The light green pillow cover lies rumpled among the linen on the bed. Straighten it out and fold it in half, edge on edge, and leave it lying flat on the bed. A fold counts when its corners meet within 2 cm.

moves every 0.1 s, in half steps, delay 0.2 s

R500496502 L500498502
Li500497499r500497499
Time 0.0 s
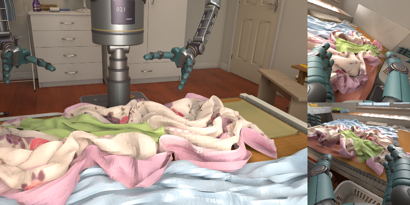C521 R334596598568530433431498428202t500381732i537616735m500616735r463616735e281460665 L514586594443519420422458546202t500620732i537383734m500383734r463383734e591483727

Li500483493r500483493
Li500472487r500472487
Li500464478r500464478
Li500474482r500474482
Li500481485r500481485
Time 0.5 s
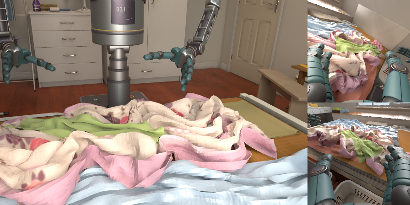C521 R334596598568530433431498428202t500381732i537616735m500616735r463616735e281459665 L514586594443519420422458546202t500620732i537355721m500383734r463355721e591483727

hold
hold
hold
Ri500504499r500504499
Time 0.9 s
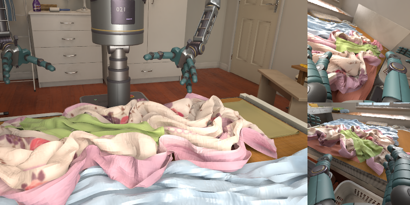C521 R334596598568530433431498428202t500381732i537616735m500616735r463616735e281459665 L514586594443519420422458546202t500620732i537337707m500383734r463337707e591483727

Ri500517493r500517493
Ri500527487r500527487
Ri500531483r500531483
Ri500522486r500522486
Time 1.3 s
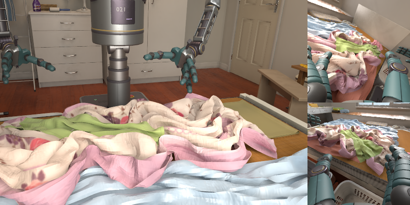C521 R334596598568530433431498428202t500381732i537633728m500616735r463633728e281459665 L514586594443519420422458546202t500619732i537336707m500383734r463336707e591483727

Ri500520485r500520485
Ri500513489r500513489
hold
Rt500501500i500503497r500503497 Lm500501500
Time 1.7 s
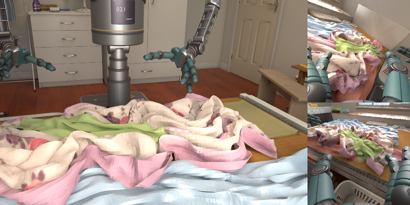C521 R334596598568530433431498428202t500380732i537661709m500616735r463661709e281459665 L514586594443519420422458546202t500619732i537336707m500383734r463336707e591483727

R514498505506498499500t500506500m500494500 L503498510504500500500t500494500m500506500
R535500509514494499500t500511500m500489500 L506502522510502497500t500488500m500512500
R553500513522490500500t500511500m500489500 L509506531514504495500t500489500m500512500
R562502514528488501500t500509499m500489499 L509508535517504492500t500491500m500511500
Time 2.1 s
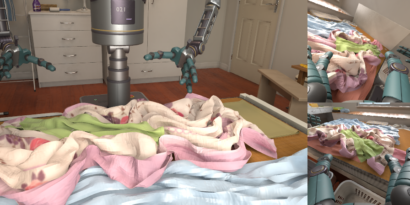C521 R337597599570532436432502427194t500387732i537664707m500610735r463664707e281458663 L514586596443522421421457545194t500613732i537336707m500391735r463336707e592481728

R566502516530486503500t500507499m500489499 L507510537519504492500t500493500m500511500
R572504518530484503500t500506500m500489500 L510512541521504490500t500494500m500511500
R578504517531482507500t500507500m500488500 L510514543521504488500t500494499m500511499
R582506519533480509500t500508500m500487500 L510516545523504486500t500493499m500511500
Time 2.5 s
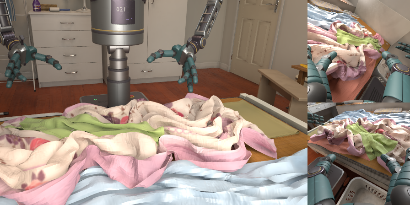C521 R350599602574544449438517424169t500397732i537664707m500595734r463664707e283449651 L516590604443535426420456540169t500603733i537336707m500406735r463336707e596471729

R588508520533478513500t500508500m500488500 L510518547525502486500t500492499m500512500
R592510522532476515500t500508500m500488500 L512520547525502484500t500491500m500513500
R599512523530474517500t500508499m500487500e570464389 L511522551525500484500t500491500m500512500
R603516525528474520500t500509499m500488500e580464386 L511524553522498482500t500491500m500512500
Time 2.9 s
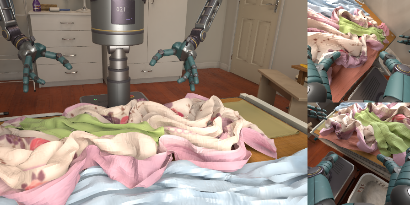C521 R368602607575559470446530421145t500406732i537664707m500579734r463664707e291440633 L518595613448553433415459533145t500594732i537336707m500421734r463336707e599463732

R611518524524474524500t500510500m500488500e587474392 L511528555522494482500t500491500m500505500
R615522528520474526500t500510500m500488500e587480402 L511532557522492480500t500490500m500504500
R615518526516476527500t500510500m500488500 L513530555520488482500t500490500m500502500
R615524528512478527500t500511500m500488500 L513534555518486482500t500489500
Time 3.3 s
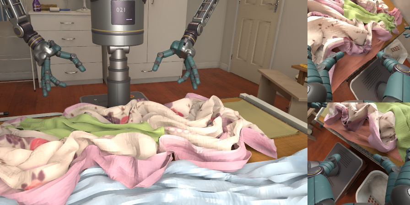C521 R390607612568573493454536419118t500417732i537664707m500564734r463664707e305435614 L521601624459570441409466524125t500583732i537336707m500430734r463336707e597466746

R597522525508482523500t500511500m500488500 L510530545513486485500t500501500
R568512524503488516500t500510500m500488500 L507520532507488487500t500497500i500503503m500511499r500503503e450560569
R544506516501492510500t500511500m500488500 L506514524505490491500t500499500i500499500m500501500r500499500e460546548
R539506512499494506500t500512500m500489500e443574576 L504512520503492494500t500495500e465538537
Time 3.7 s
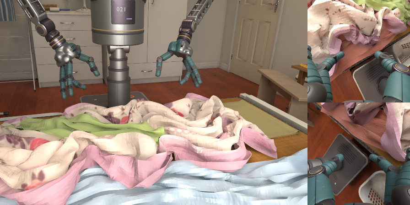C521 R409612617556583507458535417091t500429732i537664707m500549734r463664707e310441610 L524608633472579446404475512115t500578732i537337707m500434734r463337707e587479765

R541508508499496506500t500512500m500495500e461574562 L506514520503492494500t500495500i500499499r500499499e467534533
R547512512497496508500t500512500m500496500 L504518520503490494500t500495500e459540536
R568520518495496512500t500512500 L507524530505484489500t500495500i500503503m500509500r500503503e437556554
R591528526493494515500t500512500 L510534539507480485500t500498500i500499500m500499500r500499500e412572570
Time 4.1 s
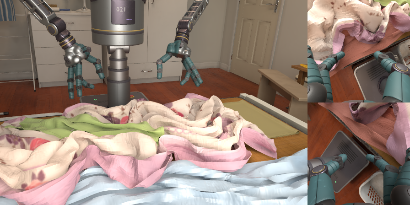C521 R418615620550586509460533415068t500443732i537664707m500540734r463664707e302455622 L525611637479582447402479506111t500572732i537336707m500433734r463336707e580486773

R605532529490496517500t500512500 L512540547505476484500e396574574
R607534528485498515500t500502499i500500501m500496499r500500501 L514544545503472484500e405562559
R611536526483502514500t500506498i500494505m500486497r500494505 L514546545501470484500e414552548
R611538524481504512500t500504500i500499500m500501500r500499500 L512546543499468484500i500498498e419548539
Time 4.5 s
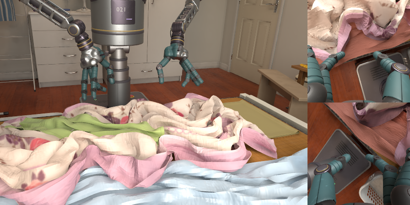C521 R437622625540592507459524412054t500455732i537665706m500537734r463665706e309481629 L528620646496585448401489490109t500570732i537337708m500433734r463336707e563498786

R611538526479506508500t500506499i500499500m500496499r500499501 L512546543496470482500e419544536
R605536529476508506500t500502501i500504497m500507502r500504497e596598513 L510544539496472482500e420542527
R595536533476510504500t500501501i500508493r500506494e606566478 L509544537494472482500i500497497e418542524
R590536536478508502500r500505495e613548462 L511544535493474485500e418540522
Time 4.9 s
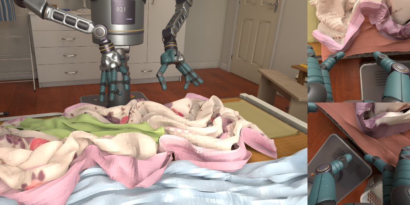C521 R459630629532594493455509411045t500460731i537656714m500533733r463659711e327506634 L532629654516583447405500470109t500570732i537338709m500432734r463336707e547507794

R580536541480508500500r500504496e608544474 L509540531491478485500e421536517
R568532538482508498500i500505495m500501500e599538483 L507534528493482485500i500496496e433532510
R541518528488504497500e562524492 L501520516495488488500e458520502
Ri500505495e524508496
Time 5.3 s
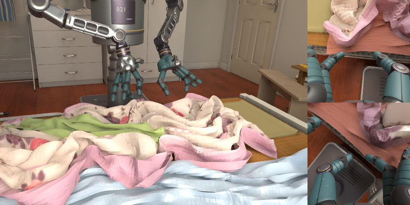C521 R476637635530593477449496414049t500460732i537660710m500537735r463664707e350515627 L535638660534578447411507455109t500570732i537339710m500432734r463336707e532514798

R498498502i500506494
Li500495495
L498498500
hold
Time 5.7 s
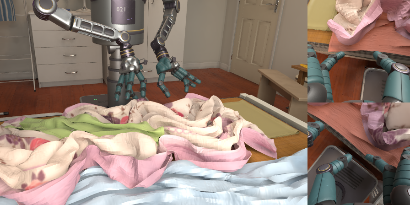C521 R478638636530592475449494414049t500460732i537660710m500537735r463664707e353516627 L536639661537576447413509452110t500570732i537339710m500432734r463336707e530515798

hold
R496496502 L498496500
hold
hold
L498496502
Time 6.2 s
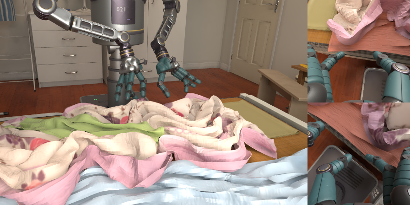C521 R477638636531592476449494414049t500460732i537660710m500537735r463664707e352516627 L535639660537577447413509452110t500570732i537339710m500432734r463336707e530515797

hold
R501502486500502500500e510492483 L505500489498498502500e517502486
R504510457498506498500e528474455 L517508470495492507500e546506458
R508514437498510496500e541462438 L531512449495490507500e576508431
R512508433495512494500e543460438 L542508434e573508425
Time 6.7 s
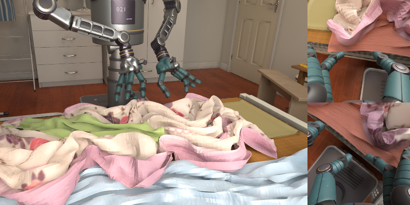C521 R478639633530592474447494415049t500460732i537660710m500537735r463664707e354514623 L537640658536576447414506450110t500570732i537339710m500432734r463336707e534515794

R512502437495512494500e541464446 L550502427498500500500
R514498436493512493500e542466452 L553496423498502498500
R514498434493514493500e537474463 L555496421498502498500
R514500432493514493500e537476466 L555498419498502498500
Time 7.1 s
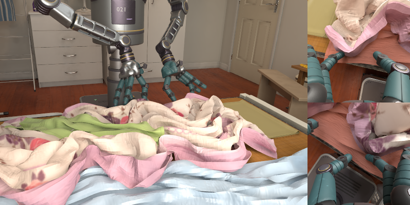C521 R480641619532590469439494421049t500460732i537660710m500538735r463664707e363507612 L547641643537576446415504448110t500570732i537339710m500432734r463336707e545518780

R516502432493514493500e528488481 L555500419498502498500
R516502430491514495500 L555500419498502498500
R512504433491514495500e527498491 L555500419496502498500e541500422
R514502434491514495500e535492485 L555500421496502496500e564484406
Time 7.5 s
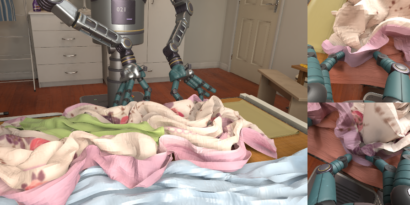C521 R484642604532587461431493428049t500460732i537660710m500537735r463664707e369504607 L558642626536575444414504449110t500570732i537339710m500432734r463336707e552520765

R514502434491514495500e542486480 L555498421e582464386
R516500434491514495500e543488482 L555496417498502498500e589450371
R516498432489514495500e539494488 L557494417498502498500e582442362
R516498432489514495500e545492488 L557494417498504498500e568442363
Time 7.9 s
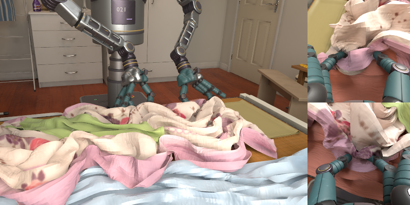C521 R487643590531583454424492436049t500460732i537660710m500537735r463664707e376501604 L570643609537573442414504450110t500570732i537339710m500432734r463336707e566514744

R514498432489514495500e543494492 L559492416498504496500e540458386
R514498432491514495500m500501500e545494492 L559494416e516478408
R511492441491516495500e547488488 L547488425500504498500e508486429
R497464466494518497500e526478482 L522460456502508498500e523470464
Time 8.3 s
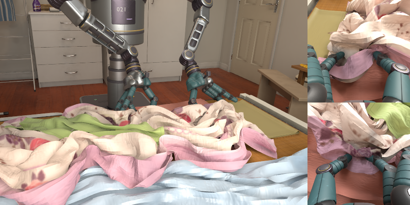C521 R490643575528579446417491444049t500460732i537660710m500537734r463664707e385500601 L582644591537571440413504451110t500570732i537339710m500432734r463336707e575506721

R482434496498518500500e496474482 L497430490502514496500e540450498
R468412521500520502500 L475410516501518494500
R461410532502520502500 L462410526501518494500
R446424529502518502500 L450422521502518496500
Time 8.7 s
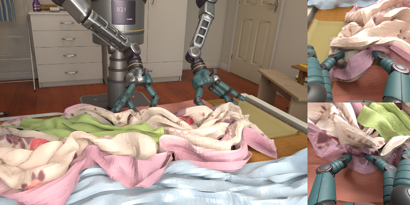C521 R487632572522578441411492456050t500460732i537660710m500538734r463664707e385494597 L583632586534570438409507459110t500570732i537339710m500432734r463336707e582496718

R431440514500520500500 L440436507502516498500
R414460502496524498500 L431454490500514502500
R403474495494526497500e435508516 L424466479498512504500e505492484
R397484489494524499500e432510520 L423476475498512504500e498502478
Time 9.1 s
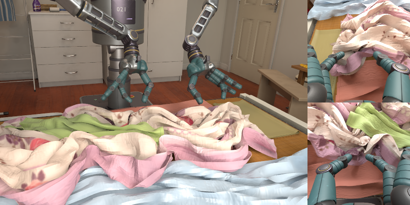C521 R474620576514578439405493469050t500460732i537660710m500538734r463664706e374490596 L572619588528571435405509469110t500570732i537339710m500432734r463336707e589487719

R396488487494524499500 L423480473498512504500e495504472
R398490487494524497500 L423480471498510504500e493504467
R398490487494524497500 L425480471500510504500e493504465
R396490485494522499500 L423480469500510504500
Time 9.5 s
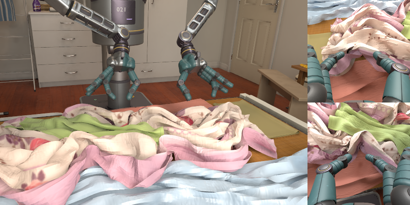C521 R454617573505576435401495486050t500460732i537660710m500538734r463664706e360491600 L556615583521571432403506476110t500570732i537339710m500432734r463336707e588487714

R398490487494522499500 L425480471498510504500
R398490485494524499500 L425480469498510504500
R402488485494524499500 L427480471498510504500
R408488486494522499500 L429482470498510504500
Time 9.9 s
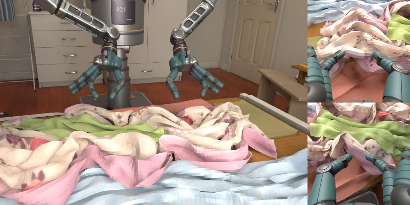C521 R432615570496574432400497502050t500460732i537660710m500538734r463664706e346489605 L541612576515571431402504483110t500570732i537339710m500432734r463336707e586487707

R413490488496520498500e448494527 L438484476498508504500e487506469
R423492489496518498500e454496526 L444484477498508504500e488506473
R433490490496516498500e462496522 L450484480498508502500e490504475
R443492491496512500500 L456486484498506502500e492504477
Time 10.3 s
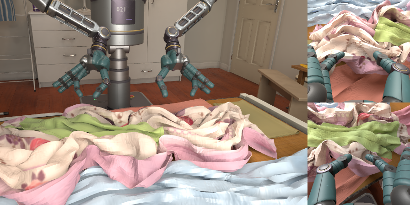C521 R414614567488572432401499516050t500460732i537660710m500538734r463664706e334487610 L527609571509571430401501488110t500570732i537339710m500432734r463336707e584488700

R453494494496510500500 L467490487500504502500e492504481
R474494498 L481492494e495502488
Le499498494
R502496500
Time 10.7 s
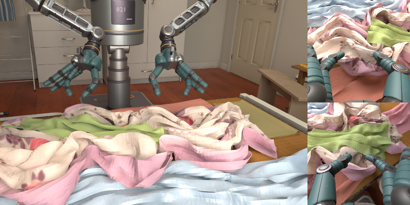C521 R405613566484571431403501523050t500460732i537660710m500538734r463664706e329485613 L520607568506571430400500491110t500570732i537339710m500432734r463336707e582489696

hold
hold
hold
hold
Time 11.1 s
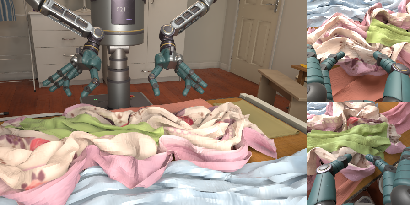C521 R405613566484571431403500523050t500460732i537660710m500538734r463664706e329486613 L520607568506571430400500491110t500570732i537339710m500432734r463336707e582489696

R502496502 L502496502
hold
L500496502
hold
Rt500501500i500504496 Li500497497m500501500
R490498503502502500500t500505500m500495500 L489506515t500494500m500506500
R476500504 L473518537502500498500t500488500m500512500
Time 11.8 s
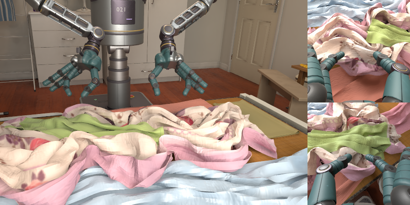C521 R405613566484571431403500523050t500460732i537660711m500538734r463664706e329486613 L520607568506571430400500491109t500570732i537340710m500432734r463336707e583488696

R460502506504502500500t500505500m500495500 L457532556503500494500t500488500m500512500
R452504506504502498500t500501500m500499500 L448540567503498492500t500488500m500512500e472548519
R448506507506504497500t500506499i500504497m500492498r500497503 L445546575505498493500t500488500m500512500e466556521
R446506507506504497500t500502500i500506495m500498500r500501500 L443548578505498493500t500488500m500512500e464556521
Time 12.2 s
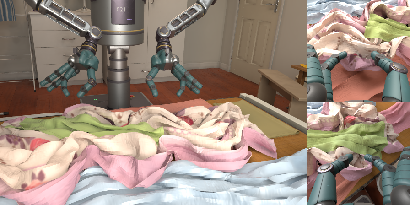C521 R398614567483572433403500524040t500465732i537658712m500533734r463664706e325483614 L513613578508572431400503492084t500558732i537341711m500445734r463336707e579494699

R446506507506504499500t500505499i500504496m500494499r500498502 L444552573505498493500t500497499m500504499r500500499e461556518
R446506507506502499500t500509497i500496503m500487496r500493506 L446560569505496493500t500490498i500499499m500515497r500504503e457552508
R448506507506502499500t500499501i500503497m500501501r500502498 L453572562t500496500i500495495m500502500r500499498e458538482
R448506507506504497500t500497501i500506494 L461580552502494500500t500493499i500497497m500509499r500497497e457534472
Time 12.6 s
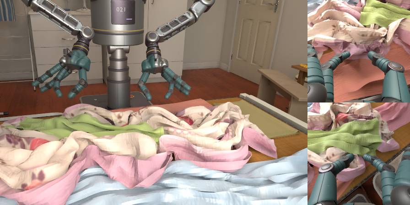C521 R387616568482575436404500527026t500470731i537658712m500525733r463658712e318478617 L502624593513574434401509490063t500549731i537341712m500457733r463342712e572506704

R446506507506504499500i500506494r500506494 L476580526500492500500t500500501i500494494m500496502r500492492e457526452
R442506507508504499500i500506494r500506495 L489568493500494500500i500496496m500496501e458518440
R442506507508504499500i500507494 L504544451498498500500i500496496e468494415
R448506505506504497500i500507494m500501500 L517522420498500500500i500496496r500492493e478472394
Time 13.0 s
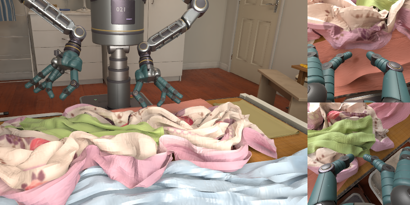C521 R376618570482578440404500529033t500468732i537656713m500529735r463659712e311473621 L497641598517572433402509485057t500545732i537343713m500459734r463344714e562512696

R458504506504502500500i500506494 L527504401i500491492e482460391
R466502505504502500500 L531496399500500500500r500496496e484466415
R478498504 L521476424500500502500i500491492r500494495e497470450
R484498505 L508450459498502504500i500494494r500494494e522466480
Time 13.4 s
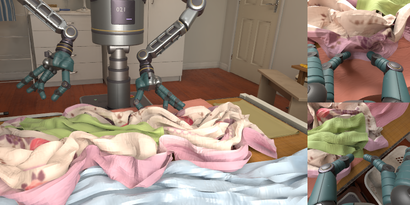C521 R367620571482580443405500531034t500468732i537663707m500530735r463662708e306468623 L501644580518570431402510484060t500545732i537341712m500457734r463340711e558507678

R490496505502500500500 L500422482497504508500i500495495r500494494e544454498
L499406486495504512500i500494495r500494495e555446507
L502400476495504516500i500496496r500496496e557440507
L505404461496504518500i500496496r500494494e551440503
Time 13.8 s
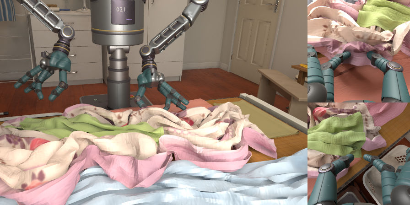C521 R364620571482581444405500531034t500468732i537664706m500530735r463662708e305467624 L502631573513570430401504486060t500545732i537339710m500457734r463340711e565498675

L508426439494504519500i500499499r500496496
L512454417493504517500r500496496
L514482408495504516500
L514494408497504514500
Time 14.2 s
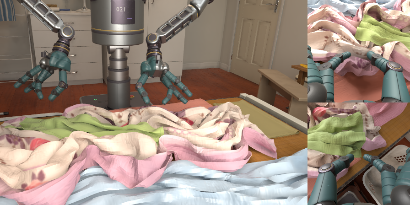C521 R365620571482581444405500531034t500468732i537664706m500530735r463662708e305467624 L502617561503570428401491488060t500545732i537335706m500457734r463340711e572488674

L513500422497504512500r500496496
L512500431497504510500r500496496
L511500443499502508500r500496496
L509498449499502506500r500496496
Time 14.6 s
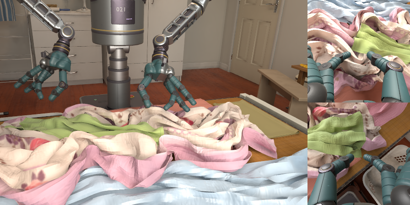C521 R365620571482581445405500531034t500468732i537664706m500530735r463662708e305467624 L504617544495569428402482490060t500545732i537336706m500457734r463342713e569486667

L505498467498502504500r500496496
L505498488498500502500r500496496
L500498502r500496496
Lr500495496
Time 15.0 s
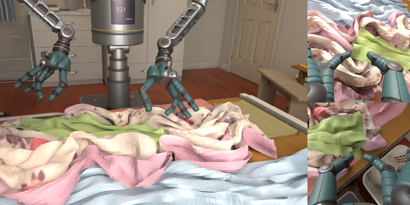C521 R365620571482581445405500531034t500468732i537664706m500530735r463662708e305467624 L505617536491568427403479491060t500545732i537336706m500457734r463345715e567485664

hold
Lr500493494
Lr500494494
R500502498 L502500500r500494494
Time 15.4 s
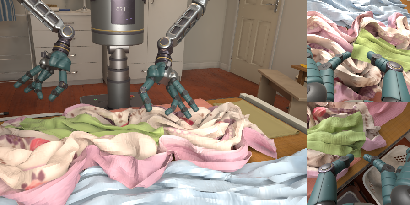C521 R364620571482581444405500531034t500468732i537664706m500530735r463662708e305467624 L505618536492568427403479491060t500545732i537336706m500457734r463342712e566486664

R501526490500502500500 L507512493500502502500
R502554480500504500500 L511526487498502504500r500494494
R501570472500504500500 L514536483498502504500r500494494
R503570472502504500500 L515538485498504504500
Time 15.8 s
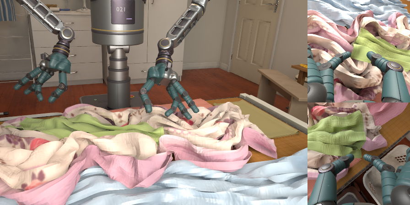C521 R364626569481581445406500533034t500468732i537664706m500530735r463662708e308471623 L506621534490568427403477492060t500545732i537336706m500457734r463342712e565488665

R504566476e534550497 L515538487r500493494
R504560480e530548501 L513540489498502502500r500493494
R503552488 L507544493
R503542492500500500500 L508544495r500497497
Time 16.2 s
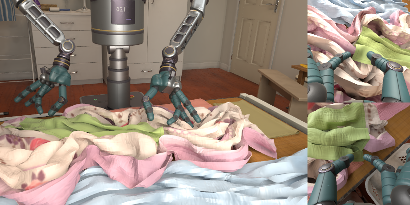C521 R365641563480582446406500535034t500468732i537664706m500530735r463662708e314482623 L508629530486567427403475495060t500545732i537336707m500457734r463339710e560496666

R504534496 L506536497
R502524496 L504526498r500497497
R502512498 L502514500500498500500r500495495
R500506502
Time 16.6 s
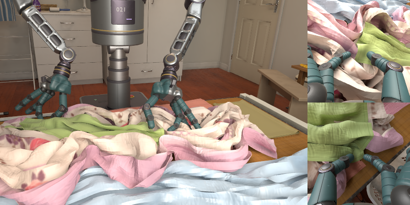C521 R365648561480581445406500535033t500469731i537664706m500530735r463662708e318487623 L509637529486567427403475495060t500545732i537336707m500457734r463339709e554503667

Rt500497502 Lr500494494
Rt500496502 Lr500493493
R500504502502498502500t500500502m500497500r500502498 L500500502500500502500r500493492
R500502500505490508500t500501500i500499501m500493498r500501499 L498504500502502500500r500493492
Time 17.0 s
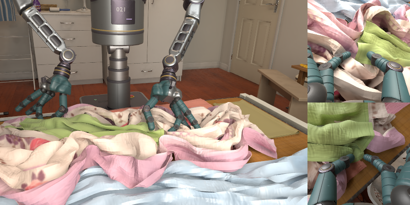C521 R366649561481581445406501535032t500470731i537664706m500530735r463662708e318487624 L509638529487567427403476495060t500545732i537336707m500457734r463338708e553503666

R500500498505482512500t500510497i500494505m500482494r500497502 L496510498506504495500r500492492
R502502498505482512500t500517494i500490508m500472489r500493506 L493514495507506493500r500492490
R502502500503486506500i500490508m500478492r500490508 L495514494507506491500r500493491
R502502502502492500500t500509498i500490508m500491498r500491507 L497510494507506493500r500495493
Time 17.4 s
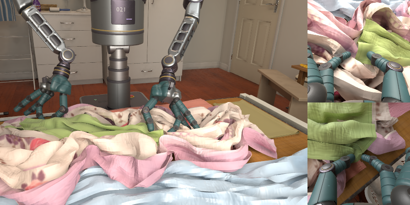C521 R366649560482581445403496525007t500477729i537659711m500513729r463655715e320485621 L508640528488570429402480496060t500545732i537336707m500457734r463334705e551500660

R498502502499498494500t500503501i500490507m500500502r500492506 L498508496507506493500r500494492
R500502502499500494500t500501502i500489507m500503503r500495503 L498504496506506495500r500492490
R500504502499500494500t500499502i500489507m500505503r500495503 L498502498504504498500m500500501r500491489
Ri500489506m500505503 Lr500490488
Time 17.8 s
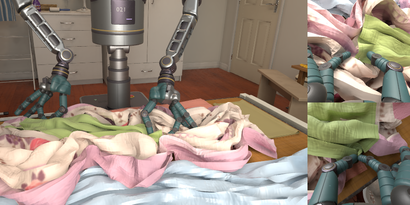C521 R366649560485582444402497522000t500482729i537646720m500509730r463648720e318484621 L508643528490573433401486499060t500545732i537336707m500457734r463333704e547495653

Rt500497502i500491505m500504502 Lr500497497
Ri500498502m500504502r500496503 Lr500501501
Rt500497502i500506497r500499501 Lr500502502
Rt500496502i500511494m500503501r500502498 Lr500502502
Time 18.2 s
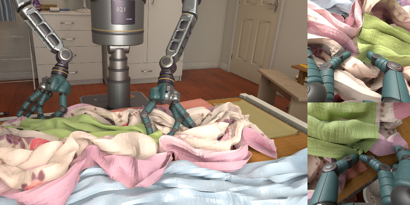C521 R366649560486582444402498522004t500482729i537635726m500515732r463648720e318484621 L508643527490574434401486500060t500545732i537336707m500457735r463332703e547495652

Ri500512492r500506495 Lm500500499
Ri500512492m500502501r500507495 Lr500501501
Ri500510493 Lr500501501
R500504502i500508494r500503497 Lm500499500r500502501
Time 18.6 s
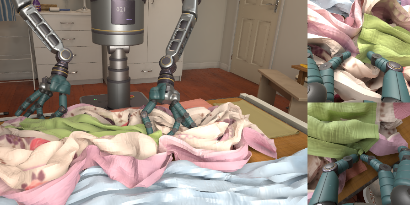C521 R366649560487582444402499522006t500483729i537649718m500517734r463654716e318484622 L508643528490574434401486500059t500545732i537336707m500458734r463335706e546494651

Rt500495503i500506496r500504496
Ri500504497r500503497 Lt500500499
Ri500502498r500503498
Ri500502498m500501500r500502499
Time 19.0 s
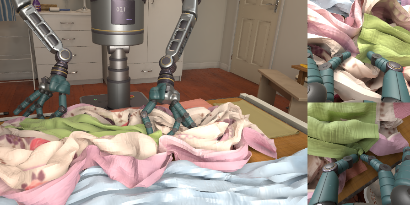C521 R366649560487582444402500522007t500483729i537659711m500518734r463658711e317484622 L508643528490574434401486500059t500545732i537336707m500458734r463336706e546494651

Rr500501499
R500504502500500500500i500504496m500502500 L498498498500502500500t500496500m500504500r500501501
R498506502500502498500t500490503i500506494m500506501r500503497 L498496496500508498500t500497501r500500501
R496506504500502496500t500486503m500510501r500510491 L497496494500512498500t500497501m500504501
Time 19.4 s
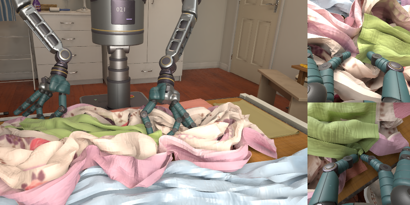C521 R366649560488582444402500522008t500483729i537656714m500519734r463657713e317484623 L508643527490574434401487500058t500545731i537336707m500458734r463336706e546494651

R494504505t500485502i500510491m500510500r500506494 L499496494500512500500t500496500m500504500
R494504505t500485502m500510500r500505496 L499496494500512502500t500495500m500505500
R496502502t500486502m500509501r500504496 L501496492500512500500t500495500m500505500
R496500502t500488503i500504496m500507502r500503497 L499496494500510500500t500495500m500505500
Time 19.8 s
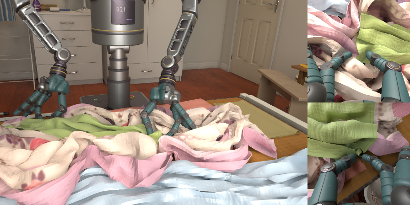C521 R365649561489582443403502523025t500473730i537657713m500527733r463660710e315484624 L507643526485575435401487508048t500540732i537336707m500463735r463335706e546493650

R494498505t500490503i500504496m500505502r500504496 L496496498t500495500m500505500
R494496505500502500500i500504496 L492496503500500502500t500495500m500505500
R497490506500504500500i500504497r500506494 L492496503t500495500m500505500
R499484506500506502500r500505495 L492498503t500495500m500505500
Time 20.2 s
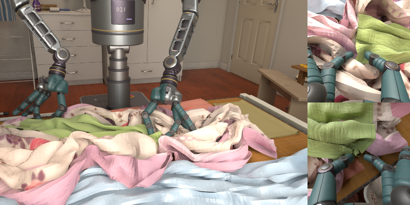C521 R364648561489582443403503523040t500464732i537656714m500532735r463661710e314484625 L507643525483575436401487512037t500535732i537336706m500469735r463336707e545493649

R499480506500506502500t500499501i500506494m500499500r500505495 L494496503t500495500m500505500
R500478504t500504499i500506494m500497499 L494496503498500502500t500495500m500505500
R501476506500504500500t500506499i500506494 L494496503t500495500m500505500
R501474508500506500500i500508493 L494498503500500502500t500495500m500505500
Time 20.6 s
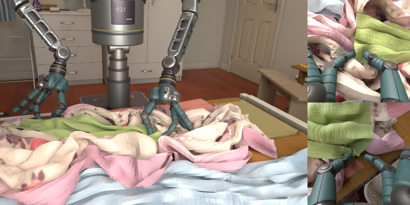C521 R364645562486582444404502527043t500462733i537656713m500533735r463661710e314482624 L505643526483575436401487511026t500529732i537336706m500475735r463336707e545493649

R501472508500506500500t500503499 Lt500495500m500506500
R503474508500504500500i500504496m500499500 Lt500495500m500506499
R503474508500504500500i500505495 Lt500495500m500507499
R503480508500504500500 L500496502t500495500m500507499
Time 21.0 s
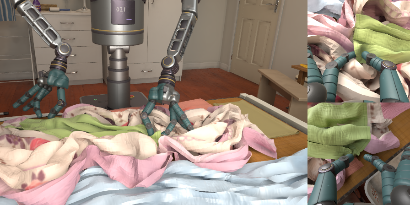C521 R364641563484582445405502530036t500467732i537660710m500531734r463661710e312479624 L504643526483575436402487511016t500524732i537336706m500480735r463336707e545493649

R500486502i500504496 Lt500495500
Ri500504496 Lt500494500m500506500
Lt500494500m500505500
R502496502i500504496 Lt500494500m500506500
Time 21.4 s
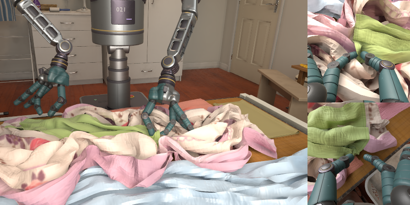C521 R364638564484582445405502532035t500467732i537657713m500530734r463661710e311478624 L504643526483575436402487511005t500519732i537336706m500485735r463336707e545493649

Ri500504496 Lt500494499m500507499
R500494502i500504496 Lt500497499m500508499
Ri500504496 Lt500490496i500504503m500515494r500502502
Ri500504496 Lt500482492i500509507m500527487r500507506
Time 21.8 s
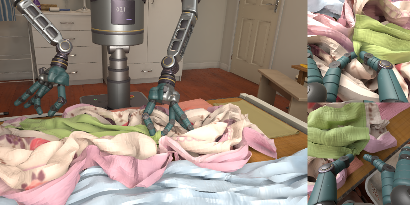C521 R364638564484582445405502532035t500467732i537655715m500530734r463661710e311478624 L504643526483575436402487511001t500517733i537336706m500487737r463336707e545493649

Lt500475488i500510508m500536480r500512510
Ri500507494 Li500510508m500536481r500512510
Li500510507r500510508
Lt500476489i500510507r500510508
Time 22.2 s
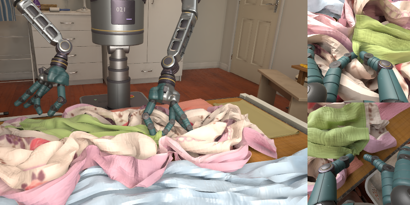C521 R364638564484582445405502532035t500467732i537652717m500530734r463661710e311478624 L505643526483575436401487511000t500516733i537346715m500488736r463343713e545493649

Ri500506495 Li500511507r500510508
Ri500505496 Li500511507r500511508
Ri500506494 Li500511506r500511508
Ri500506494 Li500511506
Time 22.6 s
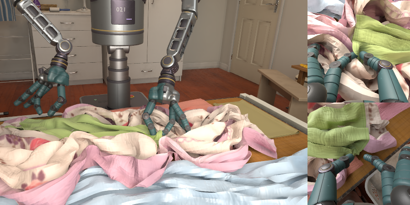C521 R364638564484582445405502532035t500467732i537656714m500530734r463661710e311478624 L505643526484575436401488511000t500516733i537359723m500488736r463348717e545492648

Ri500506494 Li500511506
Ri500511490r500506495 L496500502499500506500i500510505
Li500508504r500508505
Ri500506494r500503497
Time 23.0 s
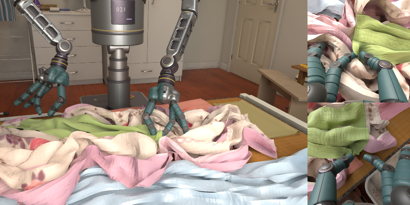C521 R364638564484582445405502532035t500467732i537657713m500530734r463661709e311478624 L505643526485575436401489511000t500516733i537371730m500488736r463351719e545492648

Ri500505495 L494500501
Ri500503497 Lr500510507
Ri500504496 Lr500511507
Ri500504496 Lr500510506
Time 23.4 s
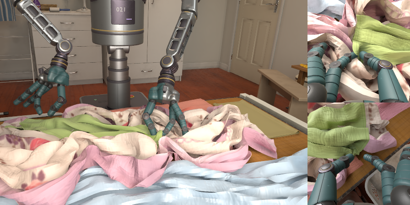C521 R364638564484582445405502532035t500467732i537659711m500530734r463664706e311478624 L505643526485575436401489510000t500516733i537375732m500488736r463352720e545492648

Ri500504496 Lr500506504
Ri500504496 Lr500509506
Ri500504496 Lr500510506
Ri500504496 Lr500507505
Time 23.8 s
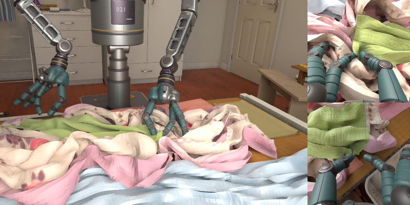C521 R364638564484582445405502532035t500467732i537657713m500530734r463664706e311478624 L505643526486575436401490510000t500516733i537376732m500488736r463354721e545492648

Ri500508493 Lr500507504
Ri500509492
Lr500504503
Ri500506494 Lr500509505
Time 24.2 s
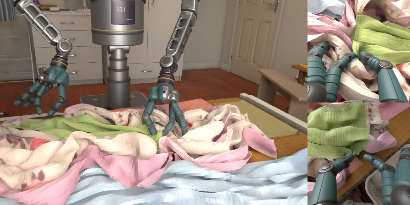C521 R364638564484582445405502532035t500467732i537659712m500530734r463664706e311478624 L505643526486575436401490510000t500516733i537376732m500488736r463355722e545491648

R502500500i500506494 Lr500507505
R502514496500496502500i500506494 Lr500503502
R503528492501492506500e520524496
R503534488501488508500e525524492
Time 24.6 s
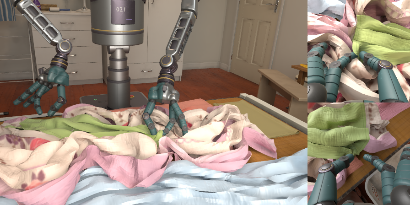C521 R364639564484582445405502531035t500467732i537659711m500530734r463664706e312478623 L505642526486575436401490510000t500516733i537376732m500488736r463357724e545491647

R503532490503486508500
R501526490503484508500
R502522496503484508500
R502514498501490506500
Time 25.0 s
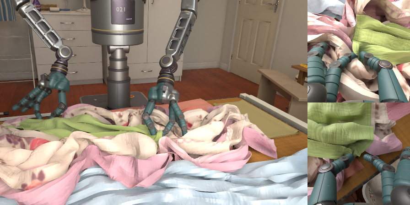C521 R364647561485582445402496521035t500467732i537659711m500530734r463664706e317482621 L505643526486575436401490510000t500516733i537376732m500488736r463357724e544491647

R500508502502494504500
R498510504502494502500
R497508508502490502500
R495508512502482502500t500497502
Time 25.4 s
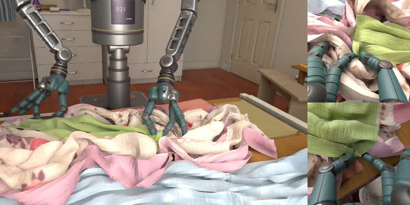C521 R365648560487581443401494515033t500469731i537659711m500530734r463664706e318482620 L505642526486575436401490510000t500516733i537376732m500488736r463357724e544491647

R493508517502476504500
R494508521502472504500t500496502
R494508525502470504500t500496502
R494508523502470502500
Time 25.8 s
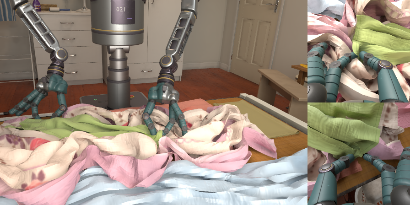C521 R364648561495581442400494500033t500469731i537659711m500530734r463664706e315480621 L505642526486575436401490510000t500516733i537376732m500488736r463357724e544491647

R496510522502470502500t500495502
R496510518502476504500t500495503
R497508516502482504500
Rt500494503
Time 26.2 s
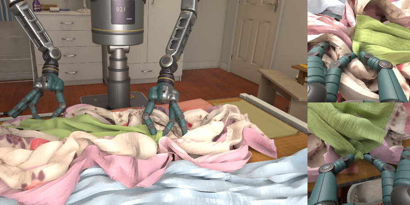C521 R364648564507581441402494480033t500469731i537659711m500530734r463664706e311477624 L505642526486575436401490510000t500516733i537376732m500488736r463357724e544491647

hold
Rt500494502
Rt500493502
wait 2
R503512508502496500500t500502501i500505496m500497500
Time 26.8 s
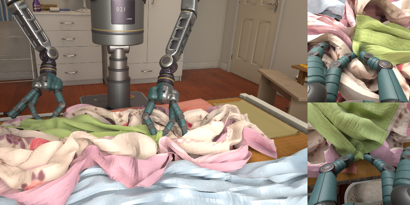C521 R363648565509581442403494477034t500468732i537659711m500530734r463664706e310476624 L505642526486575436401490510000t500516733i537376732m500488736r463357724e544491647

R505514506504494496500t500505500m500495500
R505514506503492494500t500505500
R503514506503494494500t500505500m500495500
R503512506504496498500t500504501m500495500
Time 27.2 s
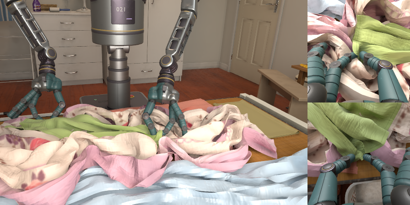C521 R364648564514581443403499474024t500474731i537664707m500527735r463664706e308476627 L505642526486575436401490510000t500516733i537376732m500488736r463357724e544491647

R503510508t500503501m500495500
R505510508t500498501m500495500
R505510508m500495500
R507510507m500494500
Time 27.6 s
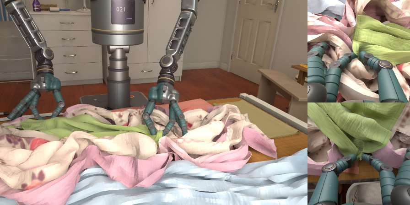C521 R365649565517581444404502472017t500478731i537664707m500523735r463664706e307476628 L505642526486575436401490510000t500516733i537376732m500488736r463357724e544491647

R509510509m500494500
R511510509m500493499
R513512511502498500500m500492499
Rt500497501m500492499
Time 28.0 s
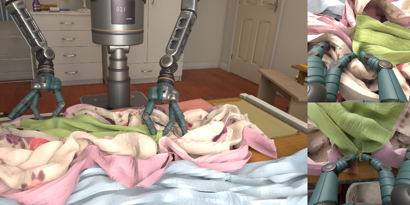C521 R365648565516581443404500473015t500477731i537664707m500521736r463664706e307476627 L505642526486575436401490510000t500516733i537376732m500488736r463357723e544491647

R509510509
Rm500492499
Rm500492499
R511512507m500491499
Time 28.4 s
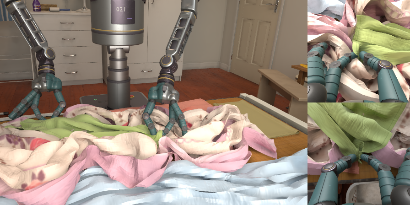C521 R366648565517581443404500472014t500476731i537664707m500519736r463664706e307477628 L505642526486575436401490510000t500516733i537376732m500488736r463357724e544491647

hold
Rt500503500i500499500m500490496r500499501
Rt500511496i500495504m500478490r500492507
Rt500518493i500490508m500468484r500490508
R505510506t500518493i500490508m500467484r500490508
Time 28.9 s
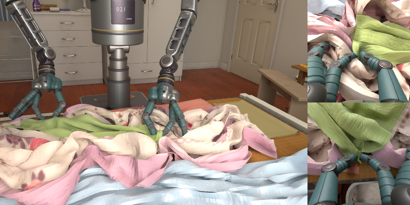C521 R367649565517581443404500472007t500478730i537662708m500514735r463662708e308477627 L505642526486575436401490510000t500516733i537376732m500488736r463357724e544491647

Ri500490508m500472486r500490508
Ri500490507m500472486r500490508
Ri500489507r500490508
Ri500489507r500490508
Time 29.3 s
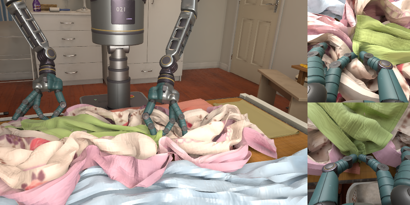C521 R367649565516581443404499472001t500481729i537649718m500510733r463658712e308477626 L505642526486575436401490510000t500516733i537376732m500488736r463357724e544491647

Ri500489507r500490508
Ri500489506r500490508
Ri500489506r500490508
Ri500491505r500488508
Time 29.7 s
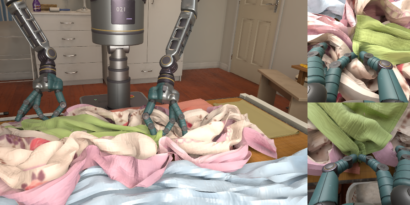C521 R367649565515581443404498472000t500481729i537635727m500510733r463656714e309476626 L505642526486575436401490510000t500516733i537376732m500488736r463357723e544491647

Ri500492504r500487509
Ri500495502r500489508
Rr500489507
hold
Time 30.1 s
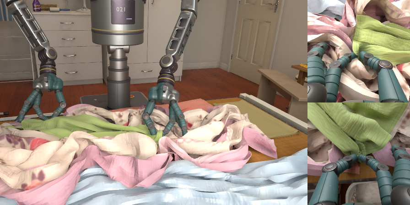C521 R367649565514581443404497472000t500481729i537625732m500509733r463653716e309476625 L505642526486575436401490510000t500516733i537376732m500488736r463357723e544491647

Rr500489507
hold
Rr500489507
R505506506 L494496503
R509492505501502492500 L495480507499502508500
R512470505r500489507 L497460510497502506500
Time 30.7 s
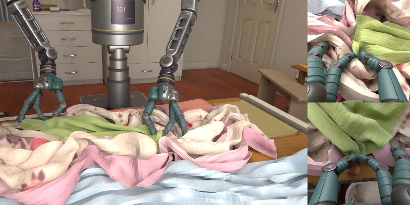C521 R366649565514581443404497472000t500481729i537624732m500509733r463651717e309476625 L505642526486575436401490510000t500516733i537376732m500488736r463357724e545491647

R516442503501504492500m500473486r500489507 L504432518496502502500
R514420499501506494500t500515494m500473486r500489506 L510416525496504498500
R520406498500510496500r500489506 L519406530496502496500
R526402498496512498500r500489506 L526408538496498498500
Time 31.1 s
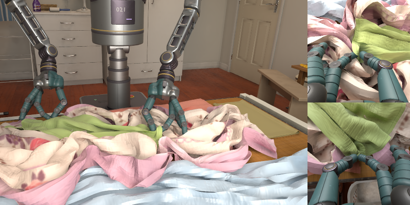C521 R369641566515581444403500474000t500482729i537624732m500508733r463639725e307468623 L505633529485574434401490511000t500516733i537376732m500488736r463361726e555482649

R532402497496512498500r500491504 L534410541496496498500
R532404495496512498500 L538412541496496498500
R530410493496512500500r500497501 L537418537496498498500
R526416496494512501500 L533424535496498500500
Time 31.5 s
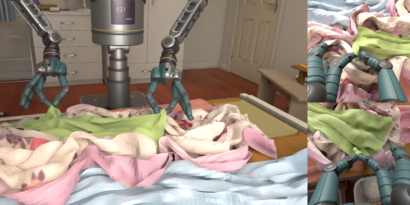C521 R373622565511580441402500482000t500482730i537624732m500508733r463626732e306455618 L510615536489572432401494509000t500516733i537376732m500488736r463361726e569467654

R524424496494510501500 L531432531498496500500
R520438498496508498500 L524442526498496498500
R512462499 L516466517
hold
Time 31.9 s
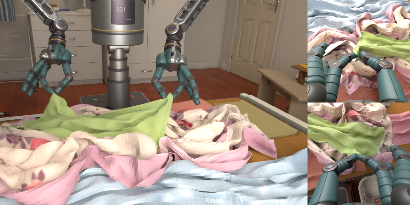C521 R378606564506579439401499490000t500482730i537624732m500508733r463624732e306447615 L517600543492571430400495506000t500516733i537376732m500488736r463361726e577456659

R502496500498500500500
hold
hold
hold
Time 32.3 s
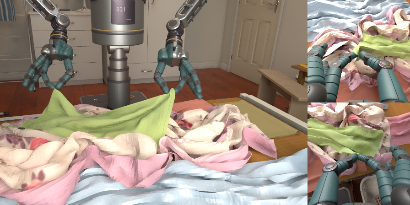C521 R379603564505579438400500491000t500482730i537624732m500508733r463624732e307446614 L518598544493571430400495506000t500516733i537376732m500488736r463361726e578455659

L500496502
hold
hold
L502496502
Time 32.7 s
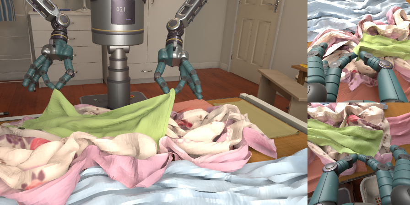C521 R379603564505578438400500491000t500482730i537624732m500508733r463624732e306447615 L518598544493571430400496506000t500516733i537376732m500488736r463361726e578455659

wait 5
R508466499498504500500 L511470513498498500500e513486513
R514434497498510500500 L522440524e528462526
R522404496498514500500 L533412533498496498500
R524396494498514500500 L537402537498494498500
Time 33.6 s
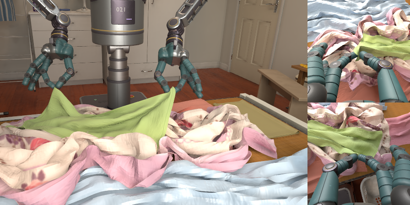C521 R380597563503578437400500494000t500482730i537624732m500508733r463624732e306443614 L520592546494571429400496505000t500516733i537376732m500488736r463361726e581451662

R525390490496516500500 L537396537496494498500
R525388488496516500500t500516494e518444480 L540396539496494498500
R525386492496516502500e518444478 L540396539
R525386492496516502500m500472486 L540394539498496498500
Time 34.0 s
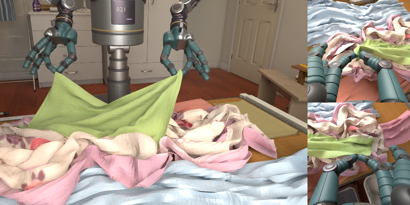C521 R384576561497577437400500505000t500482730i537624732m500508733r463624732e309430610 L528573554498569428400497501000t500516733i537376732m500488736r463361726e589434669

R525386492494516501500 L540394539496494498500
R525390492494516501500t500516493 L540398541496494498500
R532396497494516501500m500471485 L545402548496494498500
R539404505496516502500e545464470 L551410558498494498500
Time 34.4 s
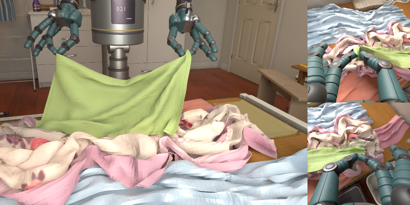C521 R389554559489576436401500517000t500482730i537624732m500508733r463624732e313416606 L536552562501568427400499497000t500516733i537376732m500488736r463361726e593415679

R548418516498514502500t500517493e547484468 L556426567498496498500
R554432523498512500500e553494463 L561440577498496498500
R559448531500508500500e553504461 L568452584
R562460537502506500500 L570464588500498500500
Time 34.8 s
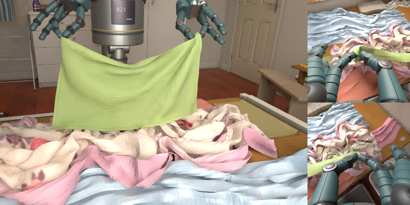C521 R398537562483576437404500526000t500482730i537624732m500508733r463624732e321409601 L547537575505567426400500493000t500516733i537376732m500488736r463361726e596398694

R564470540504506500500 L570474590502498498500
R564478542504506500500 L569478592e506468606
R564482544504504500500 L569482594
R566482546504504500500e573534459 L571484594500498500500
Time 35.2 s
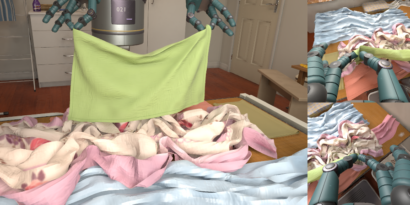C521 R411531569481578440405500531000t500482730i537624732m500508733r463624732e333411593 L561531592507568427400501492000t500516733i537376732m500488736r463361726e598388715

R564480546504504500500e573530461 L571484594502496500500
R564484544506504497500e589508466 L571484594502496498500
R564482542504504498500e603466464 L571482592
R564484544506504499500e618452471 L569486596500498498500
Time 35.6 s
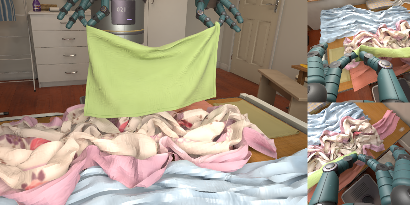C521 R424528578480580443406500533000t500482730i537624732m500508733r463624732e348415585 L576528611508569428400502490000t500516733i537376732m500488736r463361726e596381737

R564480544506504499500e602462477 L571482594500496498500
R562482547508504499500e599470485 L569484594502496498500
R560484547508506497500e593470489 L565486593
R559486549506506497500e587478490 L563488597500498498500
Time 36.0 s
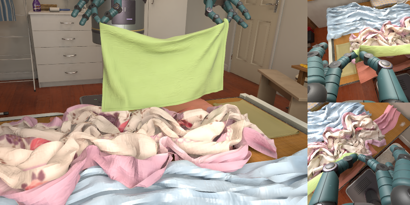C521 R438525588479582446407499536000t500482730i537624732m500508733r463624732e370408580 L590526630510570429401502488000t500516733i537376732m500488736r463361726e590377759

R555490553506504497500e592472498 L561492601500498498500
R550496560508504497500e591476502 L557498601500498498500
R544502566508502497500e578500499 L549508602
R535512573508502497500e568530496 L544518604
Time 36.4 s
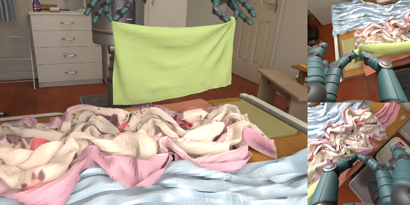C521 R450523598478584450408499540000t500482730i537624732m500508733r463624732e390403579 L603525650511571431401503488000t500516733i537376732m500488736r463361726e582379782

R527518576508504497500e568526498 L534524603498500498500
R521518576508504497500e577498507 L529524600498500496500
R520516568508502497500e573496511 L526524590
R516516563508502497500 L523522580500498498500
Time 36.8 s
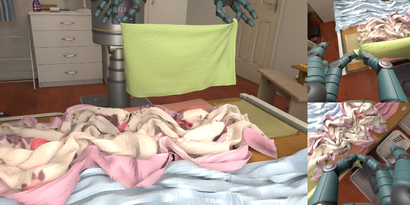C521 R457527614478586455409499542000t500482730i537624732m500508733r463624732e406406579 L611530670510571430401504489000t500516733i537376732m500488736r463361726e570392806

R513514553508502497500 L520518566
R510512543506504499500 L515514557500500498500e473524531
R507510537506502499500 L513512549e487502511
R505508530504502500500 L512508539502500498500e498486498
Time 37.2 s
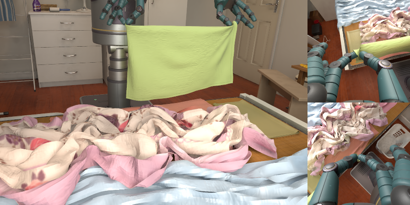C521 R461530625479588458410499543000t500482730i537624732m500508733r463624732e417409580 L615534685511570430401505490000t500516733i537376732m500488736r463361726e561402819

R502504518 L508502523e503486494
R497500506502502500500 Le507490491
hold
hold
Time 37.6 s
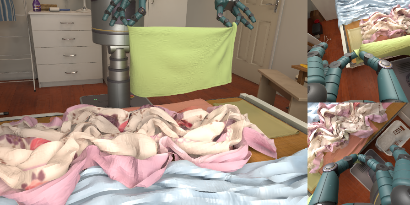C521 R462532630479589460410498544000t500482730i537624732m500508734r463624732e421411581 L617536690511570430401505490000t500516733i537376732m500488736r463361726e560400819

L500496500
R496498498
hold
hold
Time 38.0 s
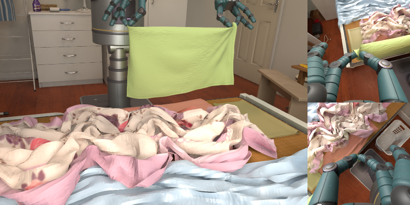C521 R462532630479589460410498544000t500482730i537624732m500508734r463624732e420411580 L617536690511571430401505490000t500516733i537376732m500488736r463361726e560400819

hold
hold
hold
hold
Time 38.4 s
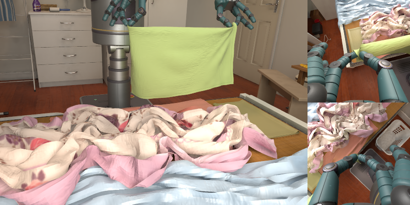C521 R462532630479589460410498544000t500482730i537624732m500508734r463624732e420411580 L617536690511571430401505490000t500516733i537376732m500488736r463361726e560400819

hold
hold
hold
hold
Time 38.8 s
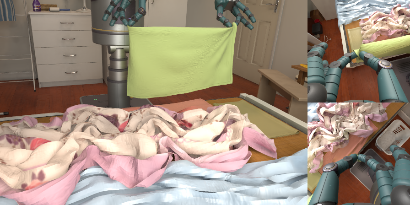C521 R462532630479589460410498544000t500482730i537624732m500508734r463624732e420411580 L617536690511571430401505490000t500516733i537376732m500488736r463361726e561400819

hold
hold
hold
hold
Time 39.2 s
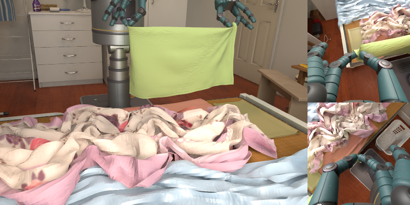C521 R462532630479589460410498544000t500482730i537624732m500508734r463624732e420411580 L617536690511571430401505490000t500516733i537376732m500488736r463361726e561400819

hold
hold
hold
hold
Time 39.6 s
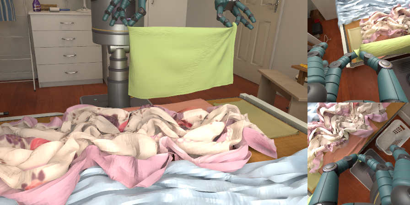C521 R462532630479589460410498544000t500482730i537624732m500508734r463624732e420411580 L617536690511571430401505490000t500516733i537376732m500488736r463361726e561400819

hold
hold
hold
hold
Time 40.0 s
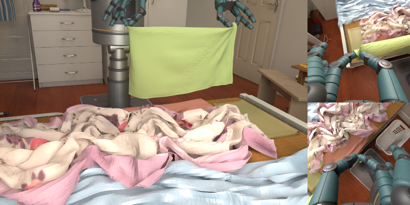C521 R462532630479589460410498544000t500482730i537624732m500508734r463624732e420411580 L617536690511571430401505490000t500516733i537376732m500488736r463361726e561400819

hold
hold
hold
hold
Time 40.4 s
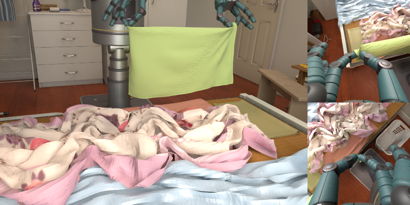C521 R462532630479589460410498544000t500482730i537624732m500508734r463624732e420411580 L617536690511571430401505490000t500516733i537376732m500488736r463361726e561400819

hold
hold
hold
hold
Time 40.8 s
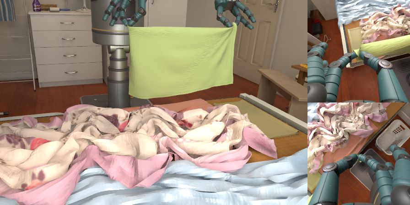C521 R462532630479589460410498544000t500482730i537624732m500508734r463624732e420411580 L617536690511571430401505490000t500516733i537376732m500488736r463361726e561400819

hold
hold
hold
hold
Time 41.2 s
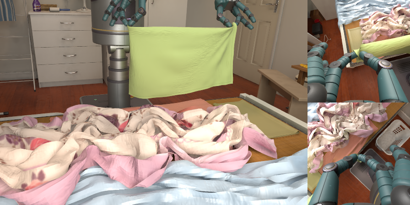C521 R462532630479589460410498544000t500482730i537624732m500508734r463624732e420411580 L617536690511571430401505490000t500516733i537376732m500488736r463361726e561400819

hold
hold
hold
hold
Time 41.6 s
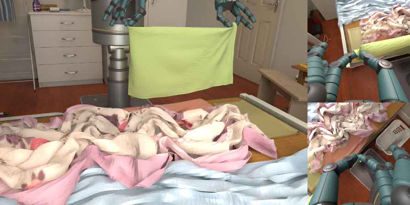C521 R462532630479589460410498544000t500482730i537624732m500508734r463624732e420411580 L617536690511571430401505490000t500516733i537376732m500488736r463361726e561400819

hold
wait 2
R497502488500498500500 L501502490500496498500
R500508478500496500500 L504508482
R501516468498492500500e481510494 L505518471500494498500
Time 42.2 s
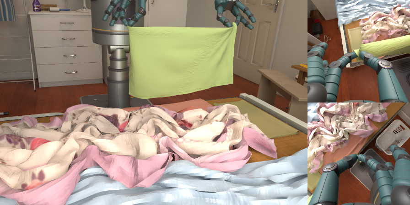C521 R462532630479589460410498544000t500482730i537624732m500508734r463624732e420411580 L617536690511571430401505490000t500516733i537376732m500488736r463361726e561400818

R503524464498490500500e484516495 L509524469502494498500
R501540468496486502500 L507538469502494498500
R503550472494482503500 L508546473502494498500
R507556469492478501500 L511554467500492500500
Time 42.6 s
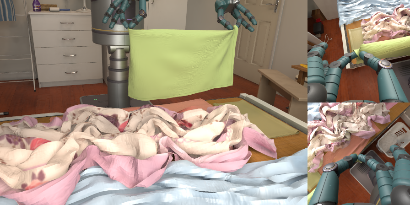C521 R464536623481589459407498538000t500482730i537624732m500508734r463624732e417413580 L618541684514571430401506487000t500516733i537376732m500488736r463361726e567404814

R510554459492474501500e504526498 L518554454500492500500
R513552445492472501500 L520552438502492498500
R516548436492472501500 L524548430502492498500
R518546432492470501500 L525546425502492498500
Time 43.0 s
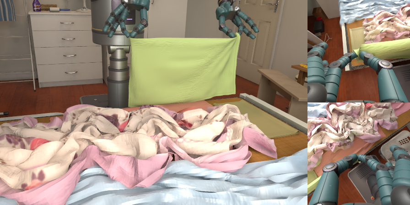C521 R466548616487586451402497522000t500482730i537624732m500508734r463624732e420418580 L621553676516570430402506483000t500516733i537376732m500488736r463361726e576414806

R518546434492470501500 L528548427502492500500
R518548432494474499500e482512496 L524548428502492500500
R520550432496480498500e479516494 L524550428502492498500
R520552432496484498500e483516493 L524550430504492498500
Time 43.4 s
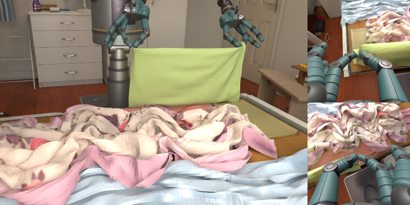C521 R471559602496583445400496502000t500482730i537624732m500508734r463624732e419419579 L627564661519570431403505478000t500516733i537376732m500488736r463361726e588424791

R520552432498484498500e486520497 L524552432504492498500
R520554430498486498500e484522495 L524552432502492498500
R518556430498488498500e484524495 L522556432e522532450
R520554430500488498500e488526497 L524554434502496498500e525556419
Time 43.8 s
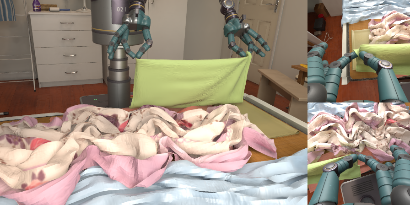C521 R476570588502582442401496490000t500482730i537624732m500508734r463624732e417423579 L632576646523571433404506474000t500516733i537376732m500488736r463361726e596434776

R520556432500490498500 L524556434502496498500
R520558432500492498500 L522558432
R520560434500492498500 L522558436
R520562436500492498500 L523560440
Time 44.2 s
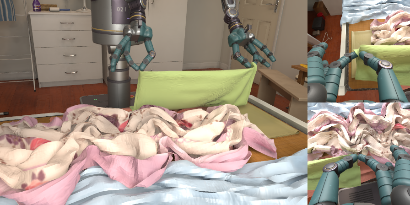C521 R481583574506581442401496483000t500482730i537624732m500508734r463624732e417429579 L638589632524571433404506472000t500516733i537376732m500488736r463361726e599447761

R517564440500492498500 L521562442
R515566444500492498500 L517562446
R510562457500490498500 L514556459502498498500
R494544501500482502500 L500538500506498499500
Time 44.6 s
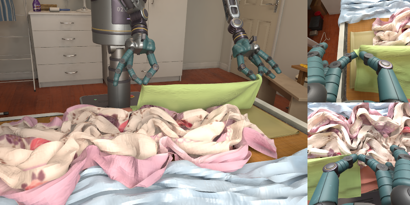C521 R486596561509581442402496479000t500482730i537624732m500508734r463624732e418438580 L642602618524571433404506472000t500516733i537376732m500488736r463361726e599461747

R478524544498474504500 L484518542508498501500
R468512569498472504500 L476502566508498501500
R468514569498476504500e488518499 L474504567508498501500
R471514561501478506500 L477508558506500503500
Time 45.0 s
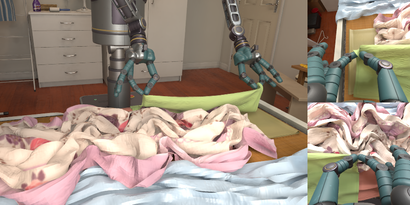C521 R485605563515581444406493466000t500482730i537624732m500508734r463624732e418442580 L642610620524573436404506472000t500516733i537376732m500488736r463361726e599461746

R475516556503480506500 L479510552506500503500
R478512550503482506500 L482508550506500503500
R480510546503486506500 L480506544506500503500
R486504527502492504500 L491502529
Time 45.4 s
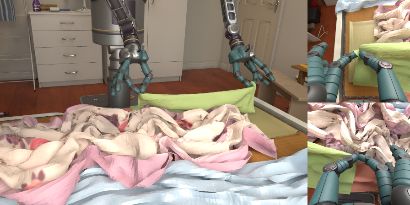C521 R480609576521582447413490452000t500482730i537624732m500508734r463624732e417445580 L637613632523576439404506471000t500516733i537376732m500488736r463361726e599458751

L495498512
R498498500
hold
hold
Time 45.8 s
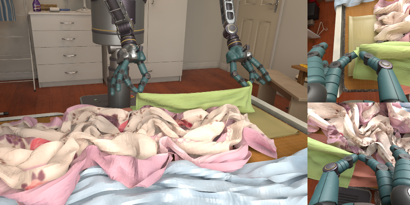C521 R478610581522583449416489447000t500482730i537624732m500508734r463624732e417445580 L636614637522578441404506471000t500516733i537376732m500488736r463361726e599457752

hold
R496496502 L496494500
R496496500
R496498500
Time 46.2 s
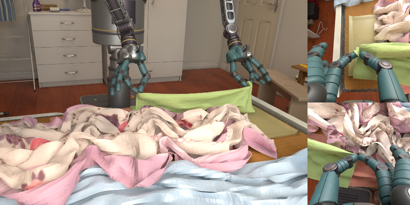C521 R478610581521583449416489447000t500482730i537624732m500508734r463624732e417445580 L636614637522578441404506472000t500516733i537376732m500488736r463361726e599457752

L498496500
hold
hold
hold
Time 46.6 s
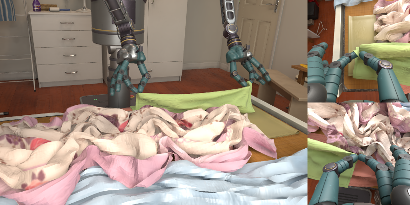C521 R478610581521583449416489447000t500482730i537624732m500508734r463624732e417445580 L636614637522578441404506472000t500516733i537376732m500488736r463361726e599456752

hold
R498496500
hold
hold
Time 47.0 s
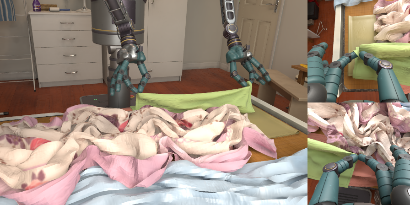C521 R478610581521583449416489447000t500482730i537624732m500508734r463624732e417445580 L636614637522578441404506472000t500516733i537376732m500488736r463361726e599456752

hold
hold
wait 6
R493474515500506500500 L491476517498502498500
R488450527500514498500 L485456535
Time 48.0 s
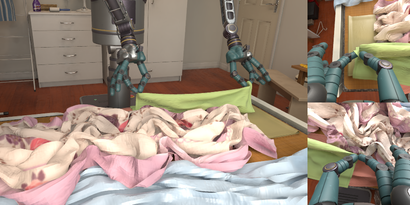C521 R478610581521583449416489447000t500482730i537624732m500508734r463624732e417445580 L636614637522578441404506472000t500516733i537376732m500488736r463361726e599456752

R486428539500520496500 L481438554496502498500
R482424542500524498500 L477432556496504498500
R482416544500526498500 L473428561496506498500
R482412546500528498500 L474424563494506501500
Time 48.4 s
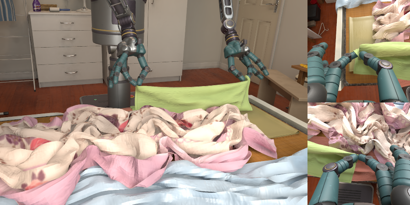C521 R475598588516583447410491458000t500482730i537624732m500508734r463624732e416439579 L632604646523577440404507473000t500516733i537376732m500488736r463361726e598448764

R480410550500528498500 L474422567494506501500
R480410550500528498500 L474422567494506501500
R480410548500530496500 L472420565492506501500
R480410546502532496500e498482500 L474420563492506499500
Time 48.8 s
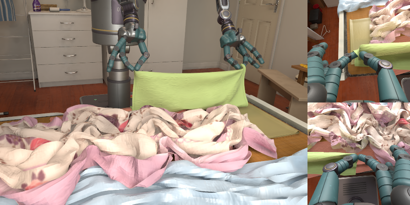C521 R472580598508584446403493476000t500482730i537624732m500508734r463624732e416432579 L627589658521575437403507476000t500516733i537376732m500488736r463361726e593436781

R480414544502534498500 L477422560494508499500
R480418542504534500500 L477426554494508501500
R481426538504532500500 L480430550496508500500
R483430534504530498500 L482434548496508500500
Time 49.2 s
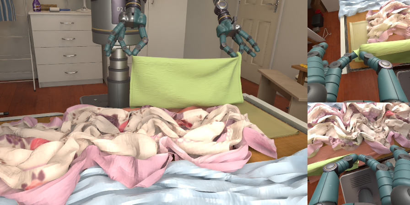C521 R468563607498585448400496499000t500482730i537624732m500508734r463624732e414427578 L622574670519573434402507480000t500516733i537376732m500488736r463361726e584426797

R485436532504528498500e496488500 L486438541496506500500
R484440528504526500500 L486444539496506500500
R486450523504526500500 L487452533496506500500
R488458519502522500500 L491458529496504498500
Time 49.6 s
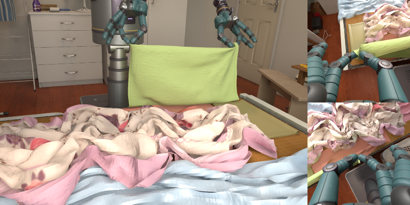C521 R465550614489588453402498518000t500482730i537624732m500508733r463624732e412422578 L618562679516572433402507484000t500516733i537376732m500488736r463361726e576417807

R488460517502518500500 L492460525496504498500
R487458515500512500500e498490500 L492460521
R487458511500510500500 L494460519498502500500
R488462505500510500500 L495462514
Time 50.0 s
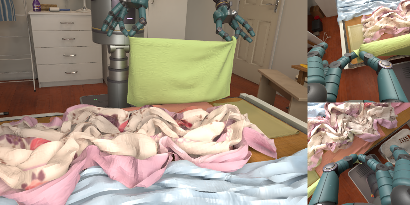C521 R463542618485589457405498530000t500482730i537624732m500508734r463624732e411419578 L616554683514571431401507487000t500516733i537376732m500488736r463361726e570413813

R492466503500510500500 L497466510
R492474505 L495474509500502500500
R494482503500504502500 L499484506
L500490502
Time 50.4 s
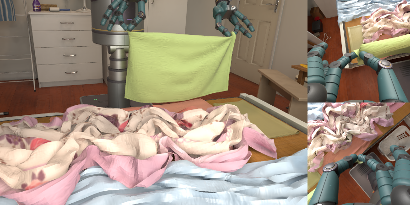C521 R462535620483589458406499535000t500482730i537624732m500507733r463624732e409416578 L615548686513571431401506487000t500516733i537376732m500488736r463361726e567408815

hold
hold
hold
hold
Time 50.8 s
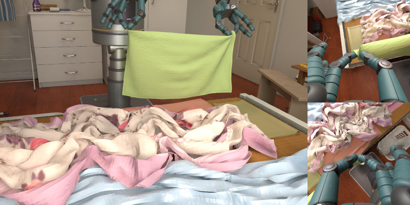C521 R462534619482589458407498536000t500482730i537624732m500507733r463624732e409415578 L615548686513571431401506488000t500516733i537376732m500488736r463361726e567407815

hold
hold
hold
hold
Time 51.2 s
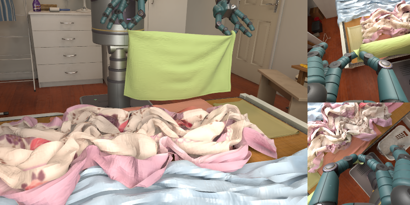C521 R462534619482589458407498536000t500482730i537624732m500507733r463624732e409415578 L615548686513571431401506488000t500516733i537376732m500488736r463361726e567407815

hold
hold
hold
hold
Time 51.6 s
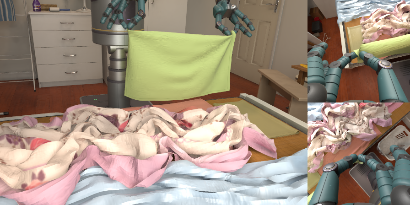C521 R462534619482589458407498536000t500482730i537624732m500507733r463624732e409415578 L615548686513571431401506488000t500516733i537376732m500488736r463361726e567407815

hold
hold
hold
hold
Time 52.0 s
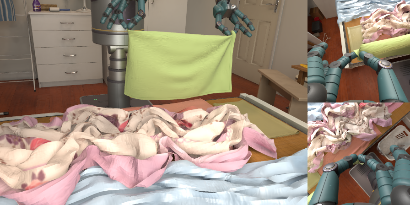C521 R462534619482589458407498536000t500482730i537624732m500507733r463624732e409415578 L615548686513571431401506488000t500516733i537376732m500488736r463361726e567407815

hold
hold
hold
hold
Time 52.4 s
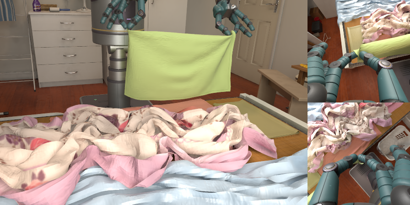C521 R462534619482589458407498536000t500482730i537624732m500507733r463624732e409415578 L615548686513571431401506488000t500516733i537376732m500488736r463361726e567407815

hold
hold
hold
hold
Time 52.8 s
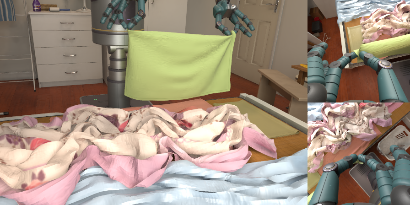C521 R462534619482589458407498536000t500482730i537624732m500507733r463624732e409415578 L615548686513571431401506488000t500516733i537376732m500488736r463361726e567407815

hold
R500494496500498500500 L498494502
R501492488500496500500 L500492500498500498500
R502494482500494500500 L500494498
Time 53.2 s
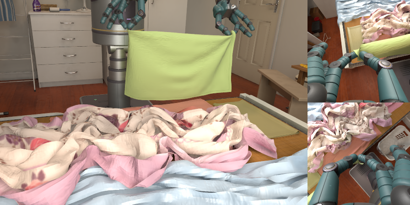C521 R462534619482589458407498536000t500482730i537624732m500507733r463624732e409415578 L615548686513571431401506488000t500516733i537376732m500488736r463361726e567407815

R504502480500494500500e492502501 L500502498
R503518484498492500500e498518498 L500520498500498500500
R501536490496492500500 L500538498500496500500
R501550492494490501500 L501550494
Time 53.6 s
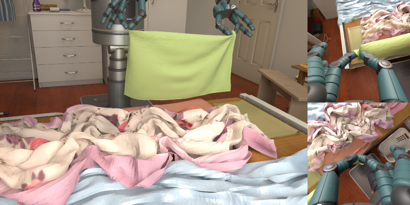C521 R464535615484589457405498531000t500482730i537624732m500507733r463624732e407414578 L616549685513570430401506488000t500516733i537376732m500488736r463361726e567410816

R503554486494488501500 L503556490500496500500
R507552471494482501500e510530501 L509552471500496500500
R512550457492478501500 L514546451500494498500
R517550444492474501500 L522544434502492498500
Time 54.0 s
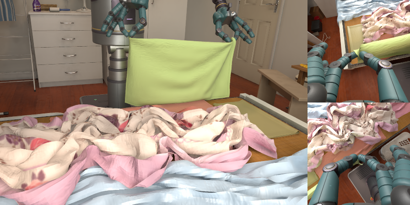C521 R465547612487587452403498522000t500482730i537624732m500507733r463624732e410420578 L617561682514570430401506486000t500516733i537376732m500488736r463361726e571421813

R519552440492472501500 L524546430502490500500
R518552436492472501500e496512500 L525546425502492500500
R518554438492474501500e490518497 L524546428502492498500
R518556438496478498500 L521546426502492498500
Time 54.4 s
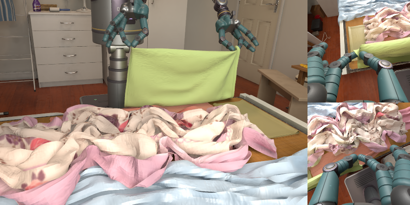C521 R469558599495583445400497504000t500482730i537624732m500507733r463624732e411423578 L622571667518569430402506481000t500516733i537376732m500488736r463361726e581431801

R520558438498482498500 L522548428502490498500
R520558436498484498500 L524548430502490500500
R520560436498486498500 L524550430502490500500
R520560438500488498500 L524550430
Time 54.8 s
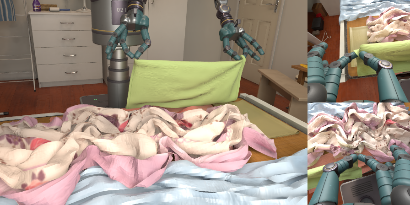C521 R474570586502582442401496490000t500482730i537624732m500507733r463624732e410427577 L627582652521570431403506475000t500516733i537376732m500488736r463361726e590441786

R521560440500490498500 L524550428502496498500
R521562440500490498500 L524552430
R519562440500492498500e492540501 L524552432
R519566442502492498500 L522554436
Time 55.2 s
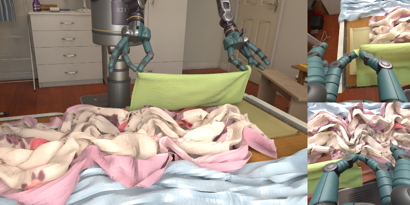C521 R479583573506581442401496483000t500482730i537624732m500507733r463624732e410432578 L633594637523570432404505473000t500516733i537376732m500488736r463361726e595452770

R517568446502492498500 L521556440
R514570453500490498500 L517558448
R509566467500490498500 L514552461504498498500
R495548509500482502500 L500536496506498497500
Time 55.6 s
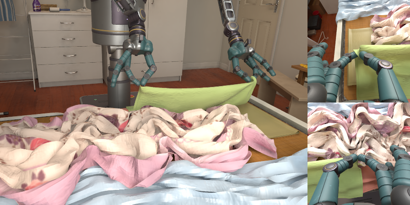C521 R483598561509581443402496478000t500482730i537624732m500507733r463624732e411441578 L637607624523570432404506473000t500516733i537376732m500488736r463361726e596465756

R480528548498474504500 L487518533510500497500
R472516571498470504500 L479508558510502497500
R470518569501474506500 L479506556510504499500
R471520561503478506500 L479512554508504499500
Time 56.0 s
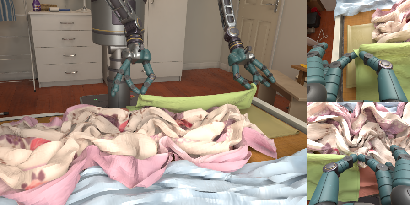C521 R481606568516581444407493463000t500482730i537624732m500507733r463624732e410446579 L636613627524573436404508474000t500516733i537376732m500488736r463361726e596465753

R475518558505480506500 L482510550508504499500
R477516556505482506500 L482512550508502501500
R480512548505484506500 L484506540506502501500
R487508531502490504500 L488504527
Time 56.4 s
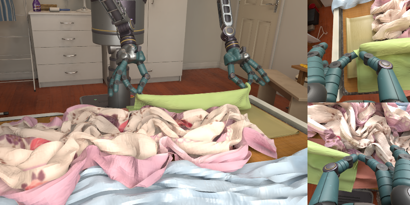C521 R476610580521583448414490449000t500482730i537624732m500507733r463624732e410448579 L632616638522576439403510477000t500516733i537376732m500488736r463361726e597462757

hold
hold
hold
hold
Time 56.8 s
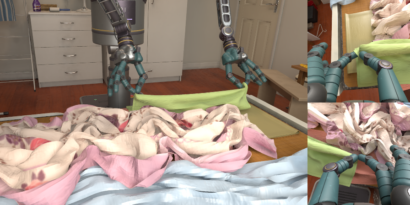C521 R475612584522584450417489445000t500482730i537624732m500507733r463624732e410449579 L631618641522577440403510478000t500516733i537376732m500488736r463361726e596461758

hold
hold
hold
hold
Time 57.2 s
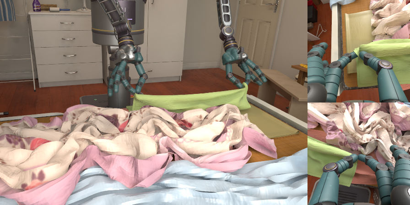C521 R475612584522584450417489445000t500482730i537624732m500507733r463624732e410448579 L631617641522577440403510478000t500516733i537376732m500488736r463361726e597461758

hold
hold
hold
hold
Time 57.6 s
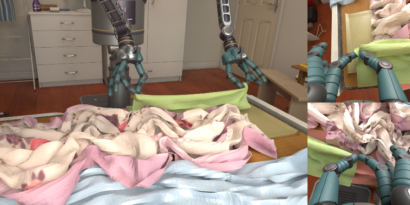C521 R475612584522584450417489445000t500482730i537624732m500507733r463624732e410448579 L631617641522577440403510478000t500516733i537376732m500488736r463361726e597461758

hold
hold
hold
hold
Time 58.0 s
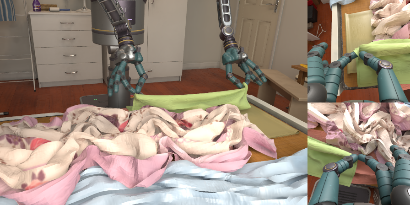C521 R475612584522584450417489445000t500482730i537624732m500507733r463624732e410448579 L631617641522577440403510478000t500516733i537376732m500488736r463361726e597461758

hold
R494512523502504504500 L493508517506496495500
R490528545505506506500 L489520533509492493500
R490538561505508506500 L484528544513490491500
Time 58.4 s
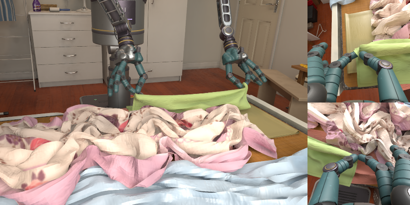C521 R474613585521584451416489446000t500482730i537624732m500507733r463624732e411449580 L631618642523578441403511477000t500516733i537376732m500488736r463361726e597460757

R487538559505508506500 L486528545513490493500
R488538561505508508500 L486528543513490493500
R485538560507508507500 L486530545515490493500
R488538561507510507500e516552521 L484532544515490491500
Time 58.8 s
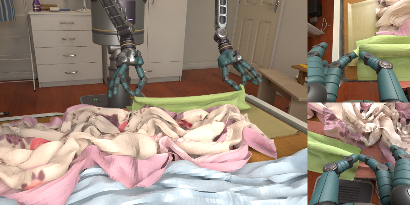C521 R472621597515587453414487450000t500482730i537624732m500507733r463624732e416459583 L629625652531581450406519471000t500516733i537376732m500487737r463361726e598460753

R487538559507510507500e514550521 L486530541515490491500
R487540559507508507500 L486532541517492488500
R487542555509506507500 L486534539517494488500
R489542553509506505500 L486536541517496488500
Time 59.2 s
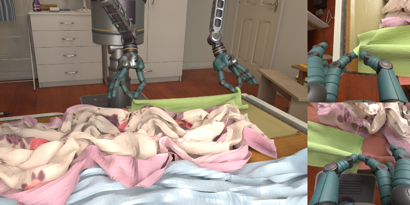C521 R470630610507589456412485456000t500482730i537624732m500507733r463624732e420469587 L627632661540582460410528468000t500516733i537376732m500487737r463361726e598462747

R488540549509504505500 L488534539515496489500
R488536543506502503500 L487532533513496491500
R489534535 L486530527510496495500
R490526527 L490524521508498497500
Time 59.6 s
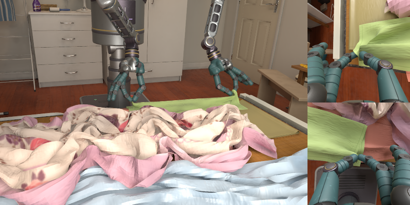C521 R468639620502592460411484458000t500482730i537624732m500507733r463624732e422478592 L624640669547582469413538469000t500516733i537376732m500487737r463361726e597468742

R492520519502500502500 L491518517506498497500
R495510512 L497508508
hold
hold
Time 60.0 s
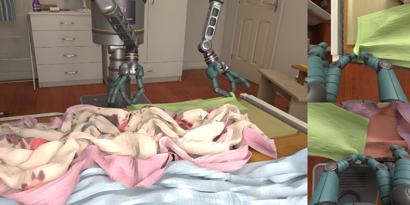C521 R466644624501592461411484458000t500482730i537624732m500507733r463624732e423482594 L623645672549583472414541469000t500516733i537376732m500487737r463361726e596472740

R498496498
hold
hold
hold
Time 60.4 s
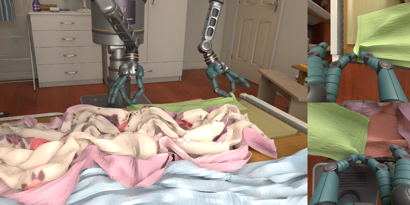C521 R466644624501592462411484458000t500482730i537624732m500507733r463624732e423482594 L623645672549583473414541469000t500516733i537376732m500487737r463361726e596472740

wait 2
R495498507497500508500 L497496506
R489500515496500518500 L495496511
R488500521494500523500m500472485 L495498514
R488498519494502523500 L497498512500498500500
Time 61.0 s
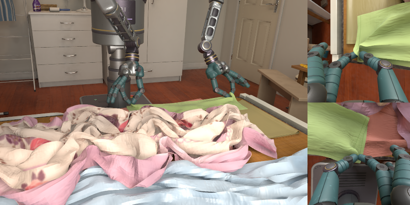C521 R465644625496592460412478458000t500482730i537624732m500507733r463624732e427483596 L622644673549583473414541469000t500516733i537376732m500487737r463361726e596471741

R493498513t500517493 L497496508
R498498504497500506500m500474486
R498498500498500500500t500501502i500540474m500500502r500540474
Rm500504502
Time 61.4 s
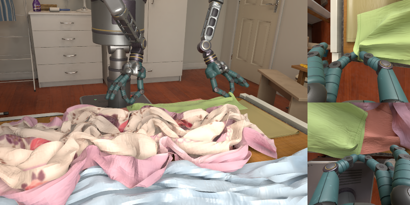C521 R463644628486590458415468459000t500483730i537624732m500505732r463624732e434485600 L622645675549583473414541469000t500516733i537376732m500487737r463361726e596471742

Rt500502501
Rt500505500
Rt500506500r500503498
Rt500504498i500494505m500493497r500496504
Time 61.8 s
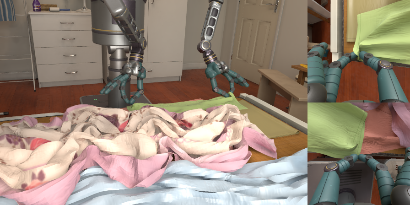C521 R463644628487589457415468459000t500484732i537663707m500510735r463663707e434485600 L622645675549583473414541469000t500516733i537376732m500487737r463361726e596471742

Ri500491508m500494498r500492507
Ri500490508r500490508
Rt500502499i500492506r500491507
R500492498504510498500t500498500i500497502m500501499r500497503
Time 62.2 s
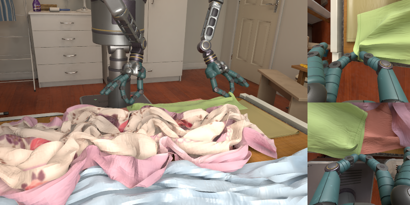C521 R463644628487590457415468459000t500485732i537656714m500509735r463657713e434485600 L622645675549583473414541469000t500516733i537376732m500487737r463361726e596471742

R502484496510520497500t500487500i500506496m500514500r500505496
R503480494516528497500t500480500i500511491m500523500r500510492
R503478494518532494500t500481500i500509492m500523500r500509492
R505478491518534494500i500504496
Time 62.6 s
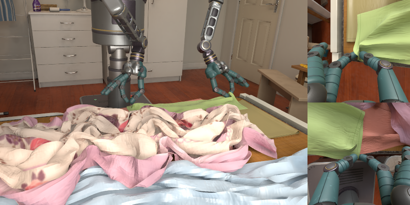C521 R464642627483592464410471468018t500474732i537660711m500521734r463659711e429483597 L622645675549583473414541469000t500516733i537376732m500487737r463361726e596471742

R503478494518534494500i500506494
R503480492518534494500i500506494
R503484490517534492500i500506494
R503488488517534488500e428496482
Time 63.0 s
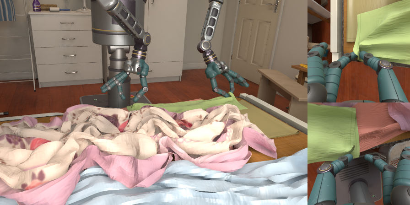C521 R465638627480596480403478489044t500463732i537658712m500535734r463664707e418479591 L622645675549583473414541469000t500516733i537376732m500487737r463361726e596471742

R501492490515534487500i500507494e422502487
R501492488515534487500e423504491
R503494488515532487500i500506494e427504495
R503494488515532487500i500502498e427506497
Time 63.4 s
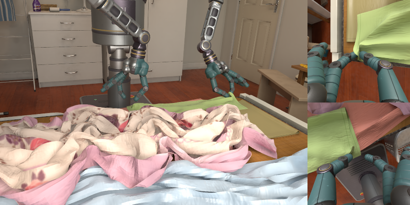C521 R466637625485599496402485511044t500462732i537662709m500535734r463664707e404479588 L622645675549583473414541469000t500516733i537376732m500487737r463361726e596471742

R501494488513534487500i500502498
R501494490513534487500i500505495
R501494490515532485500i500505496
R501496490515532485500
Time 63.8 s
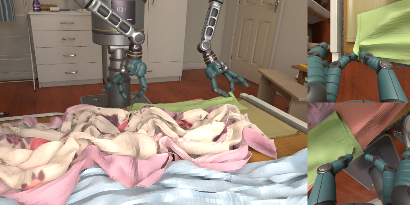C521 R467636623494599508406492534044t500462732i537661709m500535734r463664707e389480588 L622645675549583473414541469000t500516733i537376732m500487737r463361726e596471742

R501496488513532487500i500502498
R501496492513530489500
R501496492511526489500e445516517
R499496494509522489500e449518519
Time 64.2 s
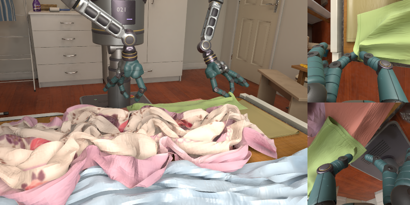C521 R468636621506598518416495554044t500462732i537665706m500535734r463664707e376482591 L622645675549583473414541469000t500516733i537376732m500487737r463361726e596471742

R500496496507518491500
R500498498503512494500
hold
hold
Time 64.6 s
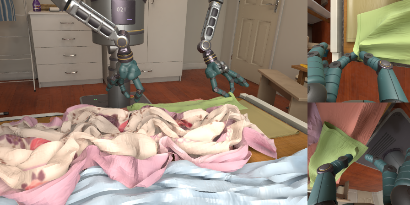C521 R469635620514597522424496564044t500462732i537664706m500535734r463664707e367484594 L622645675549583473414541469000t500516733i537376732m500487737r463361726e596471742

R498496500
Rt500502500m500499500
R500510500500496500500t500505500m500496500
R502526502500494500500
R504536500500492498500t500505500m500496500
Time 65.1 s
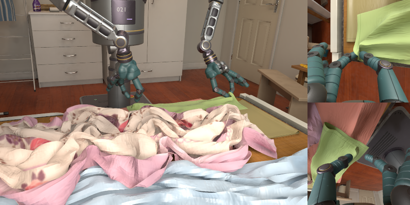C521 R469635620514597522424497565043t500463732i537664706m500535734r463664707e367484594 L622645675549583473414541469000t500516733i537376732m500487737r463361726e596471742

R502536498498494498500m500496500
R502532498498494498500t500503499i500499501m500496499r500499501
R502524502t500501500i500499500m500500501r500501500e513520511
R500512500498496500500t500502499i500499501m500497499r500500501e507514507
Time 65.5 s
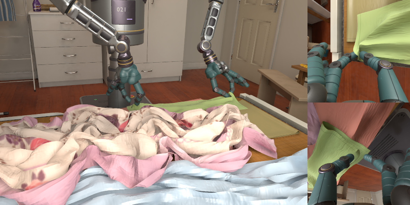C521 R470643620514596522420497561032t500469732i537664706m500529734r463664707e372488595 L622645675549583473414541469000t500516733i537376732m500487737r463361726e596471742

Rt500507498i500493506m500490497r500492506e502508504
Rt500499500i500501499m500499500r500499501
Rt500503499i500498502m500496499r500501499
Rt500497501i500504496m500505502r500506494
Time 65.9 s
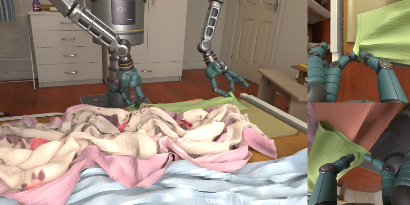C521 R470646619513597522419498559023t500472730i537660710m500523732r463657713e373490596 L622645675549583473414541469000t500516733i537376732m500487737r463361726e596471742

Rr500504496
R500498500
Rt500499501
hold
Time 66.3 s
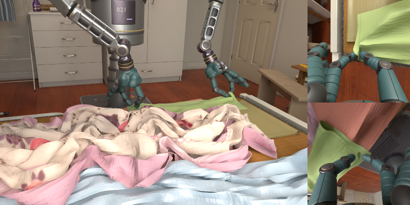C521 R470646619513597522419498559028t500470731i537663707m500527734r463663708e373490596 L622645675549583473414541469000t500516733i537376732m500487737r463361726e596471742

hold
hold
R500498500500502498500t500504500m500497500
R502500498t500505500m500496500
R504500498t500505500m500495500
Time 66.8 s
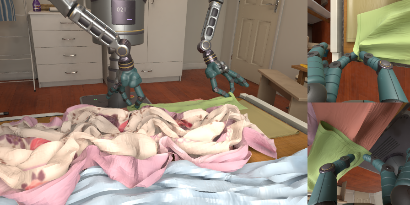C521 R470646619513597522419498559028t500470732i537664706m500527734r463664707e372490596 L622645675549583473414541469000t500516733i537376732m500487737r463361726e596471742

R504500498t500505500m500495500
Rt500505500m500495500
Rt500505500m500495500
Rt500505500m500495500
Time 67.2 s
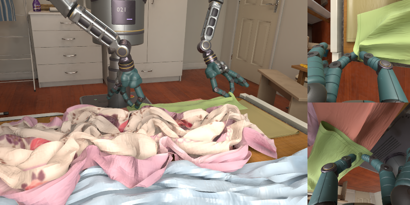C521 R471647619514597522420498559016t500477732i537664706m500521734r463664707e373491596 L622645675549583473414541469000t500516733i537376732m500487737r463361726e596471742

Rt500505500m500495500
Rt500505500m500495500
Rt500505500m500495500
Rt500505500m500495500
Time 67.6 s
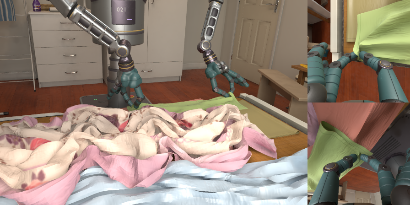C521 R471647619514597522420498559005t500482732i537664706m500515735r463664707e373491596 L622645675549583473414541469000t500516733i537376732m500487737r463361726e596471742

Rt500505500m500494500
Rt500506499m500493499
Rt500506498i500499501m500491497r500500501
Rt500514494i500495505m500479491r500493506
Rt500522490i500491508m500468484r500490508
Rt500524489i500490508m500465482r500487511
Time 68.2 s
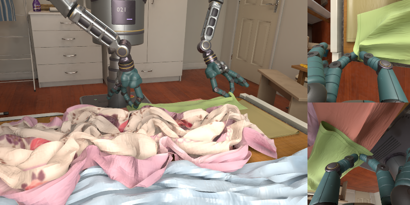C521 R471647619514597522420498559001t500484733i537663707m500514736r463664707e373491596 L622645675549583473414541469000t500516733i537376732m500487737r463361726e596471742

Ri500490508r500492506
R498496500i500490507r500495503
R500486498504504504500t500523489i500489507r500496502
R499474494509508511500i500489507
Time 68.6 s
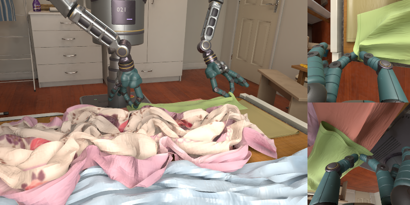C521 R471647619514597522420498559000t500485733i537652717m500513736r463645722e373491596 L622645675549583473414541469000t500516733i537376732m500487737r463361726e596471742

R499464492514512517500i500489507r500504498
R499462492516514519500i500489506
R499466492520516520500i500489506
R498472496520516520500i500490505r500501499
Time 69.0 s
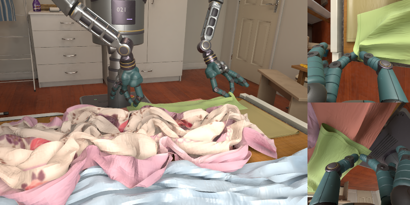C521 R470642618508596527424488564000t500485733i537638726m500513736r463639726e377487594 L622645675549583473414541469000t500516733i537376732m500487737r463361726e596471742

R496478496520514518500i500492504r500498501
R496480498518514516500r500496502
R496482496513512515500r500495503
R498484498511510513500r500495503
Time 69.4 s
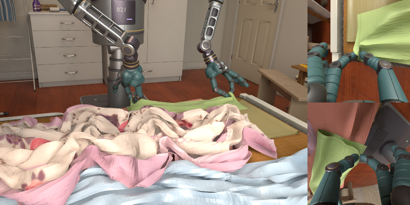C521 R470636617499591540435469569000t500485733i537626732m500513736r463640725e383488593 L622645675549583473414541469000t500516733i537376732m500487737r463361726e596471742

R498490500r500495502
Rr500497501
Rr500497501
Rr500495502
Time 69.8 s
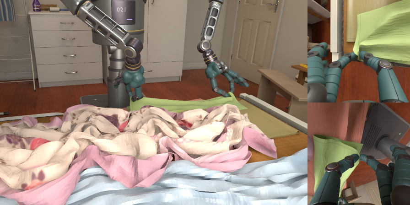C521 R470634617495588547441459570000t500485733i537625732m500513736r463633729e387488593 L622645675549583473414541469000t500516733i537376732m500487737r463361726e596471742

Rr500494502
Rr500494502
R498496500r500496502 L500494500
R499488494 L500484496498500500500
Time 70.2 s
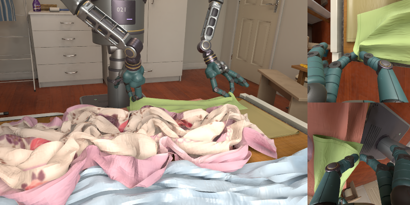C521 R469634617495588546441460570000t500485733i537625732m500513736r463627731e387488593 L622645675549583473414541469000t500516733i537376732m500487737r463361726e596471742

R501478488 L503472492498500502500
R502468482498500500500 L505458486496502504500
R504462476498500498500 L508448479494502505500
R505454469498500498500 L508440477494502505500
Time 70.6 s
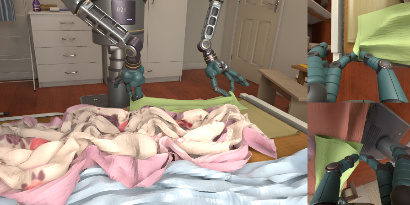C521 R470632615495589546441460570000t500485733i537625732m500513736r463624732e386486592 L623641674548583472414539468000t500516733i537376732m500487737r463361726e597467742

R505450463498500498500e493478489 L511434471492502505500
R509454461496500496500 L515432463493502507500
R508460457496500496500 L518436456491502509500
R510464455496500496500 L519438448491502509500
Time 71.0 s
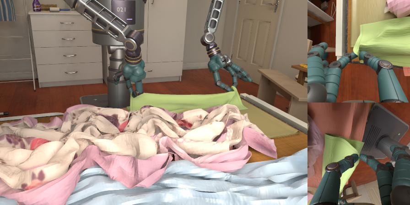C521 R471623608497590544441463571000t500485733i537625732m500513736r463624732e383480589 L624630668545584468412535468000t500516733i537376732m500487737r463361726e601456743

R510466453496500496500 L522444450491502509500
R512468455495500494500 L521446448491502507500
R512470453495500494500 L521448446491502507500e505470491
R512476453494500497500 L521456442493502507500
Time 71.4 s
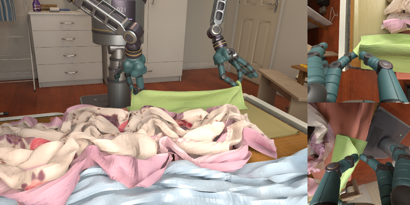C521 R474616599499591541440467573000t500485733i537625732m500513736r463624732e383475587 L628619658539584463410527467000t500516733i537376732m500487737r463361726e603445741

R512484457494500497500 L521466444494502505500
R511490463496500496500 L519476446494502503500
R509490463496500496500 L518478452494500503500
R507490467496500496500 L516480458494500503500
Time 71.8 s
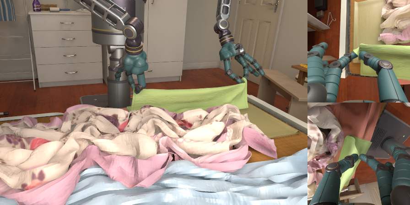C521 R476612589502593538439471574000t500485733i537625732m500513736r463624732e384472585 L632611646534584459408521467000t500516733i537376732m500487737r463361726e604441736

R507490471496500496500 L515480465496500502500
R506492477496500496500e500506502 L509484469496500502500
R504492482496500496500 L510484473
R501496490 L505490486498500500500
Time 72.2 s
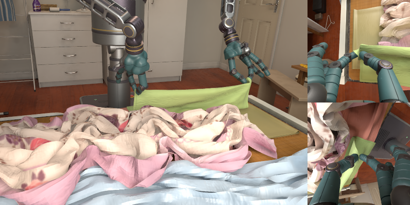C521 R479611582504593536438474574000t500485733i537625732m500513736r463624732e385472585 L636608637532584456407518467000t500516733i537376732m500487737r463361726e604439731

R500496496
hold
hold
hold
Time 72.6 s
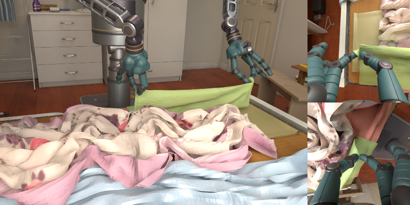C521 R479611580505594535438476574000t500485733i537625732m500513736r463624732e385472585 L637607634531584455407517467000t500516733i537376732m500487737r463361726e604438730

hold
hold
hold
hold
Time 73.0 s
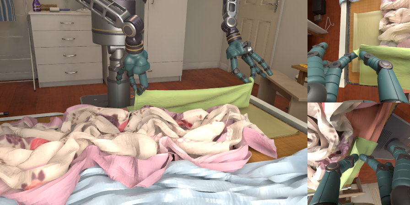C521 R479611580505594535438476574000t500485733i537625732m500513736r463624732e385472585 L637607634532584455407517467000t500516733i537376732m500487737r463361726e604439730

hold
hold
hold
hold
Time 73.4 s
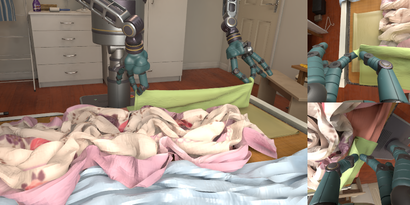C521 R479611580505594535438476574000t500485733i537625732m500513736r463624732e385472585 L637607634532584455407517467000t500516733i537376732m500487737r463361726e604439730

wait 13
R493498513502502502500 L495498512504500500500
R488500525 L490502525508498501500
R484502540504502504500 L483506536514498503500
R480502548509502505500 L478508544518496502500
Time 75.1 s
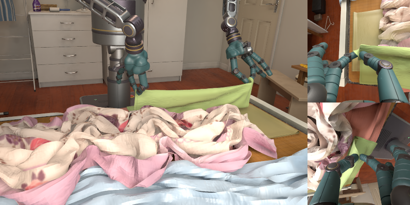C521 R478611583504593536439474575000t500485733i537625732m500513736r463624732e384472585 L636608637532585457407518467000t500516733i537376732m500487737r463361726e605437729

R479504556511502505500 L477510552522496502500
R477508560511502507500 L475514560524496504500
R475516560513502507500 L475522560524496504500
R477522558515502509500 L477528560524494504500
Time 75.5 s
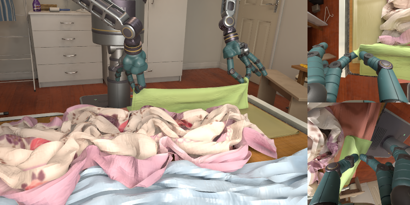C521 R474613594502591541441468574000t500485733i537625732m500513736r463624732e382474586 L632611647531590469408520467000t500516733i537376732m500487737r463361726e604430719

R477528554515504509500 L477534556524494502500
R478528550513502509500 L479534554524494502500e484506413
R480530546513502509500e518542520 L478536550522496502500e482516417
R484530542513502507500 L482536544520496500500e480522417
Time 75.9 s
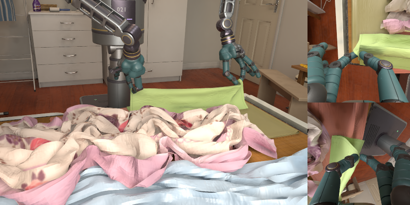C521 R470618605498587549445458572000t500485733i537625732m500513736r463624732e383479589 L628618659530594484409524467000t500516733i537376732m500487737r463361726e603430706

R483536538511502507500 L481540538520496500500e478532418
R488530527511500507500 L486532527518496498500
R490530525511500507500 L488530525516496499500
R490528521509500507500 L490530521514496499500
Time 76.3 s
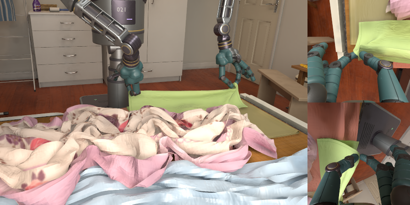C521 R467625613494582557448449568000t500485733i537625732m500513736r463624732e386487593 L625626668530595496409527468000t500516733i537376732m500487737r463361726e600434695

R492524519505500506500 L490524519512496499500
R493518517504500504500 L491518515510498497500
R495510511 L493508511
hold
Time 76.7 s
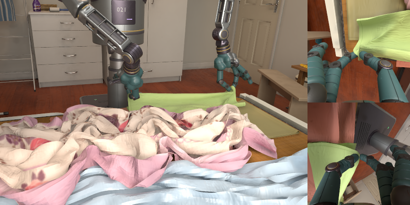C521 R466631617491578562450443565000t500486733i537625732m500513736r463624732e392493596 L623632672531595504410530468000t500516733i537376732m500487737r463361726e596439686

hold
L500496500
hold
hold
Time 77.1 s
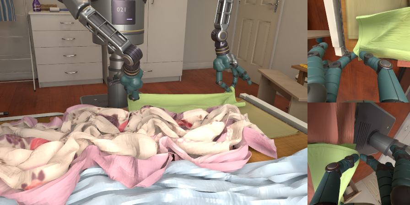C521 R466631618491578562450443565000t500486733i537625732m500513736r463624732e392493596 L623632672531595505410531468000t500516733i537376732m500487737r463361726e596440685

hold
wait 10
R501484490498500498500 L503484490
R506470477494498497500 L508472477498500502500
R511454463492498497500 L512456461496500502500
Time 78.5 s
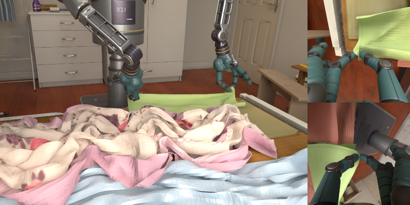C521 R466631618491578562450443565000t500486733i537625732m500513736r463624732e391493596 L623633672531595505410531468000t500516733i537376732m500487737r463361726e596439685

R514446457491498495500 L516450452494500505500
R518440452489498493500 L517444446494500505500
R519438448489498493500 L519444442494500505500
R521440446489500493500 L522454434494502505500
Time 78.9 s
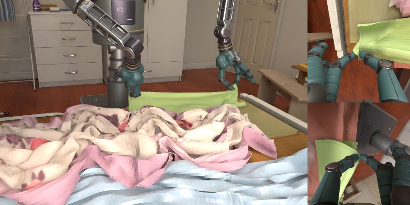C521 R469623610493582557448449568000t500485733i537625732m500513736r463624732e388484591 L626625663529596502410528467000t500516733i537376732m500487737r463361726e595430680

R521446442491500493500 L524466428492502505500
R521454442493500493500 L525476425492502503500
R523458444493500493500 L524484428492500503500
R520470450493500495500 L522498432494502501500
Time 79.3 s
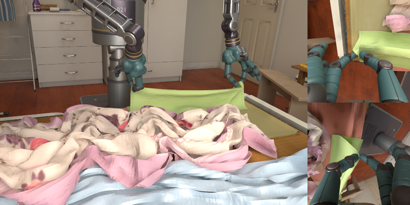C521 R473612598497587550445457572000t500485733i537625732m500513736r463624732e386475586 L631617650525597497408523467000t500516733i537376732m500487737r463361726e590424671

R516480456496500496500e518496498 L520508438496502498500
R515490463498500498500e520508504 L515514448
R511494469498500498500e520508504 L514514455498500496500
R510496475 L510512461
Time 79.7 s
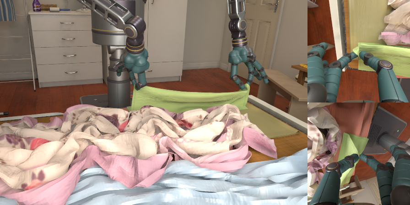C521 R478606587500588547444461573000t500485733i537625732m500513736r463624732e389473585 L636618635523597492408520467000t500516733i537376732m500487737r463361726e580429656

R506496481 L508510473
R498504500 L498506496502500496500
R490510519500500502500 L488502527504500496500
R483516538504500504500 L482498550508498495500
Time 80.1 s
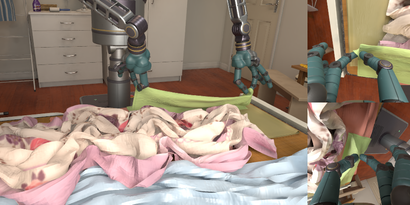C521 R480606582500589546443462573000t500485733i537625732m500513736r463624732e392473586 L638621628524597492408520467000t500516733i537376732m500487737r463361726e573435648

R484518546504500504500 L479498560510498497500
R480526550506500503500 L474502563510496499500
R478528550507500505500 L472506573512496499500
R477534552509502507500 L472514573512496497500
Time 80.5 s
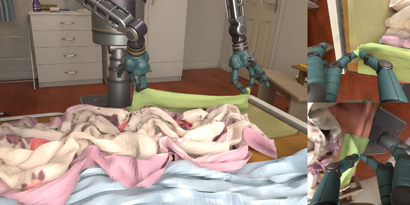C521 R477610590498587549444459572000t500485733i537625732m500513736r463624732e390476587 L635621637526596497409524467000t500516733i537376732m500487737r463361726e576432651

R477540554511502507500 L474520569514498497500
R475548556511500507500 L474528565514496499500
R475548553511500505500 L473532557514496499500
R478546550511500505500 L475532555514496497500e449556452
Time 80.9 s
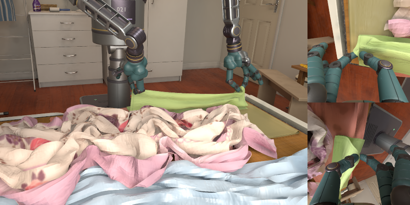C521 R473618601495584555447451569000t500485733i537625732m500513736r463624732e392483590 L631625651528596506410528468000t500516733i537376732m500487737r463361726e575435650

R480544546509500507500 L477532552514498495500e450554458
R482544544507500505500 L480532550512498495500e455558464
R483542538505500506500e524528518 L480532540508498495500e460554476
R485540532e527518512 L483528534506498495500e466550479
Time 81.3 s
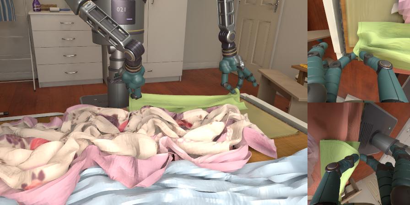C521 R469629611492579561449444565000t500486733i537625732m500513736r463624732e395492595 L627633662529594515411533468000t500516733i537376732m500487737r463361726e569444645

R488534523500500502500e527514512 L485528530506500495500e470548485
R491532517e522520516 L490528523e479546488
R493530513e518522516 L491526515504500496500e486540497
R495524509e517520512 L497520510e492534499
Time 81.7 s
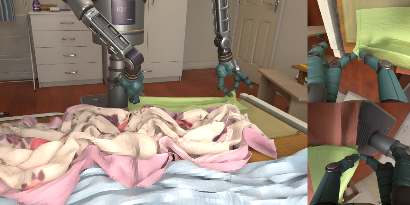C521 R466637617490577563451441564000t500486733i537625732m500513736r463624732e399495598 L624640668531593519412536468000t500516733i537376732m500487737r463361726e565453644

R497518506 L495516509e492530501
R496510504 L495508507e492520499
hold
hold
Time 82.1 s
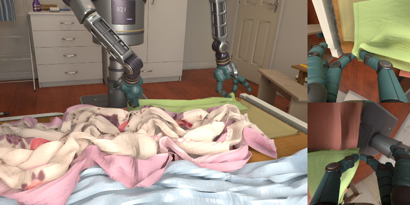C521 R466643619490577563451441564000t500486733i537625732m500513736r463624732e400498600 L624645670532592520413537469000t500516733i537376732m500487737r463361726e564457645

L498496502
hold
hold
L498494502
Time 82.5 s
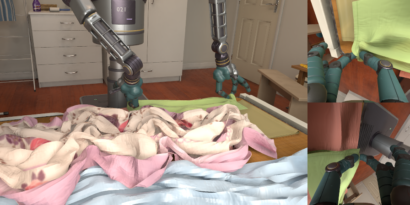C521 R465643619490578562451442565000t500486733i537625732m500513736r463624732e400498600 L624645669533592520413538469000t500516733i537376732m500487737r463361726e564457645

hold
R497498506
R495500511 L498496502
R493502513502498500500 L498494500
R493502513 L498494500498500498500
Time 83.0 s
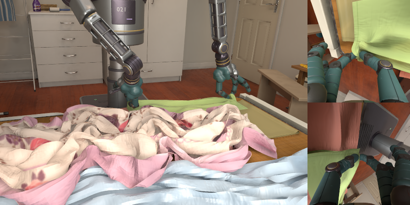C521 R465643620490578562451442565000t500486733i537625732m500513736r463624732e400498600 L624645669533592520413537469000t500516733i537376732m500487737r463361726e564457644

R493502513 L498494500
R493500513
L498496500
hold
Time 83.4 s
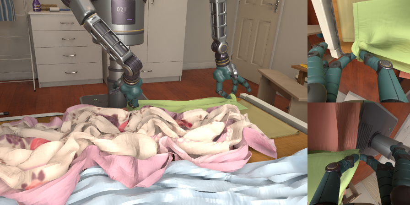C521 R464644623490577563450441564000t500486733i537625732m500513736r463624732e399499600 L624645668533592519413538469000t500516733i537376732m500487737r463361726e566456646

hold
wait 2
R496496502t500522489m500466482 L500494504i500499500m500535481r500496497
R496494502t500512493i500510495m500478488r500510495 L502494504500500500500t500487493i500489495m500522487r500493495
R496492502t500492498i500524486m500503496r500522488 L503492506t500507498i500475486m500497495r500487491
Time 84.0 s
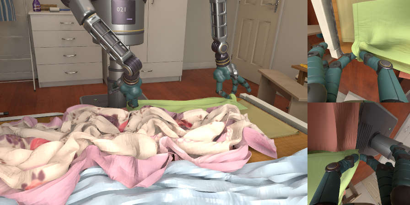C521 R464644623490577563450441564000t500486733i537625732m500513736r463624732e399499600 L624645669533592519413538469000t500516733i537376732m500487737r463361726e566456646

Rt500479500i500529482m500520499r500528483 L502492504t500520499i500470481m500480498r500476482
R498492502t500476500i500525483m500524500r500525483 L505492506t500523500m500476500r500480485
R498492502t500482501i500516488m500519502r500519485 L502494504t500518501i500483486m500480502
R498492502t500492500i500510492m500507500 L501492506t500508501m500492501r500494494
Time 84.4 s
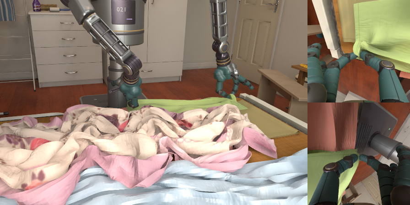C521 R464643623490577563450441564021t500474732i537651717m500523734r463649719e398498600 L625644669533593519413537469021t500527731i537349717m500477733r463345715e566456646

R498492502m500501500r500506495 L500492504m500499500
R500492504t500498500 L501492506
R500492502t500498500 L500492504t500499500i500499500
R498490502t500499500 L498490504t500499500
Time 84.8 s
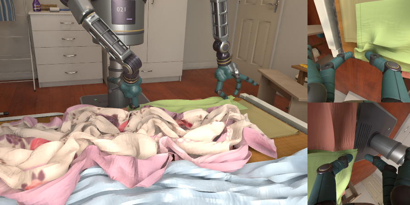C521 R464642623490577563450441564045t500462732i537664707m500535734r463664706e397497599 L626643669533593519413537469046t500539732i537336706m500464734r463337707e566456646

R498488500t500501500 L498486504
R498482500t500501500 L497480506
R500476498 L499474506
R500470498 L497470506
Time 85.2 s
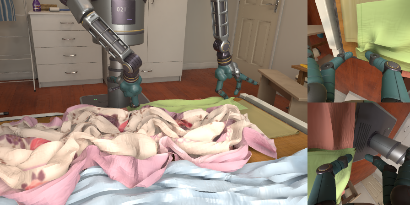C521 R464641623490577563450441564045t500462732i537664707m500535734r463664706e396496598 L626642670533592519413538469045t500538732i537335706m500464734r463336707e568454647

R500468498 L495466507
R500464498 L497460506
R500458496502500500500 L495458507
R500454496 L497452510
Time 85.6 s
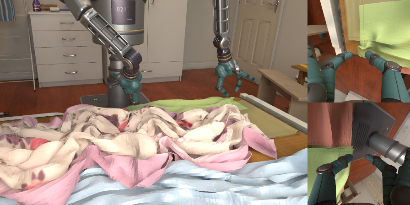C521 R464635623490577562450442564045t500462732i537664707m500535734r463664706e393492595 L626636670533592519413538469045t500538732i537336707m500464734r463336707e571446648

R500450496 L495450511
R502446496 L493446511
R500444496 L495444511
R499440494 L497440510
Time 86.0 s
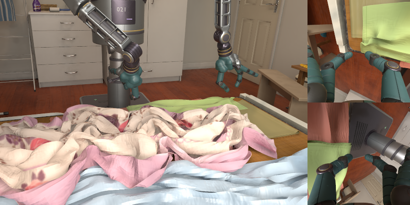C521 R464626622490577563450442564045t500462732i537664707m500535734r463664706e390486592 L626627671533592519413538469045t500538732i537336707m500464734r463336707e575436650

R499442494 L495442511
R500460498 L495460509
hold
L496498504
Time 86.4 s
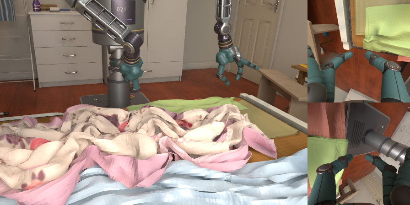C521 R465615621490578562450442564045t500462732i537664707m500535734r463664706e386479588 L625616672533592518413538468045t500538732i537336707m500464734r463336707e577425652

hold
hold
hold
hold
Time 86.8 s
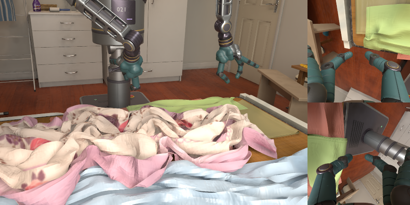C521 R465614621490577563450441564045t500462732i537664707m500535734r463664706e387479588 L625616673533593519413537468045t500538732i537336707m500464734r463336707e576425651

L498496504
hold
hold
hold
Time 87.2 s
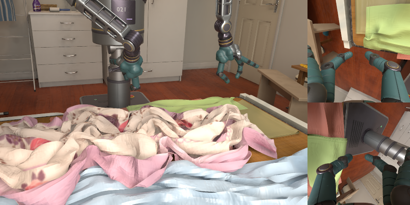C521 R465614621490577563450441563045t500462732i537664707m500535734r463664706e387479588 L625616673533593519413537468045t500538732i537336707m500464734r463336707e576425651

R502504496492492501500 L498504496494502499500
R505510489482482500500 L501510486488502497500
R509514489476476500500 L505514484482502498500
R507514489472474501500e545476490 L506512477480502498500
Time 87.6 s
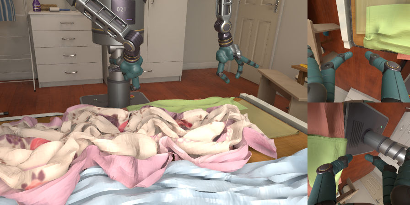C521 R465615620488579560448443563045t500462732i537664707m500535734r463664706e390478587 L625616673533593517413537468045t500538732i537336707m500464734r463336707e580426657

R507516487472472499500 L506512477480504498500
R507516487472472499500 L504512476478504498500
R507518487472472501500 L504514478478504498500
R507516487472474501500 L506514479478504498500
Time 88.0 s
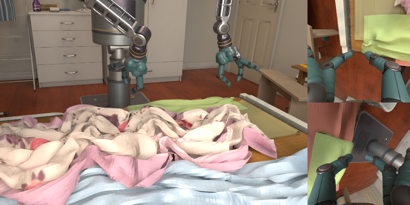C521 R466619617478588541436455562045t500462732i537664707m500535734r463664706e399472585 L626620667535593506413535466045t500538732i537336707m500465734r463336707e590428672

R507516487474472500500 L506516477478504498500
R505516488474472498500 L506514477478504496500
R507518489474472498500 L502514478476504496500
R505518488472474499500 L502514480476504498500e525550600
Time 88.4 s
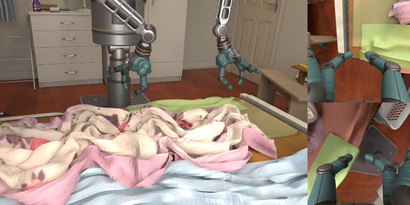C521 R468624613472594519424466555045t500462732i537664707m500535734r463664706e410467585 L627624662536593493412531464045t500538732i537336707m500465734r463336707e597434687

R505518489472474501500 L504516480478504498500e521552600
R505518489472474501500 L506514477478504498500e515556593
R503520490472472501500 L502518480478504498500
R505516489474472498500 L504512480478504496500
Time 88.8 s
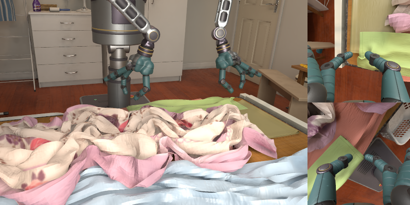C521 R469628609471595495414476546045t500462732i537664707m500535734r463664706e422466587 L628628656537591480412528462045t500538732i537336707m500465734r463336707e601443703

R503518492474474500500 L503516484478504496500
R501520492474476500500 L503516484478504496500
R503526492480482500500 L507522483484502497500
R503536488488488499500 L506532479488502499500
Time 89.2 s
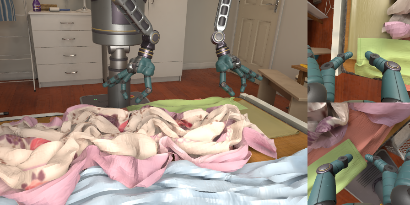C521 R470633606474592472407483532045t500462732i537664707m500535734r463664706e433468591 L629632652538586467411524460045t500538732i537336707m500465734r463336707e601453718

R503542484e508540521 L504538478
R501544486e502540518 L503542484
R501534492e499532514 L503534486
R501526494 L501526490
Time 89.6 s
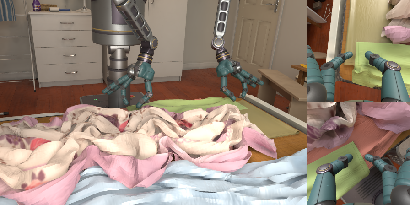C521 R471641603476590463405485526045t500462732i537664707m500535734r463664706e436475596 L630640647538584461411521460045t500538732i537336707m500465734r463336707e599464720

R501512494 L503510490
R499502492 L501502488
R499496488 L505494484
R501496486 L505494484
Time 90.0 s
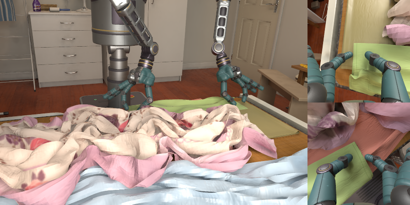C521 R472646601476590463405485526045t500462732i537664707m500535734r463664706e436478597 L631645644538584461411522460045t500538732i537336707m500465734r463336707e597469719

R501498484 L506496481
R501498486 L506496481
R499496488 L504496482
R499496492 L503494486
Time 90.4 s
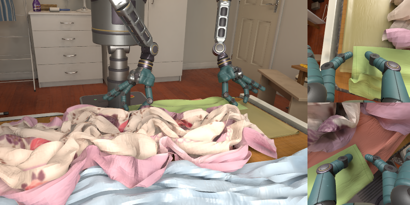C521 R472646598476590463405485526045t500462732i537664707m500535734r463664706e436477596 L633645641538584461411522460045t500538732i537336707m500465734r463336707e597469715

R500496496
hold
hold
hold
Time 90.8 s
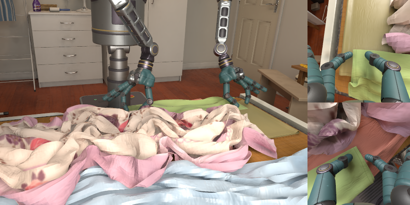C521 R472646596476590463405486526045t500462732i537664707m500535734r463664706e436477596 L633645638538584461411522460045t500538732i537336707m500465734r463336707e596469714

hold
hold
L500496498
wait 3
R498500502 L497498508
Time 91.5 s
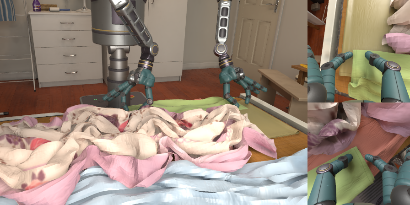C521 R472646597476590463405486526045t500462732i537664707m500535734r463664706e436477596 L634645638538584461411522460045t500538732i537336707m500465734r463336707e596469713

R498502502498500500500 L493502515502500498500
R498506502 L493506517
R498506502 L495506511
R498504498 L498506504
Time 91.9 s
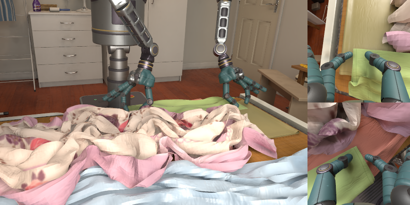C521 R472646597476590462405486526045t500462731i537664707m500535734r463664706e436478597 L633646639539584461411523460044t500537732i537336707m500465734r463336707e596469714

R497504494t500499501 L500506498
R497504490 L503504492
R497504484 L507504487t500503501
R496502482 L509504483t500504501
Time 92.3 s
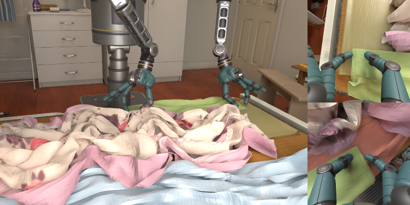C521 R473647596477590462404487526043t500464731i537664707m500535734r463664706e436478597 L633646639538584461411522460042t500535731i537336707m500465734r463336707e596470714

R498502482t500496502 L506502481
R499502486t500495502 Lt500506502
R497502492500500502500 L501502494
Rt500494502 L500502500500498498500t500507502
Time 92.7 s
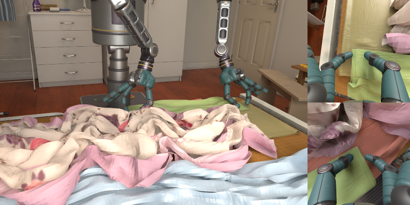C521 R473647594477590462404487526042t500465731i537664707m500535734r463664706e435477596 L634646636538584461411522460042t500535731i537336707m500465734r463336707e596470711

Rt500494502
Rt500493502 Lt500508503
hold
Rt500493502 L498502498t500508503
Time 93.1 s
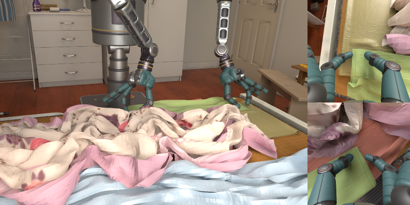C521 R473647594477590463404487526043t500464731i537664707m500535734r463664706e435477596 L634646636538584461411521460044t500537731i537336707m500465734r463336707e596470711

Rt500493502 Lt500508503
R498504496t500492502 L498496500500496498500t500513502m500496500
R499502492 L499474506498484500500t500520502m500490500
R501502488 L497456510496472502500t500527500m500485500
R503502486t500492502 L495448514496464502500t500525499m500483500
R503502486 L491460517494462503500t500514498m500482500
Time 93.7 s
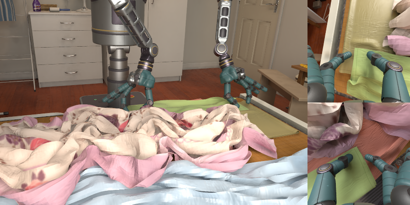C521 R473647592477590462404487526045t500462732i537664707m500535734r463664706e435477596 L634642637541584464415520451070t500554733i537336707m500455734r463336707e597466711

R503502484t500493502 L491478513494462501500t500509499m500482500
R503502484 L491490513494462501500
R503504486t500494502 L489494511494462501500
R503502488 L487494513494462501500t500501500
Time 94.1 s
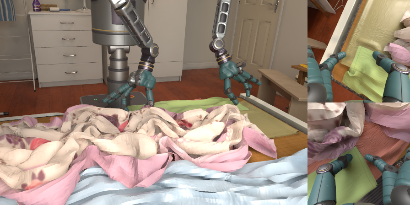C521 R474646590477590463404486526046t500461732i537664707m500535734r463664706e435476596 L633637640548583472432516429107t500570732i537336707m500434735r463336707e598464711

R501500490 L485496513494462501500
R499496494 L485496513494464501500
R498488498t500495502 L487496513494464501500
R498478500 L487496513494462501500
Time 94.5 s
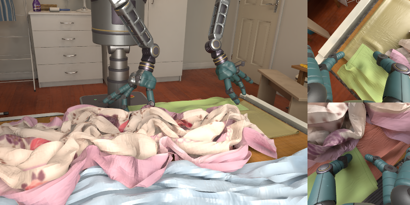C521 R474646588477590463404486526047t500460733i537664707m500535734r463664706e435476595 L631637643553583483454512412109t500570732i537336707m500432734r463336707e596467710

R498470502t500499500 L487496513494462501500e488528499
R498466504t500504498 L487494513494464501500e490526499
R497466508t500505498 L489494513494464501500e490526499
R495466512 L487496511494464501500e488528495
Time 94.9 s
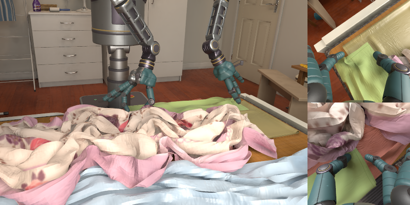C521 R474641589477590462404486526049t500458733i537664707m500535734r463664706e435472594 L629636646556583494479507402109t500570732i537336707m500432734r463336707e595471711

R495462516 L487496511494462501500
R496462522t500502500 L489496513494462501500
R494464527 L489498513494464501500
R493462529 L491496513494464501500
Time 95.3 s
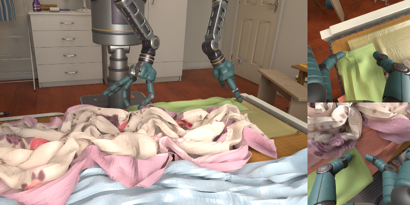C521 R474634592477590463404486526046t500461732i537664707m500535734r463664706e435467591 L627636649554584506507503400109t500570732i537336707m500432734r463336707e593476711

R493464533 L491496511494464501500
R495466535e504490498 L491504511496468500500
R495468535e504490498 L491518509498478500500
R495470537e506492499 L493532509498488498500
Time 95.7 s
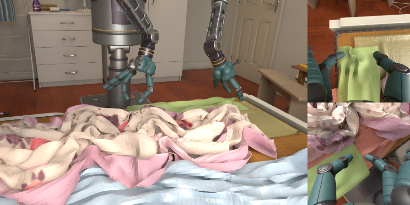C521 R473627598477590462404487526045t500462732i537664707m500535734r463664706e435463590 L625637651551585516532499405109t500570732i537336707m500432734r463336707e591480710

R493472535 L495540507
R495476533 L496540504
R494480527 L498532502
R496484520 L498520502
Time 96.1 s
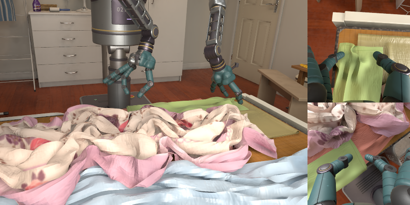C521 R472622605477590462404486526045t500462732i537664707m500535734r463664706e435460589 L624645653550584519537498407109t500570732i537336707m500432734r463336707e587486708

L498508500
hold
hold
hold
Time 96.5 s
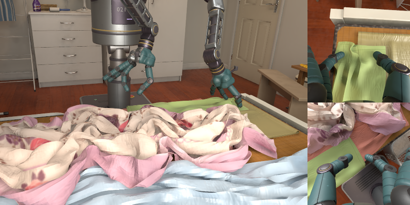C521 R472620608477590462404486526045t500462732i537664707m500535734r463664706e436460589 L624648653550584519537498407110t500570732i537336707m500432734r463336707e585489707

L498500498500502500500t500505500m500496500
L498500496500504502500t500512500m500489500
L499500494t500519500m500481501e494510499
L500500496t500519499m500481500
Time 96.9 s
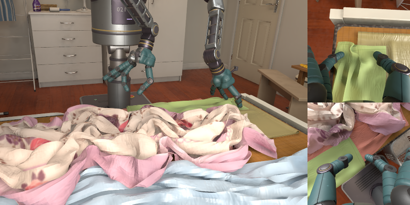C521 R472620608476590463404486526045t500462732i537664707m500535734r463664706e436460589 L624648652550584519536499407116t500573732i537336707m500429734r463336707e585489706

L500500496500500500500t500516499m500485500
L500500496m500490499
L499500494m500494499
L500498496t500495501m500496500
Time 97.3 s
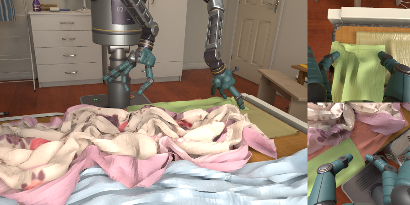C521 R472620608476590463404486526045t500462732i537664707m500535734r463664706e436460589 L625649651550585519535500406152t500592731i537336707m500411735r463336707e585489706

L500498496t500486501i500502502m500509501r500503503
L500498496t500478501i500506505m500522502r500507506
L500498496t500473500i500510509m500535501r500510508
L500500498t500476499i500511509m500533499r500510508
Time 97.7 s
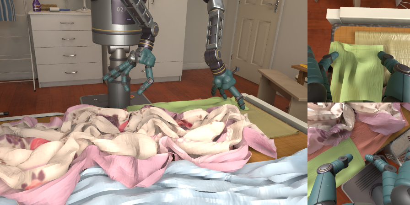C521 R472620608476590463404486526045t500462732i537664707m500535734r463664706e436460589 L625648650550584519535499406138t500582732i537338709m500416735r463339709e584489705

Li500510508m500520499r500510508
Lt500489499i500510508m500507499r500510507
Lt500485499i500511507m500507499r500511507
Li500507505m500505499r500511507
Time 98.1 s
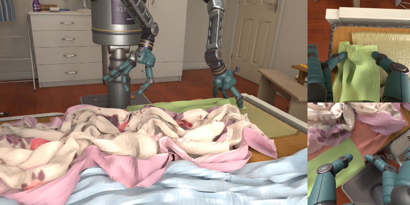C521 R472620608476590463404486526045t500462732i537664707m500535734r463664706e436460589 L625648649550584518535499407090t500562732i537351719m500444734r463352719e584489705

Lm500503500r500511507
L498500500t500493500i500495496m500501500
Li500493495
Li500491493m500499500r500506503
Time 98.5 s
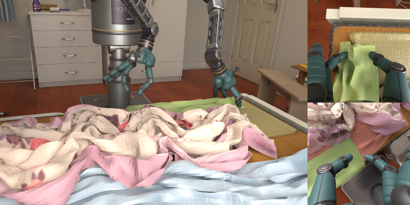C521 R472620608476590463404486526045t500462732i537664707m500535734r463664706e436460589 L625648649550585519535500406076t500552731i537359725m500448734r463356722e584489705

Li500487491r500501500
Li500486490r500497498
Li500487490r500494496
L496502502502500500500i500491493m500499501r500492495
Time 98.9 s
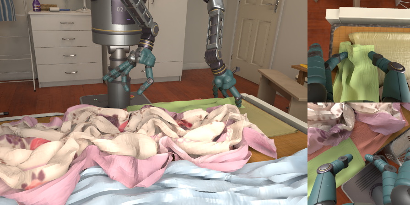C521 R472620608476590463404486526045t500462732i537664707m500535734r463664706e436460589 L625648649550585518535500406075t500550731i537351719m500447734r463354720e584489705

Lt500499501i500494494r500492494
Li500494494r500493495
Li500494495r500495496
Lt500499500r500496497
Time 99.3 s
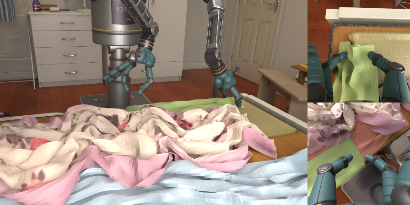C521 R472620608476590463404486526045t500462732i537664707m500535734r463664706e436460589 L625648649550584519535500406075t500549732i537346716m500446734r463345714e584489704

L498504504t500504500i500495495m500494500r500496496
Lt500519501i500496496m500487501r500496496
Lt500519501i500496496m500487501r500496496
Lt500519501i500496496m500487501r500496497
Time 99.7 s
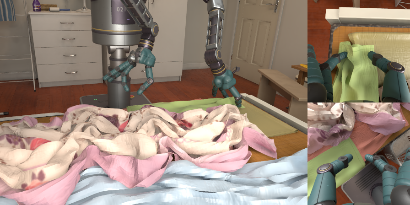C521 R472620608476590463404486526045t500462732i537664707m500535734r463664706e436460589 L625648649551584519535499406082t500552732i537341711m500442735r463340710e584489704

Lt500519500i500497497m500487500r500498498
Lt500516500m500487500
Lt500513500m500488499r500499499
Lt500510501m500491500r500499499
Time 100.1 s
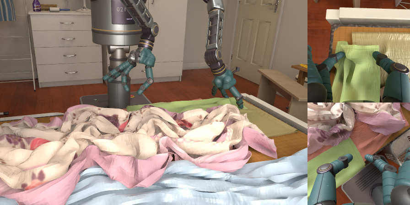C521 R472620608476590463404486526045t500462732i537664707m500535734r463664706e436460589 L625648649550584519535500406116t500573732i537336707m500428735r463337707e584489704

Lt500508501
Lt500507500
Lt500507500
Lt500507501
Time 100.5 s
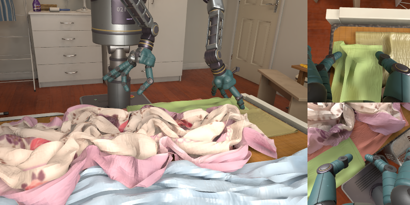C521 R472620608476590463404486526045t500462732i537664707m500535734r463664706e436460589 L625648649550584519535500406131t500581733i537336706m500422735r463336706e584490704

hold
Lt500506501
Lt500507500
Lt500508500
Lt500508500
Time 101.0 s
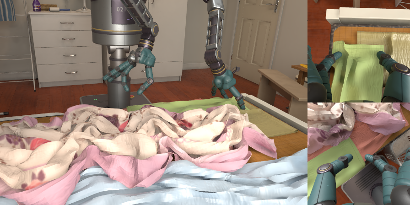C521 R472620608476590463404486526045t500462732i537664707m500535734r463664706e436460589 L625648649551584519535500406137t500586734i537336706m500421735r463336706e584489704

Lt500508500
Lt500508500
Lt500508500
Lt500508499
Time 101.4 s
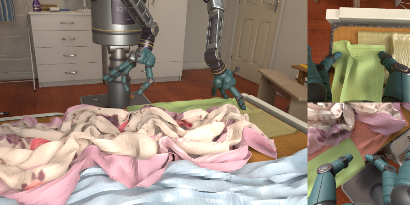C521 R472620608476590463404486526045t500462732i537664707m500535734r463664706e436460589 L625648649551584519535500406143t500593735i537336706m500421735r463336706e584489704

Lt500508499
Lt500508499
L498500500500500500500t500508499
L498498502494500499500t500508499
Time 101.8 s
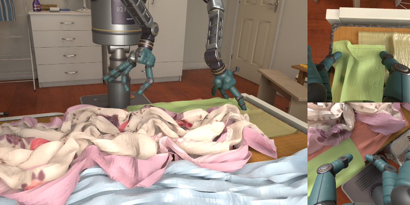C521 R472620608476590463404486526045t500462732i537664707m500535734r463664706e436460589 L625648649551584519535500406148t500598735i537336706m500422735r463336706e584489704

L498490502492500499500t500508499
L498480504492500499500t500507499
L507470507494500497500t500507499
L518464518496500498500t500507499
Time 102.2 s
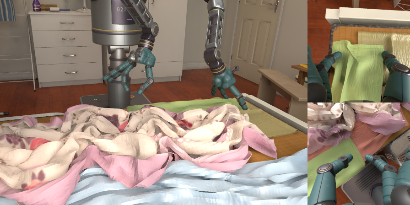C521 R472620608476590463404486526045t500462732i537664707m500535734r463664706e436460589 L625647649551585515535495407158t500607734i537336706m500420735r463336706e586488707

L526468526t500507499
L533478533t500506499
L529488528
L518492516t500501499
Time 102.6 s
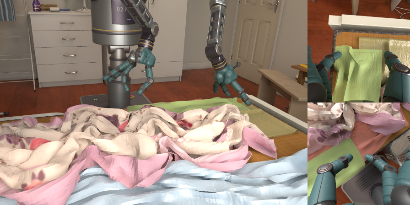C521 R472620608476590463404486526045t500462732i537664707m500535734r463664706e436460589 L630642654552584513535493407167t500615732i537336706m500420735r463336706e590483713

hold
L496496500t500499500
Lt500499500
hold
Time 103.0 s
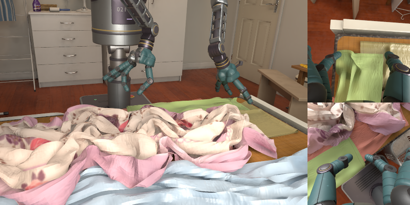C521 R472620608476590463404486526045t500462732i537664707m500535734r463664706e436460589 L632641656552585514535494407168t500616732i537336706m500420735r463336706e591481715

Lt500493500
Lt500491503
Lt500480506
Lt500480506
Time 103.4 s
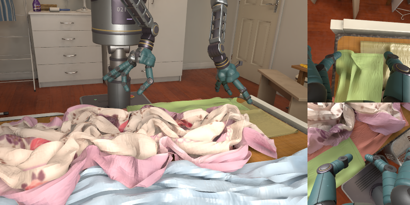C521 R472620608476590463404486526045t500462732i537664707m500535734r463664706e436460589 L632641656552585514535494407162t500610732i537336706m500420735r463336706e591482715

Lt500480505
Lt500482504
Lt500486502
Lt500490501
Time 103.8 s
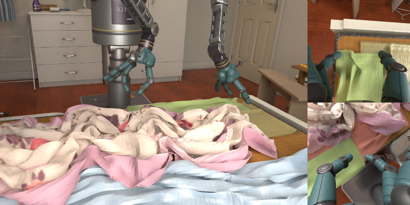C521 R472620608476590463404486526045t500462732i537664707m500535734r463664706e436460589 L632641656552584514535494407139t500588739i537336706m500420735r463336706e591482715

Lt500493500
Lt500494499
Lt500494499
Lt500493499
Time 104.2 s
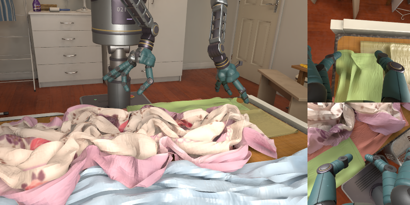C521 R472620608476590463404486526045t500462732i537664707m500535734r463664706e436460589 L632641656552584514535494407129t500577740i537336706m500420735r463336706e591482715

Lt500492499
L500496502t500492499
L500504502t500492498
L502514504t500493498
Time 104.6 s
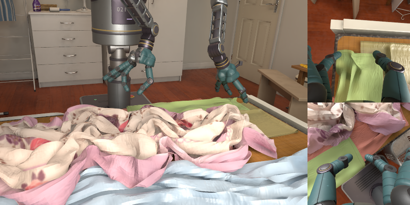C521 R472620608476590463404486526045t500462732i537664707m500535734r463664706e436460589 L632641656552584514535494407120t500568739i537336706m500420735r463336706e591482715

L502518502t500493498
L502516500t500493498e488522497
L502510496t500493497
L499506492t500493497
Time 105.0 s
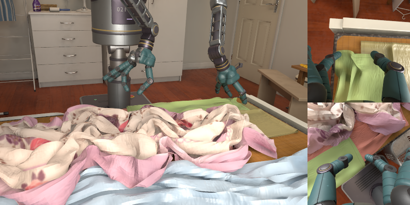C521 R472620608476590463404486526045t500462732i537664707m500535734r463664706e436460589 L633645656552584514535494407111t500559736i537336706m500420735r463336706e589485714

L501498486t500493497
L501496484t500495498
L500496480
L500496480t500498499
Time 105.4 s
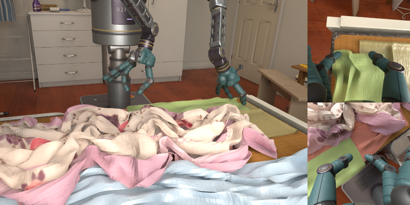C521 R472620608476590463404486526045t500462732i537664707m500535734r463664706e436460589 L634647654552584514535494407103t500551733i537336706m500420735r463336706e588486712

L498496482
L499496488
L497496492
hold
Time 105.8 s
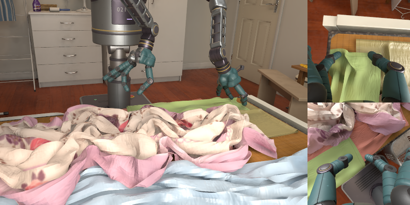C521 R472620608476590463404486526045t500462732i537664707m500535734r463664706e436460589 L634647650552584514535494407101t500549732i537336706m500420735r463336706e587487709

hold
hold
L497488512
L496484526
L494486541
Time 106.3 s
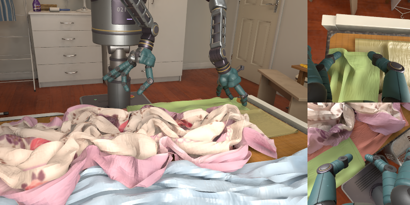C521 R472620608476590463404486526045t500462732i537664707m500535734r463664706e436460589 L634647649552584514535494407101t500549732i537336706m500420735r463336706e587487709

L494494547
L493502539
L493508529500500500500
L493512515
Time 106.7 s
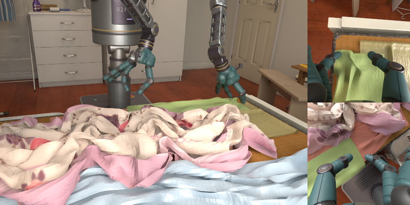C521 R472620608476590463404486526045t500462732i537664707m500535734r463664706e436460589 L633645657552584513535493407101t500549732i537336706m500420735r463336706e590484715

L496510504
L500504498
L499502494
L499502490
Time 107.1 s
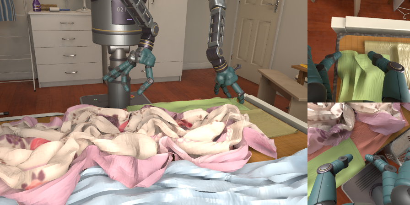C521 R472620608476590463404486526045t500462732i537664707m500535734r463664706e436460589 L632647660552584514535494407101t500549732i537336706m500420735r463336706e589486715

L499500486
L498500482m500503500e491514495
L500500482m500506500
Lm500509500
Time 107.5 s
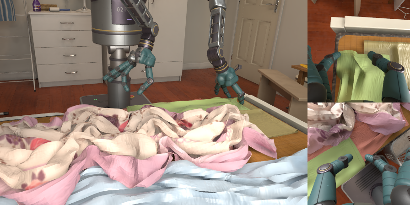C521 R472620608476590463404486526045t500462732i537664707m500535734r463664706e436460589 L632648658552584515535495406104t500549732i537336706m500417734r463336706e588486713

Lm500511501
L498498498m500510501
Lm500508502
Lm500504502
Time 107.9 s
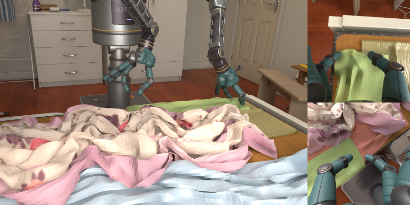C521 R472620608476590463404486526045t500462732i537664707m500535734r463664706e436460589 L633648657552584515535495407100t500549732i537336706m500421734r463336706e588487713

Lm500500502
Lm500497501
Lm500494499
Lm500492498
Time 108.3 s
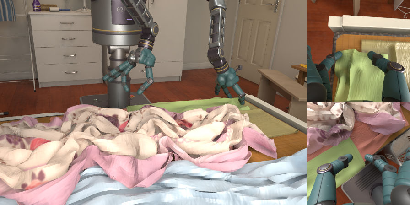C521 R472620608476590463404486526045t500462732i537664707m500535734r463664706e436460589 L632648656552584515535495407098t500549732i537336706m500423736r463336706e588487713

R496514498 L498492502
R493538495 L496480502m500492498
R489560491 L500468502m500498499
R487568491 L502464502498500500500m500503500
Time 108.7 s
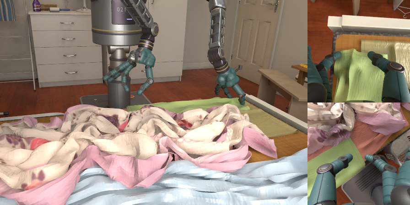C521 R472622607476590463405485526045t500462732i537664707m500535734r463664706e436462590 L632647656552584514535494407105t500549732i537336706m500416734r463336706e588486714

R489566489 L505466506498502504500m500505501
R491558491 L507466511499502506500
R493550495 L512466519501502510500
R498542496e489536513 L514468521499502512500
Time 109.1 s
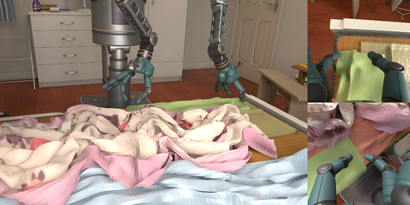C521 R470636605475589463405485526045t500462732i537664707m500535734r463664706e437472594 L633641657551585512534493406103t500549732i537336706m500418734r463336706e592480718

R498534496 L518472524499504516500
R498526496 L521472528500504518500
R498516496 L521474532500504518500
R497504494 L521474532498504518500
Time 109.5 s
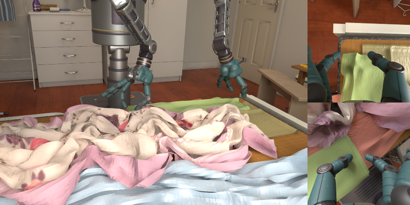C521 R469645604476589463405485526045t500462732i537664707m500535734r463664706e436478597 L636636661543589511532496405102t500549732i537336706m500419734r463336706e596471724

R497502488 L521476530498506518500
R496502482t500498500 L519478528498506518500e509474529
R498502478t500497501 L516482525499504516500
R498500476t500496501 L516482523499502514500
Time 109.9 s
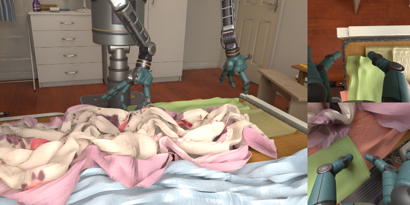C521 R469647602477590462404486526043t500464731i537664707m500535734r463664706e435478597 L640631667533594509529499404101t500549732i537336706m500419734r463336706e599463731

R500500476 L512484517499502510500
R500500476t500495502 L507488511499502506500
R501500484t500494502 L503490506500502504500
R499500490 L500492504
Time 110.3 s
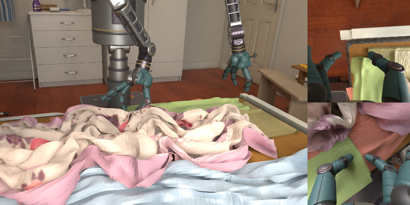C521 R469647598477590463404486525042t500465731i537664707m500535734r463664706e434477596 L643629671524597508527501404101t500549732i537336706m500419734r463336706e600460734

Rt500494502
hold
Rt500493502m500501500
R496490502500508500500t500486502m500506500
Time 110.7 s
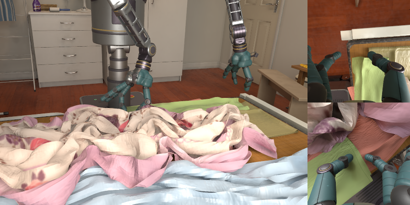C521 R470646596477590463404486525043t500464731i537664707m500535734r463664706e434477595 L643628672523597508527501404101t500549732i537336706m500419734r463336706e600459734

R495472509502520498500t500478501m500512500
R495468511501530494500t500478501m500511500
R497480510501534492500t500493499
R495496509499536492500t500503499
R495502509499536494500t500507499
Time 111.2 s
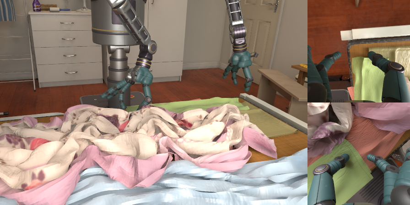C521 R469642598475591467409489539075t500443733i537664707m500547734r463664706e430475593 L643628672523597508527502404101t500549732i537336706m500419734r463336706e600459734

R495504511499536492500
R497504510499536492500
R495504511499536492500
R495502511499536492500
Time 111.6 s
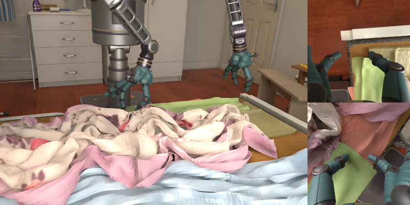C521 R468643600472592474422494562071t500449732i537664707m500548734r463664706e425479593 L643628672523597508527501404101t500549732i537336706m500419734r463336706e600459734

R495502511499534490500
R495502511499532492500
R495502509499528492500
R497502508499524494500e476518502
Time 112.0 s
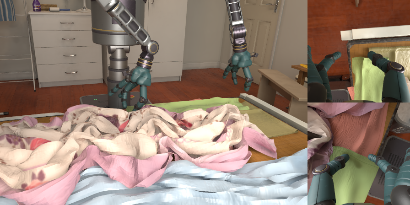C521 R467645602471594481440499580070t500449732i537664707m500548734r463664706e419482593 L643628672523597508527501404101t500549732i537336706m500419734r463336706e600459734

R495502507499520494500
R496500504500516496500
R496498502500510498500
hold
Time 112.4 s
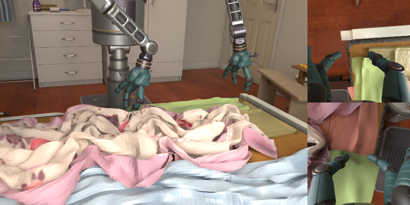C521 R467646604472595485455501589070t500449732i537664707m500548734r463664706e414484593 L643629672523597508527501404101t500549732i537336706m500419734r463336706e601459734

hold
hold
R500504498498500498500
R500510498498502498500
R498512498
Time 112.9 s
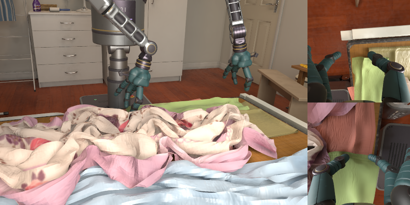C521 R467646604472595486458501591070t500449732i537664707m500548734r463664706e414485593 L643628672523597508527501404101t500549732i537336706m500419734r463336706e600459734

R498506498
R498502498
hold
R498502500
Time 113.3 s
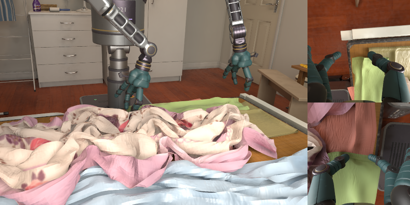C521 R467648604472595486459502591070t500449732i537664707m500548734r463664706e414486594 L643628672523597508527501404101t500549732i537336706m500419734r463336706e600459734

Rm500499501
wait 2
Rt500483500
Rt500480501
Rt500480501
Rt500480500
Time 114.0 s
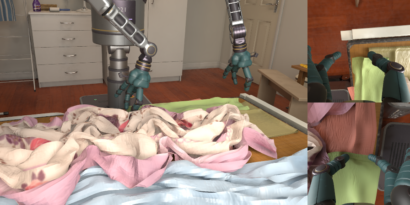C521 R467648604472595486459501591077t500443732i537664707m500548735r463664706e414486594 L643628672523597508527501404101t500549732i537336706m500419734r463336706e600459734

Rt500483500
hold
hold
hold
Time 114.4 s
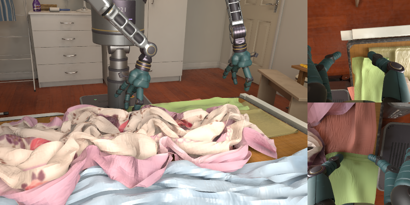C521 R467648604472595486459501591098t500421732i537664707m500548735r463664706e414486594 L643628672523597508527501404101t500549732i537336706m500419734r463336706e600459734

hold
hold
R498500500492500497500
R496494502485500493500
R496482504481500492500
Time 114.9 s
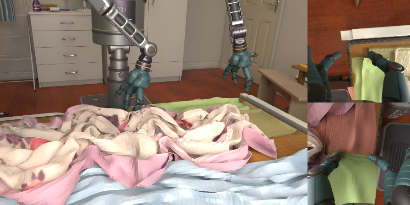C521 R467648604472595486459501591102t500418732i537664707m500548735r463664706e414486594 L643628672523597508527501404101t500549732i537336706m500419734r463336706e600459734

R497472508483500493500
R500470522488498495500
R504478540490498497500
R507492552
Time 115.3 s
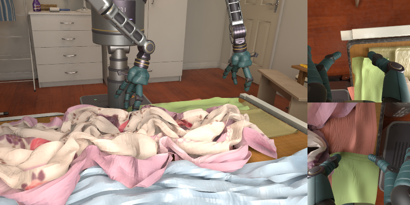C521 R467644605477594476460513591102t500417732i537664707m500548735r463664706e413484592 L643628672523597508527502404101t500549732i537336706m500419734r463336706e600459734

R509502551496500500500
R505504530
hold
R498498500
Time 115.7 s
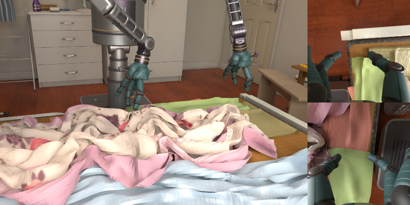C521 R468643614478593472459518590102t500417732i537664707m500548735r463664706e417487595 L643628672523597508527502404101t500549732i537336706m500419734r463336706e600459734

hold
R498498502
R496504502
R494512505
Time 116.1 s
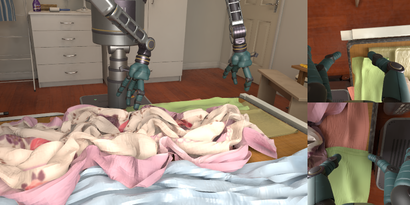C521 R468643614478593472459517590102t500417732i537664707m500548735r463664706e417487595 L643628672523597508527502404101t500549732i537336706m500419734r463336706e600459734

R494516505
R496512502
R498506500
R499502494
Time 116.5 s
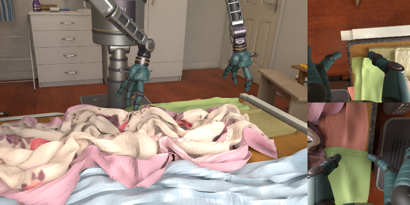C521 R468646615478593472459517590101t500417732i537664707m500547735r463664706e418489596 L643628672523597508527501404101t500549732i537336706m500419734r463336706e600459734

R499502488
R496502482
R496502482
R496502482
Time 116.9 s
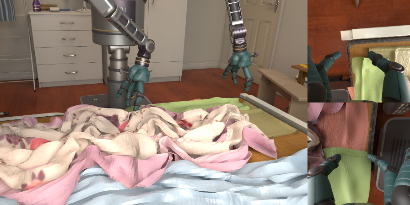C521 R468646614477594473459516590101t500417732i537664707m500547734r463664706e417488596 L643628672523597508527501404101t500549732i537336706m500419734r463336706e600459734

R496502482
R497500484
R497496490
R498490496
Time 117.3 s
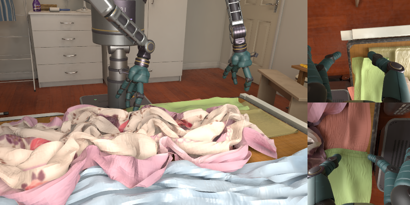C521 R467646611477594473459516590101t500417732i537664707m500547734r463664706e416487595 L643628672523597508527501404101t500549732i537336706m500419734r463336706e600459734

R500476502
R505462508
R515450515
R522450518
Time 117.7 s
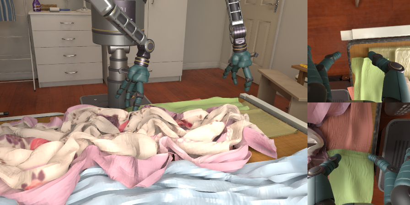C521 R468643610478593472459517590102t500417732i537664707m500548735r463664706e416485594 L643628672523597508527502404101t500549732i537336706m500419734r463336706e600459734

R519464514
Re506504503
hold
hold
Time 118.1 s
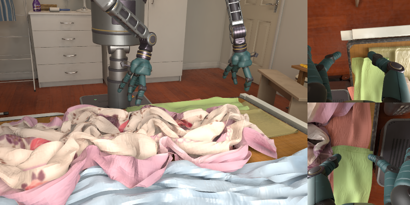C521 R471635613478593472459517590102t500417732i537664707m500548735r463664706e418482592 L643628672523597508527502404101t500549732i537336706m500419734r463336706e600459734

hold
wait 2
R500498502
hold
hold
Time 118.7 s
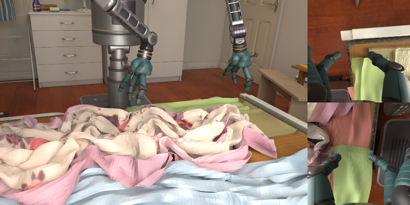C521 R471636613478593472459517590102t500417732i537664707m500548735r463664706e417482593 L643628672523597508527502404101t500549732i537336706m500419734r463336706e601459734

hold
Rt500522500
hold
Rt500522500
Rt500518500
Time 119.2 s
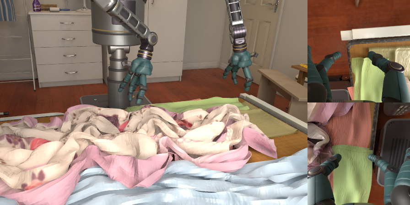C521 R472636613478593472459517590092t500427733i537664707m500548735r463664706e417483593 L643628672523597508527502404101t500549732i537336706m500419734r463336706e601459734

Rt500516500
Rt500515500
Rt500515499
Rt500515499
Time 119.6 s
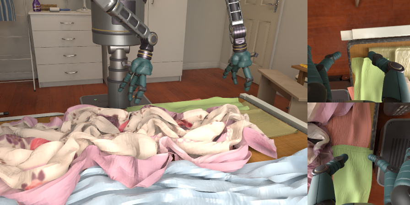C521 R471636613478593472459517590070t500449733i537664707m500548735r463664706e417483593 L643628672523597508527502404101t500549732i537336706m500419734r463336706e601459734

hold
hold
hold
hold
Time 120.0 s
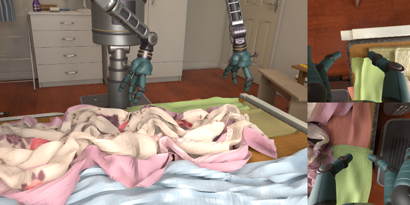C521 R471636613478593472459517590055t500464732i537664707m500548735r463664706e417483593 L643628672523597508527502404101t500549732i537336706m500419734r463336706e601459734

R489512487508498503500
R481528472519496508500
R478536462523496508500
R481532468521496506500
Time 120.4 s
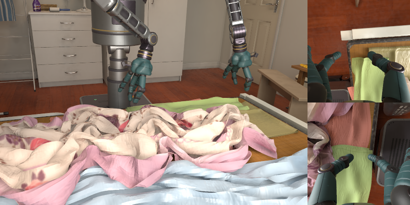C521 R470638612476594475458513590053t500466732i537664707m500548735r463664706e417483593 L643628672523597508527501404101t500549732i537336706m500419734r463336706e601459734

R484528477514496505500
R489526487508498501500
R496522496
R496518498
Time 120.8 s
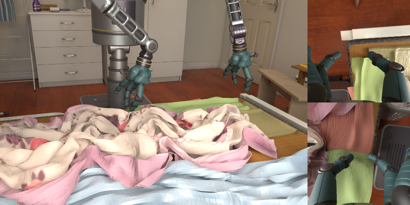C521 R467645606471595487455498589053t500466732i537664707m500548735r463664706e415484593 L643628672523597508527501404101t500549732i537336706m500419734r463336706e601459734

hold
R498504502500500500500
hold
hold
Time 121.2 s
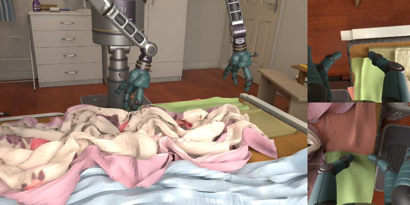C521 R467648605472595487455499589052t500467731i537664707m500548735r463664706e415485594 L643628672523597508527501404101t500549732i537336706m500419734r463336706e600459734

R496504502498498498500
R496506504496498496500
hold
hold
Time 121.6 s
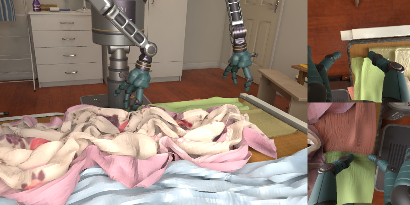C521 R467648605473595485455501589051t500468731i537664707m500547735r463664706e415485594 L643629672523597508527501404101t500549732i537336706m500419734r463336706e600459734

hold
Rt500485501
hold
Rt500485501
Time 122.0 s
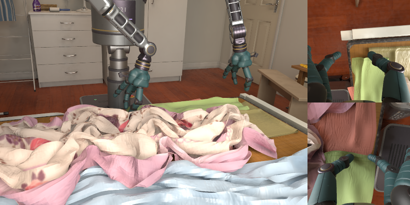C521 R466648606473595485455501589052t500467731i537664707m500547734r463664706e415485594 L643628672523597508527501404101t500549732i537336706m500419734r463336706e600459734

Rt500484501
Rt500484501
Rt500486501
hold
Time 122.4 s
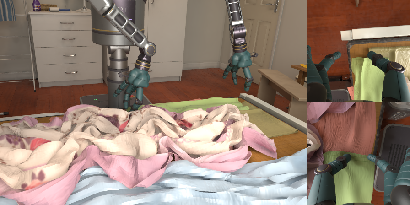C521 R466648606473595485454501589065t500453731i537664707m500546734r463664706e415485594 L643628672523597508527501404101t500549732i537336706m500419734r463336706e600459734

hold
Rt500494500
hold
hold
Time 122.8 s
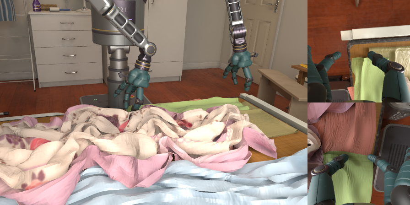C521 R466648606473595485454501589072t500445732i537664707m500546734r463664706e415485594 L643628672523597508527501404101t500549732i537336706m500419734r463336706e600459734

hold
hold
R498502500492500497500
R498496502486500495500
R498486504483500493500
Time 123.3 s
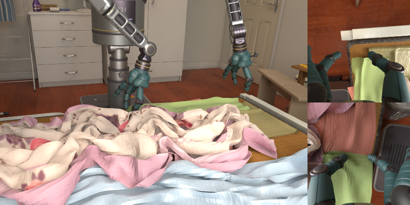C521 R466648606473595485454501589075t500443731i537664707m500546734r463664706e415485594 L643628672523597508527501404101t500549732i537336706m500419734r463336706e600459734

R498474504486500495500
R501458510492500497500
R510446517
R520440524
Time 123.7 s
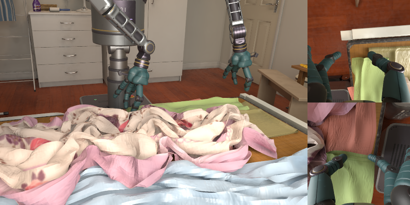C521 R466644606476594476455511588079t500441732i537664707m500548735r463664706e415483592 L643628672523597508527502404101t500549732i537336706m500419734r463336706e601459734

R527442528
R518462520
R507484509
hold
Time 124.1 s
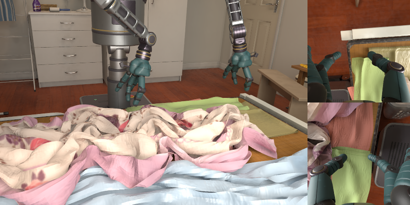C521 R471633611477594476454512588079t500441732i537664707m500548735r463664706e417478590 L643628672523597508527502404101t500549732i537336706m500419734r463336706e601459734

hold
R494472501508496499500 L520502516495500511500
R488448497516492499500e461458473 L539508533492498521500
R483430493520488500500e449444467 L557510547489498529500
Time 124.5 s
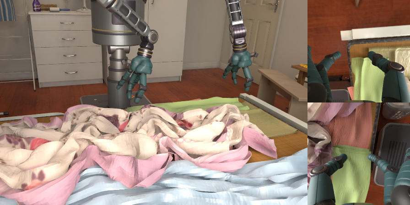C521 R471633612476594476454511588079t500441732i537664707m500548735r463664706e417477590 L643629672523597508527502404101t500549732i537336706m500419734r463336706e600460735

R482432496522488500500e451442468 L556510541487500529500
R484436495522488500500e459446474 L554510539488500527500
R484442495520490500500 L545510536490500523500
R488450497516492501500 L537508531491500517500
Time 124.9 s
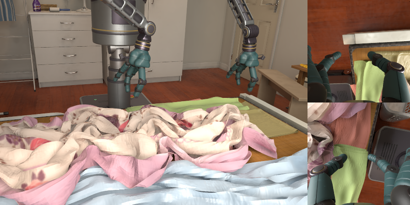C521 R468620611479597487447500585079t500441732i537664707m500548735r463664706e406465583 L654632679503600501527501404101t500549732i537336706m500419734r463336706e597470738

R488458497514494501500 L528508526493500513500
R494474501 L516504517497500506500
hold
L500496502502500496500
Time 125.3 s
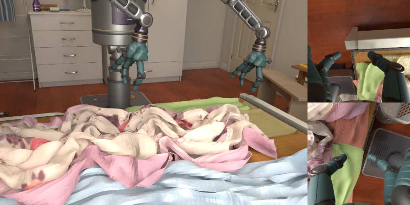C521 R466610611480598496442491581079t500440732i537664707m500548735r463664706e400457580 L661634685488599495528499404101t500549732i537336706m500419734r463336706e592481731

hold
hold
hold
hold
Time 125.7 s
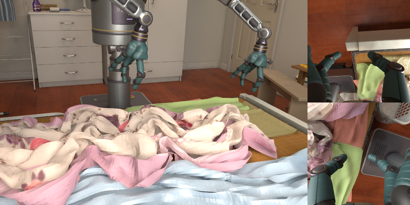C521 R466610611479598497442490581079t500440732i537664707m500548735r463664706e401457580 L661634685488599495528499404101t500549732i537336706m500419734r463336706e592480731

R496498498
hold
hold
L496496500
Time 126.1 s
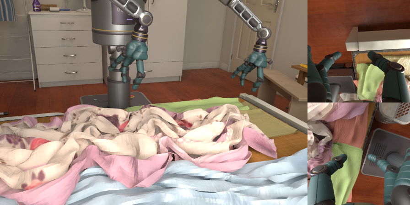C521 R466610610479598497442490581079t500440732i537664707m500548735r463664706e401457580 L661634685489599496528499404101t500549732i537336706m500419734r463336706e592480732

hold
hold
L498494500
hold
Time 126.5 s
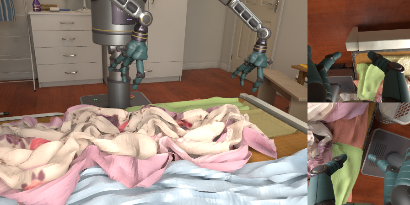C521 R466610610479598497442490581079t500440732i537664707m500548735r463664706e401457580 L661634685489599496528499404101t500549732i537336706m500419734r463336706e592480732

hold
hold
hold
hold
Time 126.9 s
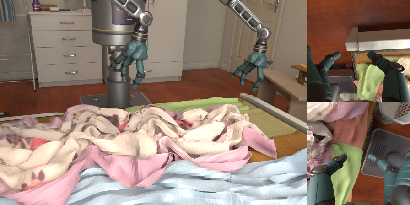C521 R466610610479598497442490581079t500440732i537664707m500548735r463664706e401457580 L661634685489599496528499404101t500549732i537336706m500419734r463336706e592480732

done
